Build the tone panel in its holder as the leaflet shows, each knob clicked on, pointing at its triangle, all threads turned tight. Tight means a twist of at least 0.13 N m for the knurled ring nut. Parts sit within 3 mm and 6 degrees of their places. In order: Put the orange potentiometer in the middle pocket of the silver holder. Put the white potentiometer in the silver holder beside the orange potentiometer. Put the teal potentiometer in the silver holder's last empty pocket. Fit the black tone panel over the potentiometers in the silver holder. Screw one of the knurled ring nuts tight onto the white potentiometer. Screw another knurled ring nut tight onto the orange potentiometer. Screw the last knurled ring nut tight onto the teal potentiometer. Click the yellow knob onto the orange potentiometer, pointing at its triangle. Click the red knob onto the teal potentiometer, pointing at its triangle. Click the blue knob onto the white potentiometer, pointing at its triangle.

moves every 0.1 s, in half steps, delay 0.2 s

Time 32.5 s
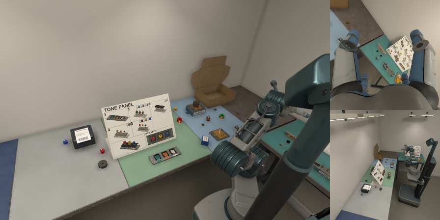C535 R653618440565546561569500427160t500407658i593500658m500593658r407500658e564624360

hold
E510500
E534499
E568497
E600495
E622494
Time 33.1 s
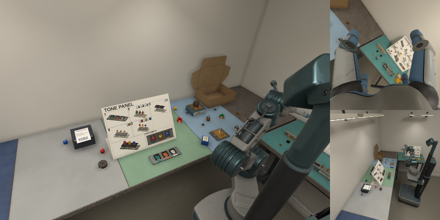C535 R653618440565546561569500427160t500407658i593500658m500593658r407500658e564624360

E627494
E616495
E590496
E554498
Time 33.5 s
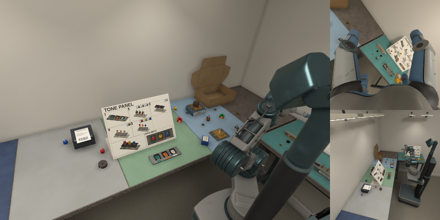C535 R653618440565546561569500427160t500407658i593500658m500593658r407500658e564624360

hold
hold
hold
hold
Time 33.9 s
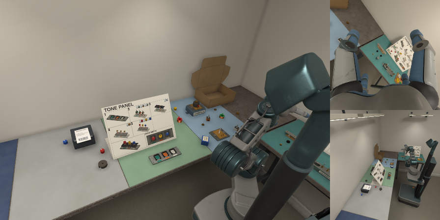C535 R653618440565546561569500427160t500407658i593500658m500593658r407500658e564624360

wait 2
R500498500
R500488500e500488500
R500472500e500472500
R500458500e500458500
R500448500e502452501
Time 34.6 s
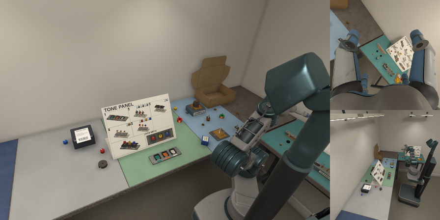C535 R653617440565546561569500427160t500407658i593500658m500593658r407500658e564623360

R500446500e503450502
R500450500e502454501
R500458500e500458500
R500470500e497464498
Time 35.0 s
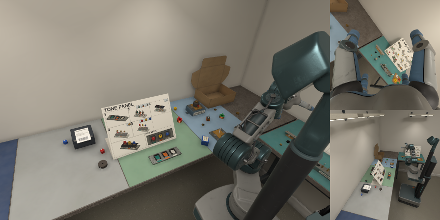C535 R653607440565546561569500427160t500407658i593500658m500593658r407500658e564614360

Re497478498
hold
hold
hold
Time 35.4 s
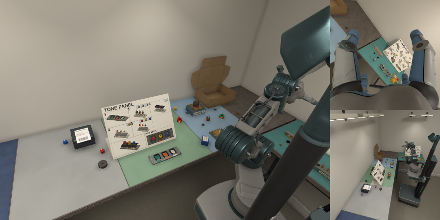C535 R653600440565546561569500427160t500407658i593500658m500593658r407500658e564606360

hold
Rt500501500i499500500m500499500r501500500
R500496500t500512500i488500500m500488500r512500500
R500494500
Rt500511499i489500499m500489499r511500499
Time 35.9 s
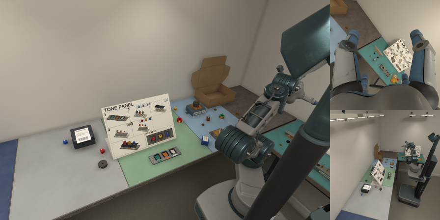C535 R653601440565546561569500427160t500407658i593500658m500593658r407500658e564606360

Rt500511499i490500499m500490499r510500499
Rt500512500i489500500m500489500r511500500
Rt500512500i488500500m500488500r512500500
Rt500513500i488500500m500488500r512500500
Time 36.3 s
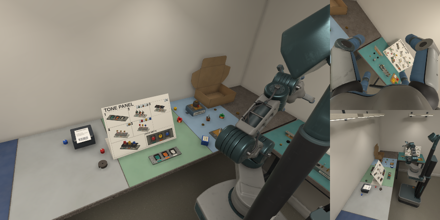C535 R653600440565546561569500427136t500423657i578500657m500578657r422500657e564606360

Rt500512500i488500500m500488500r512500500
R499498502t500512500i488500500m500488500r512500500
R496498509497494498500t500512500i488500500m500488500r512500500
R489496519492486494500t500512500i488500500m500488500r512500500
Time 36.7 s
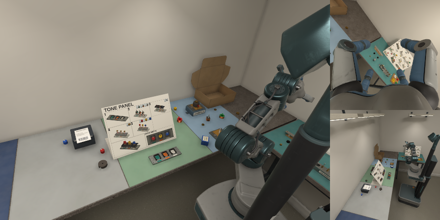C535 R653600440565546561569500427106t500439657i564500658m500564658r436500658e564606360

R480496532486476492500t500512500i488500500m500488500r512500500e527482482
R468494546483468490500t500512500i488500500m500488500r512500500e540472475
R456492559479458485500t500512500i488500500m500488500r512500500e550468474
R443492570476448478500t500512500i488500500m500487500r513500500e558464480
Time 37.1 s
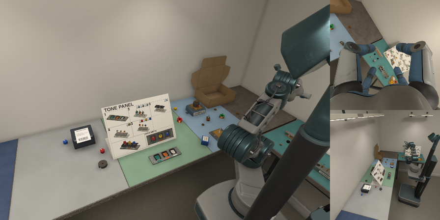C535 R651599444560548564575494434076t500455657i550500658m500550658r450500658e567604358

R428494581472438473500t500512500i487500500m500487500r513500500e568460487
R408496592470430469500t500512500i487500500m500487500r513500500e577454498
R384498597471422465500t500510500i487500500m500487500r513500500e582454512
R359500599473414459500t500505500i488500500m500489500r511500500e581454528
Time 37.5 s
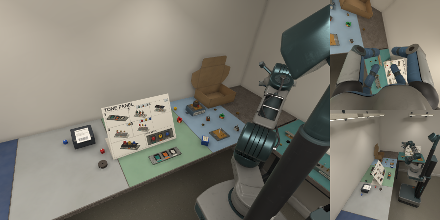C535 R639598458543552574590473467046t500470658i535500658m500535658r465500658e578596354

R335504594475406453500t500503500i494500500m500494500r506500500e575454546
R308510584480400449500t500502499i498500499m500497499r503500499e564456562
R279516569485394445500t500506498i493500497m500493497r507500497e549460576
R259520545492390443500t500501500i498500500m500498500r502500500e528466588
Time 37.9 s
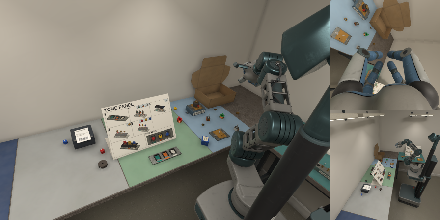C535 R610598478513561578579446529023t500479658i521500658m500522658r478500658e594586361

R270526523497390439500t500499501e510470593
R293534505502392438500e497476591
R310540488507394439500e483482586
R317544468510394441500e470488577
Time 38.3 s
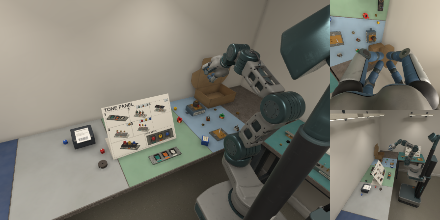C535 R563603488482569570511431571018t500482657i519500657m500519657r481500657e600579378

R321546449515394444500e458494566
R331550431517398448500e450500553
R343552418518402454500e445504542
R358550409519408459500e442508530
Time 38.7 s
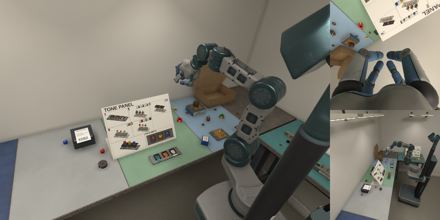C535 R524612482466577554434440545019t500481658i519500658m500519658r481500658e593576395

R375548404518416464500e443510518
R393546402518424468500e446512511
R411542407516432474500e453512504
R430538419514440480500e461512499
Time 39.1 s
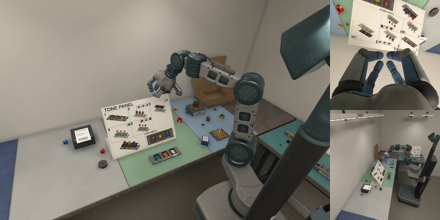C535 R493623463460583539408464484019t500481658i519500658m500519658r481500658e580577401

R445530429512452484500e467510494
R461524445509464487500e475508494
R475516460506476492500e483506496
R489508480502488497500
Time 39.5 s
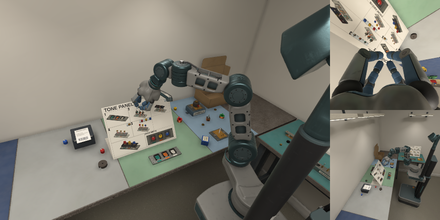C535 R478631446459586531420482443019t500481658i519500658m500519658r481500658e571580401

R496502495
hold
hold
hold
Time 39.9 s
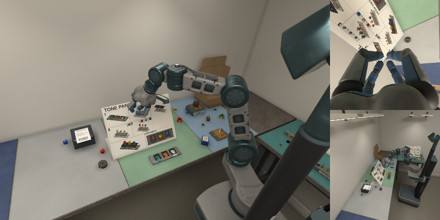C535 R474633440459587529426487434019t500481658i519500658m500519658r481500658e569580401

hold
B505500494
B516500483
B529499468
R502502508 B541498454
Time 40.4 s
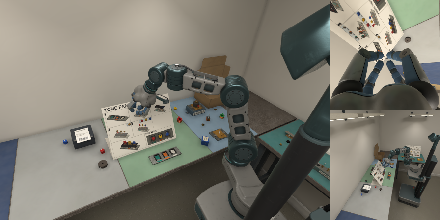C535 R474633441459587529426487434019t500481658i519500658m500519658r481500658e569580402

B551497444
R502500504 B558497439
B561496436
B562496434
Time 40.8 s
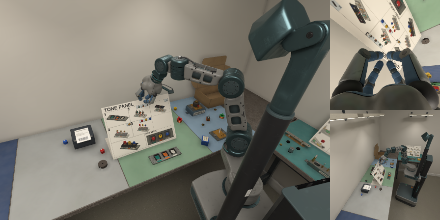C535 R483633473463587534418487444019t500481658i519500658m500519658r481500658e572580421

B560496437
B554497444
B546498452
B536499463
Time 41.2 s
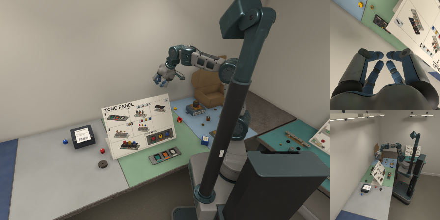C535 R505633520471587540409487462019t500481658i519500658m500519658r481500658e582580452

B523499476
R499498496 B510499489
R497496493
R497498495
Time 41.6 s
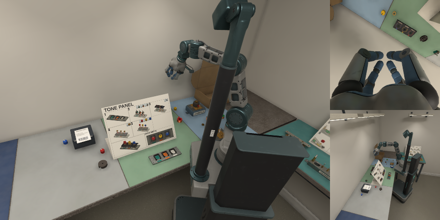C535 R522633546475587543405487472019t500481658i519500658m500519658r481500658e590580469

hold
hold
hold
hold
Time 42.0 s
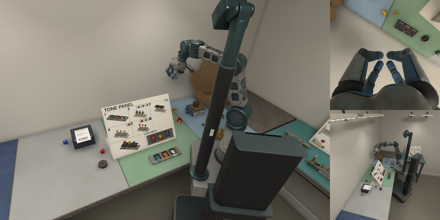C535 R522633546476587543405487473019t500481658i519500658m500519658r481500658e590580469

hold
R514510502496504510500
R532524501493508519500
R559540502489514529500
R573554500489520533500
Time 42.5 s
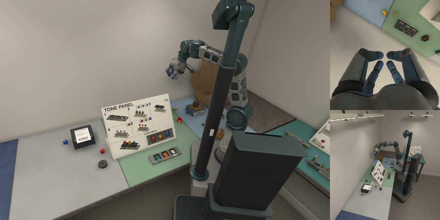C535 R522634546474587543405485474019t500481658i519500658m500519658r481500658e592580469

R585568500489526529500
R593576499492532523500
R598580496491536517500
R598578496492538511500
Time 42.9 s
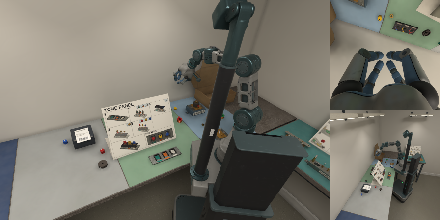C535 R536644547464583542407465489019t500481658i519500658m500519658r481500658e606579465

R598576494493540507500
R597578492493540507500
R597576488491538507500
R599576488487538504500
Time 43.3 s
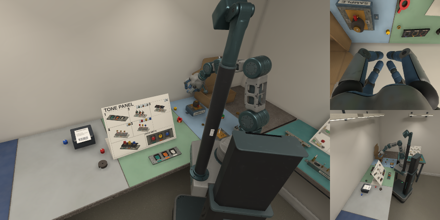C535 R556660546468582547411456515019t500481658i519500658m500519658r481500658e614579460

R598574486478538500500
R596572485466536496500
R587566488457534491500
R576558492450530486500
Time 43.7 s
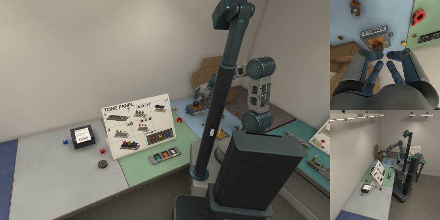C535 R577676543478586546421457543019t500481658i519500658m500519658r481500658e618579460

R556544495450524484500
R539530496456518485500
R520514499465510488500
R508506501475504492500e487524540
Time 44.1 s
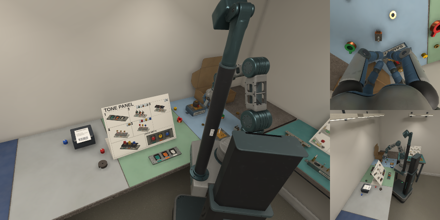C535 R593689541493598519431482570019t500481658i519500658m500519658r481500658e617583472

R500502502487500496500
R500500500
R500498500
hold
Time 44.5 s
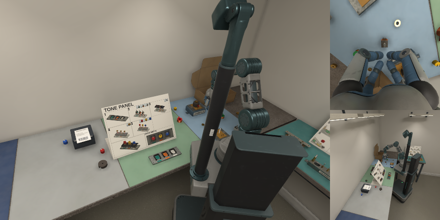C535 R596691540500600500433500575019t500481658i519500658m500519658r481500658e614588481

hold
hold
hold
R499510492
R499522484
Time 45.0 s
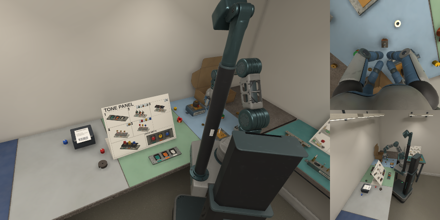C535 R596691540500600500433500574019t500481658i519500658m500519658r481500658e614588481

R500534476500498500500
R500542476
R501544482
R499542492
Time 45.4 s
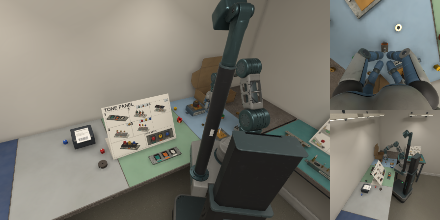C535 R596696536500600500433500574019t500481658i519500658m500519658r481500658e614588481

R501536496
R500530498
R500518500
R500508500
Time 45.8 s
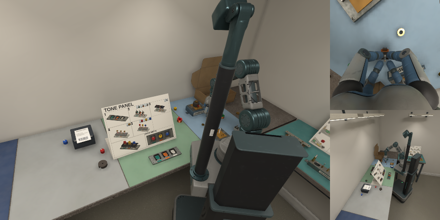C535 R596704535500600500433500574019t500481658i519500658m500519658r481500658e613590483

hold
R500500500
Rt500505500i495500500m500494500r505500500
hold
Rt500506500i494500500m500494500r506500500
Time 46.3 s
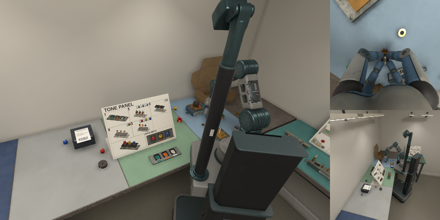C535 R596706535500600500433500574019t500481658i519500658m500519658r481500658e612591484

Rt500506500i494500500m500494500r506500500
Rt500506500i494500500m500494500r506500500
Rt500502499i498500499m500498499r502500499
Rt500506496i492500495m500491495r508500495
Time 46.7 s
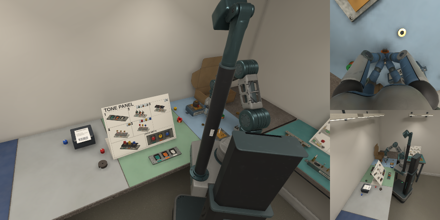C535 R596706535500600500433500574007t500487658i513500658m500513658r487500658e612591484

Rt500510494i485500491m500484491r515500491
Rt500513493i481500489m500480488r519500489
Rt500512493
hold
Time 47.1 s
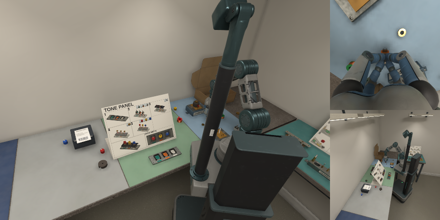C535 R596706535500600500433500574003t500489657i511500657m500511658r489500657e612591484

Ri483500490
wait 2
R500482500
R500460500
R500436500
R497424495500498500500
R486430484508496503500
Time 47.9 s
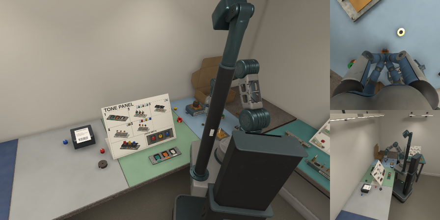C535 R596702535500600500433500574003t500489657i511500657m500511658r489500657e613590482

R475448469517494507500
R458470446524492512500
R443488430528490515500
R429498413529486519500
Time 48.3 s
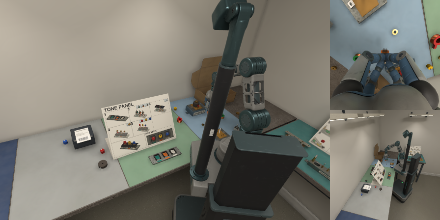C535 R593689532497600506431494572003t500489657i511500657m500511658r489500657e616583471

R420500406527484521500
R419500403514484516500
R416500405497484508500
R412500406484482499500
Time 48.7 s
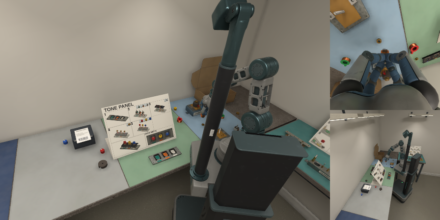C535 R579687516484595526427471562003t500489657i511500657m500511658r489500657e619578453

R412500406479482492500
R414498405480482489500
R414498405482482487500
R412500406484484485500
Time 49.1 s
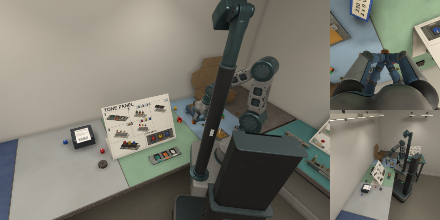C535 R562687496480596517420474555003t500489657i511500657m500511658r489500657e617576451

R412500406487484482500e422510516
R412500404489484482500e416514508
R417500403491484482500
R414500405494484487500
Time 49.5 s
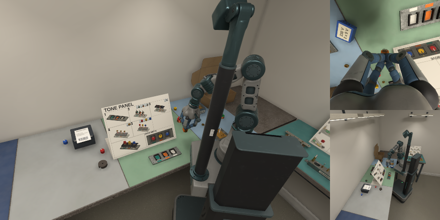C535 R544687476490599505412489547003t500489657i511500657m500511658r489500657e604577455

R414500407497484493500
R423500412498484498500
R435504424500486500500
R450520445500490500500
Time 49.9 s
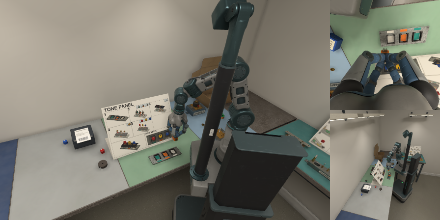C535 R526687456500600500407500537003t500489657i511500657m500511658r489500657e586580454

R466536462
R483542481498498502500
R493540493
R500526500
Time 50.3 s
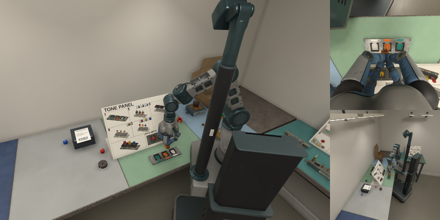C535 R516691443501600501405501530003t500489657i511500657m500511658r489500657e573584451

R502512500
Rt500511494m500480488
hold
hold
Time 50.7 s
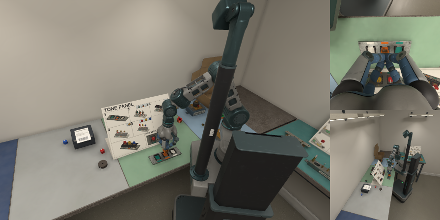C535 R515697442500600500404500530003t500489657i511500657m500511658r489500657e570585451

hold
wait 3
R498514500500498500500
R498528500
R498534500
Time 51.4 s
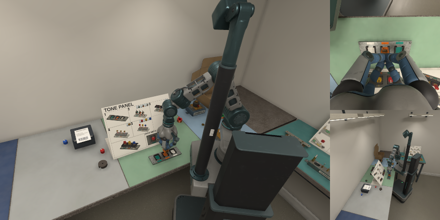C535 R515697442500600500404500529003t500489657i511500657m500511658r489500657e570585451

R500530500
R502520500
hold
R500502500
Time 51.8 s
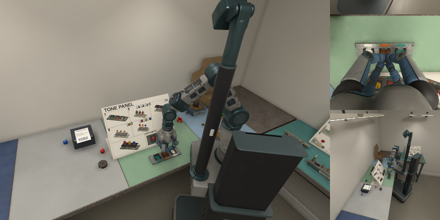C535 R514704442500600500404500529003t500489657i511500657m500511658r489500657e566588450

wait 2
Rt500508496i487500493m500485491r513500493
Rt500503499i496500498m500495497r505500498
Rt500499500i501500500m500501500r499500500
Rt500497500i503500500m500503500r497500500
Rt500495500i505500500m500505500r495500500
Rt500490499i510500499m500510499r490500499
Rt500493500i508500500m500508500r492500500
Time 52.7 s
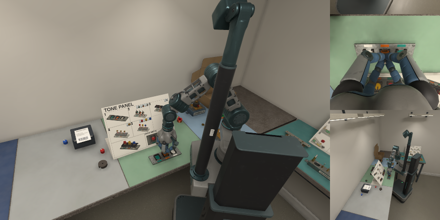C535 R515704442500600500404500529009t500486658i514500658m500514658r486500658e565588450

Ri504500500m500504500r496500500
Rr499500500
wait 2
R500480500t500502499i497500499m500496499r503500499
R500458500t500506497i491500496m500490496r509500496
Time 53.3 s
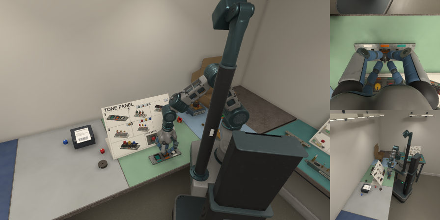C535 R514704442500600500404500529024t500478658i521500657m500521658r479500657e565588450

R500434500t500503499i497500499m500496499r504500499
R502418502t500505498i492500496m500492496r508500496
R503420509t500508497i488500494m500488494r512500494
R507434519500498500500t500499501i501500501m500501501r499500501
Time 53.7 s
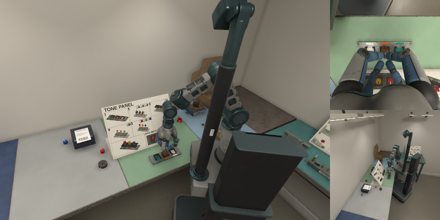C535 R515697442500600500404500529014t500482656i516500655m500515655r484500655e570585451

R515460545502498502500t500495503i508500504m500508504r492500504
R523480569503498507500
R531492594503498517500
R538494612504498523500
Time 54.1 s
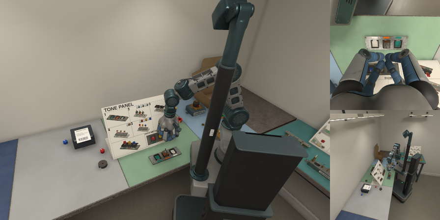C535 R516683447499600500404499528012t500483656i515500655m500514656r485500655e579581453

R548494617510498528500
R552494616514498529500
R562496605518498525500
R571496595519498519500
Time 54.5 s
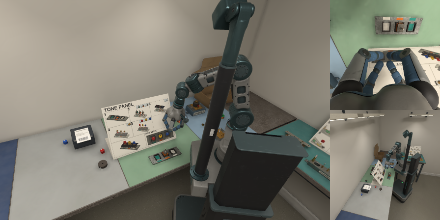C535 R523682468484599503405483526019t500481657i519500657m500519657r481500657e594578456

R584498581518498511500
R594500568514500502500
R604500556511500494500
R614500549510500489500
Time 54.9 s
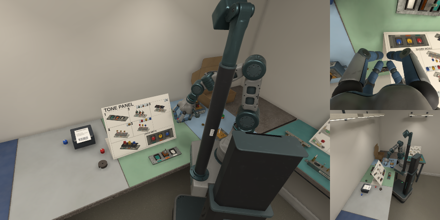C535 R537681489470594515408467521019t500481657i519500657m500519657r481500657e609577454

R621502542510500487500
R623502539508500487500
R623502539510500487500
R623502539514500490500
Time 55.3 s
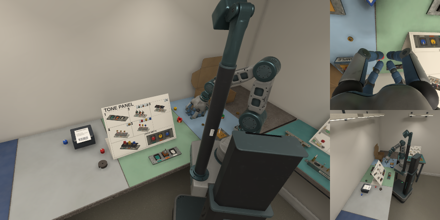C535 R560681500474594521406470518019t500481657i519500657m500519657r481500657e621576448

R624500537516502490500
R624498537516502488500
R625498531509500485500
R626500525499500484500e520506487
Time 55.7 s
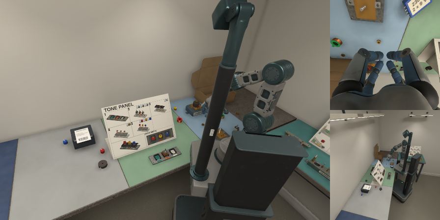C535 R586681508481594530404475516019t500481657i519500657m500519657r481500657e629576440

R627500517485498481500
R626504509473498481500
R618504509466498484500
R609510506465498488500
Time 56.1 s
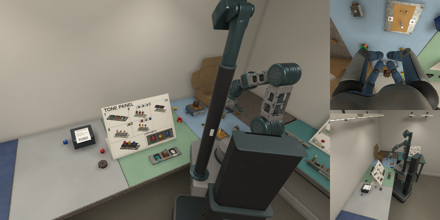C535 R613681513491595529402486515019t500481657i519500657m500519657r481500657e633577438

R589518501471498491500
R562532502476498496500
R532542503486498498500
R512542500
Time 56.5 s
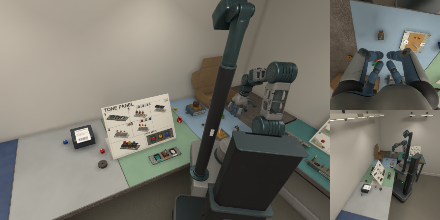C535 R635683513499600507401498515019t500481657i519500657m500519657r481500657e635579448

R502526498
R500510500
hold
hold
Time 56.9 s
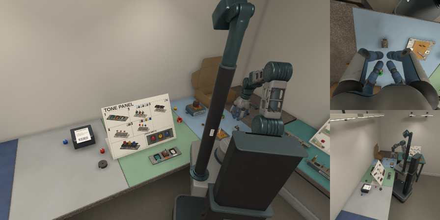C535 R640691513500600500401500514019t500481657i519500657m500519657r481500657e637582456

R498500500
hold
hold
R500500500498500500500
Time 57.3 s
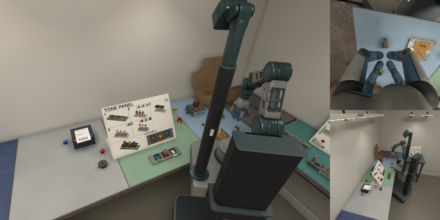C535 R640691513500600501401500514019t500481657i519500657m500519657r481500657e637582456

hold
hold
R508514491
R515530480500502500500
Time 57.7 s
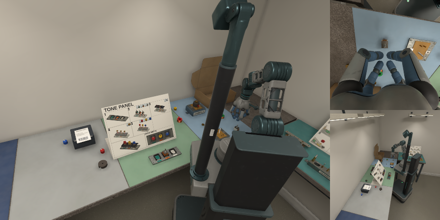C535 R639691513500600500401500514019t500481657i519500657m500519657r481500657e636582456

R518544479
R513550484
R506550491
R503544496
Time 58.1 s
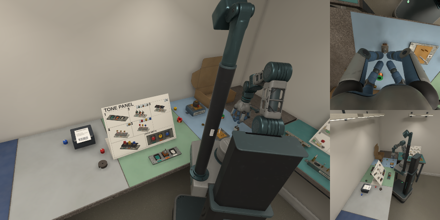C535 R642696511500600500401500515019t500481657i519500657m500519657r481500657e638583457

R500528498
R500512500
hold
hold
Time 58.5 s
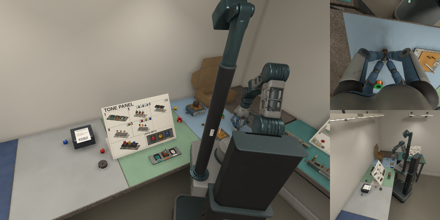C535 R643705509500600499401500515019t500481657i519500657m500519657r481500657e639586462

Rt500505500i496500500m500495500r504500500
hold
Rt500505500i496500500m500495500r504500500
Rt500505500i496500500m500495500r504500500
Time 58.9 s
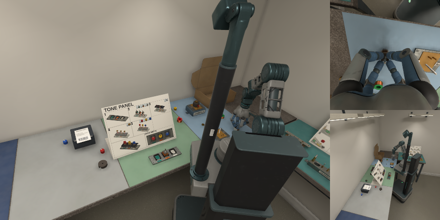C535 R643706509500600500401500515014t500484658i518500657m500517658r482500657e638586462

Rt500505500i496500500m500495500r504500500
Rt500505500i496500500m500495500r504500500
Rt500500499i496500500m500500499r505500500
Ri495500500r501500500
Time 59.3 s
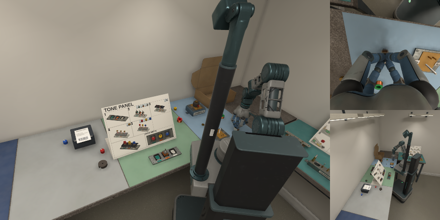C535 R643705509500600500401500515005t500489658i513500657m500513659r487500658e638586462

Ri494500500
Rt500504499i497500498m500494498r505500498
Rt500508497i491500494m500488495r511500494
Rt500511494i485500490m500483491r518500490
Rt500508496i488500493m500487493r514500493
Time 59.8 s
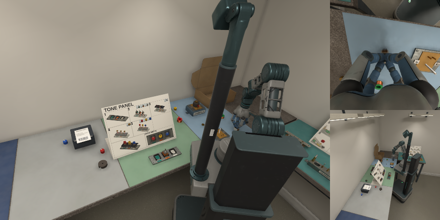C535 R643705509500600500401500515004t500489657i511500658m500512658r487500658e638586462

Rt500506497i492500496m500490495r510500495
Rr510500495
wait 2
R500482500
R500460500
R498434500m500489494r511500494
R494422501502500500500t500507496i490500494m500488493r512500493
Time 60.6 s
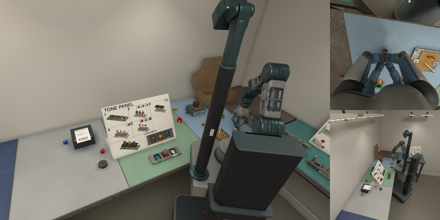C535 R643703509500600500401500515002t500490657i510500657m500511657r489500657e638585461

R475430502510502500500t500508496i489500494m500486493r514500493
R453452504518502501500t500509495i488500493m500485492r515500492
R422476505522502504500i487500493m500484491r516500491
R399492510523504506500t500510494i486500492m500483490r517500490
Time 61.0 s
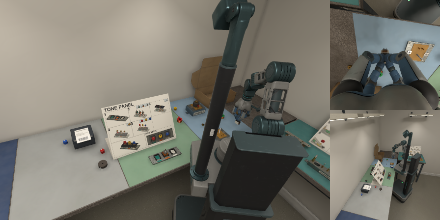C535 R639689510500600505401499516001t500490657i510500657m500511657r489500657e637580451

R381498509513504506500t500511494i485500491m500482489r518500489
R372498503503504507500t500510495i487500493m501483490r517500491
R369500497493502505500t500511494i485500491m501481488r518500489
R368500488489502504500
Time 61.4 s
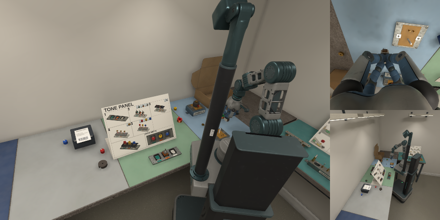C535 R618687511497599517402494518001t500491657i509500657m500510657r489500657e632577445

R369500482487502504500e458508536
R370500477489502502500m501482489e454510531
R371500471491502503500
R369500472495502503500
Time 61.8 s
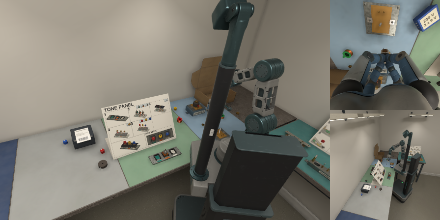C535 R591687509495599510402493520001t500491657i509500657m500510657r489500657e623578451

R371500473497502506500
R375500469499504506500
R383498460497504506500i486500492m501481488
R391500448495502503500
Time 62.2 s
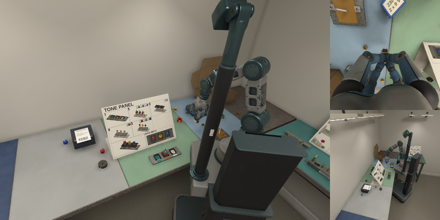C535 R564687503493600507403492522001t500491657i509500657m500510657r489500657e612579457

R406500434494502499500
R418500420493502495500
R435500404493502491500
R445498390493502491500
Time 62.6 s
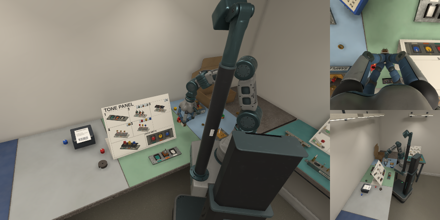C535 R542687491493600504403492525001t500491657i509500657m500510657r489500657e600580460

R455498379495502493500e468504472
R461500378497502495500i487500492m501481488
R470502388498504498500m501481488
R474508402m501481488
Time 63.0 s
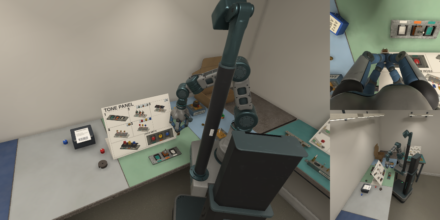C535 R531687468499600501404499527001t500491657i509500657m500510657r489500657e591581457

R481526430i487500493m501481488
R489544456m502481488
R493552481m502481488
R497546493m502481488
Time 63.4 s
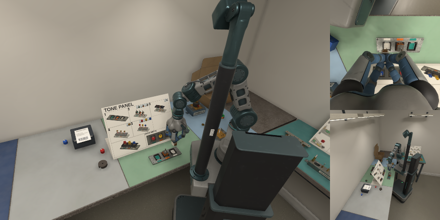C535 R527691450500600501404500528001t500491657i510500657m500510657r490500657e585582452

R500530500m502481488
Rm502481488
R500502502t501510495i490500495m502483490r515500492
Rt501508496i492500496m502486492r513500493
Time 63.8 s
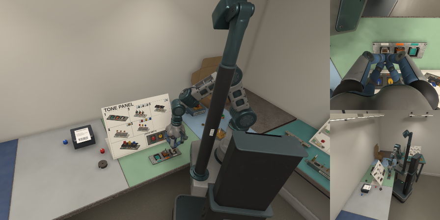C535 R526699448500600500404500528001t500491657i510500657m500510657r490500657e579585451

R500500500m502486492
Rm502485492
Rt501508495m502485491
Rt501508495m502485491
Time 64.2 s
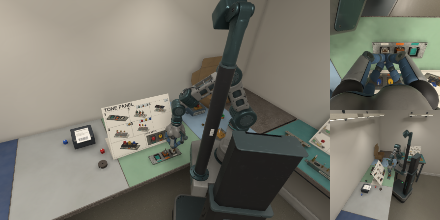C535 R526699448500600500404500528001t500490657i510500657m500510657r489500657e579585451

Rm502485491
Rt501508496m502485491r513500493
Rt501508496m502485491
Rt501508496m502485491
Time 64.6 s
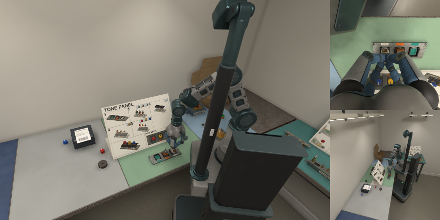C535 R526699448500600500404500528001t500490657i510500657m500510657r489500657e579585451

Rt501508496m502485491
R500504502500502500500t501508496m502485491
R499514504m502485491
R499522504t501508495m502485491
R500524500t501508495m503485491
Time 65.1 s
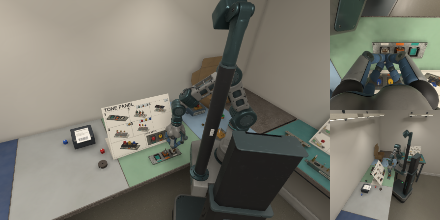C535 R526699448500600500404500528001t500490657i510500657m500510657r489500657e579585451

R500520500t501508496m503485491
R500510500t501508496m503485491
Rt501509495i491500495m503484490
Rt501510494i489500494m503483489r515500491
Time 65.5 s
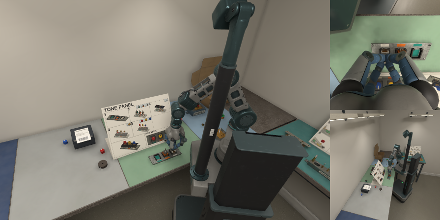C535 R526703448500600500404500529001t500490657i510500657m500510657r489500657e576586451

Rt501512494i488500493m503481488r517500490
Rt501512494i487500493m503480488r518500490
Rt501512494m503480488
Rt501509495i490500495m502485491r513500493
R500506502t500503498i497500498m501495497r505500497
Rt500499500i501500500m500501500r499500500
Rt500497500i503500500m500503500r497500500
Rt500495500i505500500m500505500r495500500
Rt500489500i511500500m500511500r490500500
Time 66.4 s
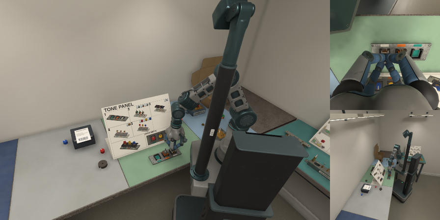C535 R526703448500600500404500529003t500489657i511500657m500511657r489500657e576586451

Rt500489500i511500500r490500500
Rt500494500i507500500m500506500r494500500
Rt500499500i502500500m500502500r498500500
hold
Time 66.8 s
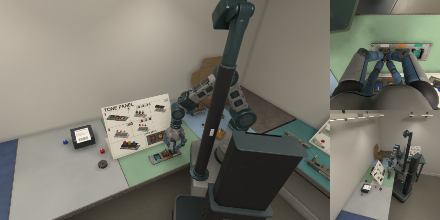C535 R526704449500600500404500529022t500479657i520500657m500520657r480500657e576587451

Ri499500500
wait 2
R500482500i499500499m500499499r502500499
R500462500t500504499i493500497m500493497r508500497
R500442500500498502500t500501500i498500500m500499500r502500499
R500432500499494504500t500504498i493500497m500493497r507500497
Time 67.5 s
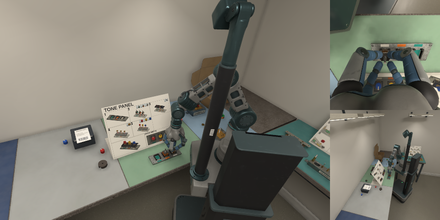C535 R526703449500600500404500529025t500478657i521500657m500522657r478500657e576586451

R502444500500482510500t500500501i502500502m500501502r498500502
R504464501501470518500t500502499i498500499m500498499r503500499
R504478501504458527500t500505498i492500496m500492496r509500496
R504484501507450534500t500500501i499500500m500499500r501500500
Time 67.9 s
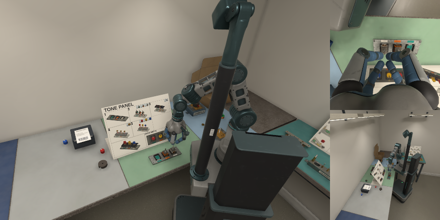C535 R526691449496600500403496523016t500481656i516500655m500517655r484500655e585581451

R504486499511448534500t500503499i495500498m500495498r505500498
R504486499513448535500t500495502i507500503m500507503r493500503
R502486500515450535500t500497501i506500503m500506503r493500503
R504488501518452535500t500497502
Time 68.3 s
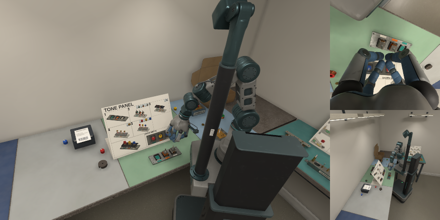C535 R526687449475597499404475490011t500483656i513500654m500514654r487500654e598578450

R504490501519456532500
R502490498518462527500e535500485
R500492500515472521500e525502482
R502494500512482514500e516502486
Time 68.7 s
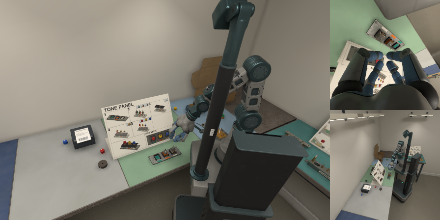C535 R526684449452588498422457455020t500480657i519500657m500519657r481500657e608576450

R500498500507490509500
R500500500
hold
hold
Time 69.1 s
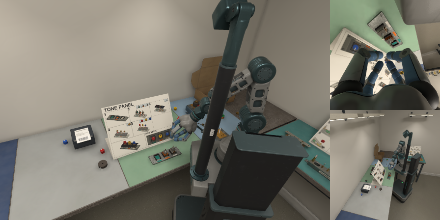C535 R526683449443582498435453440020t500480658i519500657m500519657r481500657e612577447

hold
R500500502
B500500496
B500500487
B500500476
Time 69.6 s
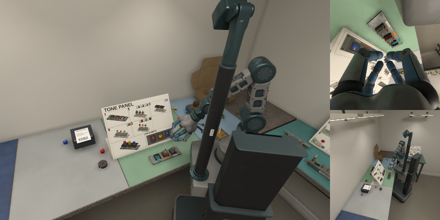C535 R526683449443582497435453440020t500480658i519500657m500519657r481500657e612577447

B501500466
B500500458
B500500451
B500500443
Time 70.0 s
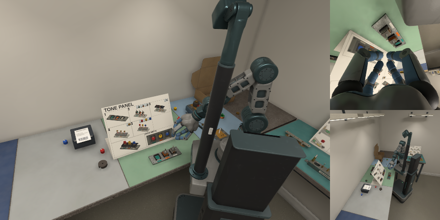C535 R529683453443582501432453444020t500480658i519500657m500519657r481500657e615577446

R502500502 B500500436
R502500502 B499500431
B499500427
B499500423
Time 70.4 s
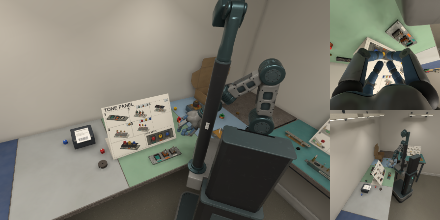C535 R539683464444582510423453456020t500480658i519500657m500519657r481500657e623577442

B499500420
B499500418
B499500418
B499500419
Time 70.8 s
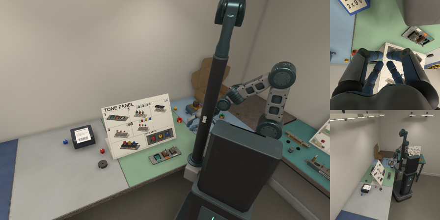C535 R555683474447582523416453475020t500480658i519500657m500519657r481500657e632577434

B499500422
B499500425
B499499430
B499499435
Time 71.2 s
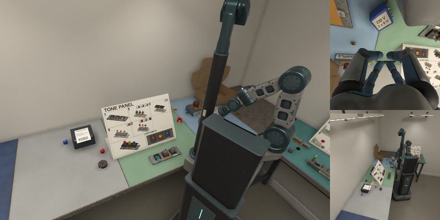C535 R574683482454582535412453496020t500480658i519500657m500519657r481500657e639577424

B499499442
B499499450
B499499458
B499499466
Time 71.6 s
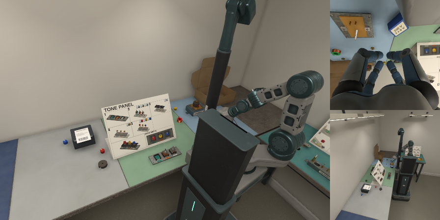C535 R591683484462582543413453514020t500480658i519500657m500519657r481500657e643577415

B499499475
B499499484
R497500500
hold
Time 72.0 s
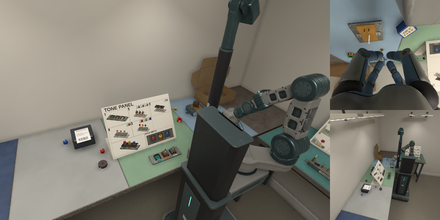C535 R600683484467582547415453523020t500480658i519500657m500519657r481500657e644577410

hold
hold
hold
B498500500
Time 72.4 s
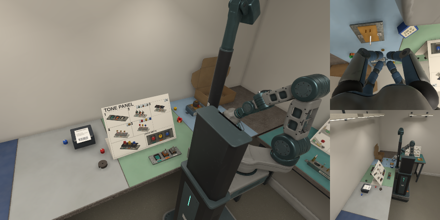C535 R600683484468582548415453524020t500480658i519500657m500519657r481500657e644577409

B492500500
B484500499
B475500496
B467501493
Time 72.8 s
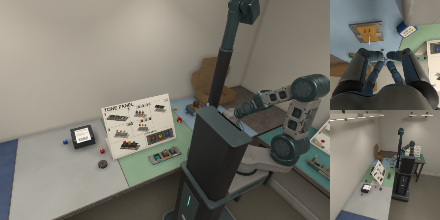C535 R599683483467582547415453523020t500480658i519500657m500519657r481500657e643577409

B460501492
B453501493
B447501494
B441502495
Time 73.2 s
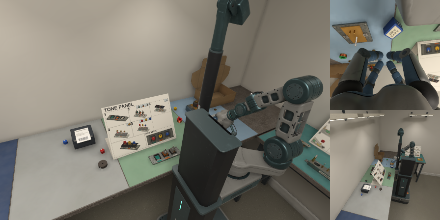C535 R586683477467582547415453523020t500480658i519500657m500519657r481500657e630577403

B437502496
B433502498
B431502500
B430502500
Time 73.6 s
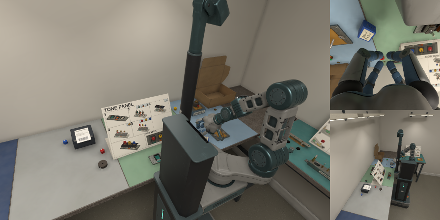C535 R564683466467582547415453523020t500480658i519500657m500519657r481500657e608577391

B430501502
B430501503
B432501503
B435501503
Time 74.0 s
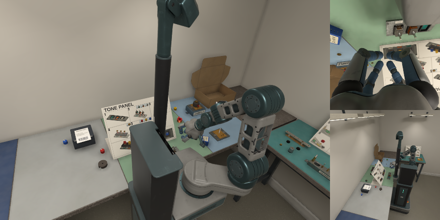C535 R537683452468582548415453524020t500480658i519500657m500519657r481500657e581577378

B440501503
B445501503
B450501503
B456501504
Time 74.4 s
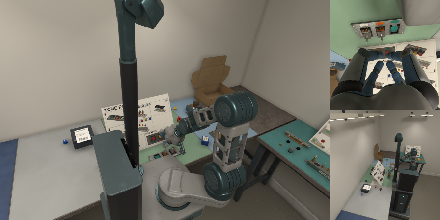C535 R511683439468582548415453524020t500480658i519500657m500519657r481500657e556577365

B464501503
B472501503
B480500503
B489500502
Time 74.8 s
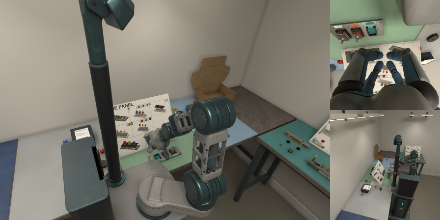C535 R494683430468582548415453523020t500480658i519500657m500519657r481500657e538577356

B496501503
B500501509
B501501523
B500501538
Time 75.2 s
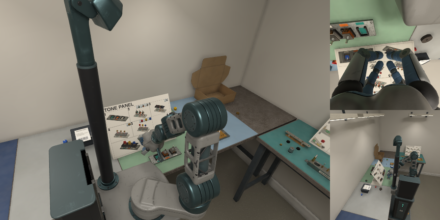C535 R488683428467582547415453523020t500480658i519500657m500519657r481500657e533577354

B500501551
R497500500 B500501561
B500501568
B500501571
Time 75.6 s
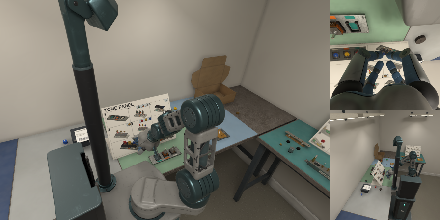C535 R479683428462582543413453513020t500480658i519500657m500519657r481500657e532577359

B500501573
B499501571
B499501566
B499501557
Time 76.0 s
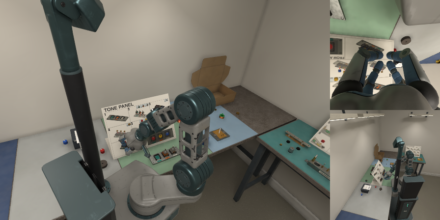C535 R462683425454582534412453495020t500480658i519500657m500519657r481500657e527577369

B500501546
B500501533
B499501519
hold
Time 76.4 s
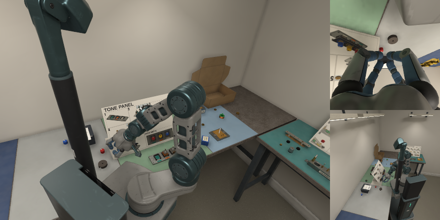C535 R448683420449582526414453479020t500480658i519500657m500519657r481500657e522577377

R502500499
R503500501
hold
hold
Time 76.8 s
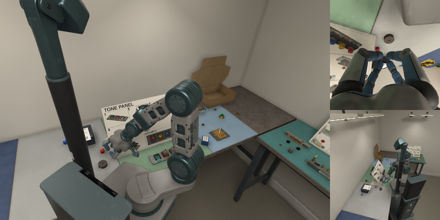C535 R445683419448582524415453476020t500480658i519500657m500519657r481500657e521577378

R485498507503502495500 B500500500
R466498518506506492500
R442496529508510487500
R425494541510512484500e432510543
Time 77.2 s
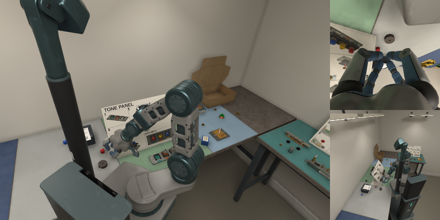C535 R445683419449582525414454477020t500480658i519500657m500519657r481500657e521577378

R409490551510514491500e416508559
R397488559508518498500e407506564
R397490563501522508500e407510558
R400494566497526516500
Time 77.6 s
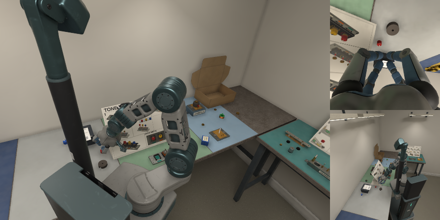C535 R430682428458585533409463481020t500480658i519500657m500519657r481500657e507578387

R408504578492536515500
R418512590487546513500
R430518603479552507500
R446516610472552505500
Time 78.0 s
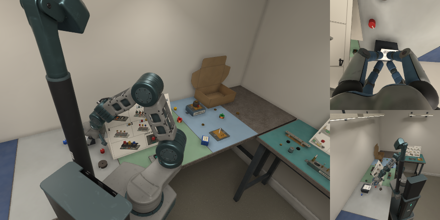C535 R410681442460583539410456499020t500480658i519500657m500519657r481500657e489582397

R460512616465548501500
R473510618461544498500
R495510620463528489500
R518514618469512483500
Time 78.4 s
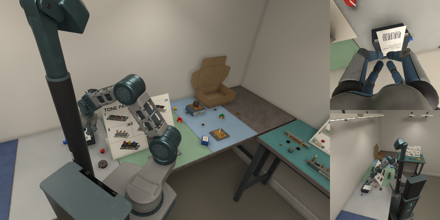C535 R398684463471589535418458540020t500480658i519500657m500519657r481500657e471590411

R542516617474490477500
R556518608477474476500
R562516593482464478500
R561516577487464481500
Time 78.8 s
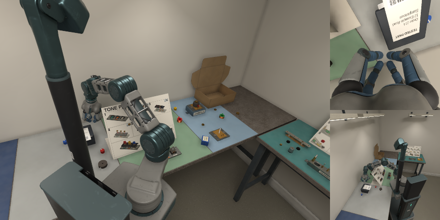C535 R400687487486598515419480556020t500480658i519500657m500519657r481500657e461601432

R550512555491470486500
R535508537492478490500
R519504521496486495500
hold
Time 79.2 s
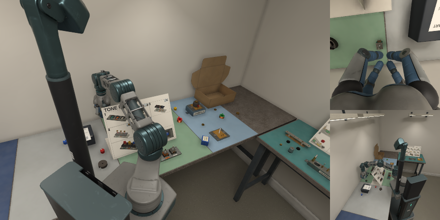C535 R412691503498600502407497536020t500480658i519500657m500519657r481500657e458612445

hold
R500500500
hold
hold
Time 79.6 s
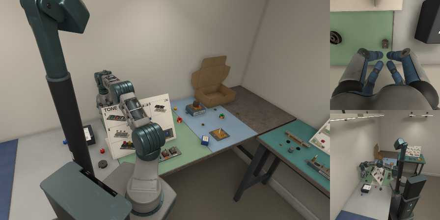C535 R415691505500600500404500529020t500480658i519500657m500519657r481500657e457615448

hold
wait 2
R505514490
R510530480
R512544477500502500500
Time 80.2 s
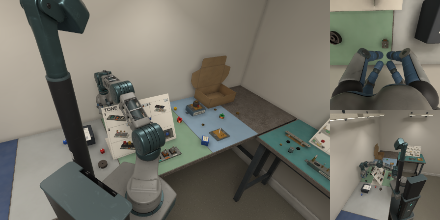C535 R415691505500600500405500530020t500480658i519500657m500519657r481500657e457615447

R509548482e511510496
R503550491
R503544497
R501528497
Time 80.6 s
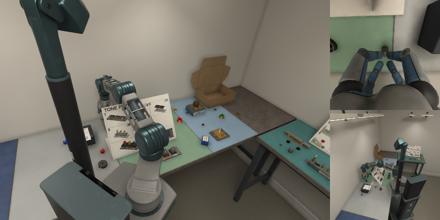C535 R417701501500600500405500530020t500480658i519500657m500519657r481500657e459615446

R500512500
hold
hold
hold
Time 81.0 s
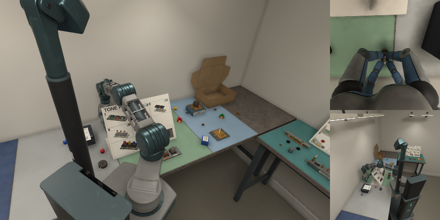C535 R417706501500600500405500530020t500480658i519500657m500519657r481500657e459617447

Rt500505500i496500500m500496500r504500500
hold
Rt500505500i496500500m500496500r505500500
Rt500505500i496500500m500496500r505500500
Rt500505500i496500500m500496500r505500500
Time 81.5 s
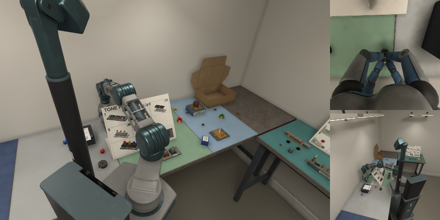C535 R417706501500600500405500530013t500485658i516500657m500516657r484500657e459617447

Rt500505500i496500500m500496500r505500500
Rt500502500i495500500m500495500r505500500
Rt500500499i497500500m500501500r500500499
Rt500506497i493500496m500493496r507500496
Rt500511494i487500492m500486492r514500492
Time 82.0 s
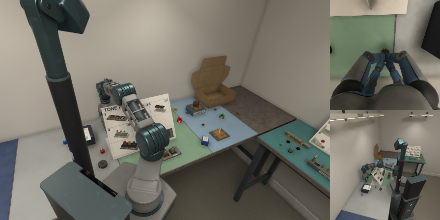C535 R417705501500600500405500530006t500488658i512500658m500513658r488500658e459617447

hold
Rt500505497i494500496m500493496r508500496
Rt500504498
Ri494500497
Rr507500496
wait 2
R500480500
R500458500
R500430500
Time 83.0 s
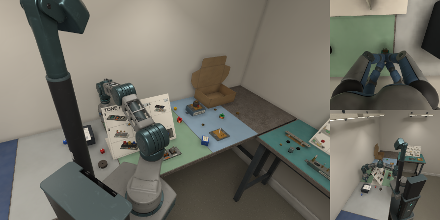C535 R417705501500600500405500530003t500490657i511500657m500512657r489500657e459617447

R497414497500504500500
R480412490504520499500
R459420478506536500500
R437426455512546505500t500505498
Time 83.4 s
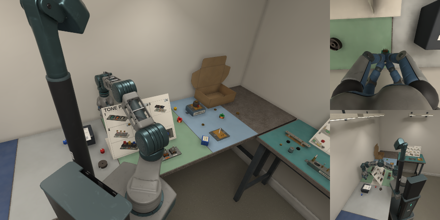C535 R416691501500600501406499533002t500490657i511500657m500512657r489500657e460612445

R433428436518548511500i492500496m500491496r508500496
R446432410527534519500t500506497i491500495m500490495r510500495e527434409
R465438392530512522500t500507496i490500494m500489494r511500494
R489448377532488521500t500508496i489500494m500488494r512500494
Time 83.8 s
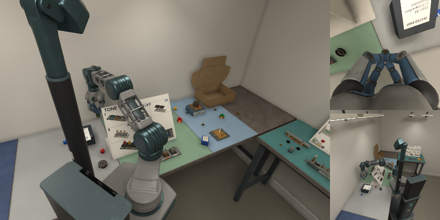C535 R404675491496599512421490560002t500490657i511500657m500512657r489500657e457602435

R505458372531470519500t500508496i488500493m500487493r513500493
R523468370527456512500t500509495i487500493m500485492r514500492
R541474373522446503500t500510495i486500492m500484491r515500491
R558482382515438495500t500510494i485500491m500483490r516500490
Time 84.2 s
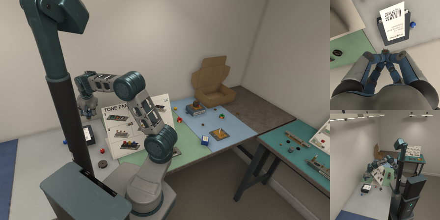C535 R402665467479592533419465546001t500491657i510500656m500511657r490500657e472588413

R575490394506434487500
R596502414498442482500
R609514435491456480500
R619526457484474478500
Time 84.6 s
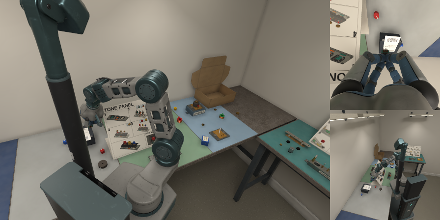C535 R415661444468590531406465504001t500491657i510500656m500511657r490500657e495579399

R624532474480486477500
R627536488477498476500
R627538496477508476500
R626542501480514477500
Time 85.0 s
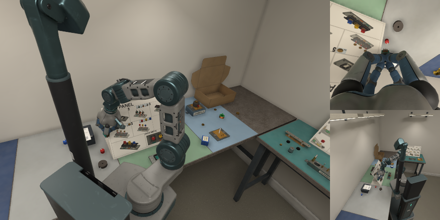C535 R439667435477596517403478491001t500491657i510500656m500511657r490500656e511576392

R627542503482518478500
R627542503486520483500
R627540503487522487500
R627540503490524489500
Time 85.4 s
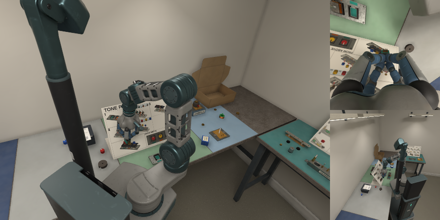C535 R466675435492600506400492503001t500491657i510500656m500511657r490500656e517576389

R623538504493524492500
R608536503496522495500i484501491r516501491
R591534502499520496500i484501491m500482490r516501491
R559544500499514498500
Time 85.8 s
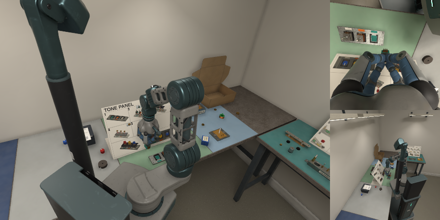C535 R492684436499600500402499520001t500491657i510500656m500511657r490500656e522576386

R532554500499508498500
R513556500
R504550501e488514533
R500530500e494512519
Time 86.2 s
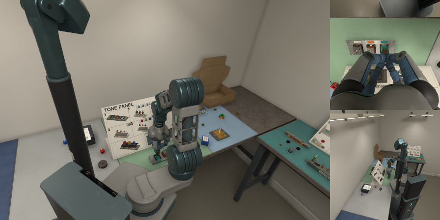C535 R503693436500600499404500528001t500491657i510500656m500511657r490500657e523577388

R500512500e499506504
Re498502494
hold
Rt500510495i485501491m499482489
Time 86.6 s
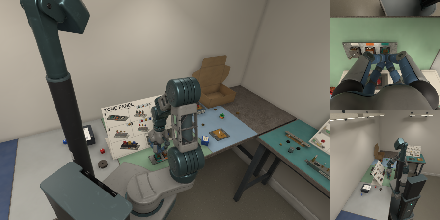C535 R503699436500600500404500528001t500491657i510500656m500511657r490500657e522579393

hold
hold
hold
hold
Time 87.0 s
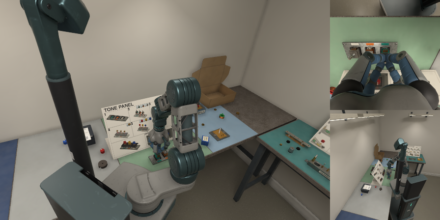C535 R503699436500600500404500528001t500491657i510500656m500511657r490500657e522579392

R500510500
R501520502
R501524502
R501520502
R500512500
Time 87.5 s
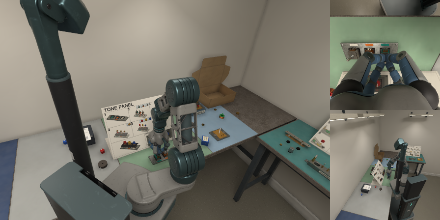C535 R503702436500600500404500528001t500491657i510500656m500511657r490500657e521580394

R500506500
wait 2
Rt500505498i492501496m500491495r508501496
Rt500501500i499500500m500501500r499500500
Rt500498500i502500500m500502500r498500500
Rt500496500i504500500m500504500r496500500
Rt500488500i511500500m500510500r490500500
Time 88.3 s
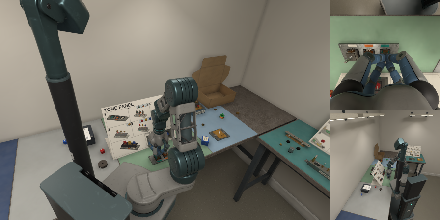C535 R503703436500600500404500528002t500491658i511500657m500512657r490500657e520581396

Rt500487499i512500500m500512500r488500500
Rt500492499i508500500m500506500r493500500
Rt500498500i502500500
Rt500501501
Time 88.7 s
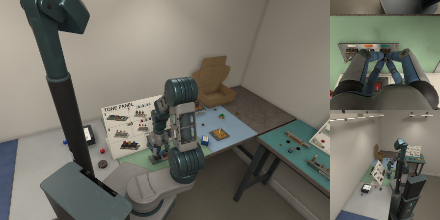C535 R503704436500600500404500528021t500480657i520500657m500520657r481500657e520581396

hold
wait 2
R500482500t500493500i506500501m500506501r493500501
R500462500t500481500i518500501m500518501r482500501
R500442500503500501500t500471500i529500500m500529500r471500500
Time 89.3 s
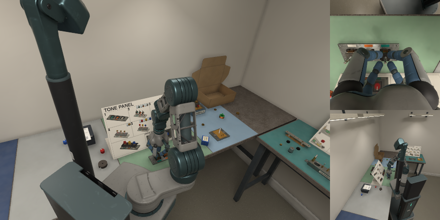C535 R503704436500600500404500528025t500478658i522500657m500522657r478500657e520581396

R502432499505502503500t500469500i532500500m500532500r468500500
R501442497515508506500
R501462497523514512500
R501476496530518515500
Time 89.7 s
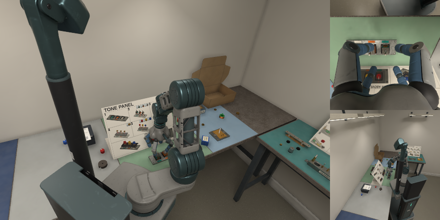C535 R503692436499600503404498530089t500445658i552500658m500553658r447500658e524578387

R501482496534520520500e523498415
R503484495537522522500e516500413
R502484493537522524500e507500420
R499486498533518523500e502500434
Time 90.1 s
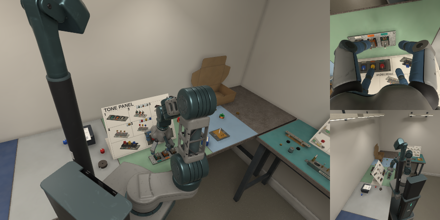C535 R503687436489596525410480540102t500439658i560500658m500560658r440500658e530576371

R499488498528516520500e496500451
R501490497520512517500e495500464
R501494497514508512500e496502476
R500496500509504508500
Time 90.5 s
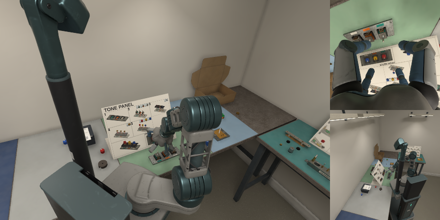C535 R503683436480586548421457544102t500439658i560500658m500560658r440500658e530576357

hold
hold
hold
B500500497
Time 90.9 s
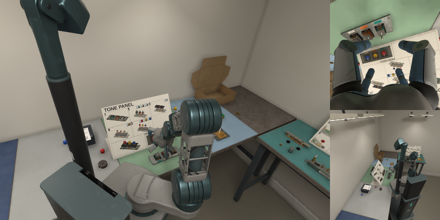C535 R503683436478582553424451543102t500439658i560500658m500560658r440500658e530576354

B500500487
B500500472
R502502499 B500500457
B500500446
R502500499 B500500437
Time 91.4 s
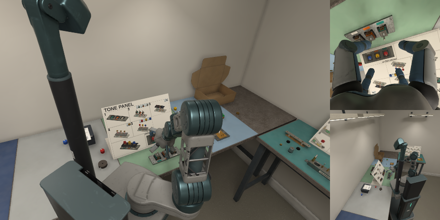C535 R506683435480582554426452546102t500439658i560500658m500560658r440500658e530576352

B500500431
B500500427
B500500426
B500500429
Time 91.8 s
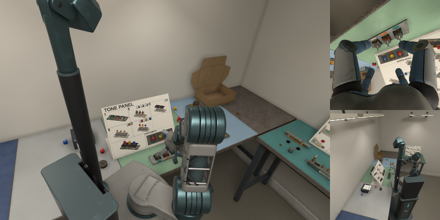C535 R523683429490582556435452559102t500439658i560500658m500560658r440500658e531576344

B500500435
B500500443
B500500454
B500500467
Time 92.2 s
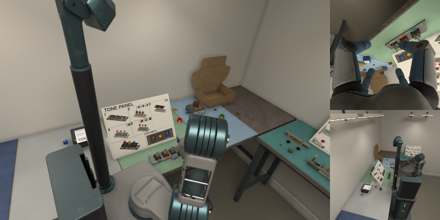C535 R540683419502582557449452571102t500439658i560500658m500560658r440500658e530576334

B500500481
hold
R499500502
hold
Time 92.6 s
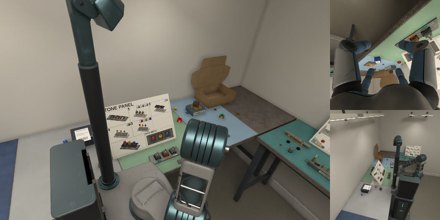C535 R548683412508582557457452576102t500439658i560500658m500560658r440500658e528576329

hold
hold
hold
B503500500
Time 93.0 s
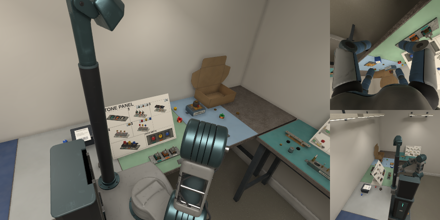C535 R548683413508582557457452576102t500439658i560500658m500560658r440500658e528576329

B510500500
B520500500
B529500501
B537500501
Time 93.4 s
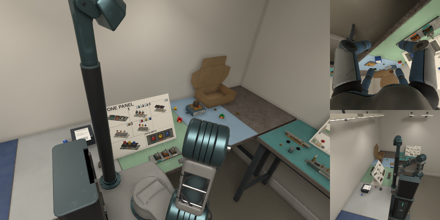C535 R550683414508582557457452576102t500439658i560500658m500560658r440500658e530576330

B543500502
B550500502
B556500503
B562500503
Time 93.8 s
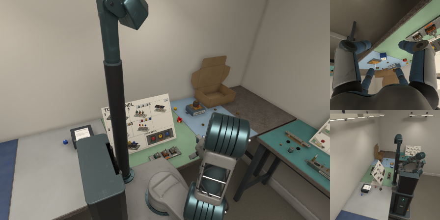C535 R565683422508582557457452576102t500439658i560500658m500560658r440500658e544576337

B565500503
B568500503
B569500503
B570500503
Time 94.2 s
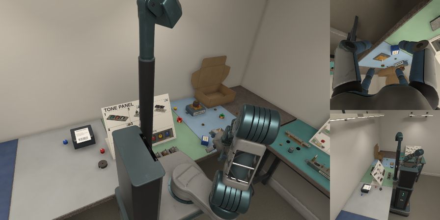C535 R589683435508582557456452576102t500439658i560500658m500560658r440500658e567576349

B569500503
B568500504
B565500504
B560500503
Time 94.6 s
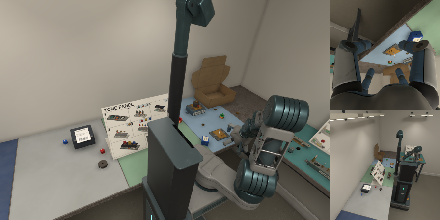C535 R615683449507582557456452575102t500439658i560500658m500560658r440500658e594576363

B555500502
B549500502
B542500502
B535500502
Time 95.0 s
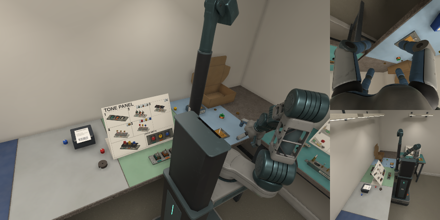C535 R637683462507582557455452575102t500439658i560500658m500560658r440500658e618576376

B527500501
B518500501
B509500500
B502500503
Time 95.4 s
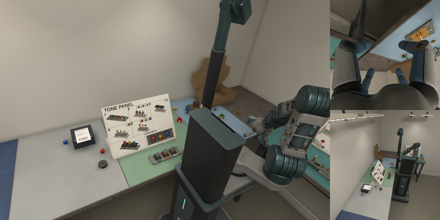C535 R649683469506582557455452575102t500439658i560500658m500560658r440500658e632576384

B499500510
B499500521
B500500532
R499500501 B500500543
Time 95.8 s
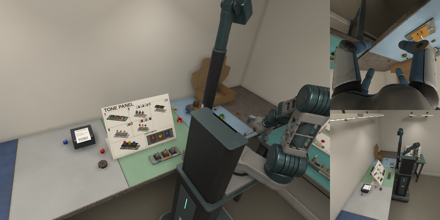C535 R649683471505582557453452574102t500439658i560500658m500560658r440500658e634576386

B500500552
B500500559
B500500565
B500500571
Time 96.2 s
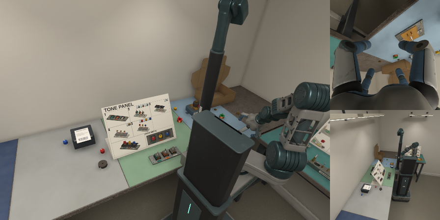C535 R638683478497582557444452567102t500439658i560500658m500560658r440500658e635576391

B500500576
R498500501 B500500579
B500500580
B500500580
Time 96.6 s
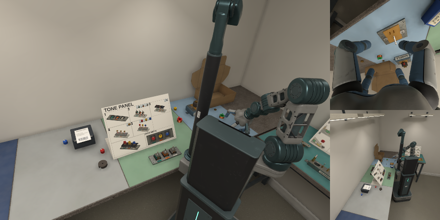C535 R620683487485582555430452553102t500439658i560500658m500560658r440500658e635576401

B500500578
B501500575
B501500570
B500500564
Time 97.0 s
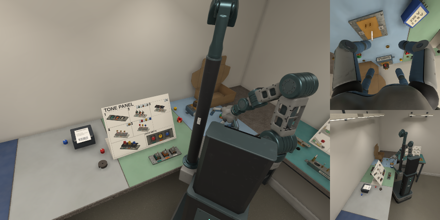C535 R598683492472582550420452535102t500439658i560500658m500560658r440500658e633576412

R502500500 B500500556
B500500548
B500500539
B500500529
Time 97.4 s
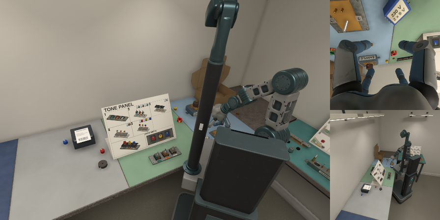C535 R580683492464582544415452520102t500439658i560500658m500560658r440500658e630576421

B500500518
R502500500
hold
hold
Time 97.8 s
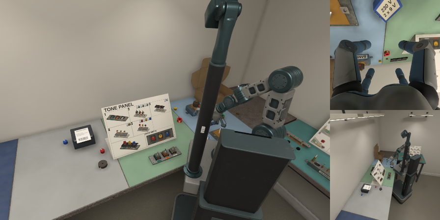C535 R573683492460582541413452513102t500439658i560500658m500560658r440500658e628576425

hold
hold
R487500513498500498500
R472502529
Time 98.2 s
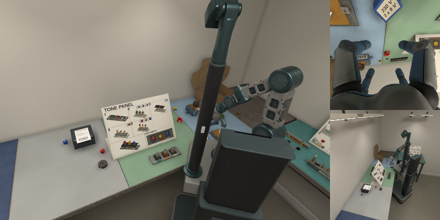C535 R573683492460582541413452513102t500439658i560500658m500560658r440500658e628576425

R453506550494500496500
R438506565494500494500
R424506580492498492500
R413506590493498490500e431528591
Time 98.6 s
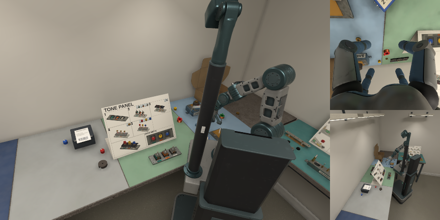C535 R567684499462584539412454514102t500439658i560500658m500560658r440500658e624577432

R409506593491500489500
R411506593492500492500
R411508593492500492500
R411508593492498492500
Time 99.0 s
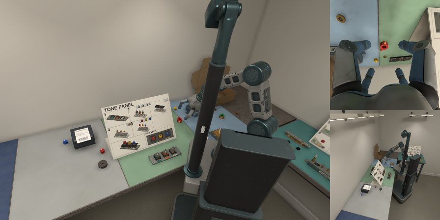C535 R549685517468589533409462516102t500439658i560500658m500560658r440500658e611582450

R409506591492498492500
R409506589492500492500
R408510577491500487500
R407512561487498485500
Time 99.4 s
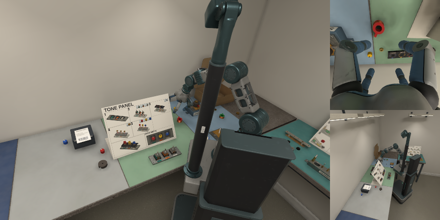C535 R531687536474593526407469518102t500439658i560500658m500560658r440500658e594591470

R406516539485498483500
R405518523483498481500
R410520503481498479500
R418522490479498481500e396560539
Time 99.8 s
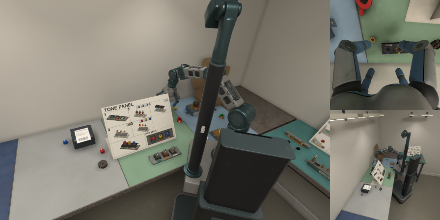C535 R512690547485598515404482519102t500439658i560500658m500560658r440500658e574602487

R437518483483498483500e415552524
R457512484489498487500e439538511
R477506489
R490502495498500498500
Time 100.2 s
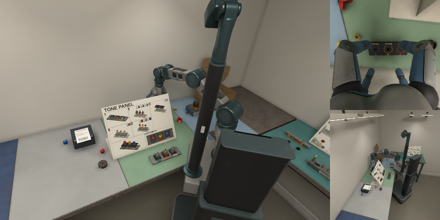C535 R497694544498600502402498519102t500439658i560500658m500560658r440500658e553614495

hold
hold
hold
hold
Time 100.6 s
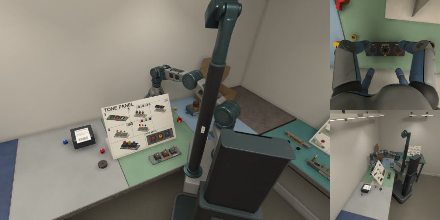C535 R495695543500600500402500519102t500439658i560500658m500560658r440500658e548616496

hold
hold
R500500500
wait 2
R500514500
R500530500
R500546500
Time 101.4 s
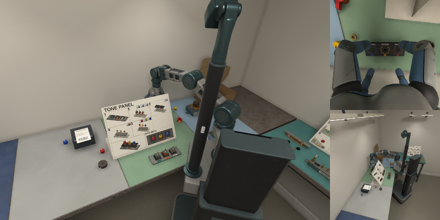C535 R495695543500600500402500519102t500439658i560500658m500560658r440500658e548616496

R500554502
R500554500
R500548500
R500540500
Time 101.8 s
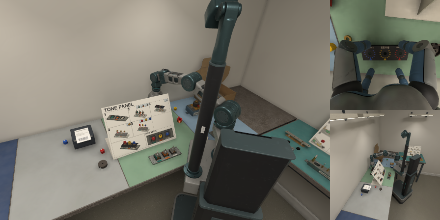C535 R495705544500600500402500519102t500439658i560500658m500560658r440500658e547620497

R500532500
R500520500
R500508500
hold
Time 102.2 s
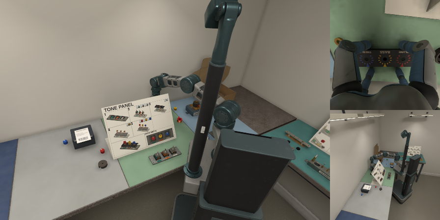C535 R495713544500600500402500519102t500439658i560500658m500560658r440500658e546624498

Rt500506500i494500500m500494500r506500500
Rt500512500i488500500m500488500r512500500
Rt500512500
Rt500512500i488500500m500488500r512500500
Rt500501500m500497500r503500500
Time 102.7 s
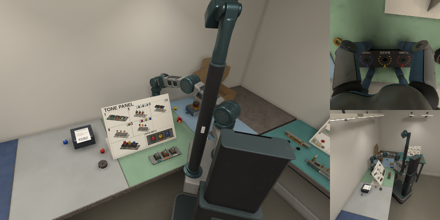C535 R495713544500600500402500519092t500444658i556500658m500556658r444500658e546624498

Rt500503499i495500499m500495499r505500499
Rt500506499i491500498m500490498r510500498
Rt500508498i489500497m500488497r512500497
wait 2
R500482500
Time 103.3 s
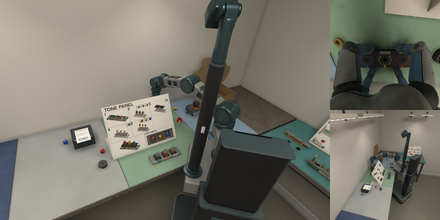C535 R495713544500600500402500519080t500451657i550500657m500550657r450500657e546624498

R500460500
R502430500
R506414498500498500500
R522416499502488504500e539456488
R544428496506476506500
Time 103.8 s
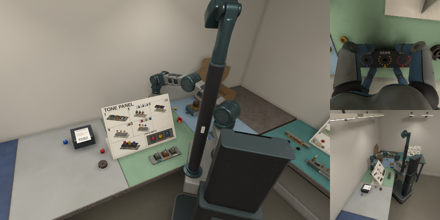C535 R495705544500600500402500519080t500451657i550500657m500550657r450500657e547620497

R578442494514464509500
R601450487519456511500
R618456474527456511500
R622458462534460510500
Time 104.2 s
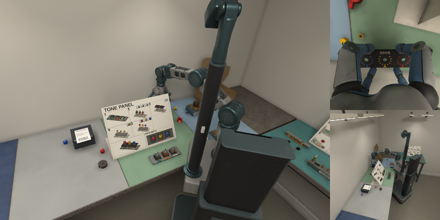C535 R503690543495600505400495504080t500451657i550500657m500550657r450500657e559609492

R621464448538470506500
R616470436538480504500
R604472421536488502500
R587470410530490498500
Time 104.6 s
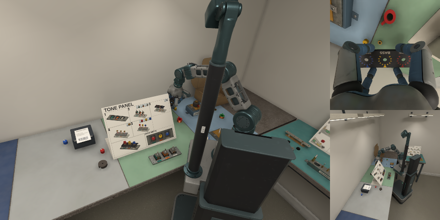C535 R528682537484595525404491474080t500451657i550500657m500550657r450500657e586592474

R555468401516488493500
R520468395501486490500
R482472389483488487500e518486459
R456478386471494486500e495492490
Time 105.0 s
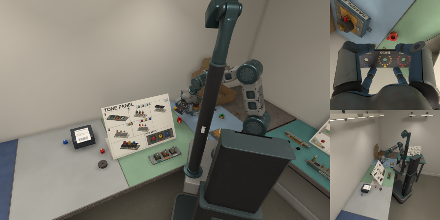C535 R545675520481588544407498464080t500451657i550500657m500549657r450500657e605581451

R440494385462506492500
R434514386458518496500
R436534388456530498500
R438546391458540498500
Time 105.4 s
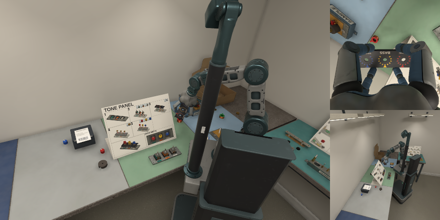C535 R539670496485595529408497460080t500451657i550500657m500549657r450500657e606579447

R440554393464546498500
R444558391470546494500e431518516
R448556387480546493500e425514510
R452556389489544489500e420508504
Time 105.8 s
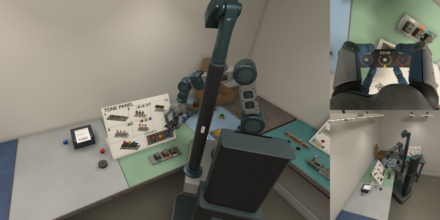C535 R527679474490599506401491487080t500451657i550500657m500549657r450500657e595582450

R457548396495538490500
R469540412499530490500e431512486
R479534439500520494500e449510487
R488530465500512498500
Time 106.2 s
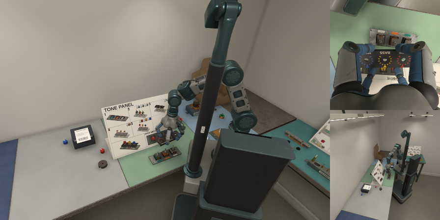C535 R517690451497600499402497519080t500451657i550500657m500549657r450500657e579584450

R497520486
R500508496500500500500
hold
hold
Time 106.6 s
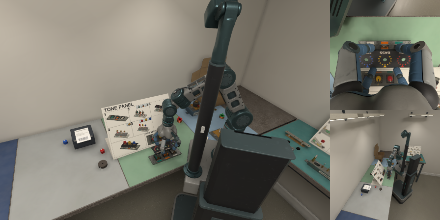C535 R514696442500600500404500529080t500451657i550500657m500549657r450500657e571587448

hold
hold
R500500500
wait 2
R502512500
R502526500500502500500
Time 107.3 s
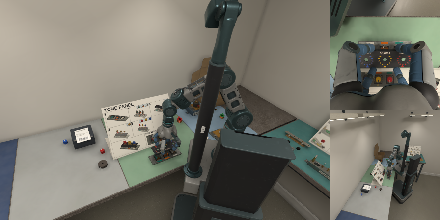C535 R514696442500600500404500528080t500451657i550500657m500549657r450500657e571587448

R502534500
R500532500
R500532500
R500530500
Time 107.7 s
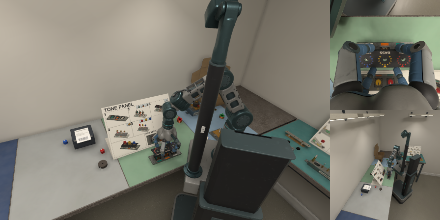C535 R515701442500600500404500529080t500451657i550500657m500549657r450500657e569588448

R500520500
R500508500
hold
hold
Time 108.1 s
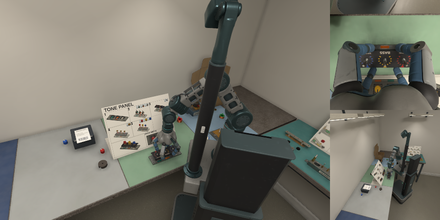C535 R515707442500600500404500529080t500451657i550500657m500549657r450500657e566591448

Rt500503499i495500499m500495499r505500499
Rt500499500i501500500m500501500r500500501
Rt500498500i502500500m500502500r498500500
Rt500496500i504500500m500504500r496500500
Rt500494500i505500500m500506500r494500499
Ri506500500m500506500r495500500
Ri503500500m500503500r498500500
hold
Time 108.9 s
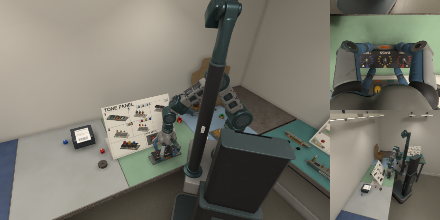C535 R515707442500600500404500529089t500446657i554500657m500554657r446500657e565591448

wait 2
R502482500t500512500i488500500m500488500r512500500
R502462500
R500438500t500512500i488500500m500488500r512500500
R502426504500498500500t500511500i488500500m500488500r512500500
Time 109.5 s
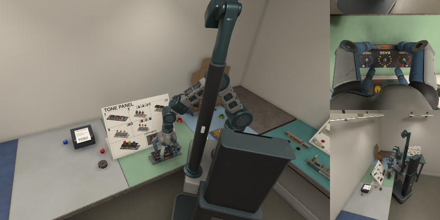C535 R515706442500600500404500529089t500446657i555500657m500554657r446500657e566590448

R509430519500490502500t500511500i488500500m500488500r512500500
R522442537500482504500t500511500i488500500m500488500r512500500
R535456562502470506500t500511500i488500500m500488500r512500500
R546462583504460508500t500511500i488500500m500488500r511500500
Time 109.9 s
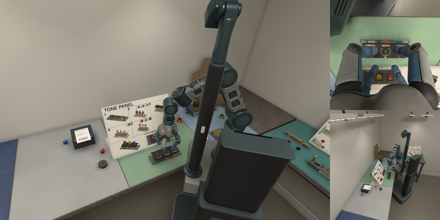C535 R515692444499600500404499526057t500462657i539500657m500539657r462500657e574585449

R553466599505452510500t500503499i495500498m500495498r505500498
R556466607511448511500t500503500i496500500m500496500r504500500
R556470611518446509500t500503499i495500498m500495498r505500498
R552474611524446507500t500508497i489500496m500489496r511500496
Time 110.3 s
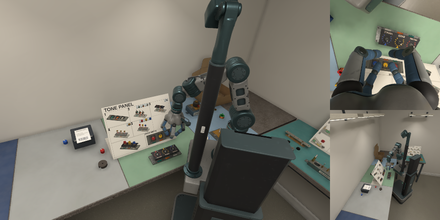C535 R524684459493600500400493500032t500475657i526500657m500526657r474500657e589580452

R548480615530444504500t500501500i499500500m500499500r501500500
R544484616536440500500t500503499i495500498m500495498r505500498
R536492618538438494500t500498501i502500501m500502501r498500501
R528498622539440490500t500503499i494500498m500494498r506500498
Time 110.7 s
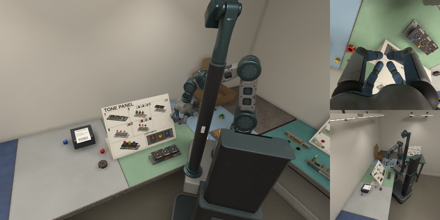C535 R535678483485598511409490461021t500479655i519500655m500519655r481500655e602577452

R514508623533444486500t500498501i502500501m500502501r498500501
R499518624523448481500t500503499i495500498m500495498r505500498
R479528623509454476500t500497502i506500503m500506503r494500503
R462538618495462476500m500506503e413550596
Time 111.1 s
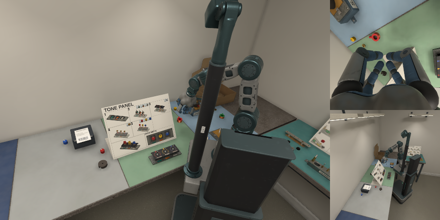C535 R541677508482595527433509426018t500480656i517500654m500517654r483500654e602578455

R444546609481468477500
R439550601473470479500
R435548589473474483500
R444544569475480487500
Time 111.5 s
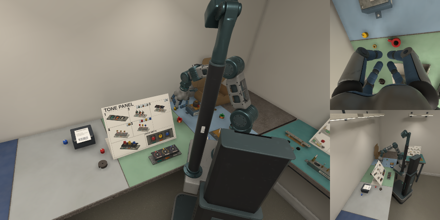C535 R535684532490597520459515410026t500477657i522500657m500522657r478500657e586587474

R464536544482486491500
R481530525490492495500
R491520510
hold
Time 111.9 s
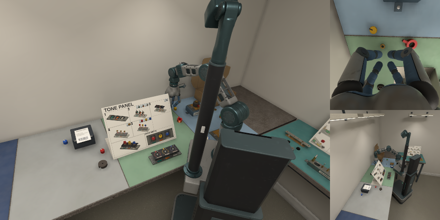C535 R524693546500600501475501403027t500477657i523500657m500523657r477500657e568602494

R498502500
hold
R500500500
hold
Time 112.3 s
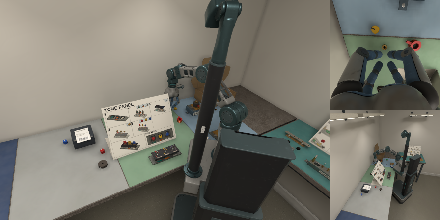C535 R523696548500600500476500403027t500477657i523500657m500523657r477500657e566605496

hold
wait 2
R504514502
R508528504
R512542507
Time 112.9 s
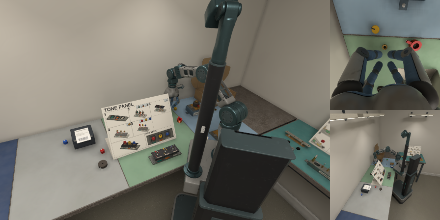C535 R523696548500600500476500403027t500477657i523500657m500523657r477500657e566605496

R512550507
R508552504
R504546504
R502538502
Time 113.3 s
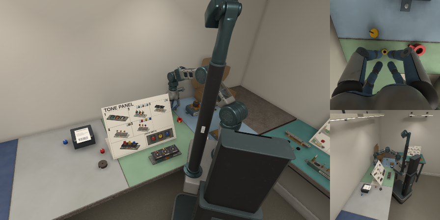C535 R525704549500600500476500403027t500477657i523500657m500523657r477500657e566608498

R500532500
R500520500
R500508500
hold
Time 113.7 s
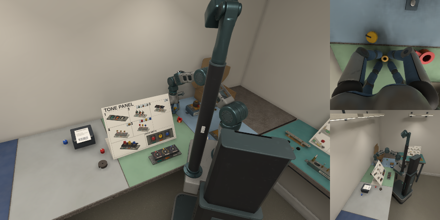C535 R525713549500600500476500403027t500477657i523500657m500523657r477500657e564612500

Rt500504500i496500500m500496500r504500500
hold
Rt500505500i496500500m500495500r504500500
Rt500505500i496500500m500495500r504500500
Rt500505500i496500500m500495500r504500500
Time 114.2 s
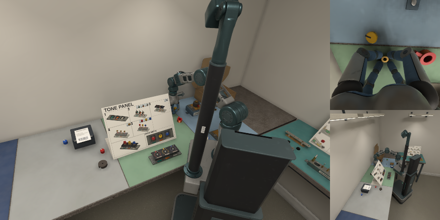C535 R525713549500600500476500403024t500479657i520500657m500522657r480500657e564612500

Rt500503500i495500500m500494500r502500500
Rt500499500i501500500m500494500r499500500
Rt500502499i498500499m500497499r503500499
Rt500513493i482500490m500483490r519500490
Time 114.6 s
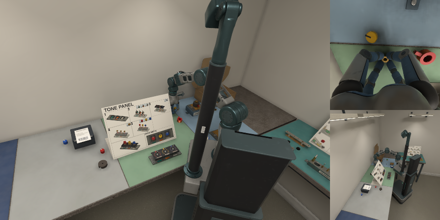C535 R525712549500600500476500403018t500483658i518500658m500520658r482500658e564612500

Rt500524486i467500478m500469479r533500478
Rt500528481i459500469m500460469r541500469
Rt500523485i464500473m500464473r536500473
Ri469500477m500469477r531500477
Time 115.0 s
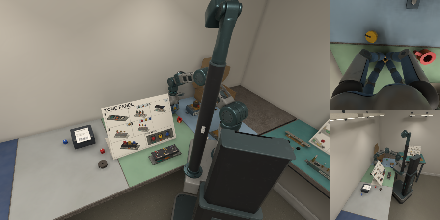C535 R525712549500600500476500403011t500487656i515500656m500517657r485500656e564612500

Ri468500476m500468476r532500476
Rt500520487i467500475m500467475r532500475
Rt500521486i466500474m500467474r533500474
R502504500
R502484500
R502452500
R500416500
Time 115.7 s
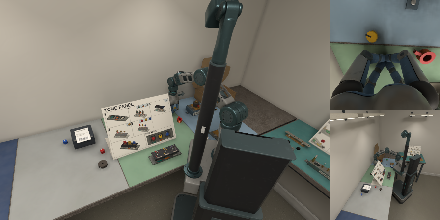C535 R525712549500600500476500403002t500490654i511500654m500512654r489500654e564612500

R500396498
R500392498
R507404490504496502500
R515428475510488509500
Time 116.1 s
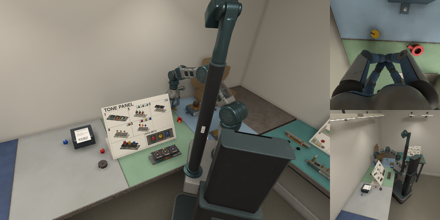C535 R525697549500600500476500403002t500490654i511500655m500512655r489500654e567605497

R529454449517478513500
R544478424525466517500
R553490401531458520500
R558494385535452522500
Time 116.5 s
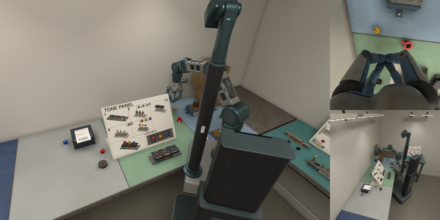C535 R528682544494600507484506402002t500490654i511500655m500512655r489500654e576594487

R553496377535448520500
R541500372531446516500
R525502371518444503500
R513502370503442484500
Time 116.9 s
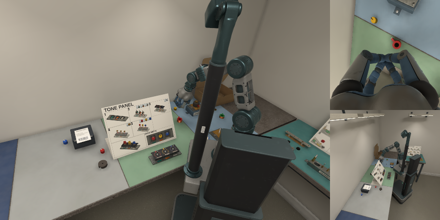C535 R538680523474593526514530406002t500490654i511500655m500512655r489500654e599581463

R501504372490442467500
R491506371482442459500
R479506373480442455500
R469506376482444457500e437508513
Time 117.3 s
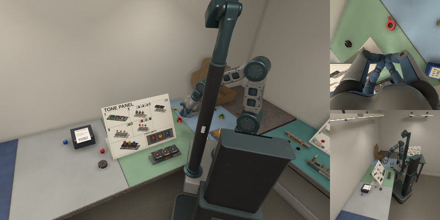C535 R542680496471593520552533421002t500490654i511500655m500512655r489500654e610577450

R456506378486444463500
R448504379491446476500
R446504391495452486500
R453508409498460494500
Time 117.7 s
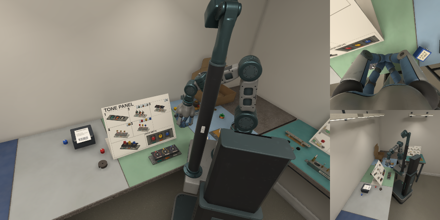C535 R537681470494600503585506447002t500490654i511500655m500512655r489500654e600578452

R465524434498470498500
R478546459498482500500
R489558479498490500500
R496556494
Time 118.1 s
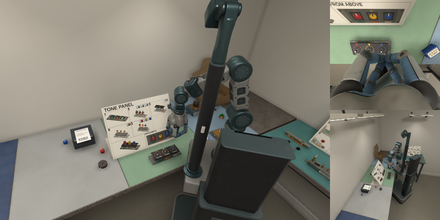C535 R527683451500600501597500474002t500490654i511500655m500512655r489500654e588579451

R500540500500500502500
R500520502
R502506500
hold
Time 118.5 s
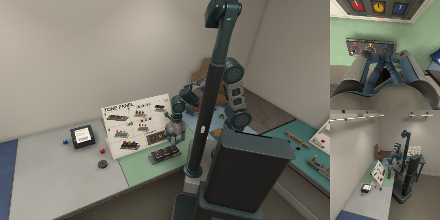C535 R526694448501600500598499479002t500490654i511500655m500512655r489500654e580581451

R500500500
hold
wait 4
R502514502
R502528502
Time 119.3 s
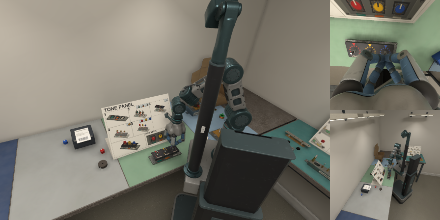C535 R526695448500600500598500478002t500490654i511500655m500512655r489500654e579581451

R500536502
R500534500
R502522500
R502510500
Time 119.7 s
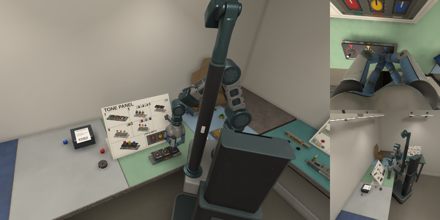C535 R526700448500600500598500478002t500490654i511500655m500512655r489500654e576583451

hold
R500504500
hold
hold
R500504500500546500500
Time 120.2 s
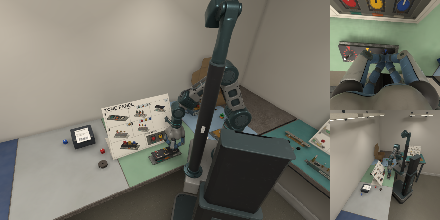C535 R526702448500600500598500478002t500491654i511500655m500512655r489500654e574584451

R502504500500592500500
R502504500498616500500
R500504500498618500500
R500504500500618500500
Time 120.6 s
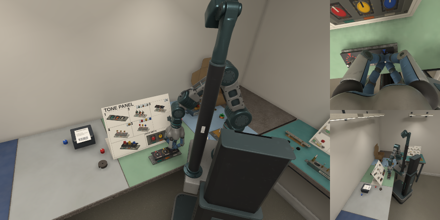C535 R526702448500600501587500450002t500491654i511500655m500512655r489500654e575584450

R500504498500618500500
R500504498500620500500
R500504498498620502500
R500504498500618502500
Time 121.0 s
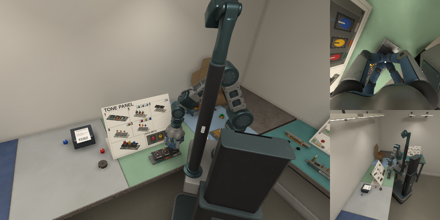C535 R526702449500600500521500402002t500491654i511500655m500512655r489500654e575585450

R500504498500618500500
R498504500500618500500
R498504500500618502500e496500502
R500504500500618502500
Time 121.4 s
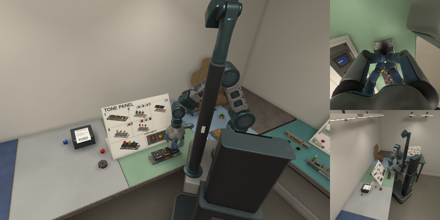C535 R526702448500600500441500419002t500491654i511500655m500512655r489500654e576585450

R498504500500618500500
R498502500500618500500e496500502
R498502500500618500500
R498502502500620500500
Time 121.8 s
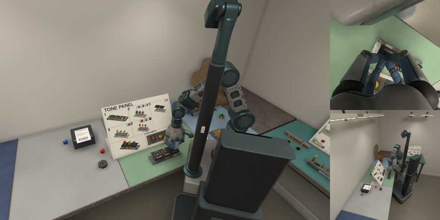C535 R526703448500600500401500489002t500491654i511500655m500512655r489500654e576585450

R500502500500620500500e498500500
R500502500500618500500
R500502502500618500500
R500502502502618500500
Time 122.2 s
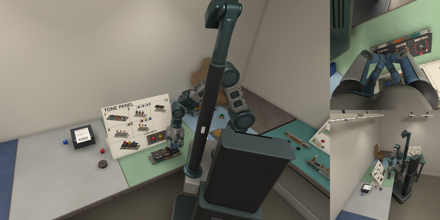C535 R526703448500600500425500566002t500491654i511500655m500512655r489500654e576585450

R500502502500620500500e498498502
R500502502500620500500
R500502502500618500500
R502502500500618500500e498502500
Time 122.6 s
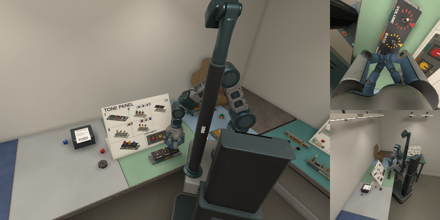C535 R526703448500600500499500600002t500491654i511500655m500512655r489500654e576585450

R502502500500618500500i467500473
R500502502500616498500t500513491i476500482m500475483r524500483
R502502500500610498500t500499499i495500496m500494496r505500496
R502502500500572500500t500488503i510500502m500509502r490500502
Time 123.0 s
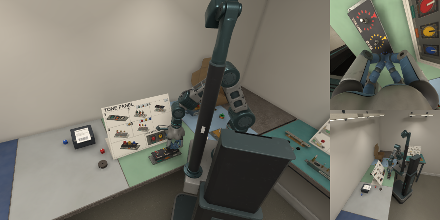C535 R526703448500600500574500567002t500491654i511500655m500512655r489500654e576585450

Rt500486504i513500503m500511503r487500503
R502502500500504500500t500486504i514500504m500514504r486500504
R500502500t500495502m500508503r492500503
Rt500500501i502500501m500502501r498500501
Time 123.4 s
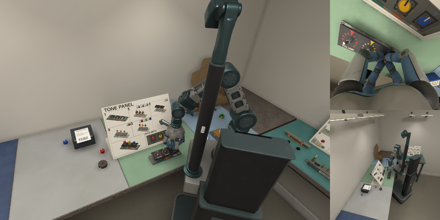C535 R526703448500600500598500521017t500481656i516500655m500517655r483500655e577586449

R500498500500474500500t500502500i499500500m500499500r501500500
R500498500500430500500
R498498500500396500500
R500498500500386500500
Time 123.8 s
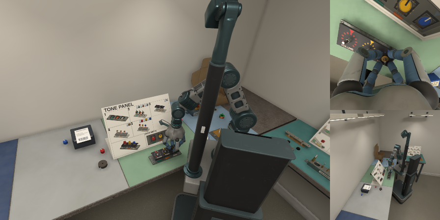C535 R526703448500600500596500527028t500477658i524500658m500524658r476500658e576586449

R500496500500384500500
R500496500500382500500
R500498500500382500500
R500498500500384500500
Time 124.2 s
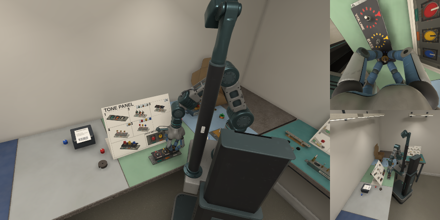C535 R526702448500600500550500587027t500477658i523500657m500523658r477500658e576585450

R500500500500384500500
R500500500500382500500
R500500500500382500500
R500500500500384500500
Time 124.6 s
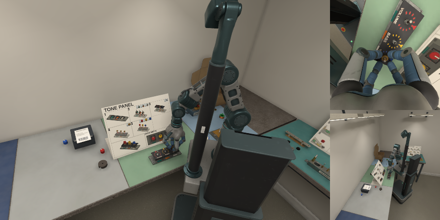C535 R526702448500600500469500595027t500477658i523500657m500523658r477500657e574583451

R500500500500384500500
R500500500500384500500
R500500500500382500500
R500500500502382500500
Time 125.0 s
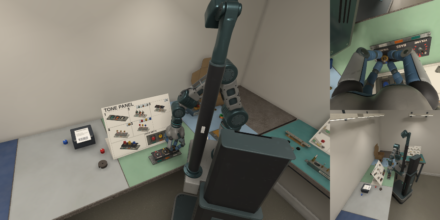C535 R526702448500600500409500541027t500477658i523500657m500523658r477500657e573582452

R500500500502384500500
R500500500500384500500
R500500500500384500500
R502500498500382500500
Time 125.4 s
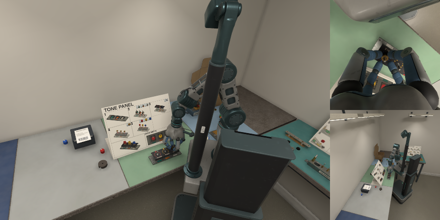C535 R526702448500600500409500460027t500477658i523500657m500523658r477500657e572581452

R500500500502382500500
R500500500502384500500
R500500500500384500500
R500500500500384500500e500500500
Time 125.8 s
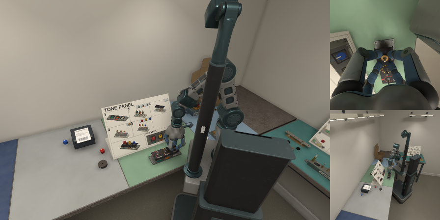C535 R526702448500600500469500405027t500477658i523500657m500523658r477500657e571581453

R500502500500382500500
R502504500500382500500
R500504500500382500500t500506500i495500500m500494500r505500500
R500502500500384500500
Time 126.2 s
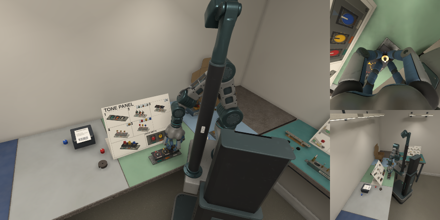C535 R526702448500600500549500413027t500477658i523500657m500523658r477500657e571581453

R500502500500434500500t500506500i495500500m500494500r505500500
R500502500500522502500t500506500i495500500m500494500r505500500
R500500500500590500500t500501499i495500500m500499499r505500500
R502500500500614500500t500506496i492500496m500490495r508500496
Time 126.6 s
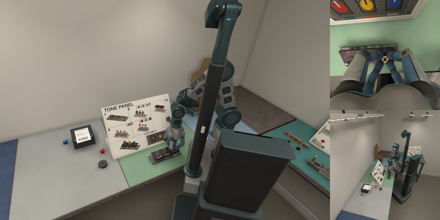C535 R526703448501600500594499467016t500483658i519500658m500518658r482500658e569580453

R500502500500618500500t500510495i487500493m500485492r512500493e506504498
R500502500500618500500t500506498i492500496m500491496r507500496
R500502500500620500500i494500497
R500506500500620498500t500502499i497500498m500495498r503500499
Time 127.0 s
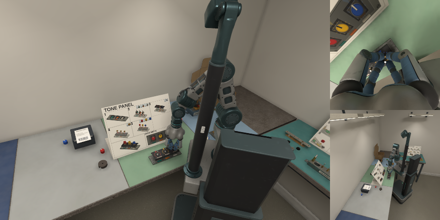C535 R526703448500600500551500414009t500487656i515500657m500515657r486500656e571581453

R500506500500618500500t500503499i495500498m500494497r505500498
R500506500500618500500t500504498i494500497m500493496r505500497
R500506500498618500500m500491496r506500497
R500506500498618500500t500505497i493500496m500490495r507500496e504508498
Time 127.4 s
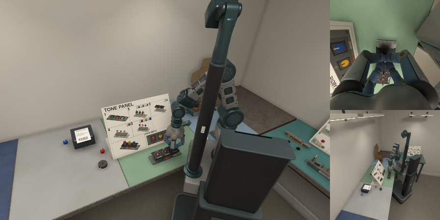C535 R526702448500600500469500405003t500489655i511500655m500511655r489500655e571581452

R500506500500618500500t500506497i491500495m500489494r509500495
R500504500500618500500
R500504500500618500500t500507496i489500494m500487493r511500494
R500504500500618500500t500508496i488500493m500486492r512500493
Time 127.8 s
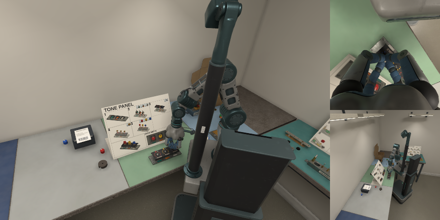C535 R526702448500600500409500459002t500490655i511500655m500511655r489500655e572582452

R500504500500618500500t500509495i487500492m500485491r513500492
R500504500498618500500i485500492m500484491r514500492
R500504500498620500500t500510495i484500491m500483490r515500491
R500504500500620500500t500511494i483500490m500482489r516500490
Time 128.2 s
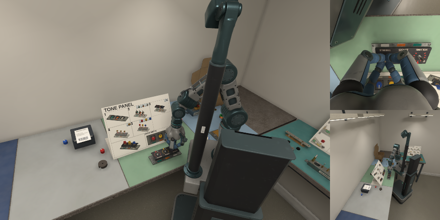C535 R526702448500600500408500540002t500490655i511500655m500511655r489500655e573582452

R500504500500618500500t500512493i482500489m500481488r517500489e506510494
R500504500500618500500i481500488m500480487r519500488
R500504500500618500500t500513492i480500487m500479486r520500487
R500504500500618500500i479500486m500478485
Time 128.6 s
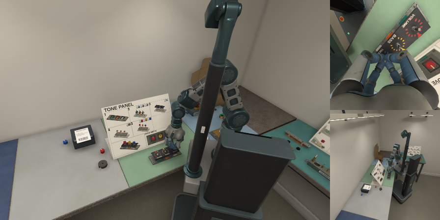C535 R526702448500600500468500595002t500490655i511500655m500511655r489500655e574583451

R500504502500618500500t500514491i478500485m500477484r522500485
R500504502500618500500t500515491m500476484
R500504500500618500500t500513492i480500487m500478486r520500487
R500504500500620500500t500503497i492500494m500491494r508500494
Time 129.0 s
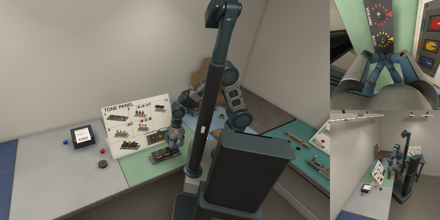C535 R526703448500600500549500587002t500490655i511500655m500511655r489500655e575584450

R500504500500594500500t500492501i506500501m500506501r493500501
R500504500500548500500t500488503i512500503m500511503r488500503
R500502500500514500500t500487504i513500504m500513504r487500504
Rt500493502i510500503m500513504
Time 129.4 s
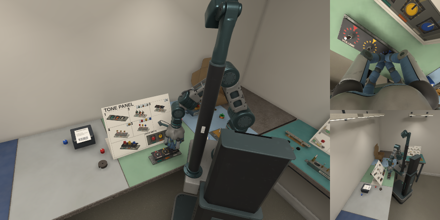C535 R526703448500600500596500528003t500489654i511500654m500511654r489500654e576585450

Rt500498500i503500501m500506501r497500501
R500500500500492500500m500501500
R500500500500454500500t500501500m500498500
R500500500500412500500m500498500
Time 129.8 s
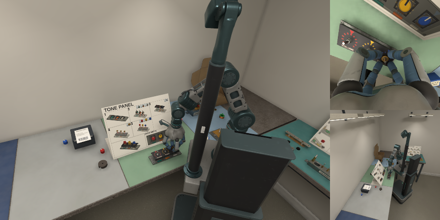C535 R526703448500600500598500521029t500477658i523500658m500525658r477500658e576586450

R500498500500388500500
R500496500500384500500
R500496500500384500500
R502498500500384500500e502498500
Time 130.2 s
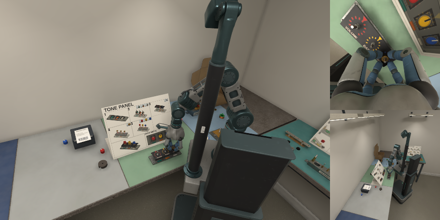C535 R526703448500600500574500567026t500478658i523500658m500523658r477500658e575585450

R500498500500382500500
R502500500500382500500
R498500500500382500500
R500500500500384500500
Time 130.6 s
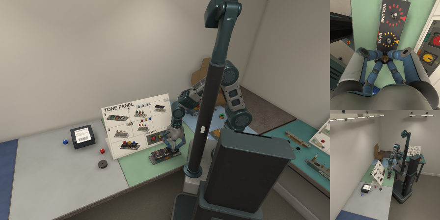C535 R526702448500600500500500600026t500478658i523500658m500523658r477500658e575584451

R500500500500384500500
R502500500500384500500
R500500500500382500500
R500500500500382500500
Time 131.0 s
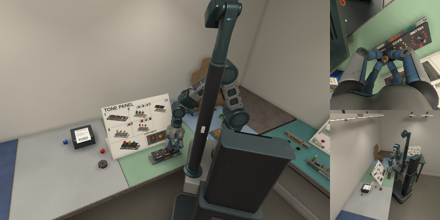C535 R526702448500600500426500567026t500478658i523500658m500523658r477500658e574583451

R500500500502384500500
R500500500502384500500
R500500500500384500500
R500500500500382500500
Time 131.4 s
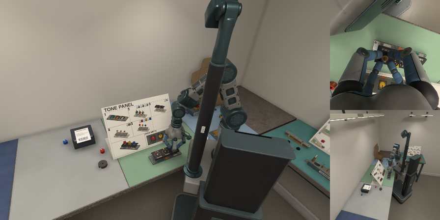C535 R526702448500600500401500490026t500478658i523500658m500523658r477500658e573582452

R500500500500382500500
R500500500502382500500
R500500500502384500500
R500500500500384500500
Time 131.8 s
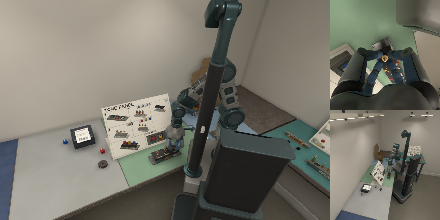C535 R526702448500600499441499419026t500478658i523500658m500523658r477500658e572581452

R500500500500384500500
R500502500500382500500e500500500
R500504500500382500500
R500504500500384500500t500506500i494500500m500493500r506500500
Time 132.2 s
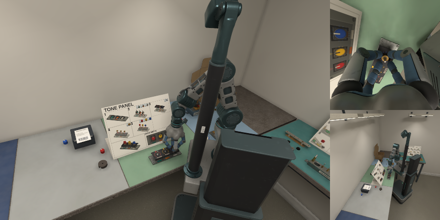C535 R526702448500600500520500402026t500478658i523500658m500523658r477500658e571580453

R500502500500384500500
R500502500500398502500t500506499i494500499m500493499r506500499
R502502500500476502500t500504499i494500499m500498499r506500499
R502502500500560500500t500501500i499500500r503500500
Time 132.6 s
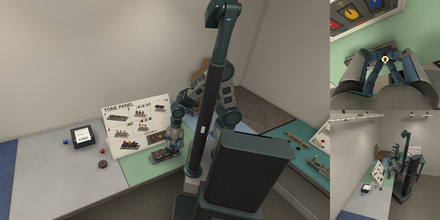C535 R526703448501600500586499449017t500482658i519500658m500518658r481500658e570581453

R500500500500608498500t500507497i490500496m500489495r509500496
R500502500500618498500t500506497i491500495r508500496
R500502500500618500500m500490496r507500496
R500502500500618500500e510508497
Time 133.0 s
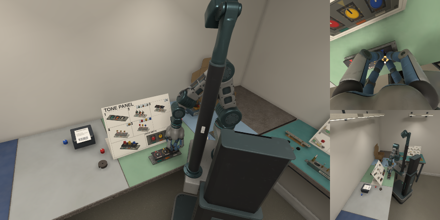C535 R526703448500600500575500433015t500483658i517500658m500517658r484500658e570581453

R500502500500620500500i494500497
R502504500500620500500i496500498m500494497r504500498
R500506500500618498500t500503499i495500498m500494497r504500498
R500506500500618498500t500504498i494500497m500493496r505500497
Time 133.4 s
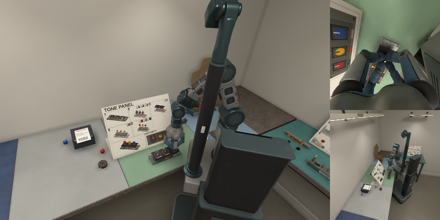C535 R526703448500600500500500400005t500487656i512500655m500511656r488500655e572581452

R502506500500618500500
R502506500500618500500t500505497i492500496m500491495r507500496
R500504500498618500500
R500504500498618500500t500505498i490500495m500489494r510500495
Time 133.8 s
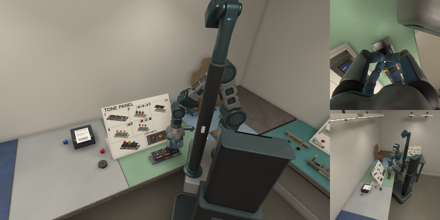C535 R526703448500600500426500433003t500488655i511500655m500510655r489500654e572582452

R502504500500620500500
R502504500500620500500t500507497i488500493m500487492r512500493
R500504500500618500500
R500504500498618500500t500508496i486500492m500485491r514500492
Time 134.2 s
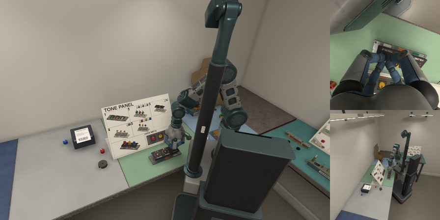C535 R526703448500600500400500510002t500489655i511500655m500510655r489500655e573582452

R500504500500618500500t500509495i485500491m500484490r515500491
R500504500500618500500t500510494i484500490m500483489r516500490
R500504500500618500500i483500489m500482488r517500489
R500504500500620502500t500511494i482500489m500481488r518500489
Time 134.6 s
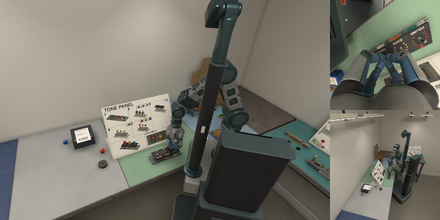C535 R526703448500600500440500580002t500489655i511500655m500510655r489500655e573583451

R500504500500620500500t500512493i481500488m500480487r519500488e510510495
R500504500500618500500t500513493i480500487m500479486r520500487
R500504500500618500500t500513492i479500486m500478485r521500486
R500504500500618500500
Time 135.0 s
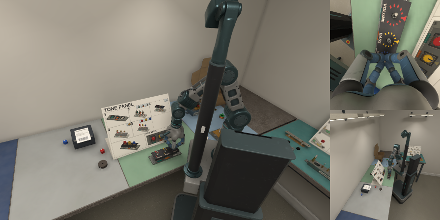C535 R526703448500600500520500598002t500489655i511500655m500510655r489500655e574584451

R500504500500618500500t500508495i486500491m500485490r514500491
R500504500500612500500t500497500i500500499m500500498r500500499
R500504500500572500500t500490502i511500502m500511502r490500502
R500504500500530500500t500488503i513500503m500513503r487500503
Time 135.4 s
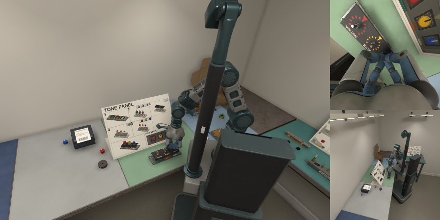C535 R526703448500600500586500551002t500489655i511500655m500510655r489500655e576585450

Rt500489504i513500504m500514504r487500504
Rt500496501i505500502m500506502r493500502
Rm500501500r499500500
R500498500500476500500t500501500i499500500r501500500
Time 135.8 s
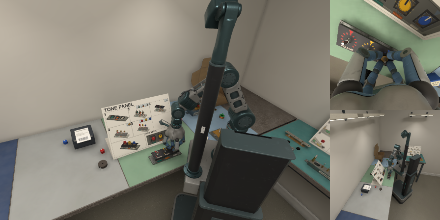C535 R526703448500600500598500521025t500477657i522500657m500522657r478500657e576586450

R500498500500434500500t500501500
R500498500500402502500
R500498500500392502500
R500496500500390500500
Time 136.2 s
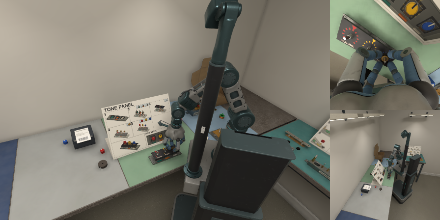C535 R526703448501600500591500541027t500477658i523500658m500523657r477500658e575585450

R500496500502390500500
R500498500500388500500
R500500500500388500500
R500500500500390500500
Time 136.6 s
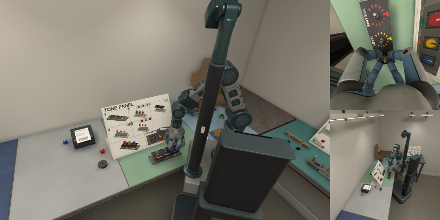C535 R526702448500600500536500593027t500477658i523500658m500523657r477500658e575584451

R500500500500390500500
R502500500500390500500
R500500500500390500500
R500500500502390500500
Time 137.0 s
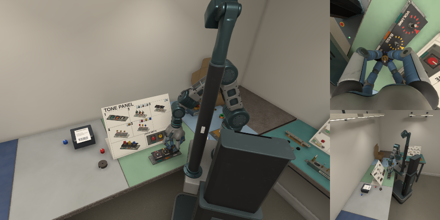C535 R526702448500600500459500591027t500477658i523500658m500523657r477500658e574583451

R500500500502388500500
R500500500500388500500
R500500500500390500500
R500500500500390500500
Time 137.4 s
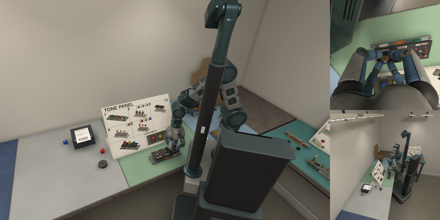C535 R526702448500600500406500535027t500477658i523500658m500523657r477500658e573582452

R500500500500390500500
R500500500500390500500
R500500500502390500500
R500500500502388500500
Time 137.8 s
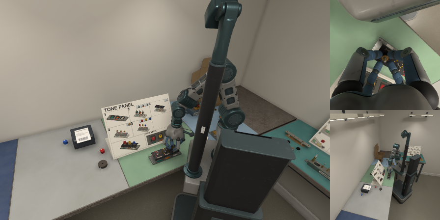C535 R526702448500600499409500458027t500477658i523500658m500523657r477500658e572581452

R500502500500388500500
R500502500500390500500
R500502500500390500500
R500502500502390500500
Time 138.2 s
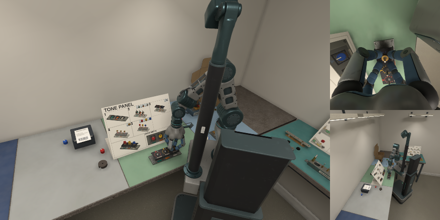C535 R526703448500600500466500406027t500477658i523500658m500523657r477500658e571581453

R500504500500390500500
R500504498500412500500
R500502500500454500500
hold
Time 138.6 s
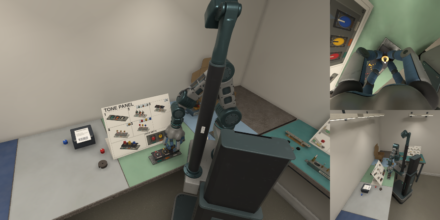C535 R526703448500600500543500410027t500477658i523500658m500523657r477500658e570581453

hold
Rt500505500i494500500m500495500r505500500
hold
Rt500505500i494500500r505500500
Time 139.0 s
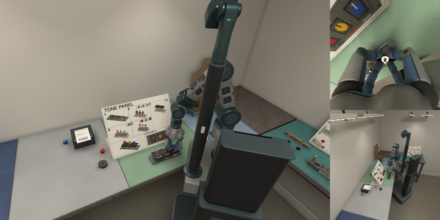C535 R526704448500600500561500420027t500477658i523500658m500523657r477500658e569581453

Rt500506500i494500500m500495500r506500500
Rt500503500i499500499m500495500r506500500
Rt500505497i490500495m500493496r508500496
Rt500516490i474500484m500477486r524500485
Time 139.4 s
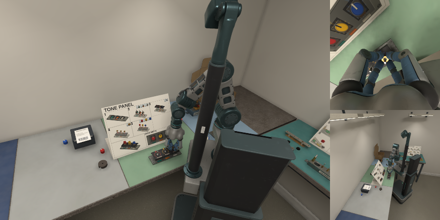C535 R526703448500600500560500420017t500483658i518500659m500518658r482500658e569581453

Rt500522485i465500476m500468477r533500476
R502502500500524500500t500515492i473500484m500479487r525500484e506506498
R502504500500568500500t500513493i477500485m500480487
R502504500500602500500t500513492i476500484m500479486r522500485
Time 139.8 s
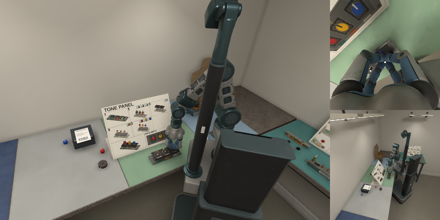C535 R526703448500600500560500420003t500489654i511500655m500511654r490500655e569580453

R500504500500614500500t500514491i475500483m500478485r523500484
R500504500500616500500t500515491i474500482m500477484r524500483
R502504500500618500500t500515490i473500481m500476483r525500482
R500504500500618500500t500516490i472500480m500475482r526500481
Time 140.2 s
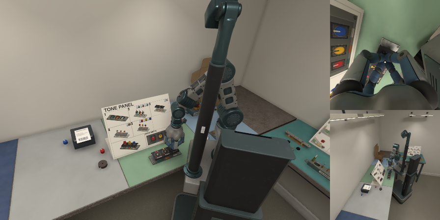C535 R526703448500600500504500400002t500489655i511500655m500511654r490500655e571581452

R500504500500616500500t500517489i471500479m500474481r527500480
R500504500500616500500i470500478m500473480r528500479
R500504500498618502500t500518488i470500477r529500478
R500504500500618502500t500519487i469500476m500471478r530500477e508506496
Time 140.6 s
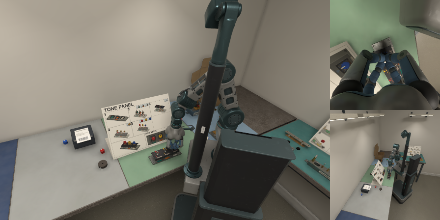C535 R526703448500600500430500429002t500489655i511500655m500511654r490500655e571582452

R500502500500616500500i468500475r531500476
R500502500500616500500t500520486i467500474m500470476r531500475
R500504500500616500500t500521486i466500473m500469476r532500474
R500502500500616500500t500521485i465500472m500468475r533500473
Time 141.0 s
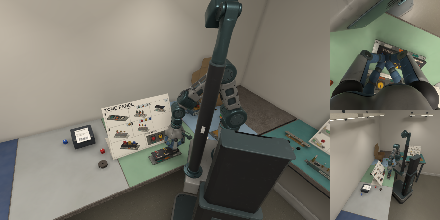C535 R526703448500600500400500504002t500489654i511500655m500511654r490500655e572582452

R500502500500616500500
R500502500500616500500
R500502500500616500500
R500502500500616500500
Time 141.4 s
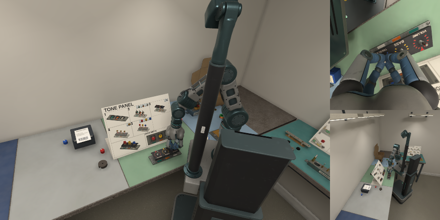C535 R526703448500600500435500576002t500489654i511500655m500511654r490500655e573583452

R500502500500616500500e508510492
R500502500500618500500
R500502500500618500500
R500502500500592500500
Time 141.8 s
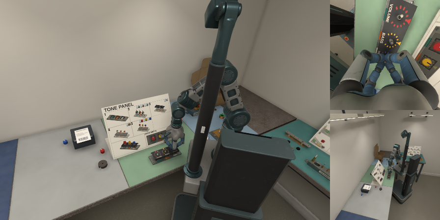C535 R526703448500600500511500599002t500489654i511500655m500511654r490500655e574584451

R500502500500550500500
hold
hold
hold
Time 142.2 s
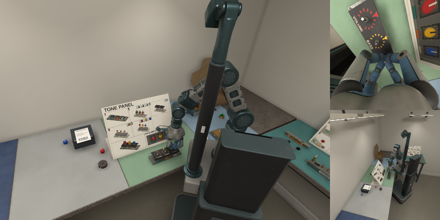C535 R526703448500600500566500575002t500490654i511500655m500511654r489500655e575585450

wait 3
Rt500519487i468500475m500470477r530500476
Rt500507495i484500489m500485490r515500489
Rt500492502i505500500m500505501r495500500
Rt500487503i513500502m500512503r487500503
Rt500485504i515500504m500515504r485500504
Rt500492502i514500503m500514503r487500503
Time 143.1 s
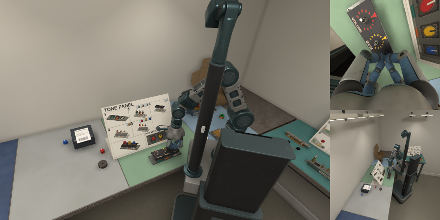C535 R526703448500600500567500574003t500489654i511500654m500511654r489500654e575585450

Rt500498500i505500501m500505501r496500501
Rt500501500i499500500m500499500
Ri498500500r502500500
hold
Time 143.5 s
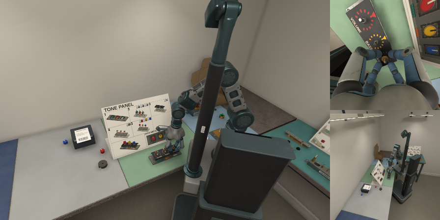C535 R526703448500600500567500574031t500476657i526500658m500526658r475500658e575585450

hold
hold
R500482500
R500462502
R502446504500496500500
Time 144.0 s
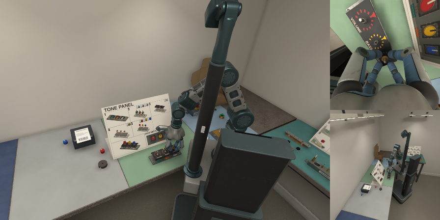C535 R526703448500600500567500574028t500476657i524500658m500523657r476500658e575585450

R505442512500492500500
R510454531500478500500
R519474551500464500500
R528492578502446502500
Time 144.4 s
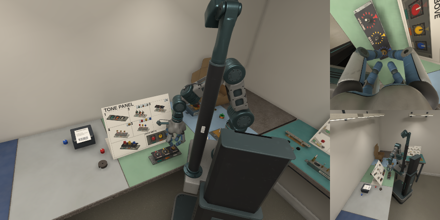C535 R527692450499600500564501577028t500476657i524500658m500523657r476500658e582581450

R535500598506430506500
R542504612513420515500
R544504616523416523500
R548504613533416526500
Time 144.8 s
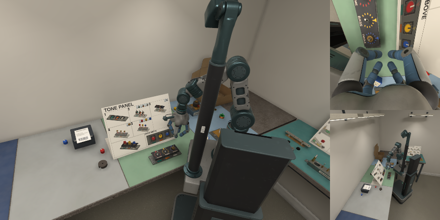C535 R532691467496600501527500596028t500476657i524500658m500523657r477500658e589580454

R552504607541416522500
R557504599545418512500
R561502589548420501500e542504492
R568500578549420489500e539506488
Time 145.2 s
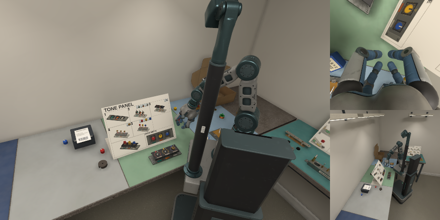C535 R542691490475595516470477593028t500476657i524500658m500523657r477500658e601578455

R573500566549420481500e537506486
R579500556544422472500e533504488
R584502548538422466500
R584502545526422459500
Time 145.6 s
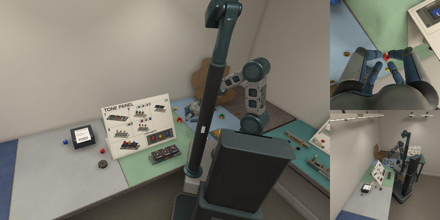C535 R556691506469590530425457550028t500476657i524500658m500523657r477500658e610579453

R582504544513424453500
R570504542495430452500
R556504533482442457500
R537512524474460467500
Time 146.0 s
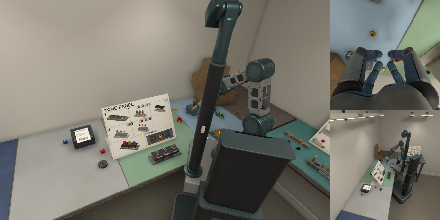C535 R574692516479593529402479496028t500476657i524500658m500523657r477500658e615579454

R519520515471476474500
R506520508473490481500
R500512502479496487500
R500504500488500493500
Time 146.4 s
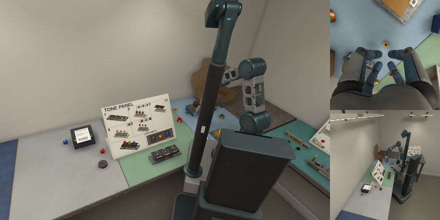C535 R581695520495600508404497472028t500476657i524500658m500523657r477500658e611582465

hold
R500500500
hold
hold
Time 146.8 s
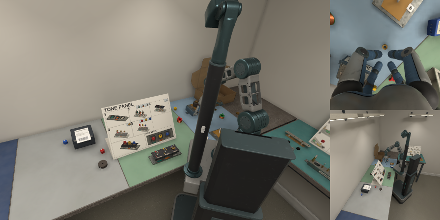C535 R581696520500600500404500472028t500476657i524500658m500523657r477500658e607585470

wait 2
R504514498
R508528496
R510544495
R512550493
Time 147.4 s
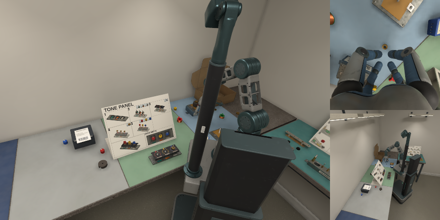C535 R581697520500600500404500472028t500476657i524500658m500523657r477500658e607585471

R508550494
R504546498
R502540500
R500532500
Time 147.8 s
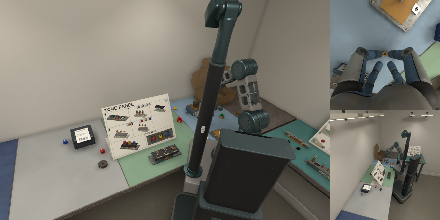C535 R584707518500600500404500472028t500476657i524500658m500523657r477500658e606588475

R500520498
hold
hold
R500510500t500505500i495500500m500495500r505500500
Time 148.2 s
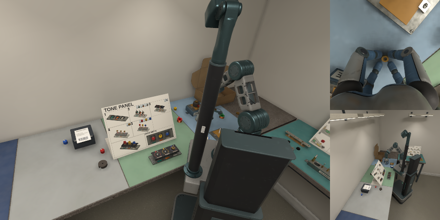C535 R584712518500600500404500472028t500477657i524500657m500523657r477500657e604591478

hold
Rt500505500m500495500r505500500
Rt500505500i495500500m500495500r505500500
R496510498t500506500i495500500m500495500r505500500
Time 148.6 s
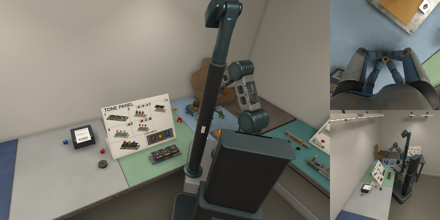C535 R584712519500600501404500473022t500479658i520500657m500520657r480500658e604591478

Ri499500500m500497500r503500500
Ri501500499m500500499r500500499
Rt500512494i483500491m500483491r517500491
Rt500521487i467500479m500468479r532500479
R494510498t500528481i459500470m500459469r541500469
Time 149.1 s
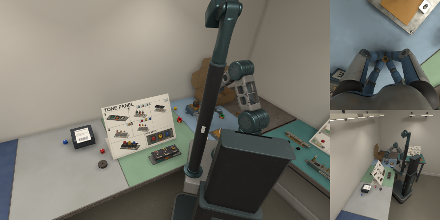C535 R584712519500600501404500473017t500482658i519500658m500518658r482500658e604591478

Rt500524485i464500475m500465475r536500474
R498514498498500500500t500518489i471500480m500472480r528500480
Rt500518488i470500478m500471479r529500478
hold
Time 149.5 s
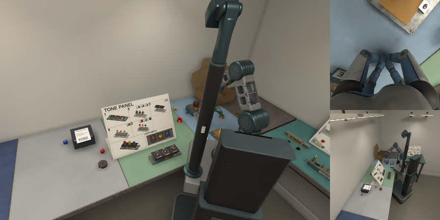C535 R584712519500600501404500472003t500489654i512500654m500510654r490500654e604590478

Rt500519487i468500476m500470477r531500476
Rt500520487m500469476
R498502498t500521486i467500474m500468475r532500474
R498484498
R500454498t500521485i466500473m500467473r534500473
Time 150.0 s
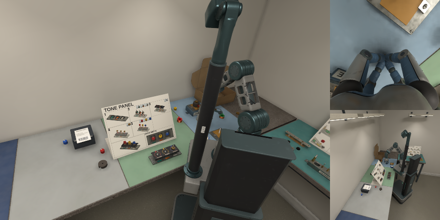C535 R584712519500600500404500473003t500489654i512500654m500510654r490500654e604590478

R500418498
R498404496504498502500
R494408494512492507500
R483426479519480511500
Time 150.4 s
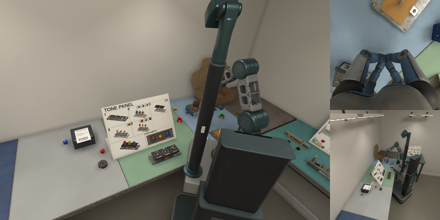C535 R584701518500600501404500472002t500489654i512500654m500510654r490500654e606586473

R468452460525462513500
R449476439527442511500
R434490424528424507500
R424496414520414501500
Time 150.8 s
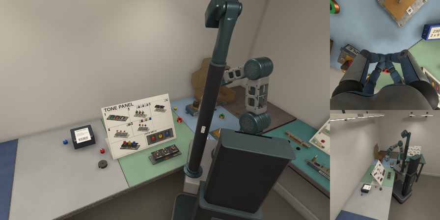C535 R579687513490598515411498454002t500489654i512500654m500510654r490500654e614579457

R421500412509410490500
R417504411499408482500
R414504413495408478500
R417504411493408476500
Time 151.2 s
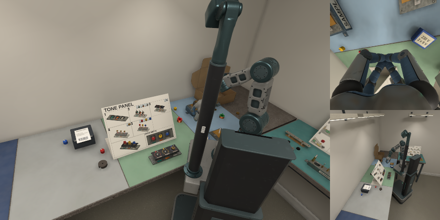C535 R563687495482597517454507411002t500489654i512500654m500510654r490500654e616576447

R417502411493408476500e431510522
R417504409493408478500e423512518
R417502409495408482500
R417502411497408488500
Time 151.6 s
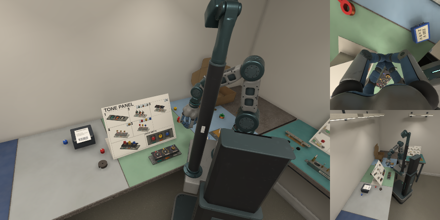C535 R546687477493600504520506402002t500489654i512500654m500510654r490500654e605577452

R417502411498408494500
R421500410498410498500
R422500414498412500500
R432506426500422500500
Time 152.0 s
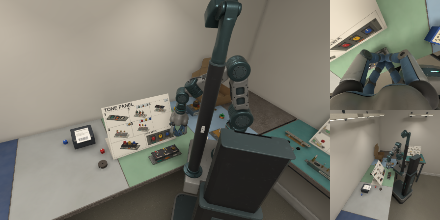C535 R529688458500600500577500436002t500489654i512500654m500510654r490500654e588579453

R447516441500440500500
R466528460500460502500
R481536481498480502500
R494532494500492502500
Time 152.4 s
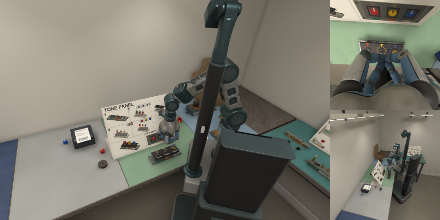C535 R516690443501600500598499481002t500489654i512500654m500510654r490500654e574581451

R500518500
R500506500500500500500
hold
hold
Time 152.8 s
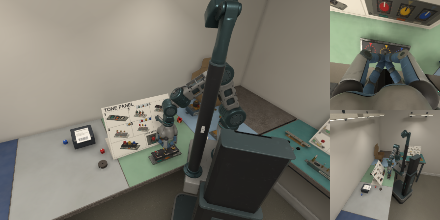C535 R515695442500600501599500488002t500489654i512500654m500510654r490500654e569583450

hold
hold
hold
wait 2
R502512502
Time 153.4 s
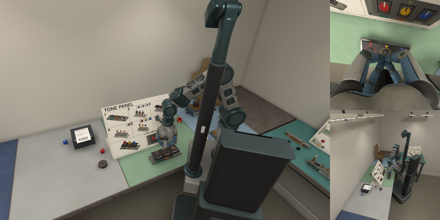C535 R514695442500600500599500487002t500489654i512500654m500510654r490500654e569583450

R504526502
R502536502
R500534500
R500522500
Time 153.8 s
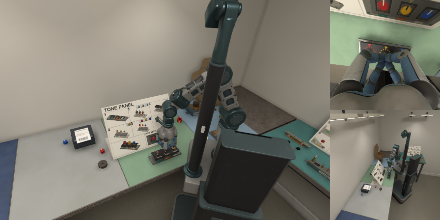C535 R515699442501600500599499487002t500489654i512500654m500510654r490500654e567584450

R502510500
hold
hold
R500502502500546500500e506508498
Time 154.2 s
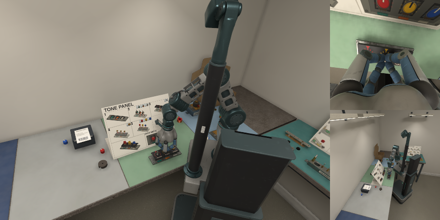C535 R515702442500600500599500487002t500489654i512500654m500510654r490500654e564585449

R500502502500594500500
R502502500500616500500
R500502500500618500500
R502502500500618500500
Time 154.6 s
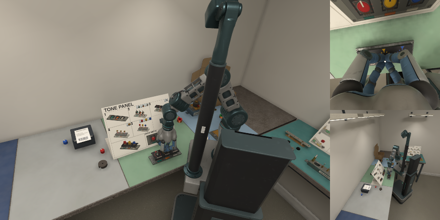C535 R515702442500600500586500449002t500489654i512500654m500510654r490500654e565586449

R502502500500618500500
R502502500500618498500
R502502500500618498500e504510494
R502502500500618498500
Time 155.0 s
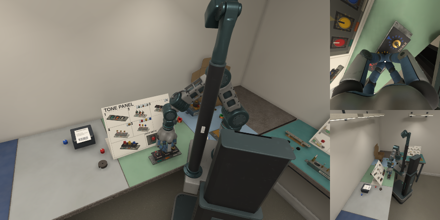C535 R515703442499600499519500402002t500489654i512500654m500510654r490500654e566587449

R502502500500618500500
R502502500500616498500
R502502500500616498500
R502502500500618500500
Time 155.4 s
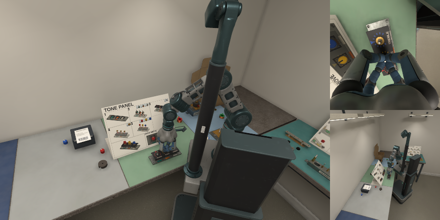C535 R515703442499600500440500420002t500489654i512500654m500510654r490500654e567588448

R502502500498618500500
R502502498498616500500
R502502498498616498500e494498504
R500502498500616498500
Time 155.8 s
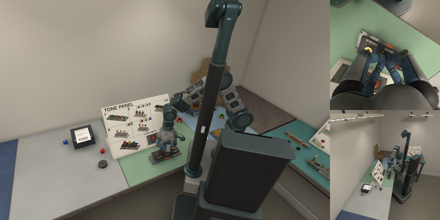C535 R515703442499600500400499491002t500489654i512500654m500510654r490500654e568589448

R500502500500618500500
R500502500500618502500
R500502500498618500500e498498504
R500502500498616500500
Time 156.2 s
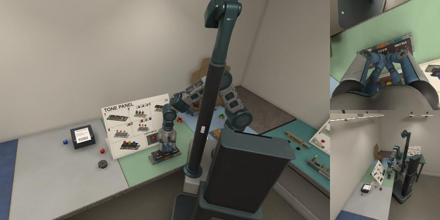C535 R515703442500600501427499568002t500489654i512500654m500510654r490500654e568589448

R500502500500616500500
R500500500500618502500
R500500500500618502500e498498502
R500500500500618500500
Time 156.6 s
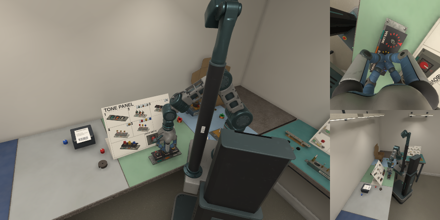C535 R515703442500600501501499600002t500489654i512500654m500510654r490500654e568589448

R498502500500616500500t500521486i466500474m500467474r533500474
R500500500500616500500t500514491i475500483m500476483r524500483
R500500502500610502500t500500499i494500496m500495496r504500496
R500502502500572500500t500490503i509500502m500510502r489500502
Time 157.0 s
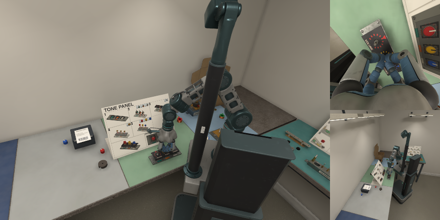C535 R515703442500600500575499566002t500489654i511500655m500510654r490500654e568589448

Rt500488503i512500503m500513503r486500503
R500500500500504500500t500487504i514500504m500514504r485500504
Rt500493502i508500502m500507502r493500502
Rt500499501i502500501m500502501r499500501
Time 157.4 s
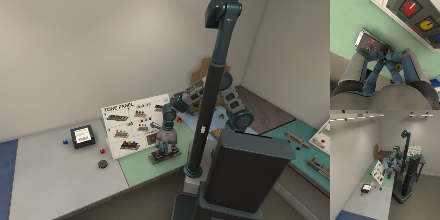C535 R515703442501600500595499530021t500479657i519500656m500519656r480500656e568589448

Rt500502500i499500500
R500500500500492500500m500499500
R500500500500454500500
R500498500500412500500
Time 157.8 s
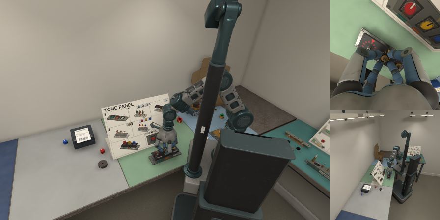C535 R515703442500600500595500530027t500477658i523500658m500523658r477500658e568589448

R500498500500388500500
R500496500500384500500
R500496500500384500500
R500498500500382500500
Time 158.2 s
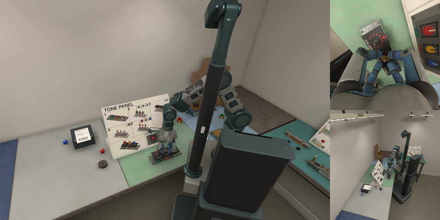C535 R515702442500600500560500580026t500477658i523500658m500523657r477500658e568588448

R500498500500382500500
R500500500500384500500
R500500500500384500500e500500500
R500500500500382500500
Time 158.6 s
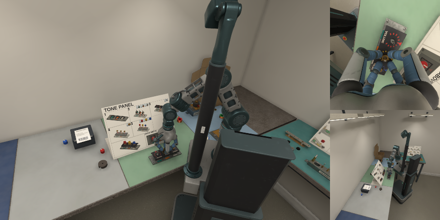C535 R515702442500600500481500598026t500477658i523500658m500523657r477500658e567587449

R500498500500382500500
R500500500500384500500
R498500500500384500500
R500500500500382500500
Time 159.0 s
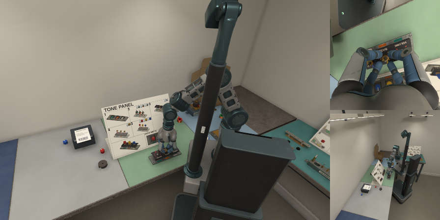C535 R515702442500600500414500551026t500477658i523500658m500523657r477500658e566586449

R500500500500382500500
R500500500500384500500
R502500500502384500500
R500500500502382500500
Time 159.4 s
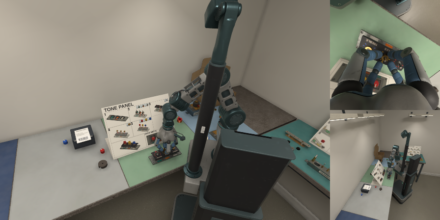C535 R515702442500600499404500471026t500477658i523500658m500523657r477500658e565585450

R500500500500382500500
R500500500500384500500
R500500500500384500500
R500500498500384500500
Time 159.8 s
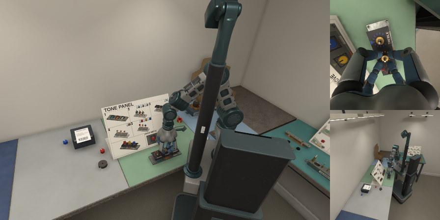C535 R515702442500600500458500409026t500477658i523500658m500523657r477500658e564584450

R500500500500384500500
R500502500502382500500
R502504500502382500500e500504496
R500504500500384500500t500506500i495500500m500495500r505500500
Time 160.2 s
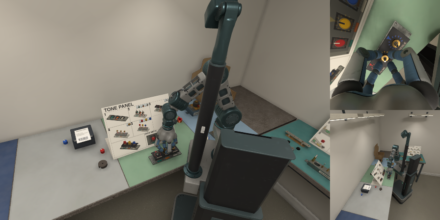C535 R515702442500600500538499408026t500477658i523500658m500523657r477500658e563584450

R502502500500384500500
R500502500500398502500t500506500i495500500m500495500r506500500
R500502500500474500500t500501500i495500500m500495500r506500500
R502500500500560500500i495500500m500498500r501500500
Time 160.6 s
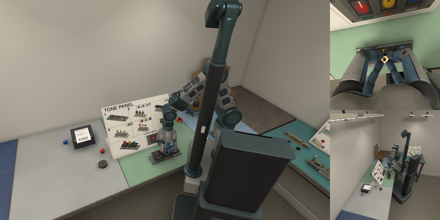C535 R515703442500600500594500466018t500482658i519500658m500519657r481500658e562584450

R502500500500608500500t500506497i493500497m500493497r508500496
R500502500500618500500t500508497i493500496m500493496r509500495
R500502500500618500500
R500502500500618500500t500504498
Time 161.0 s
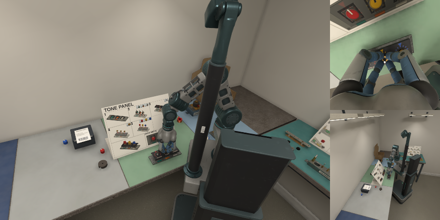C535 R515703442500600500573500432012t500484657i515500658m500516657r484500658e563584450

R500504500500618500500t500503499i495500498m500495498r505500498
R500504500500618500500t500503498i495500497m500495497r506500497
R500504500498618500500t500504498i494500497m500494497r506500497e508512498
R500504500498618500500t500504498i493500497m500493497r507500497
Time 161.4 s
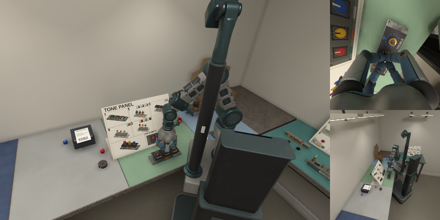C535 R515702442500600500498500400004t500489656i512500655m500512655r489500655e563584450

R502504500500618500500t500504498i492500496m500492496r508500496
R500504500500616498500t500505498i491500495m500491495r510500495
R500504500498618500500i490500494m500490494r511500494
R502504500498618500500t500506497i489500494m500489494r512500494
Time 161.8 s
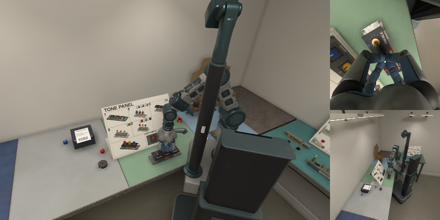C535 R515702442500600500425500434003t500490655i511500655m500511655r489500655e565585449

R500504500500618500500t500507496i488500493m500487493r513500493
R500504500500618500500t500508495i487500492m500487492r514500492
R500504500500618500500t500509495i486500491m500486491r515500491
R500504500500618500500i485500491m500484491
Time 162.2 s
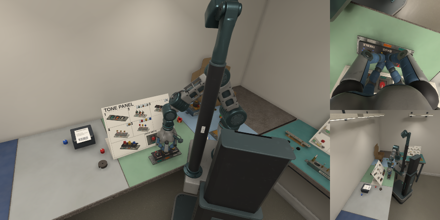C535 R515702442500600500401500512002t500490655i511500655m500511655r490500655e565586449

R500504500500616500500t500510494i483500490m500483490r517500489
R500504502498616500500
R500504502498618502500t500512493i481500488m500481488r519500488
R500504502500618500500i480500487m500480487r520500487e508510496
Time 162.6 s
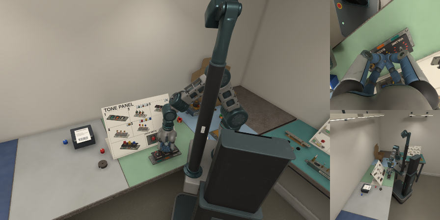C535 R515702442500600501442500581002t500490655i511500655m500511655r490500655e566586449

R500504500500618500500t500513492i479500486m500479486r521500486
R500504502500618500500t500514492i478500486m500478486r522500486
R500504502500618500500t500514491i477500484m500477484r523500484
R502504502500618500500
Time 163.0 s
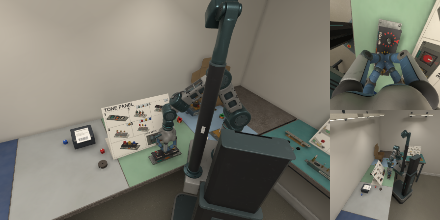C535 R515703442500600500521500598002t500490655i511500655m500511655r490500655e567588448

R502504502500618500500t500508495i485500490m500484490r516500490
R502502502500610500500t500497500i499500498m500499498r500500498
R502502502500572500500t500489502i510500502m500510502r489500502
R502502500500530500500t500487503i512500503m500512503r487500503
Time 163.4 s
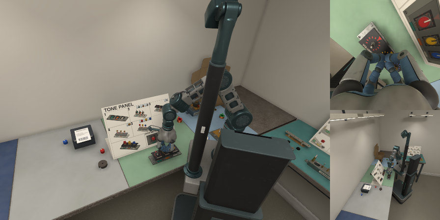C535 R515703442500600500587500550002t500490655i511500655m500511655r490500655e568589448

R500502500t500488503i512500503m500512503r488500503
Rt500496501i505500501m500505501r495500501
hold
R500500500500474500500t500502500
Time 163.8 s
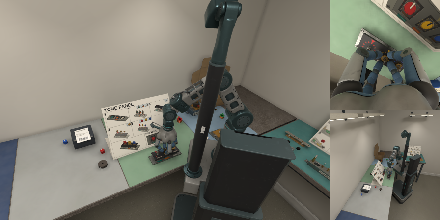C535 R515703442500600500596500529027t500476658i522500657m500522657r477500657e568589448

R500500500500430500500
R500498500500396500500
R500496500500384500500
R500496500500384500500
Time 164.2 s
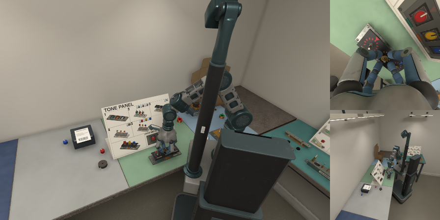C535 R515703442500600500582500558026t500478658i523500657m500523657r477500657e568589448

R500498500500384500500e500498500
R500498500500382500500
R500498500500382500500
R498500500500384500500
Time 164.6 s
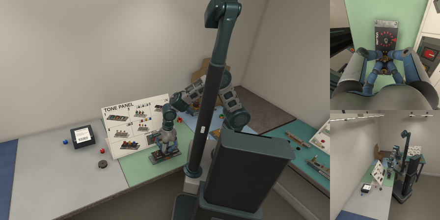C535 R515702442500600500512500599026t500478658i523500657m500523657r477500657e567588449

R500500500500384500500
R502500500500382500500
R502500500500382500500
R498500500500384500500
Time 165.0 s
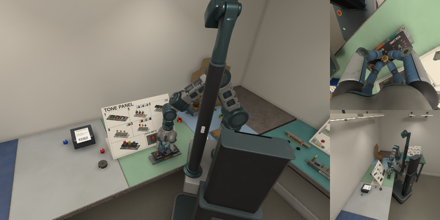C535 R515702442500600500434500575026t500478658i523500657m500523657r477500657e566587449

R500500500500384500500
R500500500500384500500
R500500500500382500500
R500500500500382500500
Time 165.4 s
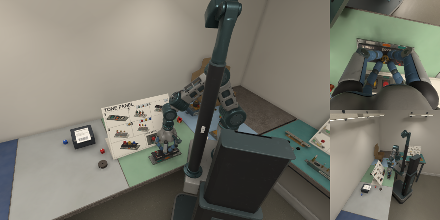C535 R515702442500600500400500502026t500478658i523500657m500523657r477500657e565585449

R500500500500384500500
R500500500500384500500e502500500
R500500498500384500500
R502500498500382500500
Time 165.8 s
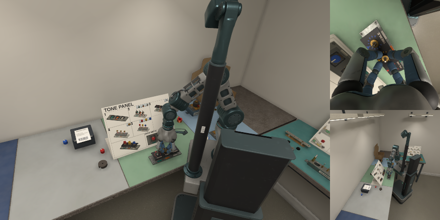C535 R515702442500600500431500427026t500478658i523500657m500523657r477500657e564585450

R500500500500382500500
R500500500500384502500
R500500500500384502500
R500502500502382500500
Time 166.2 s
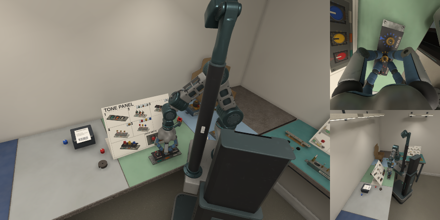C535 R515702442501600499508499400026t500478658i523500657m500523657r477500657e563584450

R500504500502382500500
R500504500500384500500t500505500i496500501m500496501r504500501
R502502500500384500500
R500502500500432500500t500505500i495500500m500496500r505500500
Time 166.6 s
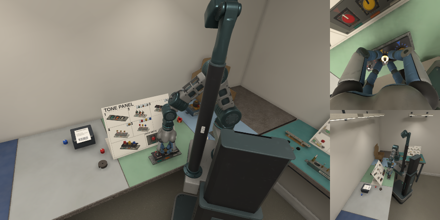C535 R515703442500600500580500439026t500478658i523500657m500523657r477500657e562584450

R500502500500522500500t500503500i494500500m500494500r506500500
R500500500500590500500t500500499i494500500m500494500r506500500
R502500500500614500500t500502499i499500499m500499499r502500499e508506498
R500502500500618500500t500507497i492500495m500493495r508500495
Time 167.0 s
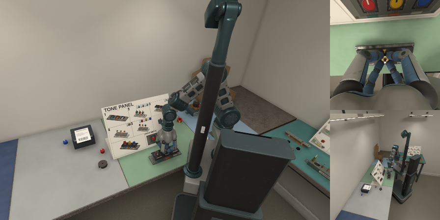C535 R515703442500600500590500457016t500483658i517500658m500518658r482500658e561584450

R500502500500618500500
R500502500500618500500t500505498m500494497
R502502500500618500500i496500498
R502504500500618500500t500503499i496500498m500496499r504500498
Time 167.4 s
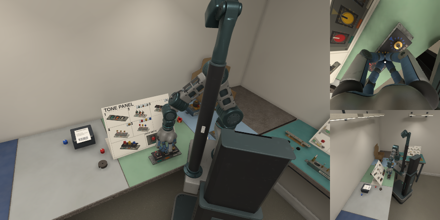C535 R515703442500600500529500404007t500487656i513500655m500513655r487500655e563584450

R502504500500616500500i495500498m500495498r505500498
R502504500500616500500t500504498i494500497m500494497r506500497
R500504500498618500500t500504498i493500497m500493497r507500497
R500504500498618500500t500505498i492500496m500492496r508500496e504510498
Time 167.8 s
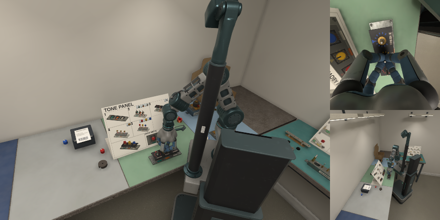C535 R515703442499600500449500414004t500488656i511500654m500511655r489500655e564584450

R500504500498618500500i491500495m500491495r509500495
R500504500500618500500t500505497i490500494m500490494r510500494
R500504500500616500500t500506497i489500494m500489494r512500494
R500504502498616500500t500507496i488500493m500488493r512500493
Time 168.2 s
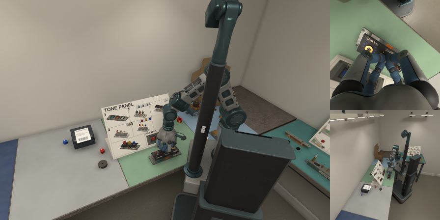C535 R515703442499600500402499481003t500490655i511500655m500511655r489500655e565586449

R500504502498618500500i487500492m500487492r514500492
R500504502500618500500t500508495i486500491m500486491r515500491
R500504500500618500500t500509495i485500491m500485491r516500491
R502504502500618500500t500510494i483500490m500484490r517500490
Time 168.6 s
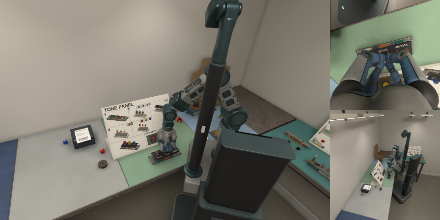C535 R515703442500600500420500560003t500490655i511500655m500511655r489500655e565586449

R502504502500616500500i482500489m500482489r518500489e508510496
R502504502500616500500t500511493i481500488m500481488r519500488
R502502502500618500500
R502502502500618500500t500513493i479500487m500479487r521500487
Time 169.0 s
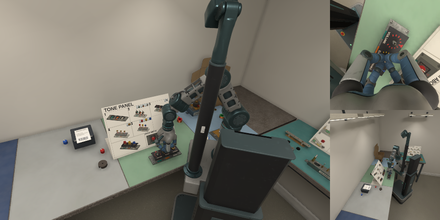C535 R515703442500600500490500600002t500490655i511500655m500511655r489500655e566587448

R502502500500618500500t500513492i478500486m500478486r522500486
R502502500500618500500t500511493i481500488m500481488r519500488
R502504500500618500500t500502498i493500495m500493495r508500495
R502504500500592500500t500492502i507500501m500506501r494500501
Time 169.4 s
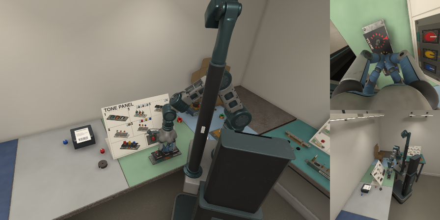C535 R515703442500600500568500574002t500490655i511500655m500511655r489500655e567588448

R502502500500548500500t500488503i512500503m500511503r488500503
Rt500487504i513500504m500513504r486500504
Rt500492502i508500502m500508502r491500502
Rt500498501i503500501r497500501
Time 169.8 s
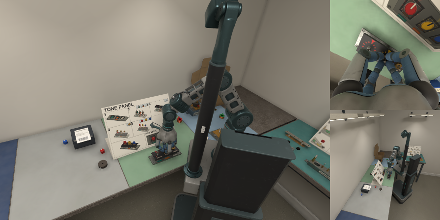C535 R515703442500600500596500530018t500481657i518500656m500518656r482500656e568589448

R500500500500492500500t500501500
R500500500500456500500r501500500
R500498500500416500500t500501499i499500500
R500498500500394500500
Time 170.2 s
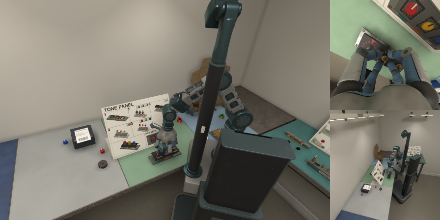C535 R515703442500600500594500535027t500477658i523500658m500523657r477500658e568589448

R500496502500390500500
R500498500500390500500e502498500
R500498500500390500500
R500498500500388500500
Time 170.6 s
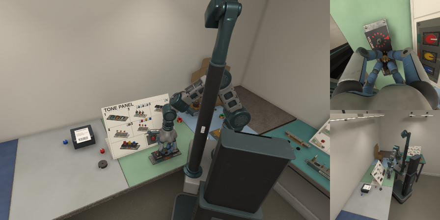C535 R515703442500600500546500589026t500478657i522500658m500523657r477500658e567588448

R500498500500388500500
R500500500500390500500
R500500500500390500500
R500500500500390500500
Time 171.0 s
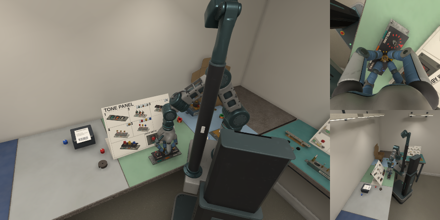C535 R515702442500600500469500595026t500478657i522500658m500523657r477500658e567587449

R500500500500390500500
R500500500500390500500
R500500500500390500500
R500500500500390500500
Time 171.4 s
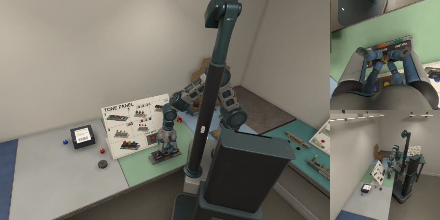C535 R515702442500600500411500545026t500478657i522500658m500523657r477500658e566586449

R502500500500388500500
R500500500502388500500
R500500500502390500500
R500500500500390500500e500502500
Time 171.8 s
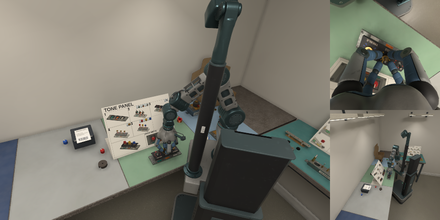C535 R515702442500600499405500468026t500478657i522500658m500523657r477500658e565585450

R500500500500390500500
R502500500500390500500
R500502500500390500500
R500504500500388500500
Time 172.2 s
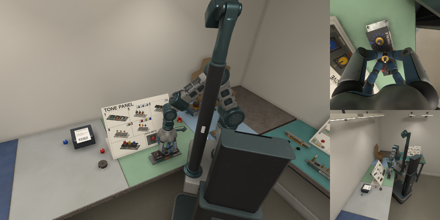C535 R515702442500600500456500410026t500478657i522500658m500523657r477500658e564585450

R500504500502388500500
R500502498502390500500
R500502500500398500500
R500502500500434500500
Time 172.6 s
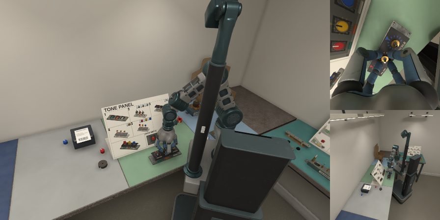C535 R515703442500600500533500406026t500478657i522500658m500523657r477500658e563584450

R500500500500472500500
hold
Rt500504500i495500500m500495500r505500500
hold
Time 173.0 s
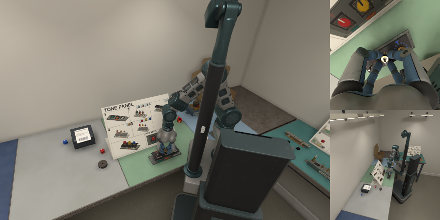C535 R515703442501600500567500426026t500478657i522500658m500523657r477500658e562584450

Rt500504500i494500500m500495500r505500500
Rt500504500i494500500m500495500r506500500
Rt500504500i494500500m500495500r503500500
Rt500501500i498500499m500499500r502500499
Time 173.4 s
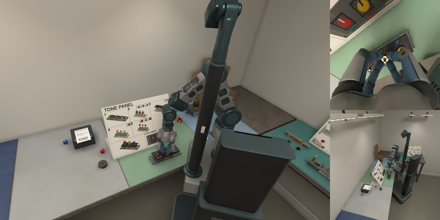C535 R515703442501600500567500426017t500482657i517500658m500518657r482500658e562584450

R500502500500508500500t500504498i490500495m500492496r510500495
R500502500500546500500t500504497
R500502500500588500500
R500502500500612500500m500494497
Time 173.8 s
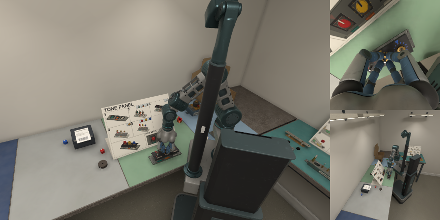C535 R515703442501600500563500422013t500484657i516500658m500516657r483500658e562584450

R500504500500616500500t500502500m500496498e508508498
R500504500500616500500t500502500i494500497m500496498r506500498
R502504502500616500500t500503499i493500497m500495498r507500497
R500504502500616500500t500504498i492500496m500494497r508500496
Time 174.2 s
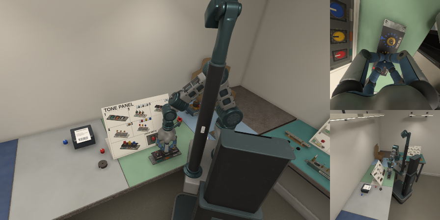C535 R515703442500600500492500400005t500487655i511500656m500511655r489500655e563584450

R500504502500618500500t500504498i491500495m500493496r509500495
R502504502500618500500t500504498i489500494m500491495r510500494
R502504502500616500500t500504498i488500494m500490495r511500494
R502504502500616500500t500505497i487500493m500489494r513500493
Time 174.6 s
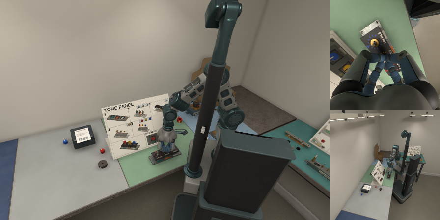C535 R515703442500600500421500438003t500489655i510500655m500510655r489500655e564585450

R502504502498618500500t500506497i486500492m500488493r514500492
R502504502498618498500i485500491m500487492r515500491
R502504502500616498500t500508496i484500491m500486492r516500491e504510496
R502504500500616500500i483500490m500485491r517500490
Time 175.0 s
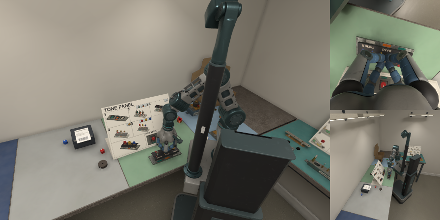C535 R515703442499600500401499516002t500489655i510500656m500510655r489500655e565585449

R502504500500618500500t500509495i482500489m500484490r518500489
R502504500500618500500t500510494i481500488m500483489r519500488
R502504500500616500500i480500487m500482488r520500487
R502504500500616500500t500511493i479500486m500481487r521500486
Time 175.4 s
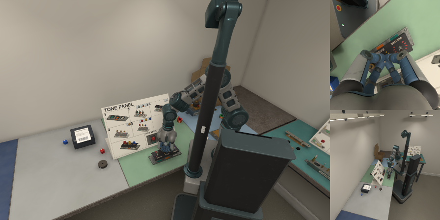C535 R515703442500600500445500583002t500489655i510500656m500510655r489500655e566587449

R502504500498616500500t500512493i478500486m500480487r522500486
R502504500498616500500i477500485m500479486r523500485
R502504500500610500500t500513492i476500484m500478485r524500484
R502504500500572500500t500514491i475500482m500477484r525500483
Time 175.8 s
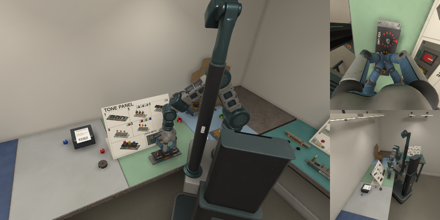C535 R515703442500600500523500597002t500489655i510500656m500510655r489500655e566588449

R502504500500530500500t500515491i474500482m500476483r526500482
Rt500515490i473500481m500475482r527500481
Rt500516490i472500480m500474481r528500480
Rt500517489i471500478m500473480r529500479
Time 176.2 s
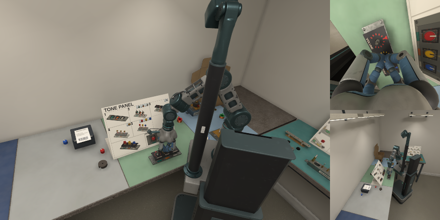C535 R515703442500600500560500580002t500489655i510500656m500510655r489500655e567588448

hold
Rt500518488i469500476m500471478r531500477
hold
Rt500519487i467500474m500470476r532500475
Rt500520486m500469475r533500474
Rt500521486i466500473m500468475r534500473
R500504500500518498500t500521485i465500471m500467473r535500472
R500504500500548498500
R502504500500570500500e506510494
R502504500500578500500t500522485r536500471
R502504500500564500500
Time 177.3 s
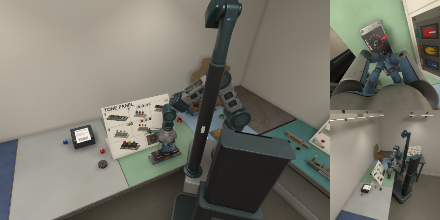C535 R515703442500600500571499571002t500489655i510500655m500510655r489500655e567588448

R500504500500534500500
hold
R500504500500506500500
hold
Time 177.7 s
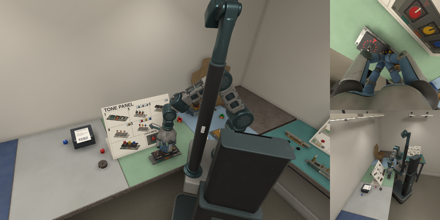C535 R515703442500600500592500538002t500489655i510500656m500510655r489500655e568589447

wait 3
Rt500519487i468500474m500470476r532500475
Rt500507494i484500488m500485489r516500488
Rt500493501i505500499m500505500r495500499
Rt500488503i513500502m500513503r487500502
Rt500486504i516500503m500516504r486500503
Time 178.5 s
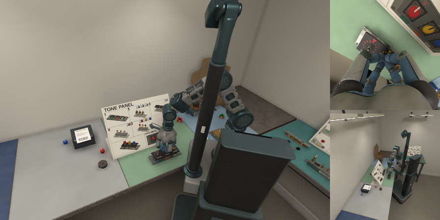C535 R515703442500600500593500537002t500489654i510500655m500510655r489500655e568589447

Rt500493502i513500503m500511503r487500503
Ri505500501m500504501r496500501
Ri500500501
Ri498500500r502500500
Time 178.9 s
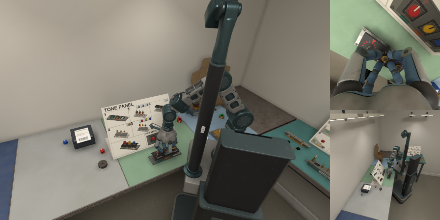C535 R515703442500600500593500536029t500476657i524500657m500524657r476500657e568590447

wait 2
R502480500
R502458500
R500432500
R500418502500498500500
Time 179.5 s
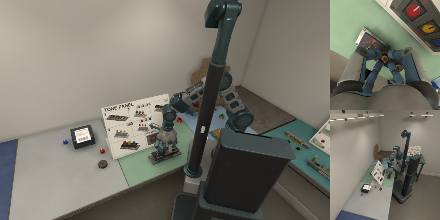C535 R515702442500600500593500536029t500476657i524500657m500524658r477500657e569589447

R507422510500494500500
R519440521500488498500
R536466542500476498500
R553486563500464500500
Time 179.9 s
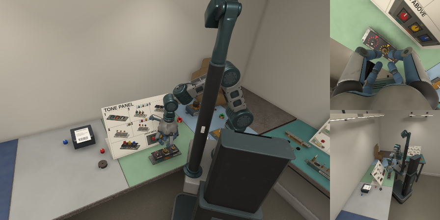C535 R515687443499600500593501537029t500476657i524500657m500524658r477500657e577584449

R570498584500452500500
R581500594502444502500
R585500601504440506500
R587500601507440510500
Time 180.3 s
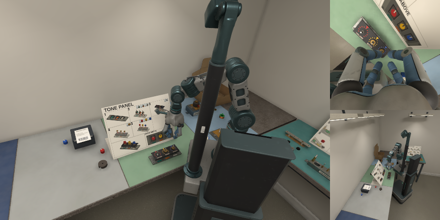C535 R525682455499600500581500558029t500476657i524500657m500524658r477500657e588580451

R589498601513440515500
R589496601521440519500
R589496601527440517500
R587498601533440512500
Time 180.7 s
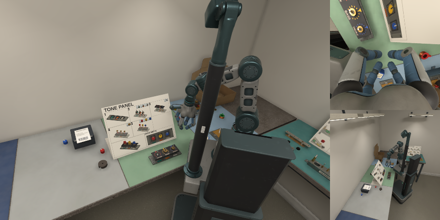C535 R543682476491600503550502587029t500476657i524500657m500524658r477500657e604577451

R585500601540442506500
R587500599546444500500
R587498597550446493500
R587496599553448487500
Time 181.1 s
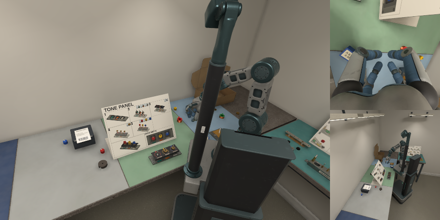C535 R560682497477596518511484598029t500476657i524500657m500524658r477500657e617576446

R583496601549450477500
R583498601544452466500
R583500601536454458500
R583502603529454451500
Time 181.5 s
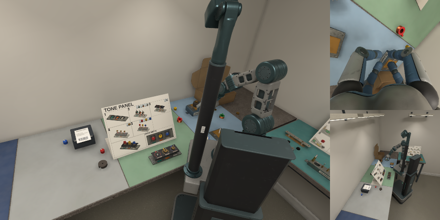C535 R579681518474587541473453584029t500476657i524500657m500524658r477500657e622577444

R583504603521454449500
R581506602515454451500e503528562
R581502602504454454500
R579500598496454462500
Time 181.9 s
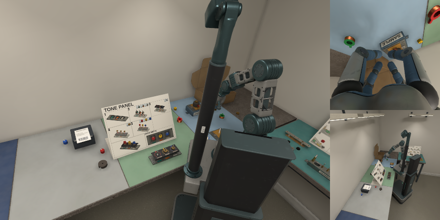C535 R596681540485584552433453557029t500476657i524500657m500524658r477500657e621579454

R565504590485456473500
R554516573481460483500
R539536548480472495500
R523556527482484501500
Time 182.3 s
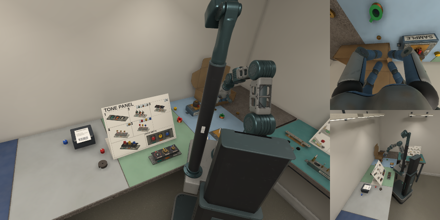C535 R613682559492588546409475532029t500476657i524500657m500524658r477500657e624586469

R509562513490492501500
R502552504
R500530500
R500512500
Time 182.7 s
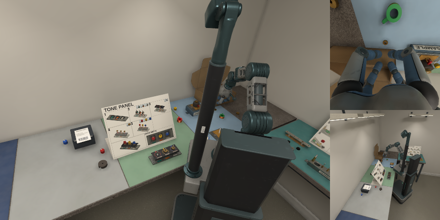C535 R618692566487593533404480520029t500476657i524500657m500524658r477500657e627594483

hold
hold
R500500498
hold
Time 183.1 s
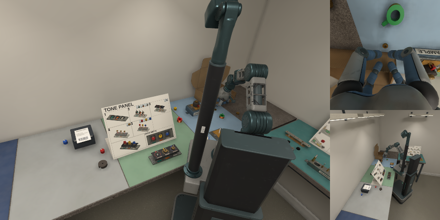C535 R618696566487593534404480520029t500476657i524500657m500524658r477500657e627596484

hold
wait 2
R500514500t500505500i495500500m500495500r504500500
R502528502
R502542502t500505500i495500500m500495500r504500500
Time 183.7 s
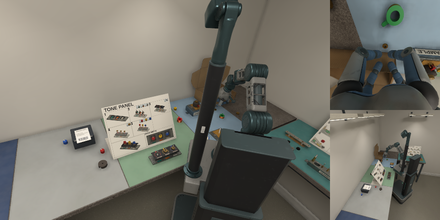C535 R618696566487593534404480520029t500476657i523500657m500524658r477500657e627596484

R502546504t500502499i497500499m500497499r503500499
R500544504t500505497i491500496m500491496r509500496
R498538508t500502500i497500499m500497499r503500499
R495532510t500505499i492500497m500492497r507500497
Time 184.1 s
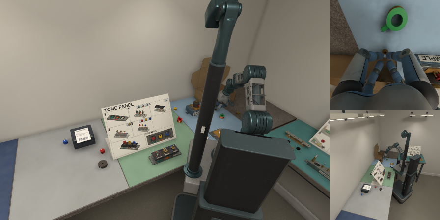C535 R619705567487593534404480520017t500482657i518500657m500518657r482500657e628599488

R495528510t500508497i489500494m500488494r511500495
R498518506t500498501i504500502m500504502r497500502
R500508502
R500504498496500500500t500494503r494500503
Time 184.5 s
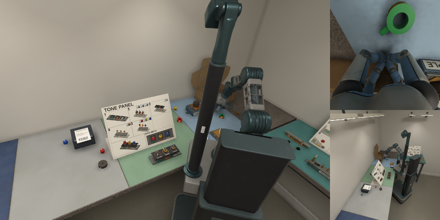C535 R618711569487593534404480520004t500488655i511500654m500511654r489500654e627603492

R500502498492500498500t500496502i505500503
R502500496488500495500
R502500494488500495500i504500501
R502502494488500495500i504500501
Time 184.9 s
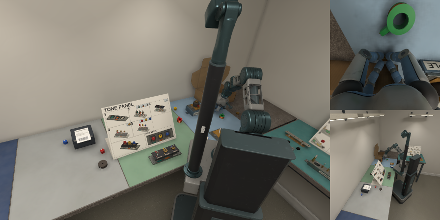C535 R618712568488595530404481521015t500483657i516500657m500517657r483500657e627604493

R502502494490500495500
R500502494490500495500
R502500494488500497500
R502500494488500497500i502500501
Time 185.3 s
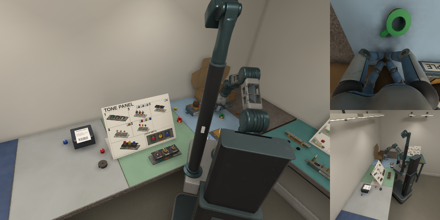C535 R618712567491597523403486522016t500482658i518500657m500517657r482500657e625605495

R502502494488500495500t500501499i499500500
R500502494490500495500r502500500
R502500494490500495500
R502502494488500495500i499500500
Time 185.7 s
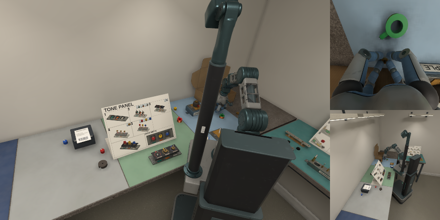C535 R619712566494599515403490523016t500482658i519500658m500517657r481500658e623606497

R502502494488500495500
R502502494488500495500
R502502494488500495500r502500499
R502504494488502495500
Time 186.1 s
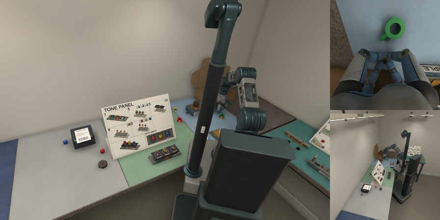C535 R619711565497600508403495523016t500482657i518500658m500517657r482500658e622607499

R502504494490502497500
R502504494492500498500
R502502496t500494501i506500500m500507501r495500500
R500490498t500494500m500508500r494500500
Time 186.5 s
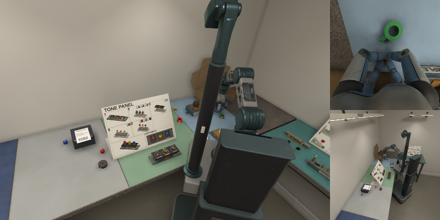C535 R620711563499600501403499524016t500482657i518500658m500517657r482500657e620608501

R500474500m500508500r493500500
R500462502m500502500r496500500
R500464502r499500500
R500476500
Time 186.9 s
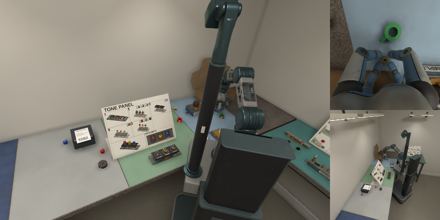C535 R620708563500600500403500524029t500477657i523500658m500525657r477500657e620607501

R500490500m500499500
hold
hold
hold
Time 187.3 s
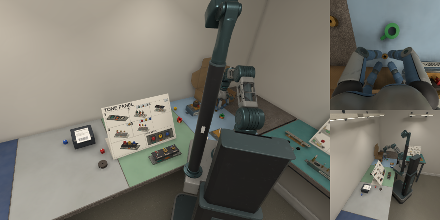C535 R620704563500600500403500524029t500476657i524500658m500524658r476500657e620605499

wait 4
R498502504504500502500t500504501i494500500m500495500r504500501
R493506510510500505500
R493516510510500505500t500505500m500495500r505500500
R496526508508500502500t500503498i496500498m500496498r504500498
R498534506t500507497i490500496m500490496r510500496
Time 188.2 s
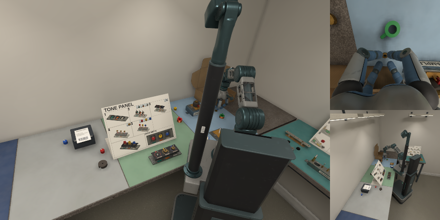C535 R619704564499600503403498524022t500479658i520500658m500521658r479500658e620605499

R498534504t500501500i499500500m500499500r501500500
R500524502i502500501
R500510500r497500502
R502504492496500500500i504500502
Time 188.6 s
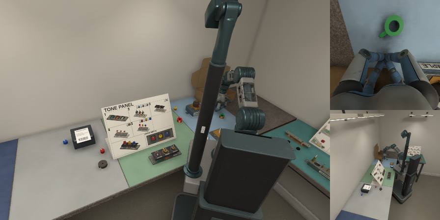C535 R618711566497600506403496524010t500485656i513500656m500514655r486500656e620607500

R505504488492500498500i504500502
R507500486492500496500i502500501
R505500484492500496500
R503500488494500498500
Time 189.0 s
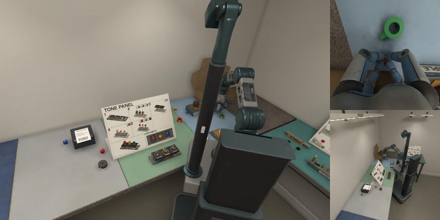C535 R619712565498600504403497524015t500483657i517500658m500517657r483500657e620608501

Rt500493501i506500500m500507501r494500500
R500486498r493500500
R500470500t500495500m500506500r493500500
R500462500m500502500r498500500
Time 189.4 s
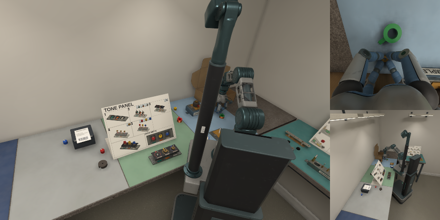C535 R620712562500600500403500524018t500481657i519500658m500518657r481500658e620608501

R500464500
R500478500
R500490502
hold
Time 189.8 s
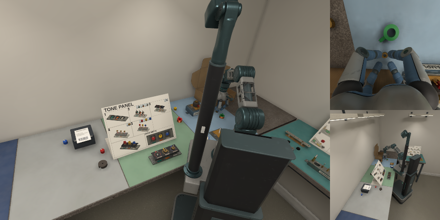C535 R620705562500600500403500524028t500476658i524500658m500524658r476500658e619605499

hold
hold
hold
hold
hold
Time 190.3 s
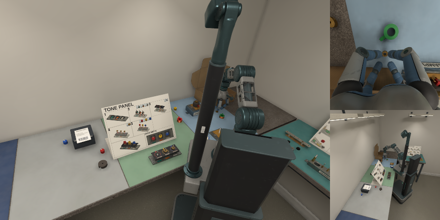C535 R620704562500600500403500524029t500476657i524500658m500524658r476500657e619604499

hold
R500516500e504514502
R500534502
R500546502
R500542502
R500528500
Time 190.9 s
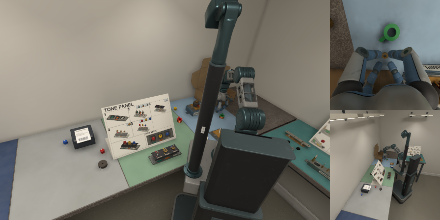C535 R620709563500600500403500524029t500476657i524500658m500524658r476500657e620607500

R500512500
hold
Rt500505500i495500500m500495500r505500500
hold
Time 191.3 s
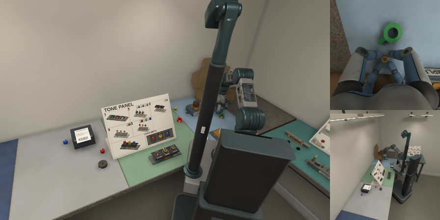C535 R620712563500600500403500524028t500476657i524500658m500524658r476500657e620609501

Rt500505500i495500500m500494500r505500500
Rt500505500i495500500m500494500r505500500
Rt500505500i495500500m500494500r505500500
Rt500501500i499500500m500493499r501500500
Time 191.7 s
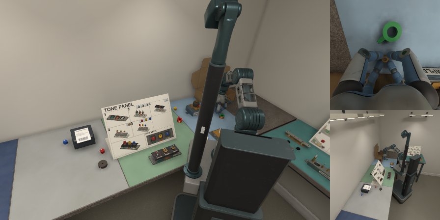C535 R619712563499600500403499524020t500481658i519500658m500521658r481500658e620609501

R506510498m500492499
Rt500512494i483500491m500482491r517500491
Rt500523487i468500479m500468479r533500479
Rt500528481i460500470m500460469r540500470
Rt500521487i467500477m500466476r532500478
hold
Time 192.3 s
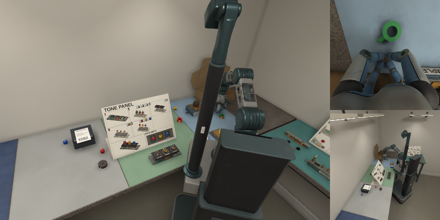C535 R619712563499600501403499524011t500487656i515500657m500517658r487500656e620609501

Rt500518488i470500478m500471478r529500478
Rt500519487i469500477m500470477r530500477
Rt500520487m500469476
Rt500520486i468500475m500468475r531500475
R504504498t500521486i467500475m500467474r532500475
R506486498t500522485i466500473m500467473r533500473
R504456498i465500472m500466472r534500472
R500424498
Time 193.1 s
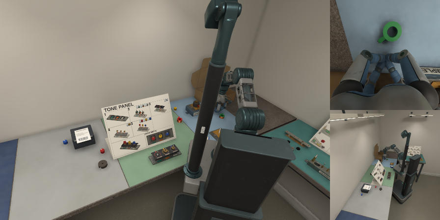C535 R619712563500600500403500524002t500490655i511500655m500511655r490500655e620609501

R492416492504496500500
R483428483512488501500
R470448464522476499500
R451470443530462500500
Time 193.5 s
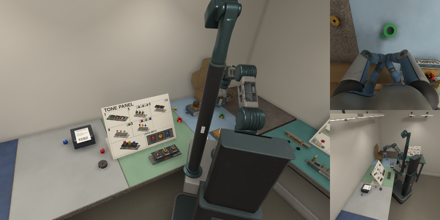C535 R619698562500600503403499522002t500490655i511500655m500511655r490500655e620602496

R434486422536450500500
R423494410542442498500
R417496401544438496500
R415498397544436496500
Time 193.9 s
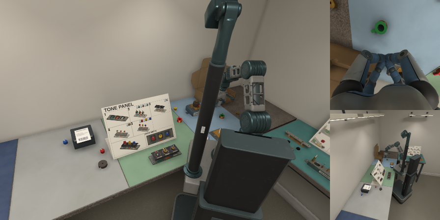C535 R608692550496597525400498493002t500490655i511500655m500511655r490500655e619589478

R413500399536436496500
R413500401523436491500
R411502405509436486500
R413502405497436482500
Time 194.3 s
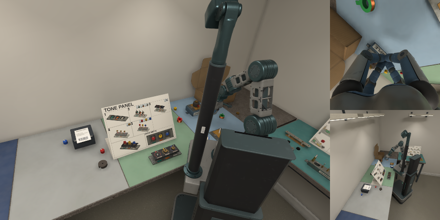C535 R590691530483586547414510450002t500490655i511500655m500511655r490500655e619581456

R413502407487436479500
R411502407481436475500
R409504407481436473500
R409504407483434473500
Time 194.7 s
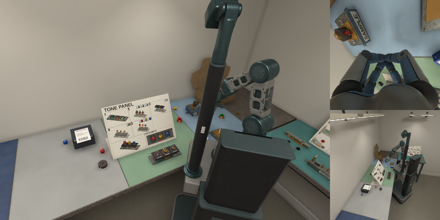C535 R572691510475590535447518417002t500490655i511500655m500511655r490500655e617578449

R409504407485434475500
R409502407487434477500e445508515
R409502407487434477500e435510515
R411502405489434475500
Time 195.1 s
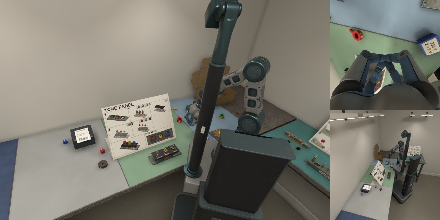C535 R553692490481597515494514401002t500490655i511500655m500511655r490500655e609578451

R409502407491432476500
R409504405493432480500
R411502403497434486500
R411500405498434492500
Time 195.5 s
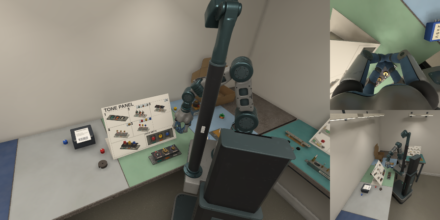C535 R535692471495600502542504409002t500490655i511500655m500511655r490500655e593580454

R411500405498434498500
R415500407498434500500
R424500416500440504500
R434498428500450506500
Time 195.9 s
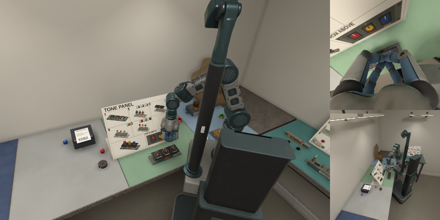C535 R517693450500600500579500439002t500490655i511500655m500511655r490500655e575583453

R453504447500464508500
R472512468500478506500
R487514485500490502500
R494510496500496496500
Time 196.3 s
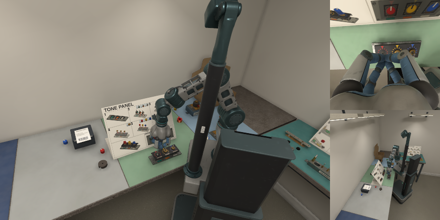C535 R504693437497600500595503468002t500490655i511500655m500511655r490500655e564585448

R498504498500500494500
R500502500
hold
hold
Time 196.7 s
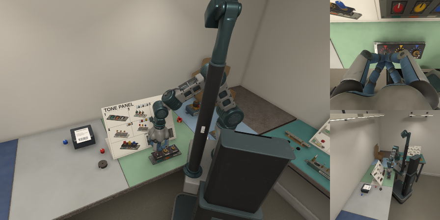C535 R503695436500600500596500471002t500490655i511500655m500511655r490500655e560587447

hold
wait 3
R500514500
R502528502e492518496
R502536502e486520495
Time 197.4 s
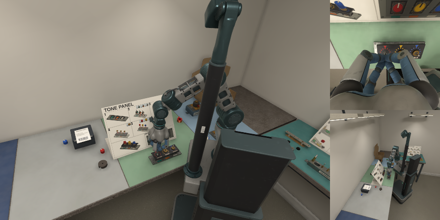C535 R503695436500600500596500471002t500490655i511500655m500511655r490500655e560587447

R502532500500500500500
R500522498
R500510500
hold
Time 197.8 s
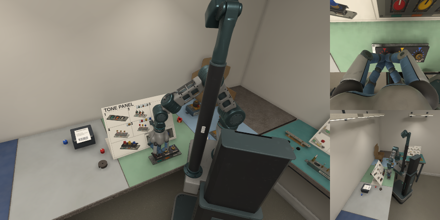C535 R503701436500600500596500471002t500490655i511500655m500511655r490500655e558590447

R500504500
hold
hold
R500504500500544500500
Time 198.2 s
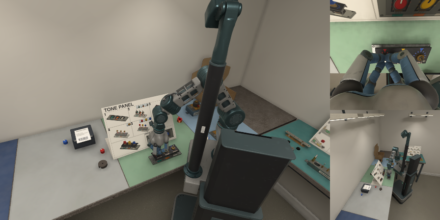C535 R503702436500600500596500471002t500490655i511500655m500511655r490500655e557590447

R500504500500588500500
R500504500500610500500
R500504500500614500500
R500504500500614500500
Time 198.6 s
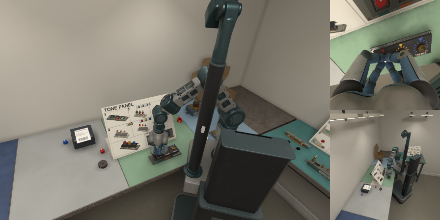C535 R503702436500600500577500437002t500490655i511500655m500511655r490500655e557590447

R500504500500614500500e506512496
R500504500500614500500
R502504498500614500500
R500504498500614500500
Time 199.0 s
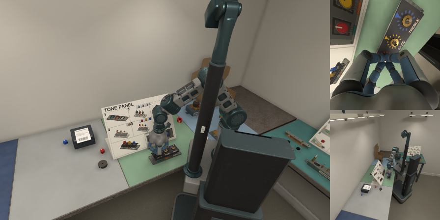C535 R503702436500600500508500400002t500490655i511500655m500511655r490500655e558591446

R500504498500614500500
R500504500500614500500
R500502500500614500500
R500502498500614500500
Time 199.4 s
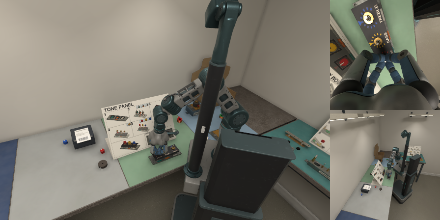C535 R503702436499600500434500425002t500490655i511500655m500511655r490500655e559592446

R500502498498614500500e504512496
R498502500498614500500
R500502500500612500500e496502500
R498502500500612500500
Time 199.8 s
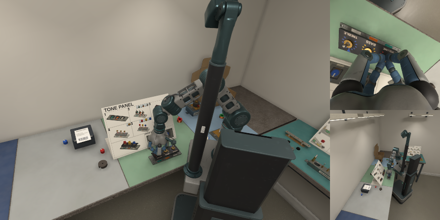C535 R503703436500600500400500496002t500490655i511500655m500511655r490500655e560593445

R498502500498614500500
R500502500498614500500
R500502500500614500500
R500502500500614500500e496500500
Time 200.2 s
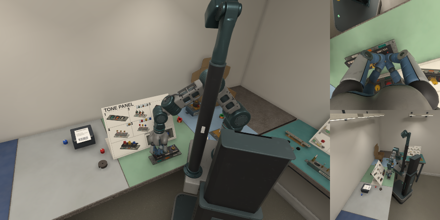C535 R503703436500600500427500569002t500490655i511500655m500511655r490500655e560593445

R500502500500614500500
R500502500500614500500
R500502500500614500500
R500502502500614500500e498498502
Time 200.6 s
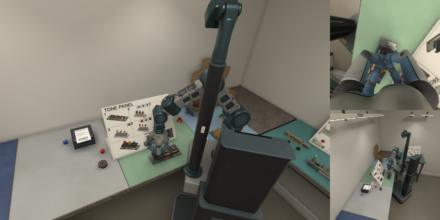C535 R503703436500600500499500600002t500490655i511500655m500511655r490500655e560593445

R500502502500614500500i466500473r533500473
R500502502500614500500t500514490i475500482m500475482r524500482
R500502502500606502500t500500499i494500496m500495496r505500496
R500502502500568502500t500489502i509500502m500510502r489500502
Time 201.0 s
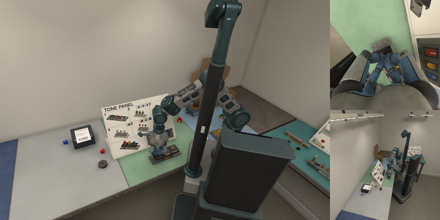C535 R503703436501600500572499570002t500490655i511500655m500511655r490500655e560594445

R500502500500528500500t500487504i512500503m500512503r487500504
Rt500486504i514500504m500514504r485500504
Rt500495501i508500502
Ri502500501m500502501r498500501
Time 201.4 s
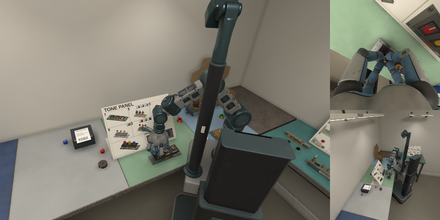C535 R503703436500600500593500536021t500479657i519500656m500519657r481500657e560594445

R502498500500474500500t500502500i499500500m500499500r501500500
R500498500500430500500r502500500
R500498500500398500500t500501500
R500498500500386500500
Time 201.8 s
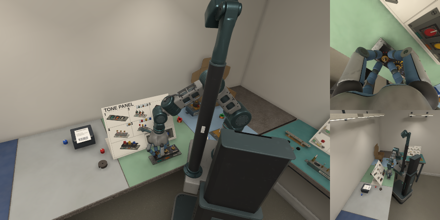C535 R503703436500600500588500547027t500477658i523500658m500523658r476500658e560594445

R500496502500382500500
R500496500500382500500
R500498500500384500500
R500498500500384500500
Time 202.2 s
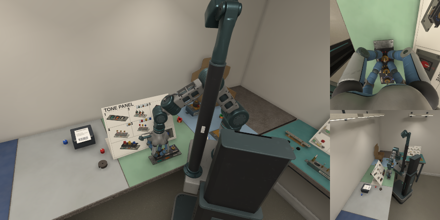C535 R503702436500600500526500597026t500478658i523500658m500523658r477500658e559592446

R500500500500382500500e500502500
R500500500500382500500
R502500500500384500500
R500500500500384500500
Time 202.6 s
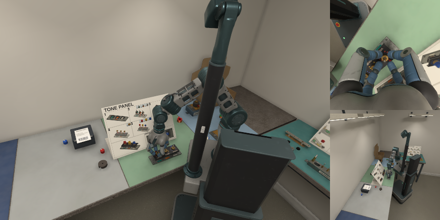C535 R503702436500600500446500584026t500478658i523500658m500523658r477500658e559591446

R500500500500382500500
R500500500500382500500
R500500500500384500500
R500500500500384500500
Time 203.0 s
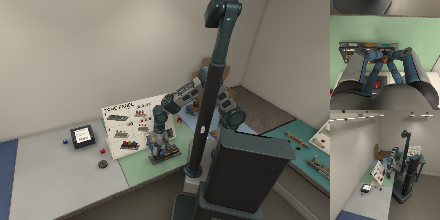C535 R503702436500600500401500516026t500478658i523500658m500523658r477500658e558590447

R500500500502382500500
R500500500502382500500
R500500500500384500500
R500500500500384500500
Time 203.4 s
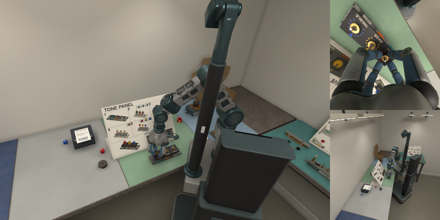C535 R503702436500600500422500438026t500478658i523500658m500523658r477500658e557589447

R502500500500384500500e500502500
R500498498502382500500
R500500500500382500500
R500502500500384500500
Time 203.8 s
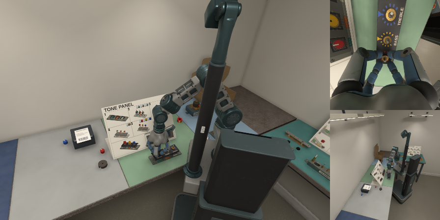C535 R503702436500600500493500400026t500478658i523500658m500523658r477500658e556589447

R500502500500384500500
R502502500500382502500
R500504500500382500500t500505500i495500500m500494500r506500500
R500504500500384500500
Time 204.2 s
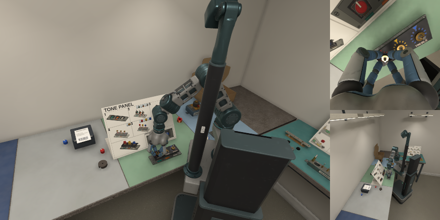C535 R503702436500600500570500428026t500478658i523500658m500523658r477500658e555588447

R500502500500434500500t500505500i494500500m500494500r506500500
R502500500500522502500t500505500i494500500m500494500r506500500
R502500500500590500500t500501499i499500499m500498499r502500499
R500500500500614500500t500511494i483500491m500482490r517500490e506508498
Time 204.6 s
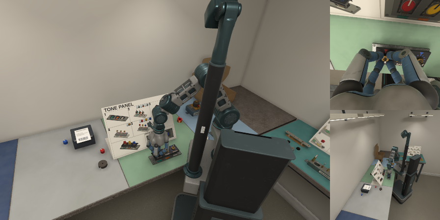C535 R503703436500600500598500479017t500482658i518500658m500518658r482500658e554588447

R500502500500618500500t500510494i485500491m500484491r516500491
R500502500500618500500t500504498i493500496m500492496r507500496
R500504500500618498500i497500499r503500499
R500504500500616498500t500501500i496500498m500496498r504500498
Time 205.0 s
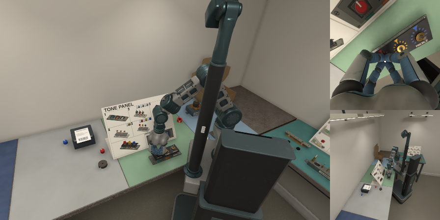C535 R503702436499600500554500416003t500489654i511500655m500510655r490500655e555588447

R502504500500616500500i495500497m500495497r505500497
R502504500500618500500t500503499i493500497m500493497r507500497
R502504500500618500500i492500496m500492496r508500496e506506498
R502504500500618500500t500504498i491500495m500491495r509500495
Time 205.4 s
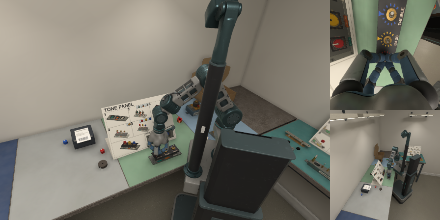C535 R503702436500600500474500404003t500489655i511500655m500510655r490500655e556589447

R502504500498616500500t500505497i490500494m500490494r510500494
R502504500498616498500t500506497i489500494m500489494r511500494
R502504500498618498500i488500493m500488493r512500493
R502504500500618500500t500507496i487500492m500487492r513500492
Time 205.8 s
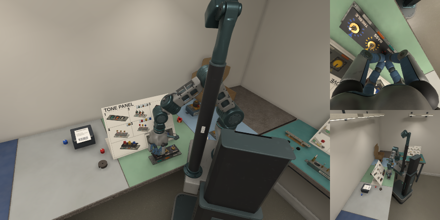C535 R503702436499600500411499455003t500489655i511500655m500510655r490500655e557590447

R502504498500616500500i486500491m500485491r515500491e506510496
R500504498500616500500t500508495i485500490m500484490
R500504498498618500500t500509495i483500490m500483490r517500490
R500504498498618500500t500510494i482500489m500482489r518500489
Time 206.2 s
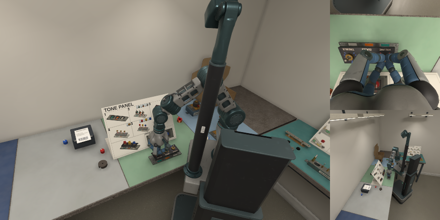C535 R503703436500600500407500536002t500489655i511500655m500510655r490500655e557590446

R500504498500616500500t500511494i481500488m500481488r519500488
R500504498500616500500i480500487m500480487r520500487
R500504498500618500500t500512493i479500487m500479486r521500486
R500504500498618500500t500513492i478500485m500478485r522500485
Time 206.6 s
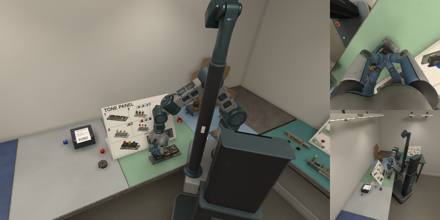C535 R503703436500600501464499593002t500489655i511500655m500510655r490500655e558591446

R500504500498616502500e508510498
R500504500500616502500t500514492i476500484m500476484r524500484
R500504500500618500500t500512493i479500486m500479486r521500486
R498504500500618500500t500503497i491500494m500492494r508500494
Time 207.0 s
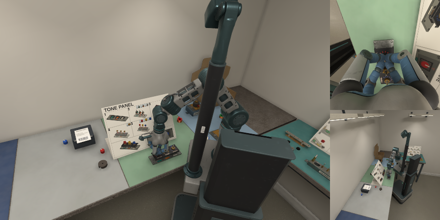C535 R503703436500600500545500589002t500489655i511500655m500510655r490500655e559592446

R500504500500592500500t500493502i506500501m500507501r493500501
R500502500500548500500t500489503i511500503m500512503r488500503
Rt500488504i513500504m500514504r486500504
Rt500492502i510500503m500509502r491500502
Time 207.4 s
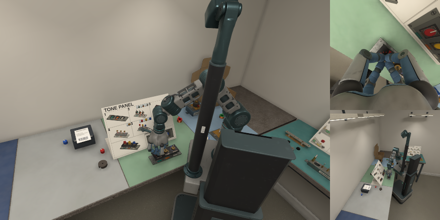C535 R503703436500600500593500538007t500486655i513500654m500512654r487500654e560594445

Rt500498501i504500501m500503501r497500501
R500500500500492500500t500501500i501500500
R500500500500454500500i499500500
R500500500500412500500
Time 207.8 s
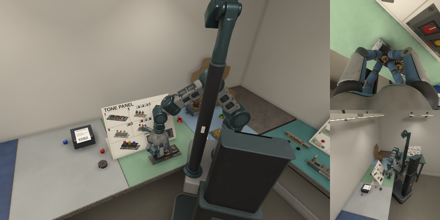C535 R503703436500600500593500536028t500476658i524500658m500523658r477500658e560594446

R500498500500388502500
R500496500500382500500e502498500
R500496500500382500500
R500498500500384500500
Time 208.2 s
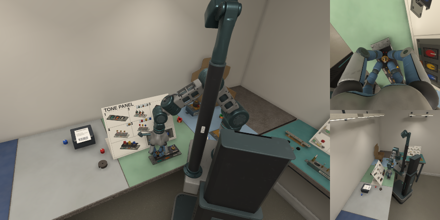C535 R503703436500600500555500584026t500477658i523500658m500523658r477500658e559593446

R500498500500384500500
R500498500500382500500
R500500500500382500500
R500500500500384500500
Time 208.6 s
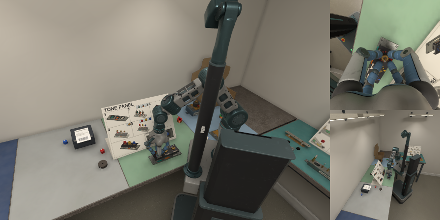C535 R503702436500600500475500597026t500477658i523500658m500523658r477500658e559592446

R500500500500384500500
R500500498500382500500
R500500500500382500500
R500500500500384500500
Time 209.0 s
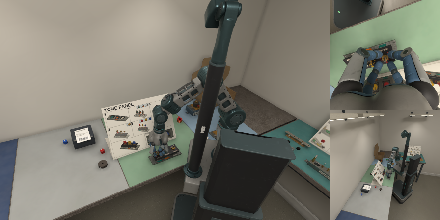C535 R503702436500600500411500546026t500477658i523500658m500523658r477500658e558590447

R500500500500384500500e500500500
R500500500502384500500
R502500500502382500500
R500500500500382500500
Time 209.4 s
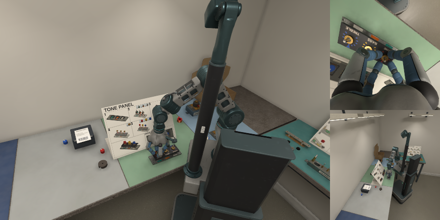C535 R503702436500600500406500465026t500477658i523500658m500523658r477500658e557590447

R500500500500384500500
R500500500500384500500
R500500500500384500500
R500500500500382500500
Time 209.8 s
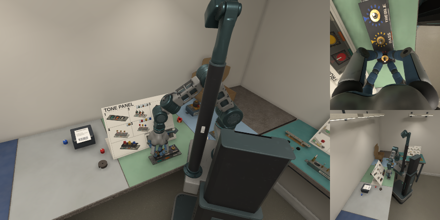C535 R503702436500600500463500407026t500477658i523500658m500523658r477500658e556589447

R500500500500382500500
R500502498500382500500
R500504500500384500500e500500500
R500504500500384502500t500506500i494500500m500494500r506500500
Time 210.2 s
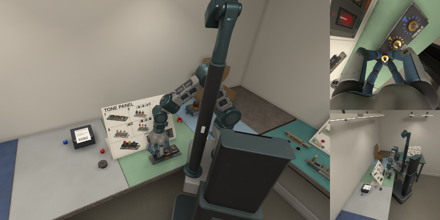C535 R503702436500600500544499410026t500477658i523500658m500523658r477500658e555588447

R502502500500384502500
R500502500500398500500t500506500i494500500m500494500r506500500
R500502500500476500500t500506500i494500500m500494500r506500500
R502502500500560500500t500501499i499500499m500499499r503500499
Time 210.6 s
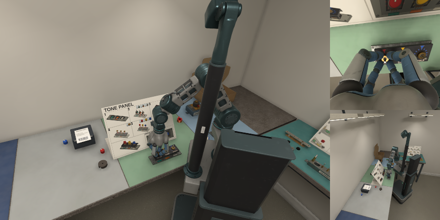C535 R503703436500600500596500472017t500482658i518500658m500518658r482500658e554588447

R502502500500608500500t500506497i491500495m500490495r508500496
R502502500500618500500t500506496r508500495e506508498
R500502500500620500500
R502502500500620500500r506500497
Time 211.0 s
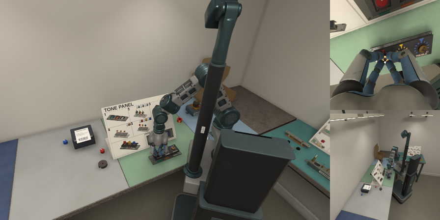C535 R503703436500600500578500437014t500484658i517500657m500517658r484500658e554588447

R500504500500618498500
R500504500500618498500t500503499i495500498m500495497r504500498
R500506500500618500500i494500498m500494497r505500498
R500504500500620500500t500504498i493500497m500494497r506500497
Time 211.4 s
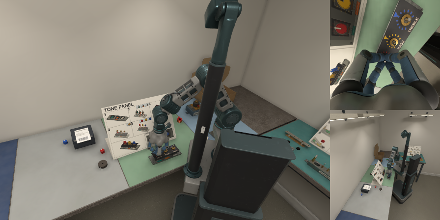C535 R503703436500600500505500400004t500488655i511500655m500511655r489500655e555589447

R500504500498620500500t500504498i492500496m500493496r507500496e506508500
R500504500498618500500t500505497i492500495m500492495r509500495
R500504500500618500500i490500495m500490495r510500495
R500504500500618500500t500506497i489500494m500489494r511500494
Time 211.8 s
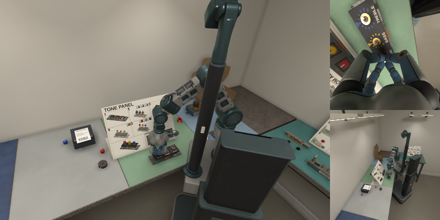C535 R503703436500600500429500429003t500489655i511500655m500511655r489500655e556589447

R500504500500620500500
R500504500500620500500t500508496i487500492m500487492r513500492
R500504500498618500500
R502504500498618500500t500509495i485500491m500485491r515500491e510512499
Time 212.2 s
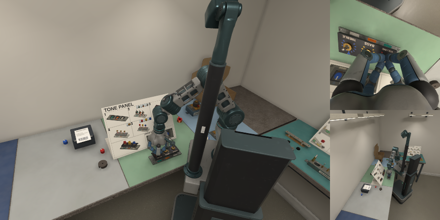C535 R503703436500600500400500505003t500489655i511500655m500511655r489500655e557590447

R502504500500618500500t500510495i484500490m500484490r516500490
R502504500500620500500t500511494i483500489m500483489r517500489
R500504500500620500500i482500488m500482488r518500488
R500504500500618500500t500512493i481500488m500481488r519500488
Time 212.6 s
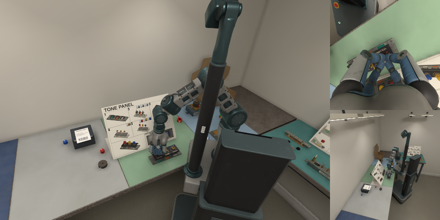C535 R503703436500600500436500577002t500489655i511500655m500511655r489500655e558592446

R500504500500618500500i480500487m500480487r520500487
R500504500500620500500t500513492i479500486m500479486r521500486
R500504500500620500500t500514492i478500485m500478485r522500485
R500504500500618500500
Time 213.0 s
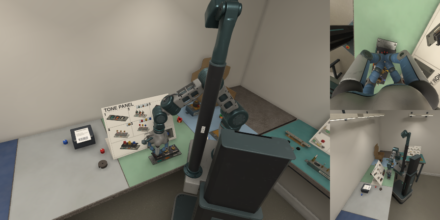C535 R503703436500600500515500599002t500489655i511500655m500510655r489500655e558592446

R500504500500618500500t500508495i485500490m500485490r515500490
R500504500500612500500t500497499i500500498m500500498r500500498
R500504500500574500500t500489502i511500502m500511502r490500502
Rt500488503i513500503m500513503r488500503
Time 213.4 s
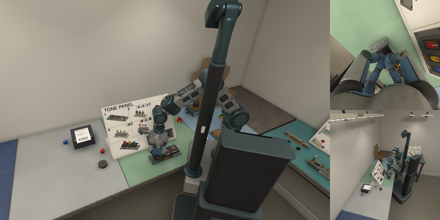C535 R503703436500600500583500556003t500489655i511500655m500511655r489500655e559593446

Rt500490503i514500504m500513504r487500504
Rt500497501i506500502m500506502r493500502
Ri501500501m500501501r498500501
R500498500500476500500m500499500r501500500e504504498
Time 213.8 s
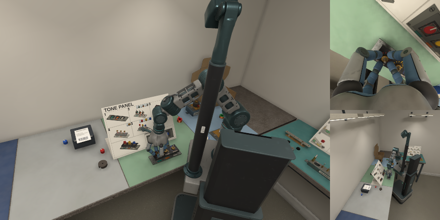C535 R503703436500600500593500536027t500477657i523500657m500523657r477500657e559594446

R500498500500432500500
R502498500500398502500
R500498500500386502500
R500498500500384500500
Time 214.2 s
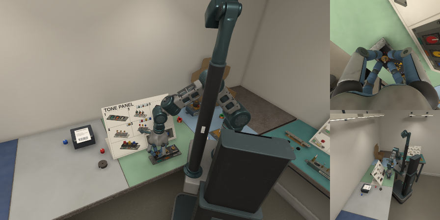C535 R503703436500600500578500563027t500477657i523500658m500523658r477500658e559594445

R500496500500384500500
R500496500500386500500
R500498500500386500500
R500500500502384500500
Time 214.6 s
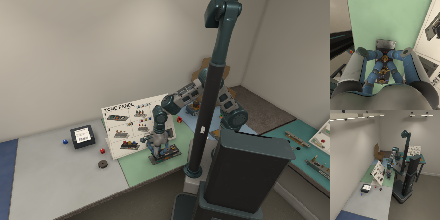C535 R503702436500600500507500600027t500477657i523500658m500523658r477500658e559592446

R500500500500384500500
R502500500500384500500
R500500500500384500500e500502500
R500500500500384500500
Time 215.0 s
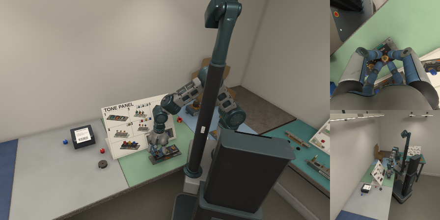C535 R503702436500600500432500573027t500477657i523500658m500523658r477500658e558591446

R500500500500384500500
R500500500500384500500
R500500500502386500500
R500500498502386500500
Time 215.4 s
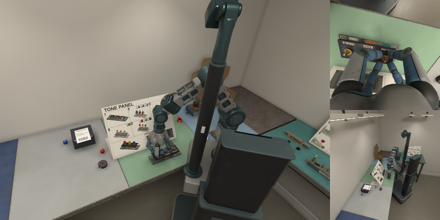C535 R503702436500600499400500499027t500477657i523500658m500523658r477500658e558590447

R500500500500384500500
R500500500500384500500
R500500500500384500500
R502500500500384500500
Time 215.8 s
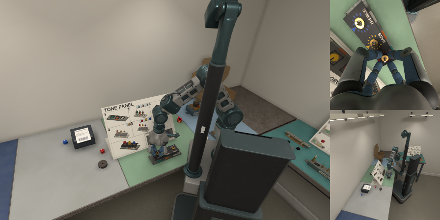C535 R503702436500600500433500426027t500477657i523500658m500523658r477500658e556589447

R500502500500384500500
R500502500500386500500
R500504498502386500500e500502496
R500504500500384502500
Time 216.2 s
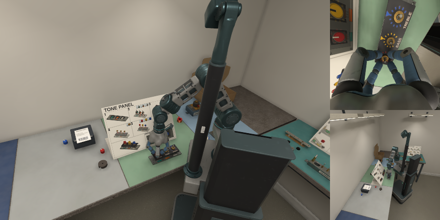C535 R503703436500600499509499400027t500477657i523500658m500523658r477500658e555588447

R502502500500384502500
R500502500500410500500
R500502500502454500500
R500500500500486500500
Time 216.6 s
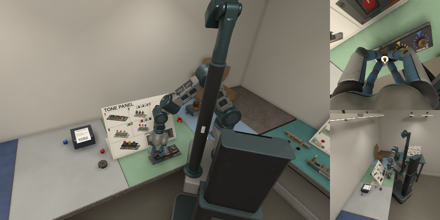C535 R503703436500600500578500438027t500477657i523500658m500523658r477500658e555588447

hold
Rt500504500i494500500m500495500r505500500
hold
Rt500505500i494500500m500495500r505500500
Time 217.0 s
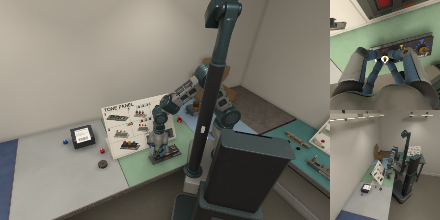C535 R503703436500600500586500448026t500477657i523500658m500523658r477500657e554588447

Rt500505500i494500499m500494500r505500500
Rt500505500i499500499m500494500r505500500
Rt500504497i490500495m500492496r508500496
Rt500504497i489500495m500492495r508500495
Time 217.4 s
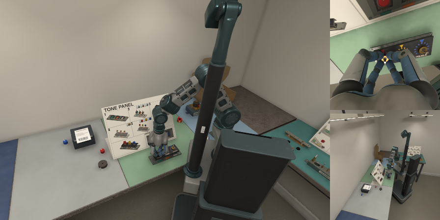C535 R503703436500600500585500448016t500483658i518500658m500517658r483500658e554588447

Ri491500496m500492495
R500502502500524500500m500494497r504500498
R500504500500566500500t500502499i494500497m500496498r504500498
R500504500500598500500t500502499i494500497m500495497r504500498
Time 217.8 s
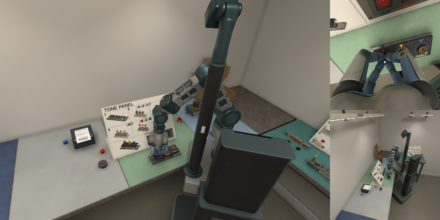C535 R503703436500600500585500447007t500486655i513500656m500512655r488500655e555588447

R500504500500610500500t500503499i493500497m500494497r506500498
R500504500500612500500t500503499i492500497m500494497r506500497
R500504500500614500500t500504499i492500496m500493497r507500497e504508498
R500504500500614500500t500504498i491500495m500492496r509500495
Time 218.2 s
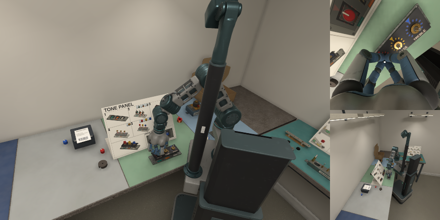C535 R503703436500600500533500406004t500487655i511500655m500510654r489500655e555588447

R500504502500612500500i490500494m500491495r510500494
R500504502500612500500t500504497i489500493m500490494r511500493
R500504502498612500500t500505497i487500493m500489493r512500493
R500504502498614500500t500506497i487500493m500488493r513500493
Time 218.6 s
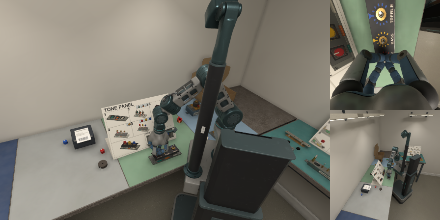C535 R503703436500600500456500410003t500488655i510500655m500510654r489500655e556589447

R500504502500614498500t500507496i485500491m500487492r514500492
R500504500500612498500m500486491r515500491e504512496
R502504500500612500500t500508495i483500489m500485490r516500490
R502504500500612500500t500509495i482500489m500484490r517500490
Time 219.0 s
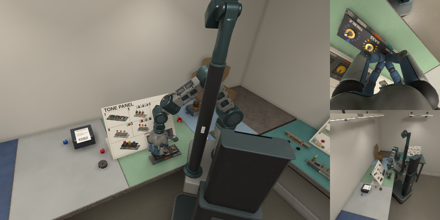C535 R503703436500600500405500468003t500488654i510500655m500510654r489500655e556590447

R502504500500612500500i481500488m500483489r518500489
R502504500500612500500t500510494i480500487m500482488r519500488
R502504500500612500500t500511493i479500486m500481487r520500487
R502504500498612500500t500512493i478500485m500480486r521500486
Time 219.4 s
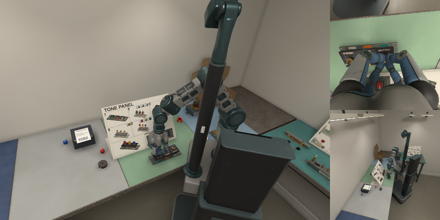C535 R503703436500600500411499545003t500488654i510500655m500510654r489500655e557591446

R502504500498614500500i477500484m500479485r522500485
R502504500500614500500t500513492i476500484m500478485r523500484
R502504498500612500500t500514491i475500482m500477483r524500483
R502504498500612500500i474500482m500476483r525500483
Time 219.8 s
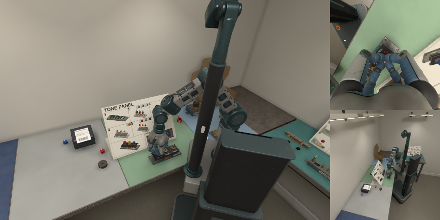C535 R503703436500600500470500595002t500488654i510500655m500510654r489500655e558592446

R502504498498614500500t500515491i473500481m500475482r526500482e506510498
R502504498498590500500t500516490i472500480m500474481r527500481
R502504498500548500500i472500479m500473480r528500480
Rt500517489i471500478m500472479r529500479
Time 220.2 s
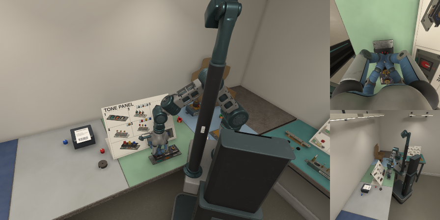C535 R503703436500600500545500589003t500489654i510500655m500510654r489500655e559593446

R500504498i470500477m500471478r530500478
Rt500518488i469500476m500470477r531500477
Rt500519487i468500475m500469476r532500475
Rt500520487i467500474m500468475
Rt500520486i466500473m500468474r533500473
Rt500521486i466500472m500467473r534500473
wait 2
R500504498500532500500
R500504498500562500500
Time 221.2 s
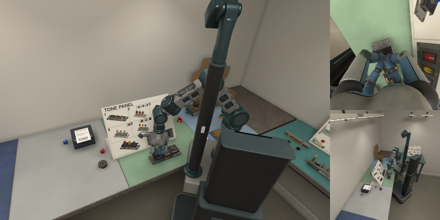C535 R503703436500600500555500583002t500489654i510500655m500510654r489500655e559593446

R500504498498578500500
R500504498498574500500
R500504498500550500500
hold
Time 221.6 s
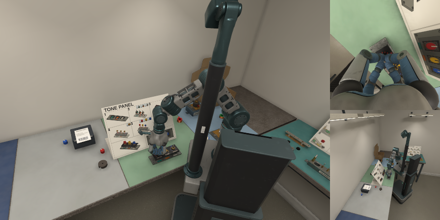C535 R503703436500600500580500560002t500489654i510500655m500510654r489500655e559593446

hold
hold
hold
hold
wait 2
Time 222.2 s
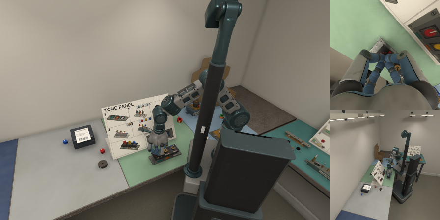C535 R503703436500600500591500542002t500489654i510500655m500510654r489500655e559594445

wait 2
Rt500519487i468500474m500469475r532500475
Rt500510493i481500486m500482486r520500486
Rt500496501i501500499m500501499r500500499
Rt500489504i512500503m500512503r489500503
Rt500488504i514500503m500514504r487500503
Rt500491503i515500504r486500504
Rt500497501i507500502m500505502r494500502
Rt500501500i501500500m500501500r499500500
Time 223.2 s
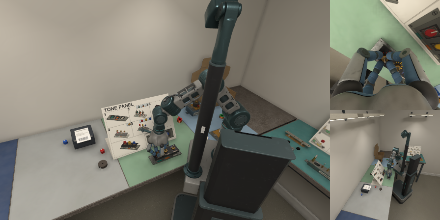C535 R503703436500600500591500542023t500478657i521500657m500521657r479500657e559594445

R500498500500484500500t500501500i498500500r502500500
R500498500500442500500
R500498500500406500500
R500496500500390500500
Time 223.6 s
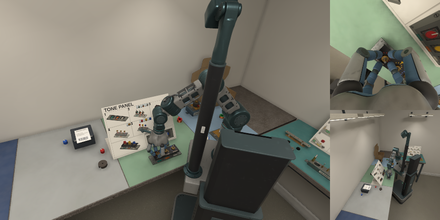C535 R503703436500600500587500550026t500477658i524500658m500523657r477500658e559594445

R500496500500390500500e504498500
R500496500500388500500
R502498500500388500500
R500500500500388500500
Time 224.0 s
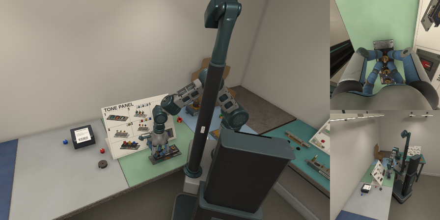C535 R503703436500600500528500596026t500477658i523500658m500523657r478500658e559593446

R498500500500388500500
R500502500500388500500
R500502500500388500500
R502502500500388500500
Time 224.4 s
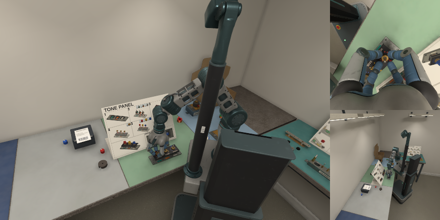C535 R503702436500600500451500587026t500477658i523500658m500523657r478500658e558591446

R500502500500388500500
R500504500500388500500
R500504500500406500500
R500502500502446500500
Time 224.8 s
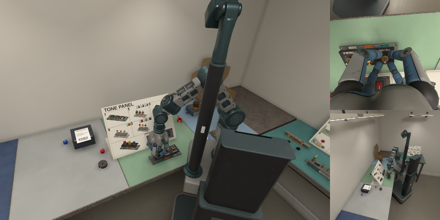C535 R503703436500600500403500525026t500477658i523500658m500523657r478500658e557590447

hold
R500500500500498500500
Rt500506500i494500500m500495501r506500500
Rm500495501
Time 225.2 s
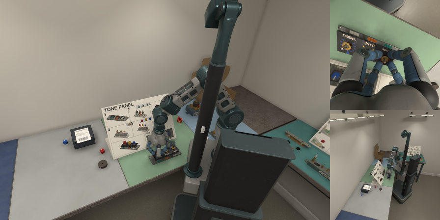C535 R503703436500600500400500491026t500477658i523500658m500523657r478500658e556590447

Rt500506500i494500500m500495500r506500500
Rt500502499i494500499m500493499r506500499
Rt500501499i499500499m500493499r501500499
Rt500506498i493500497m500494498r507500497
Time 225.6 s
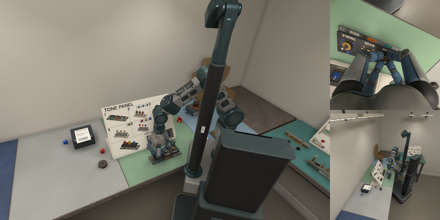C535 R503703436500600500400500491017t500482659i518500658m500518658r482500658e556590447

R502500500500514500500t500508496i490500495m500493495r510500495
R502500500500552500500t500508497
R500502500500584500500m500493496e506506498
R500504500500600500500m500495498
R500504500500602500500t500502499i495500498m500495498r505500498
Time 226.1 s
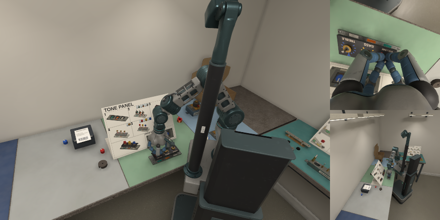C535 R503703436500600500400500506007t500487656i512500656m500513656r488500656e557590447

R498504500500602500500t500502499i493500497m500494497r506500497
R498504500500602500500t500503498i492500496m500493496r507500496
R500504500500602500500
R500504500500602500500t500505498i490500495m500491495r510500495e506510496
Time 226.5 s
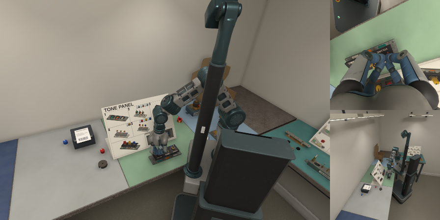C535 R503703436500600500428500569003t500490655i511500655m500511655r490500655e557591446

R500504500500602500500
R500504500500588500500t500506497i488500493m500489494r512500493
R500504500500552500500t500506496i487500492m500487493r513500492
Rt500507496i486500492m500486492r514500492
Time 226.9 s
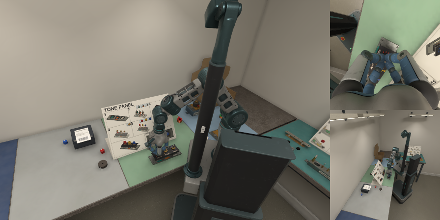C535 R503703436500600500491500600002t500490655i511500655m500511655r490500655e558592446

Rt500508495i485500491m500485491r515500491
Rt500509495i484500490m500484491r516500490
Ri483500490m500483490r517500490
Rt500510494i482500489m500482489r518500489
Rt500511493i481500488m500481488r519500488
Rt500512493i480500487m500480487r520500487
Rt500513492i479500486m500479486r521500486
Ri478500485m500478485r522500485
Rt500514492i477500485r523500485
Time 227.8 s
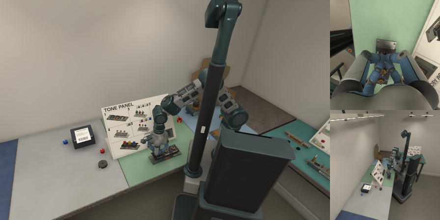C535 R503703436500600500514500599002t500490655i511500655m500511655r490500655e559592446

Rt500509494i483500489m500483489r517500489
Rt500498499i497500497m500497497r503500497
Rt500489502i510500502m500510502r490500502
Rt500486503i513500503m500513503r486500503
Ri515500504m500514504r485500504
Rt500496501i509500502m500507502r492500502
Ri502500500m500502500r498500500
hold
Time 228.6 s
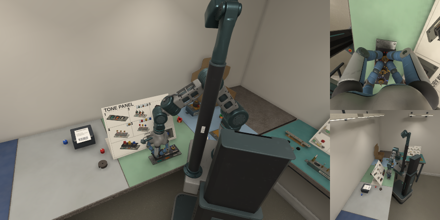C535 R503703436500600500514500599026t500477657i522500657m500522657r478500657e558593446

Rm500499500
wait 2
R500482500t500496500i503500500m500504500r496500500
R500462502
R504442506
R507434514500500502500
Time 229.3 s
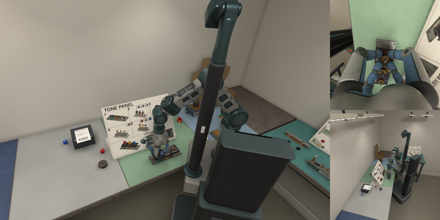C535 R503702436500600500514500599030t500475657i525500657m500524658r475500657e559592446

R518442537502500504500
R529456560504498504500
R542466584504496506500
R551468599506494508500
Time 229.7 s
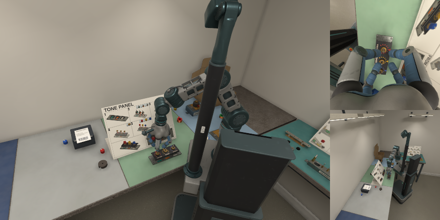C535 R505690439498600501514500599036t500472657i527500657m500527658r472500657e567587448

R560466607507492510500
R562462607509492511500
R564462606511492511500
R565462604515492513500
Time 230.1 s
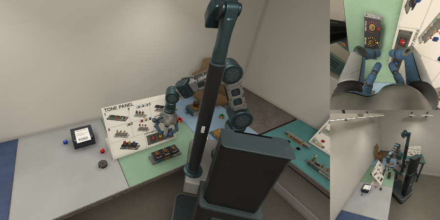C535 R515683459492600504510497599036t500472657i527500657m500528658r472500657e582581452

R567466604517496513500
R564470606519504513500
R560480609523518513500
R554490611525530515500
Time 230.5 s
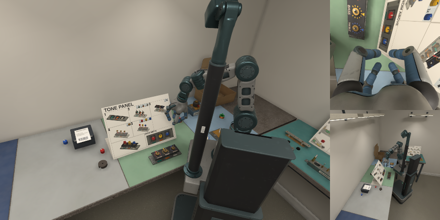C535 R528675481482598513505488599036t500472657i527500657m500528658r472500657e600578452

R548502613523542519500
R538510614519548519500
R526518620507550516500
R513526623493546514500
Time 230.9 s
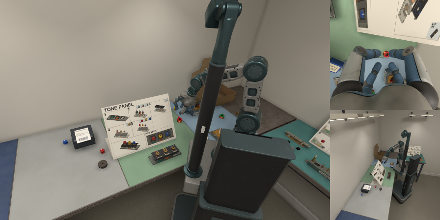C535 R539672504476592532526474593036t500472657i527500657m500528658r472500657e608577450

R501534626480538505500e445538587
R493540626470530498500
R485548623464520490500
R480554619463510484500
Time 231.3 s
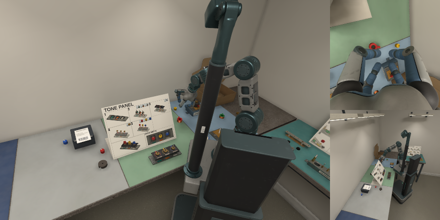C535 R543677529480591536555480581036t500472657i527500657m500528658r472500657e600581462

R478556607467500482500
R481550593473496483500
R486538571479494485500
R489528550487496489500
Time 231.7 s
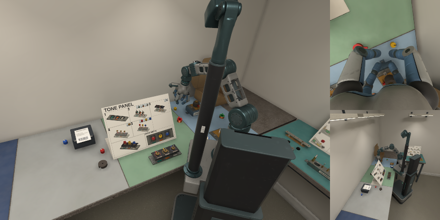C535 R540688553492599512561495579036t500472657i527500657m500528658r472500657e583597490

R495514528494498496500
R497504512
hold
R500500500
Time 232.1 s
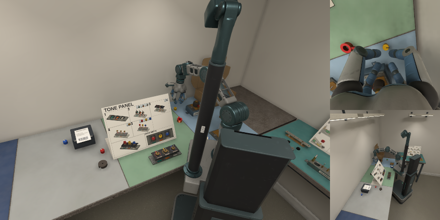C535 R538695563500600500558500581036t500472657i527500657m500528658r472500657e573609504

R502500500500500500500
hold
hold
hold
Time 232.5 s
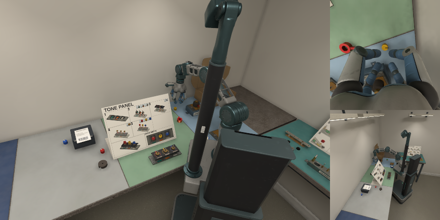C535 R538695564500600500558500581036t500472657i527500657m500528658r472500657e573610504

hold
R496512500
R490528497
R486542497
R486550497
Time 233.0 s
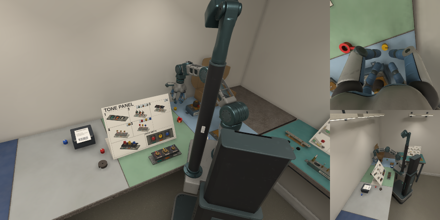C535 R537695564500600500558500581036t500472657i527500657m500528658r472500657e572610504

R490550499
R494546500
R498538500
R500532498
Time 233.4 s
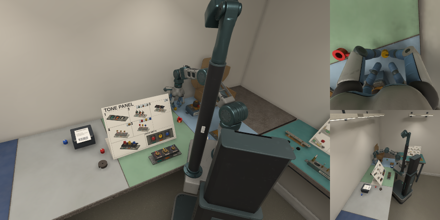C535 R535705563500600500558500581036t500472657i527500657m500528658r472500657e570614506

R500518500
R500508500
hold
hold
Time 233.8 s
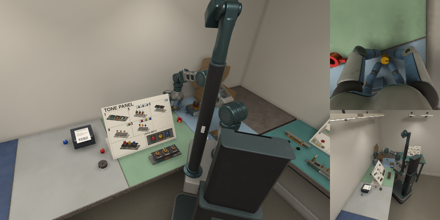C535 R534712563500600500558500581036t500472657i527500657m500528658r472500657e569617507

Rt500505500i495500500m500494500r505500500
hold
Rt500505500i495500500m500494500r505500500
Rt500505500i495500500m500494500r505500500
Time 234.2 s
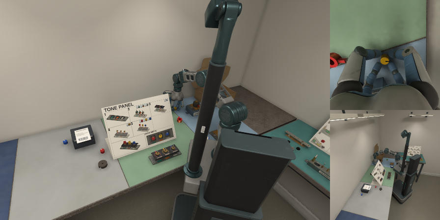C535 R534712563500600500558500581031t500475658i525500658m500525658r475500657e569618507

Rt500505500i495500500m500494500r505500500
Rt500505500i495500500m500494500r505500500
Rt500502499i498500499m500497498r502500499
Rt500512493i482500490m500480489r518500490
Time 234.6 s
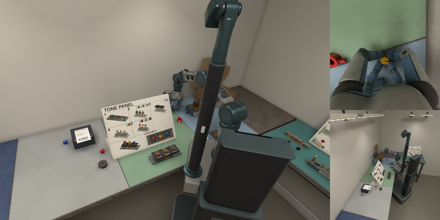C535 R534712563500600500558500581021t500480658i520500658m500520659r479500658e569617507

Rt500523485i467500477m500465475r534500477
Rt500530480i458500467m500457465r542500467
Rt500528481
Rt500527482i460500469m500458466
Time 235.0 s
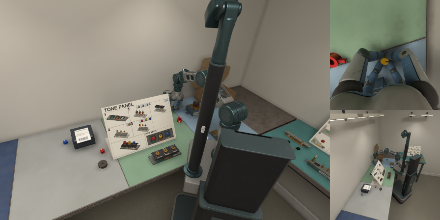C535 R534712563500600500558500581017t500482656i517500656m500518657r482500657e569617507

Rr540500469
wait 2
R500482500
R500458500e506484492
R500432500e509474488
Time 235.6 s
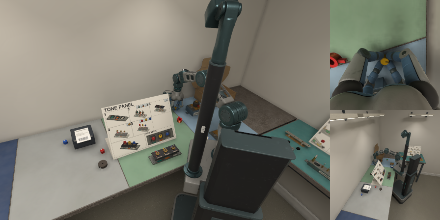C535 R534712563500600500558500581016t500482656i517500656m500518657r482500656e569617507

R502416498e513466483
R505418488502500502500
R509430474506500504500
R517446449511498511500
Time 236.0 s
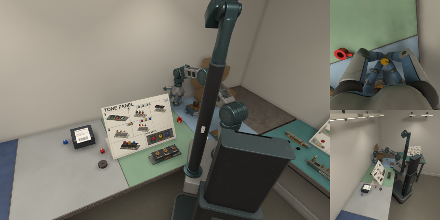C535 R534700563500600500558500581016t500482656i517500656m500518657r482500656e571612504

R522454421517496517500
R528456395525496523500
R528454381529498526500
R525458371529504524500
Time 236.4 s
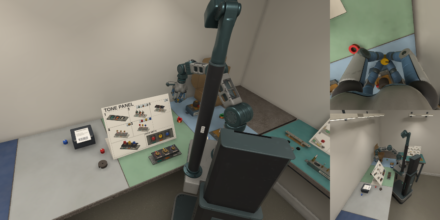C535 R537687554492599509557497582016t500482656i517500656m500518657r482500656e581598492

R517466369523512523500
R507474368507522520500
R497482368491532518500
R485494371475534513500
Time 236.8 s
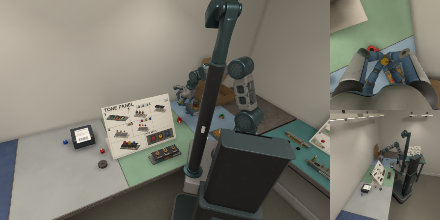C535 R542678529476592530561491579016t500482656i517500656m500518657r482500656e600582464

R475504372468528504500
R465514376468506494500
R456522378475482489500
R450528379481460485500e460508504
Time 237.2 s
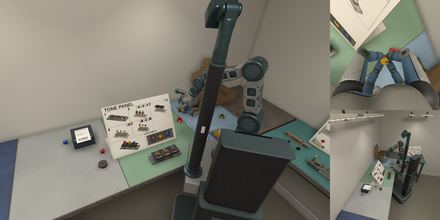C535 R539676502473593524577506564016t500482656i517500656m500518657r482500656e608578452

R448532383487446483500
R446534385491440483500
R444534385493442484500
R446534387497454482500
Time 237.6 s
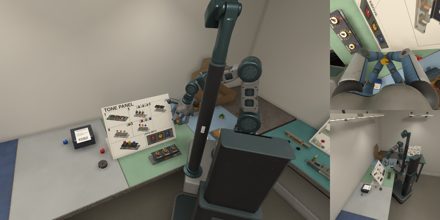C535 R530681477479598506562508578016t500482656i517500656m500518657r482500656e601579452

R450532389499468482500
R457528404501480482500
R466524424503490484500
R479526451503496488500
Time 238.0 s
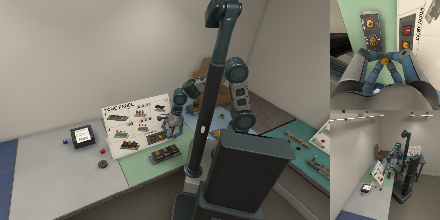C535 R519688454491600499533504594016t500482656i517500656m500518657r482500656e584581452

R489528475
R496522492t500526483m500457465r541501468
hold
hold
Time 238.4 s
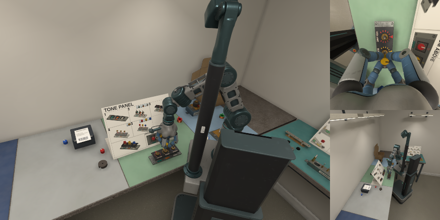C535 R515694442500600500528500596016t500482656i517500656m500518657r482500656e572585449

hold
hold
hold
hold
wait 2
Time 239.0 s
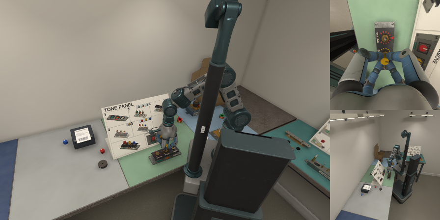C535 R515695442500600500529500596016t500482656i517500656m500518657r482500656e571585449

R500502502500494500500
R502506502500490500500
R502512502500488500500
R502518500500490500500
R500526500
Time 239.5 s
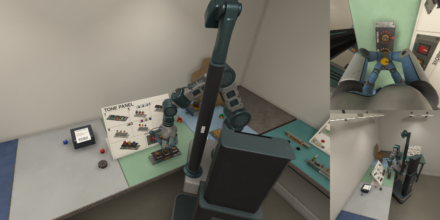C535 R515696442500600500524500597016t500482656i517500656m500518657r482500656e571585449

R500534500
R500536500
R502534500t500528482m500458467
R502536500
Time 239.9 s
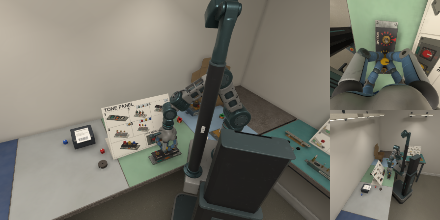C535 R515701442500600500521500598016t500482656i517500656m500517657r482500656e568587449

R502534500
R502534502
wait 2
R502526502
R502516502
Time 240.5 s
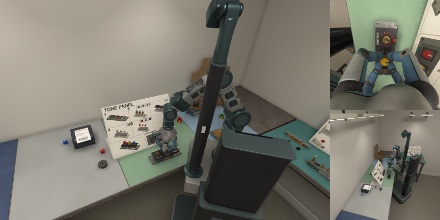C535 R515702442499600500521500598016t500483655i517500656m500518657r482500656e567587449

R502508502
R502504502t500521488i468500478m500466477r532500478
R502502500t500508496i488500494m500488494r512500494
Rt500499500i501500500m500501500r499500500
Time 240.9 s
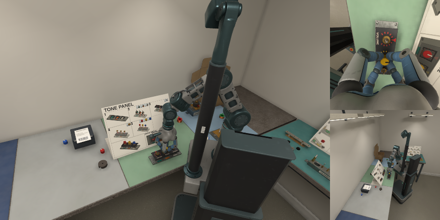C535 R515701442500600500521500598016t500482656i517500656m500518657r482500656e568587449

R502502500t500497500i503500500m500503500r497500500
Rt500497500i503500500m500503500r497500500
hold
hold
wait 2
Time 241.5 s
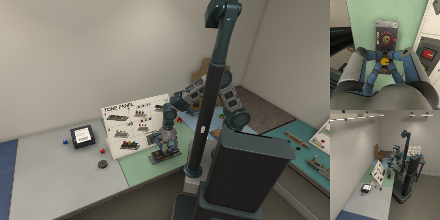C535 R515701442500600500521500598025t500478656i522500657m500522657r478500657e568587449

Rt500501500
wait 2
R500482500
R500462502
R502442504502496502500
R506436508502488504500t500499500i501500500m500502500
R513450517505474512500t500498501i502500500m500503500r499500500
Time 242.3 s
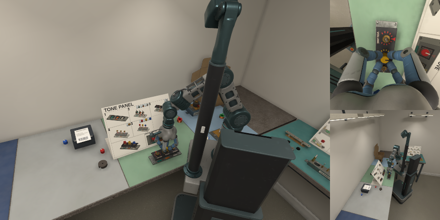C535 R515698442500600500521500598024t500479656i522500657m500522657r478500657e570586449

R520472529507460518500t500497501i503500501r498500501
R526486539513450525500
R530490544517442527500t500498501
R532490546520440529500r499500500
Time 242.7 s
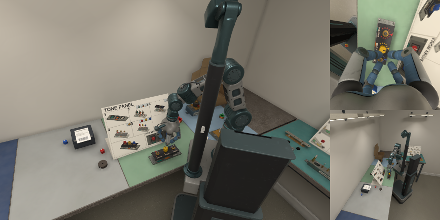C535 R517688446491600502504498600028t500477657i523500657m500524657r477500657e581581450

R532490546524440529500r499500500
R532492546529440528500
R532492546531442526500
R530492544531448522500e559498481
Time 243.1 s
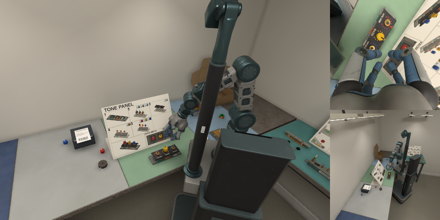C535 R522685455469595508465481592031t500475658i524500657m500525657r476500657e598577450

R526492537531456520500e548502472
R521494527525466515500e531502476
R513496521517476511500e519502485
R505498512510488507500e509502490
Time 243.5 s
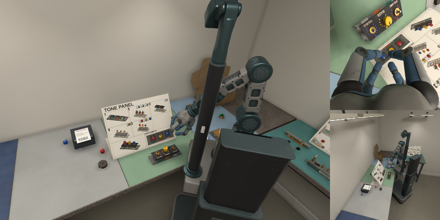C535 R528684464450586512440456567031t500475658i524500658m500525657r475500657e610576446

R502500504504496502500e502502492
R500500500
hold
R500500502500500500500
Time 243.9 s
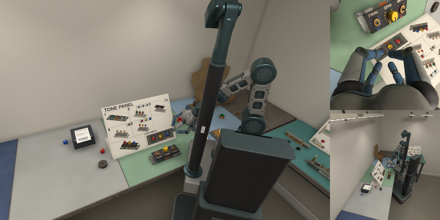C535 R530683467444582513436447555031t500475658i524500658m500525657r475500657e613577444

R500500500
hold
B500500498
B500500491
B500500480
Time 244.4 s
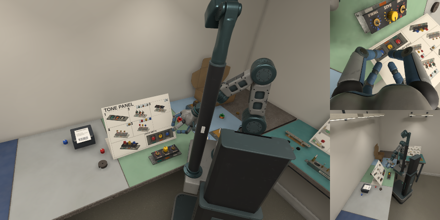C535 R529683467444582513436447555031t500475658i524500658m500525657r475500657e613577444

B500500468
R502500500 B500500458
B500500449
R502500502 B500500442
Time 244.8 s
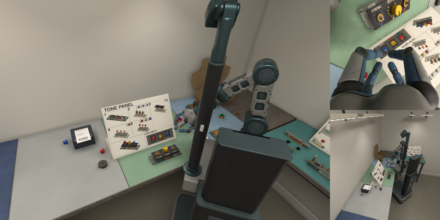C535 R534683471445582517440447560031t500475658i524500658m500525657r475500657e615577442

B500500435
B500500430
B500500425
B500500422
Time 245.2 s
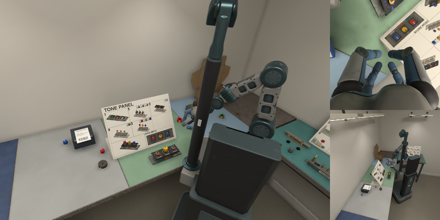C535 R549683480449582527451447570031t500475658i524500658m500525657r475500657e622577437

B500500420
B500500419
B500500421
B500500424
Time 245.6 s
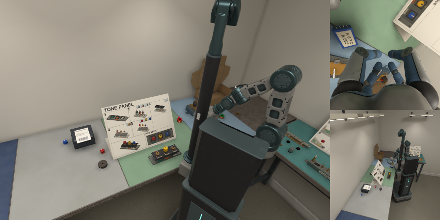C535 R569683487457582538469447579031t500475658i524500658m500525657r475500657e630577428

B500500428
B500500434
B500500441
B500500449
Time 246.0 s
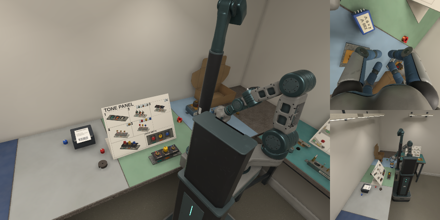C535 R589683489466582547488447584031t500475658i524500658m500525657r475500657e636577418

B500500458
B500500468
B500500478
R497500500 B500500488
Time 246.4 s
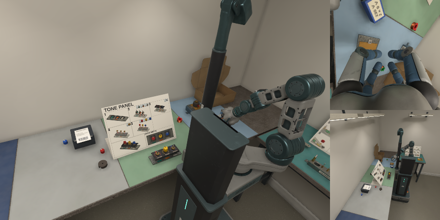C535 R602683488474582551500447585031t500475658i524500658m500525657r475500657e638577410

hold
hold
hold
hold
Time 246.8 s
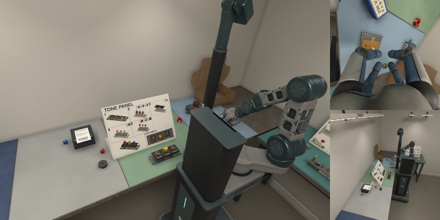C535 R605683487475582552503447585031t500475658i524500658m500525657r475500657e639577408

B498500500
B493500500
B485500500
B477500500
B470500501
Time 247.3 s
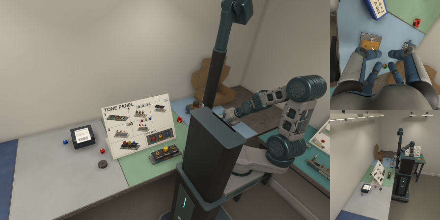C535 R604683487475582552503447585031t500475658i524500658m500525657r475500657e638577407

B463500501
B456500501
B450500501
B445500502
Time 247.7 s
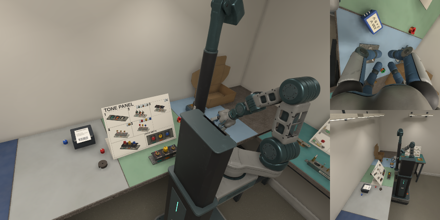C535 R593683481475582552503447585031t500475658i524500658m500525657r475500657e626577402

B440500502
B436500502
B433500502
B431500502
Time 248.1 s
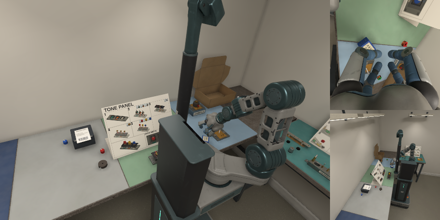C535 R571683470475582552502447585031t500475658i524500658m500525657r475500657e606577391

B429500502
B429500502
B429500502
B430500502
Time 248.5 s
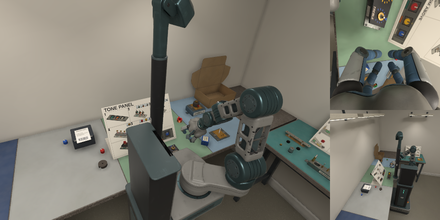C535 R544683456475582552502447585031t500475658i524500658m500525657r475500657e579577377

B432500502
B436500502
B440500501
B444500501
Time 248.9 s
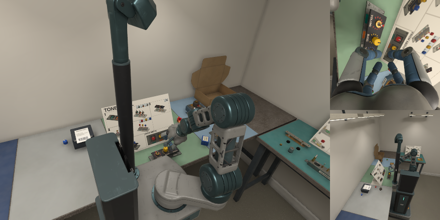C535 R517683442475582552501447585031t500475658i524500658m500525657r475500657e552577363

B449500501
B455500501
B461500501
B468500501
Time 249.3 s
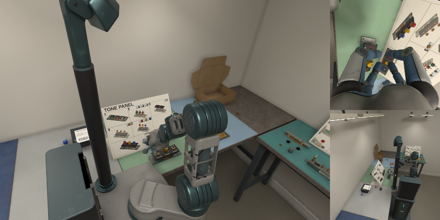C535 R495683430474582552501447585031t500475658i524500658m500525657r475500657e530577351

B476500501
B484500501
B491500500
B497500502
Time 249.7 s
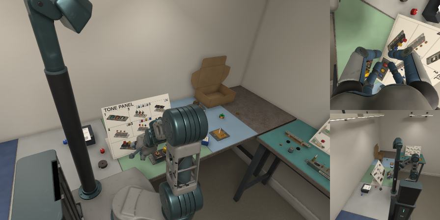C535 R482683423474582551501447585031t500475658i524500658m500525657r475500657e518577344

B500500511
B501500524
B501500537
R497500500 B500500548
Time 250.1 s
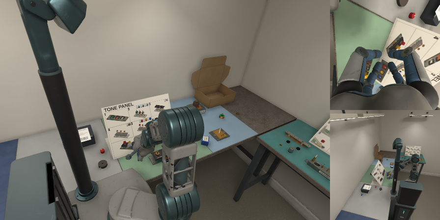C535 R479683422473582551500447585031t500475658i524500658m500525657r475500657e516577344

B500500557
B500500565
B500500571
B500500575
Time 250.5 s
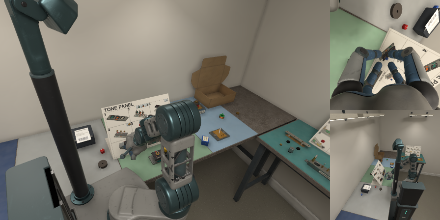C535 R466683423467582547488447584031t500475658i524500658m500525657r475500657e514577350

B500500577
B500500577
B500500574
B500500569
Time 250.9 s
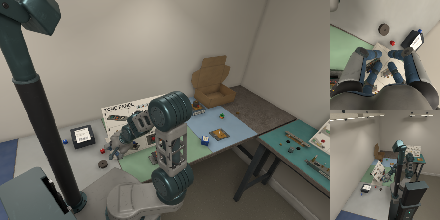C535 R447683421457582538470447579031t500475658i524500658m500525657r475500657e509577361

B500500562
B500500553
B500500543
B500500531
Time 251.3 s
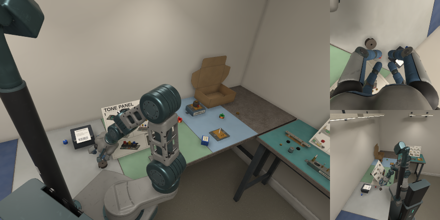C535 R428683415450582529454447571031t500475658i524500658m500525657r475500657e502577369

B500500519
hold
R502500502
hold
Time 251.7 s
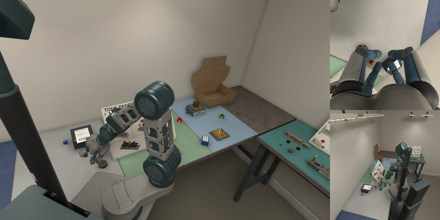C535 R420683411448582523447447566031t500475658i524500658m500525657r475500657e498577373

hold
hold
R497500504501494494500
R495500511504488487500
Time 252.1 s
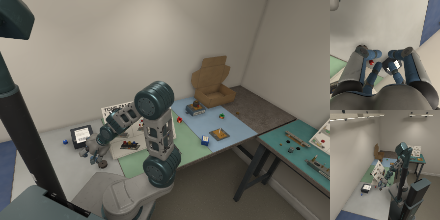C535 R421683411447582523447447566031t500475658i524500658m500525657r475500657e498577373

R490500519507480477500
R487500524510472470500
R484500530509464462500
R484502534509460459500
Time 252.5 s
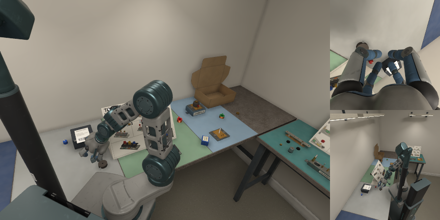C535 R420683413453586522437450560031t500475658i524500658m500525657r475500657e496577375

R483502537507456459500
R480502535505454459500
R480500535503454459500
R482502535499454460500
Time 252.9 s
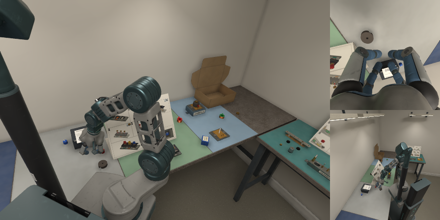C535 R417684420473595516412468536031t500475658i524500658m500525657r475500657e486578383

R482502535495452460500
R482502535493452461500
R481502537491452463500
R482506535489454465500
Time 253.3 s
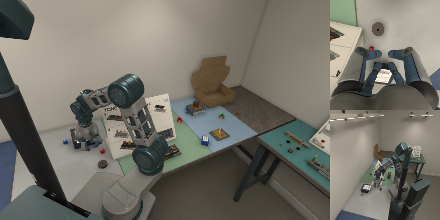C535 R414684427496599510400496503031t500475658i524500658m500525657r475500657e471581392

R490512534488462471500
R496520531491472477500
R506528527494482485500
R509534525497488490500
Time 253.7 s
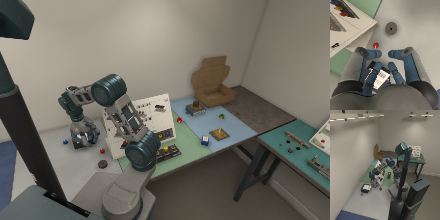C535 R411685434518598504406519471031t500475658i524500658m500525657r475500657e455587401

R513536522e492522513
R513532519500498500500
R510520511
R505508505
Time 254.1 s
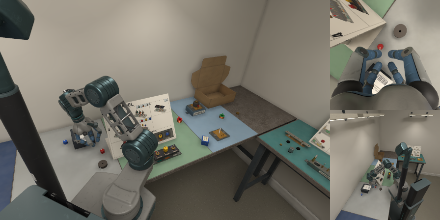C535 R413692439526597502411525461031t500475658i524500658m500525657r475500657e448591405

hold
hold
R500500500
hold
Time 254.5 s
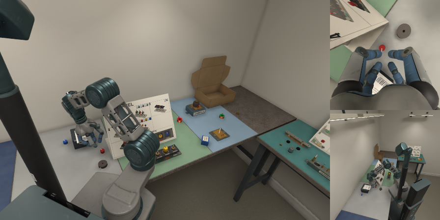C535 R414694441526597502411525461031t500475658i524500658m500525657r475500657e448593406

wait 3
R506512503
R515526506
R523540509
R526548511
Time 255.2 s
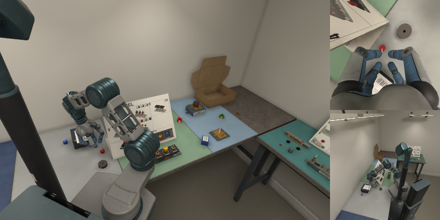C535 R415696441526597503411525461031t500475658i524500658m500525657r475500657e448593406

R523548507
R519544504
R512538502
R510532501
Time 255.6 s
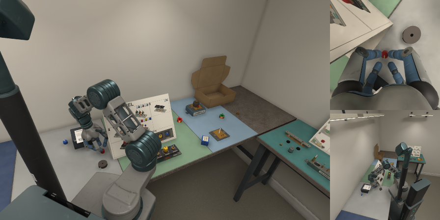C535 R420705443526597502411525461031t500475658i524500658m500525657r475500657e448596409

R506520501
hold
hold
hold
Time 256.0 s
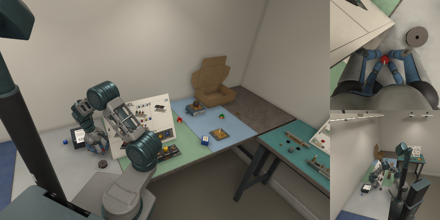C535 R421711443526597503411525461030t500475658i524500658m500524657r475500657e447599410

Rt500506500i495500500m500496500r505500500
hold
Rt500506500i495500500m500496500r505500500
R500500500t500506500i495500500m500495500r505500500
Rt500502499i498500499m500499499r502500499
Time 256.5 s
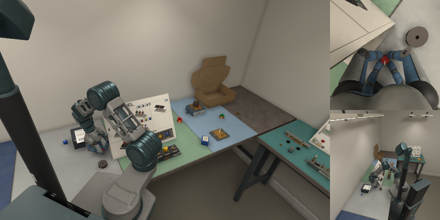C535 R421711443526597503411525461023t500480658i521500658m500522657r479500658e447599410

Rt500512493i482500490m500482490r518500490
Rt500523485i466500477m500466478r534500477
Rt500529480i458500467m500458468r542500467
hold
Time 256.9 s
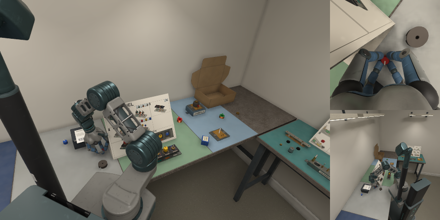C535 R421711443526597503411525461018t500482657i518500657m500520657r481500657e447599411

Rt500527482
Rm500458468
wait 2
R496482499
R490462497
R479444495
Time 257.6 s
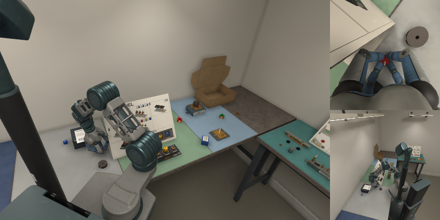C535 R421711443526597503411525461017t500484656i518500657m500520657r482500657e447599411

R470436490
R466430484
R469430478502502500500
R485440466509504505500
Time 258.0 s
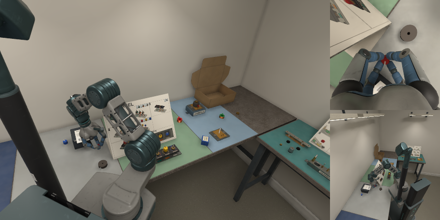C535 R417699442525597503411524461017t500484656i518500657m500520657r482500657e448594408

R507456449515508510500
R537470427522516515500
R559480410527520521500
R577488411527522523500
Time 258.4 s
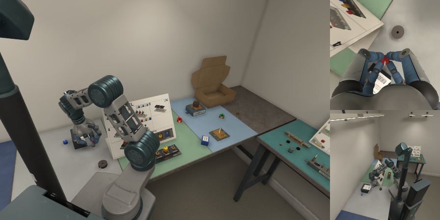C535 R415688433521597510408523467017t500484656i518500657m500520657r482500657e453588400

R589492426521522519500
R599496455510522513500
R607500482499520508500e596486461
R617504513490518501500e579492469
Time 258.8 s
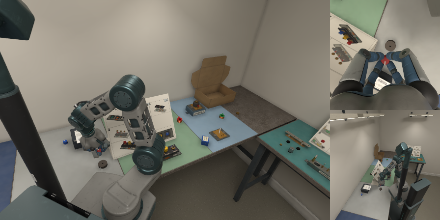C535 R431685417509596525402513485017t500484656i518500657m500520657r482500657e476579385

R623506532483518496500t500526483i459501468m500458467r541501468
R625508544479518493500i459501467r541501468
R625510546479518493500i459501467r541501468
R627508544481516490500i459501467r541501468
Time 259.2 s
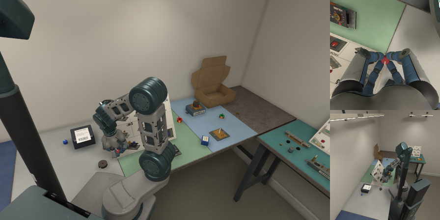C535 R455686420511598516401511498017t500484656i518500657m500520657r482500657e493577379

R627508544483516490500i459501467r541501467
R623508544483518490500i459502467r541502467
R619508543483518490500i459502468r541502468
R602510537487514490500i459502468r541502468
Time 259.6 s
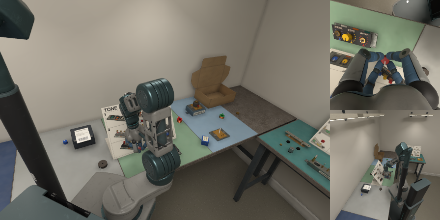C535 R482688429517599501402517508017t500484656i518500657m500519657r482500657e498577380

R581514530491510491500i459502468r541502468
R551520517495506493500i459502468r541502468
R525526509497504496500t500526484i459502468r541502468
R507522505i459502468r541502468
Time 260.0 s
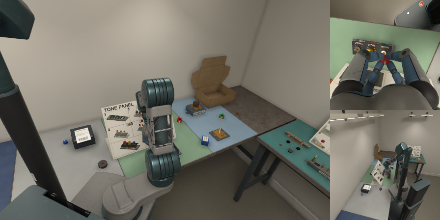C535 R501691435522597489404523515017t500484656i518500657m500519657r482500657e500580389

Ri459502468r541502468
R498502500i459502468r541502468
Ri459502468r541502468
R500500500i459502468r541502468
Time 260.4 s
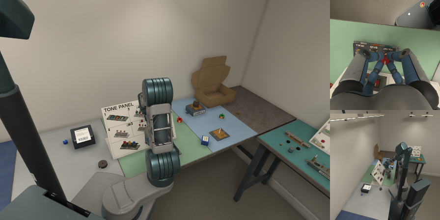C535 R503694436523597488404524516017t500484656i518500657m500519656r482500657e499581393

Ri459502468r541502468
Ri459502468r541502468
Ri459502468r541502468
Ri459502468r541502468
Ri459502468r541502468
Ri459502468r541502468
Ri459502468r541502468
Ri459502467r541502467
R500506500t500525484i459502467r541502467
R498518500500498500500i459502467r541502467
R498530500i459502467r541502467
R498534500500498500500i459502467m500458467r541502467
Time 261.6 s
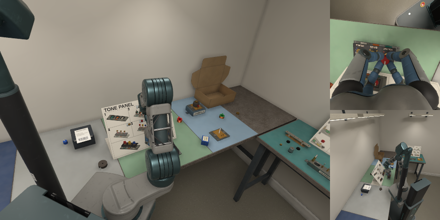C535 R503695436523597488404524516017t500484656i518500657m500519656r482500657e499581394

R500534500i459502467r541503467
R500534500i459503467r541503467
R500536500t500528481i459500468m500460470r540500469
R500534500
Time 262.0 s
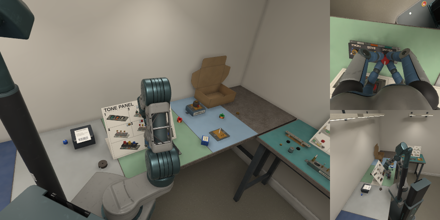C535 R503700436523597489404525515017t500483656i518500657m500519656r482500656e498583397

R502530500
hold
hold
R502530500
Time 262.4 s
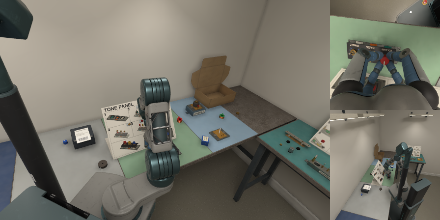C535 R502701436523597489404524515016t500481657i518500657m500516654r483500656e497584398

R502532500
R504532499m500464474
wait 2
R504516499
R504504499t500524486i467500478m500472482r531500479
R504502499t500508496i488500494m500490495r511500494
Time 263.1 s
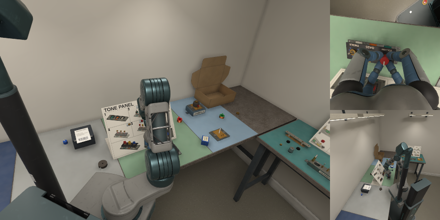C535 R502702436523597489404524515016t500481657i518500657m500515653r483500656e497584399

R504502499t500499500i501500500m500501500r499500500
Rt500497500i503500500m500502500r497500500
Rt500497500m500502500r497500500
Ri501500499
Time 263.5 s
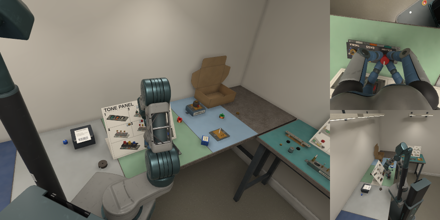C535 R502701436523597489404524514019t500479657i520500657m500517654r482500656e498584398

R502500500
Rm500500499
hold
hold
R500482500m500499499r501500500
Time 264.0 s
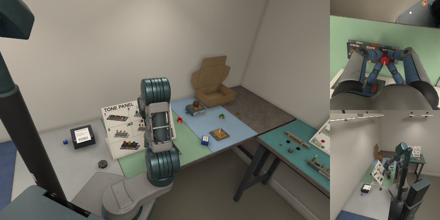C535 R503701436523597489404524515025t500477657i522500657m500520654r479500656e498584398

R500460498m500498499
R493444495
R485442490i501500500m500499500r499500500
R463458481t500499500i502500501m500501503r497500501
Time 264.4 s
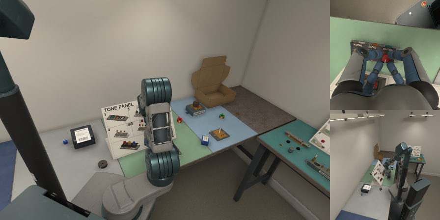C535 R503696436523597489404524515024t500476657i522500657m500520653r479500656e498582395

R439478470502500500500m500504504
R413492455504502499500t500499500i502500501m500504503r497500501
R396498445504502499500m500504502
R385500439504502499500
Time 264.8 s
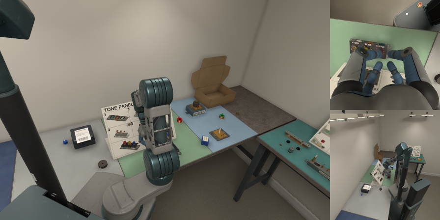C535 R494688431523597490404524515027t500476657i524500657m500522656r477500657e498579388

R381502439504502499500i501500500e470500490
R380502445504502501500r499500500
R379502454504504501500
R375502468504504501500
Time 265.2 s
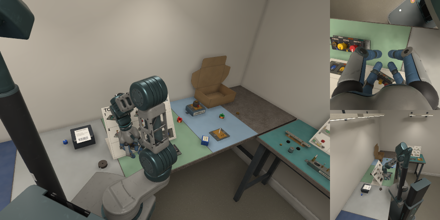C535 R470688419524597494405525518030t500475657i525500658m500524657r476500657e493578384

R370502481504502501500
R370500493504502501500
R369500503504502503500
R369502513506502503500
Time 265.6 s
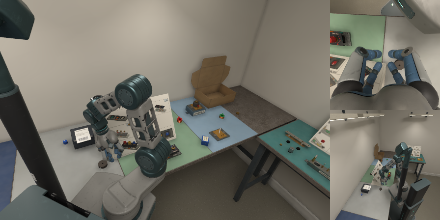C535 R444688413524597497405524520030t500475657i525500658m500524657r475500657e480579388

R369502519506502501500
R370500525506502501500
R373500531506504501500e404538523
R380500540508502503500e408542520
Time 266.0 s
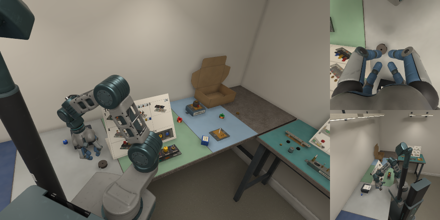C535 R417688416524597501405523523030t500475657i525500658m500524657r475500657e460584394

R386502551508502503500
R392502565506502501500
R395502576506502501500
R400500586508502501500
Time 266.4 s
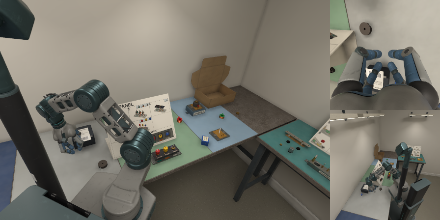C535 R392688425523597504406521526030t500475657i525500658m500524657r475500657e440592399

R407500591508502503500
R411500590
R417502590506500501500
R429506574508500501500
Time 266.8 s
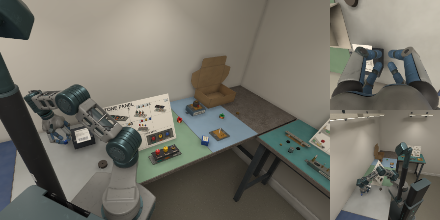C535 R372689443523597507406520529030t500475657i525500658m500524657r475500657e419602406

R443512558
R467520539506500499500
R483530522
R493526511
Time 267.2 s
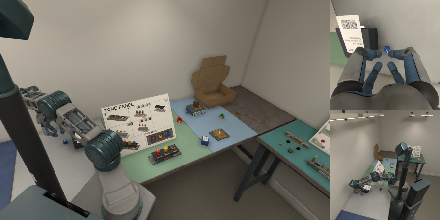C535 R358690456522597509406519529030t500475657i525500658m500524657r475500657e397612409

R501512508502500502500
hold
hold
hold
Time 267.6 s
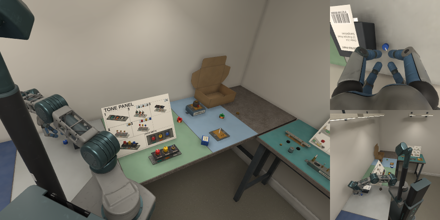C535 R357695458523597511406518530030t500475657i525500658m500524657r475500657e393617409

hold
R500500500
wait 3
R506512497
R511526494498500502500e534512516
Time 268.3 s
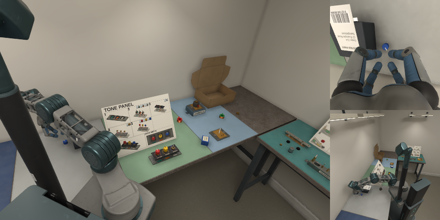C535 R356695458522597511406518530030t500475657i525500658m500524657r475500657e394616409

R517540494499500504500e549522520
R519548493497500504500
R515550494499500504500
R512546498
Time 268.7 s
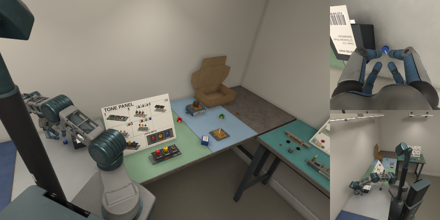C535 R358700458521597511406517530030t500475657i525500658m500524657r475500657e399619412

R508538503498500502500
R506530503
R504518503
R502508502
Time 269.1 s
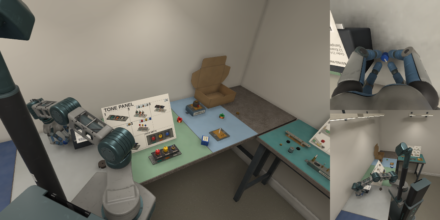C535 R361709457520598510406516530030t500475657i525500658m500524657r475500657e404623414

hold
hold
hold
Rt500505500i495500500m500496500r504500500
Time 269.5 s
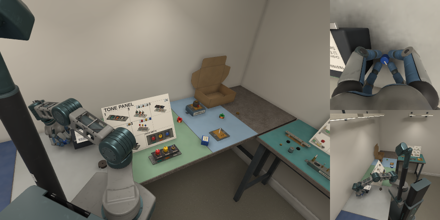C535 R361711457519598509406516529030t500475657i525500657m500524657r475500657e405624415

hold
Rt500505500i495500500m500496500r504500500
Rt500505500i495500500m500496500r504500500
Rt500499500i495500500m500501500r505500500
Rt500505497i492500496m500492496r508500496
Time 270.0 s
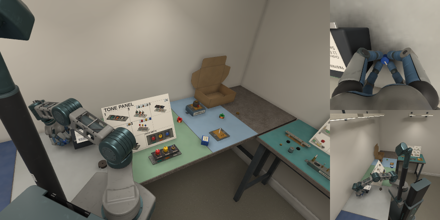C535 R361712457519598509406516530022t500480658i520500658m500521657r479500657e405624415

Rt500517490i475500485m500474485r525500485
Rt500527483i462500471m500461473r538500472
Rt500528482i459500467m500459469r541500468
hold
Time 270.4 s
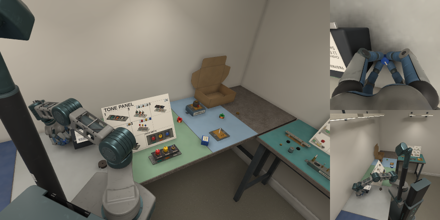C535 R361712457519598509406516530018t500482656i518500657m500519656r481500657e405624415

Ri460500468
hold
Rt500526483
R500500498
R493496495500500502500
R485492490499500504500
R478492487497500510500
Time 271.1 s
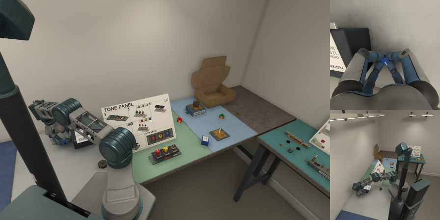C535 R361712457519598509406516530017t500483655i517500657m500519656r481500656e405624415

R476498485498500514500
R480504485498500512500
R482508486497500508500
hold
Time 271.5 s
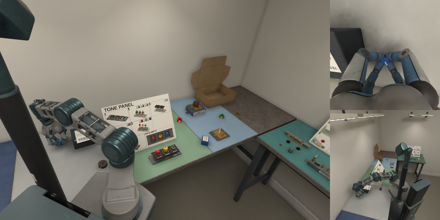C535 R357711454512599508405509529017t500483655i517500657m500519656r481500656e407624415

R496504499t500520489i468500478m500467478r532500478
Rt500507497i488500494m500488494r512500494
Rt500499500i501500500m500501500r499500500
Rt500497500i503500500m500503500r497500500
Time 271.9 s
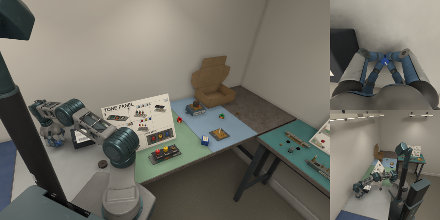C535 R355712453510599507405507529017t500483656i517500657m500519656r481500657e408625415

Rt500497500i503500500m500503500r497500500
hold
R500500500
Ri502500500
R500500500500498500500
R500500500496486503500
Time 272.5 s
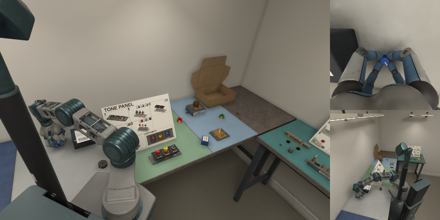C535 R355712453510599507405507529025t500479656i521500657m500523657r477500657e408625415

R500498500494472503500
R502498502493464505500
R502498502493462505500t500498500i502500500m500501500r499500500
R502500502493462505500t500497500i503500500m500502500r498500500e520502512
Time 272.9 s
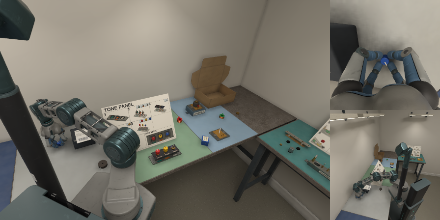C535 R354712453508600506402507516025t500479656i522500657m500523657r477500657e409624416

R500500500493462507500t500497501
R500500502493462507500t500498501
R500498502495466507500i501500501m500501501
R500500502497478504500
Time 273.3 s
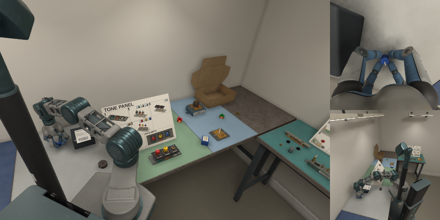C535 R355712453502600502401503489030t500476657i525500657m500525657r476500657e412624418

Rt500499500
R502500500
hold
Rt500504501i495500500m500494500r504500501
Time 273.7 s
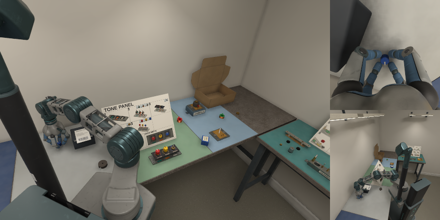C535 R355712453500600500403500475032t500475657i525500658m500526658r475500657e414624420

hold
Rt500505500i494500500m500494500r504500500
Rt500506500i494500500m500494500r506500500
Rt500506500i494500500m500494500r506500500
Rt500506497i491500496m500491496r508500496
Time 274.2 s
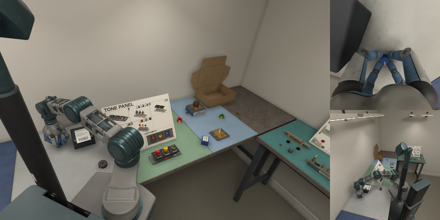C535 R355712453500600500403500476023t500479658i521500658m500520658r479500658e415624420

Rt500517489i474500484m500474483r525500484
Rt500527481i461500470m500460469r539500470
Rt500529480i458500466m500457465r542500467
Rt500528482
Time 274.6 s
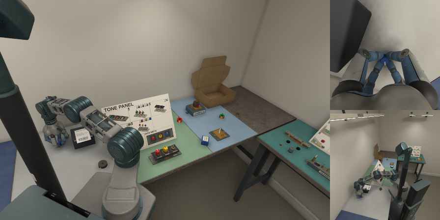C535 R355712453500600500403500476018t500481657i518500658m500518658r481500657e415624420

Rt500527482
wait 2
R500480500
R500458500
R500432500
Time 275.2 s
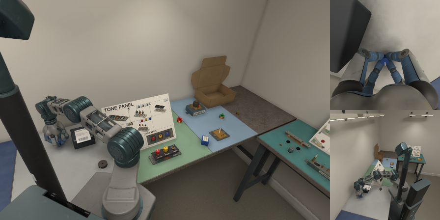C535 R355712453500600500403500476016t500482656i517500657m500517657r482500657e414624420

R504418497
R517422490501502504500
R533438477502504512500e563452486
R558462462501506522500
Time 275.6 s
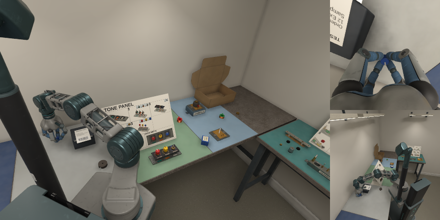C535 R355700453500600500403500476016t500482656i517500657m500517657r482500657e416618419

R579480445500508528500
R598490431496508533500
R607492423495508535500
R613494422490510532500
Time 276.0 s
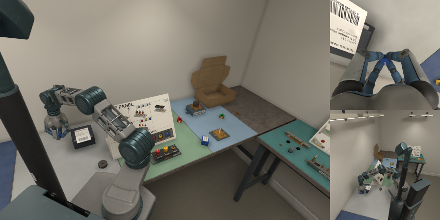C535 R365691446486599502403487480016t500482656i517500657m500517657r482500657e436606413

R615496426487510524500
R616500434486510514500
R617500442484510504500
R621500454484510500500
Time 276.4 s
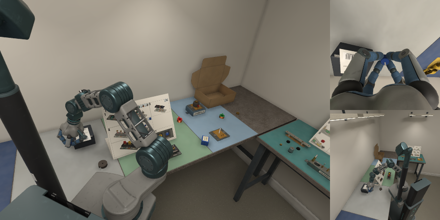C535 R387689431465594499407465488016t500482656i517500657m500517657r482500657e464593401

R624502463484510498500t500526483e581476459
R630502473485510496500e576482462
R632500478485510494500e572482464
R633502486485510494500e567486471
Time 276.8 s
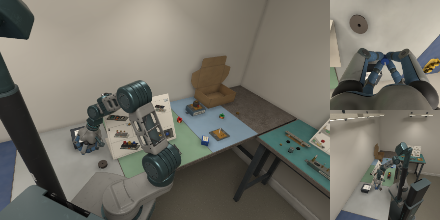C535 R411689421463592493407462499016t500482656i517500657m500517657r482500657e482586391

R634502492485510494500
R633502499485510494500
R634500504487510494500
R633502511487510494500
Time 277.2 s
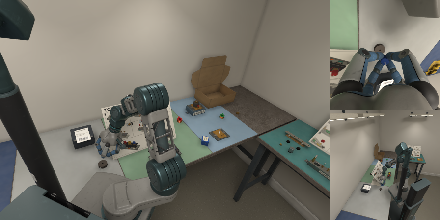C535 R439689417465593487406466509016t500482656i517500657m500517657r482500657e496583384

R633502517487510494500
R630502525489512493500
R628500536493512495500
R625500544495512495500
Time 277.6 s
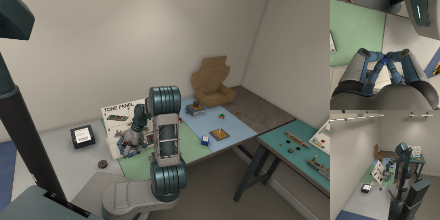C535 R466689419467593482406470519016t500482656i517500657m500517657r482500657e507583381

R622502550497510494500
R617504559500510488500
R614504566506512481500e527518519
R610506570511512474500e517518510
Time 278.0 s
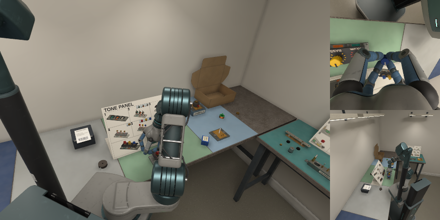C535 R491689427468593481408474528016t500482656i517500657m500517657r482500657e516585384

R606506567516510470500
R590506559518508467500
R569508549518508467500
R545518532515506474500t500526484i459501465m500457464r541501467
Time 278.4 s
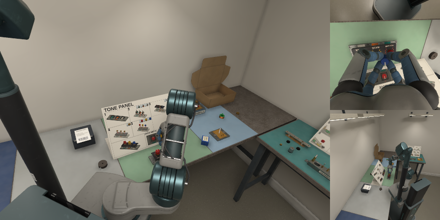C535 R515690440481598489407486534016t500482656i517500657m500517657r482500657e521589387

R524526517510502481500
R509522509507500489500
hold
hold
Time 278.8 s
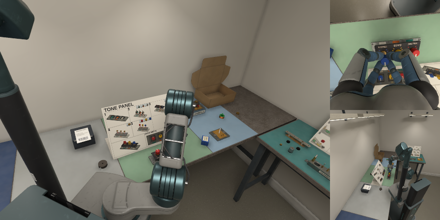C535 R526694447498600499407499537016t500482656i517500657m500517657r482500657e519589388

R500500500
hold
hold
hold
hold
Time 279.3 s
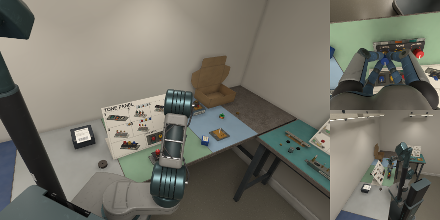C535 R526695448500600500407500537016t500482656i517500657m500517657r482500657e518589389

hold
R498514500
R498526502
R498534502
R498534500
R500534500
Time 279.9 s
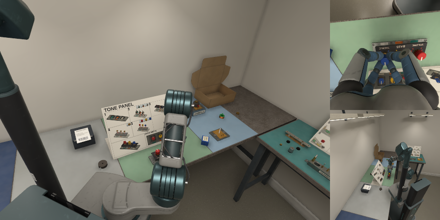C535 R526699448500600500407500537016t500482656i517500657m500517657r482500657e518590390

R500534500t500525485i459501467r541501468
R500536500498500500500t500528482i459500468m500459467
hold
R500534500
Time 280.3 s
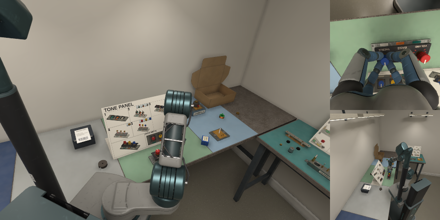C535 R526701448500600501407500537016t500482656i517500656m500517657r482500656e519592392

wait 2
R498526500
R498516500
R498508500
R500504498t500521487i467500478m500467477r532500478
R500502498t500508496i488500494m500488494r512500494
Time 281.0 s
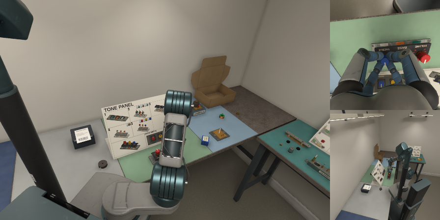C535 R526701448500600501407500537016t500482656i517500656m500517657r482500657e518592392

Rt500499500i501500500m500501500r499500500
R500502500t500497500i503500500m500503500r497500500
Rt500496500i504500500m500504500r496500500
hold
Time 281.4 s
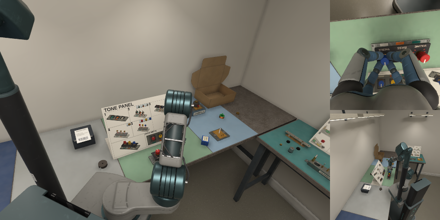C535 R526701448500600500407500537019t500481656i519500657m500519657r481500657e518591392

hold
Ri502500500m500503500r498500500
Rt500499501i503500500m500503500
Rt500498501r498500500
hold
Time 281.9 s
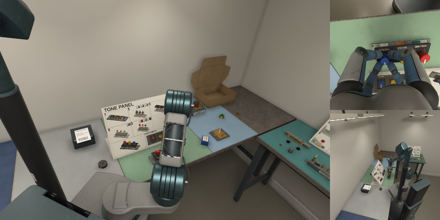C535 R526701448500600500407500537028t500477657i523500657m500524657r476500657e518592392

hold
R500480500
R500458498t500493500i507500500m500507500r493500500
R497436496504500499500t500481500i518500500m500518500r482500500
R493426493510500499500t500482500i518500500m500518500r482500500
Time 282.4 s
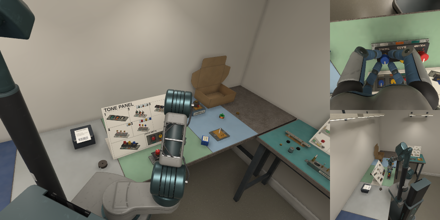C535 R526699448500600500407500537032t500475657i525500657m500525657r475500657e518591391

R486430484522500497500
R481442476534500496500i506500500
R478450473538500495500
R476452473538500495500
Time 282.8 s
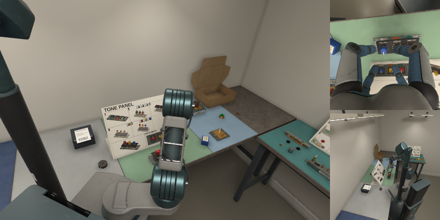C535 R524685446502599511407497537068t500456657i543500657m500543657r457500657e517584380

R476456475538500497500
R481458476536500497500
R485466480528500496500
R488476487520500497500
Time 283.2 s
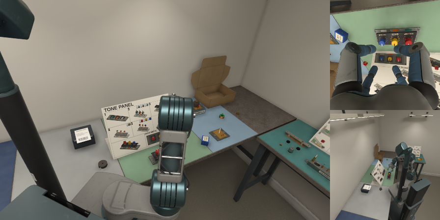C535 R519675442505592538407491535070t500455657i544500657m500544657r456500657e513578358

R493488495510500499500
hold
hold
R498500500500500500500
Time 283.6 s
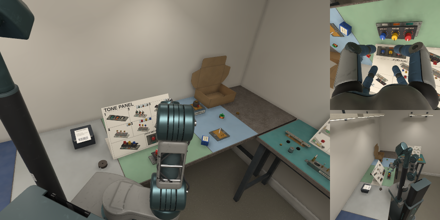C535 R517670440507587549407488534070t500455657i545500657m500544657r456500657e512576346

hold
hold
hold
hold
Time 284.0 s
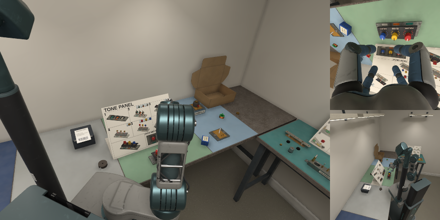C535 R517670439507587549407488534070t500455657i545500657m500544657r456500657e512576346

hold
hold
hold
hold
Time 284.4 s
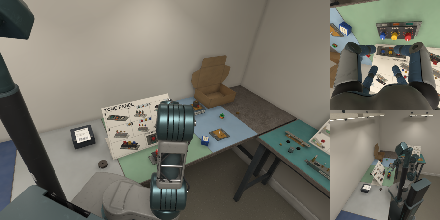C535 R517670440507587549407488534070t500455657i545500657m500544657r456500657e512576346

hold
hold
hold
hold
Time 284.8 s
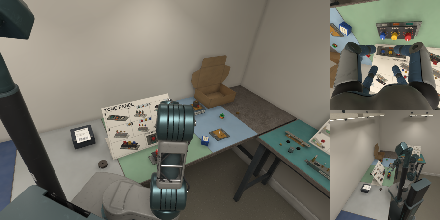C535 R517670440507587549407488534070t500455657i545500657m500544657r456500657e512576346

done
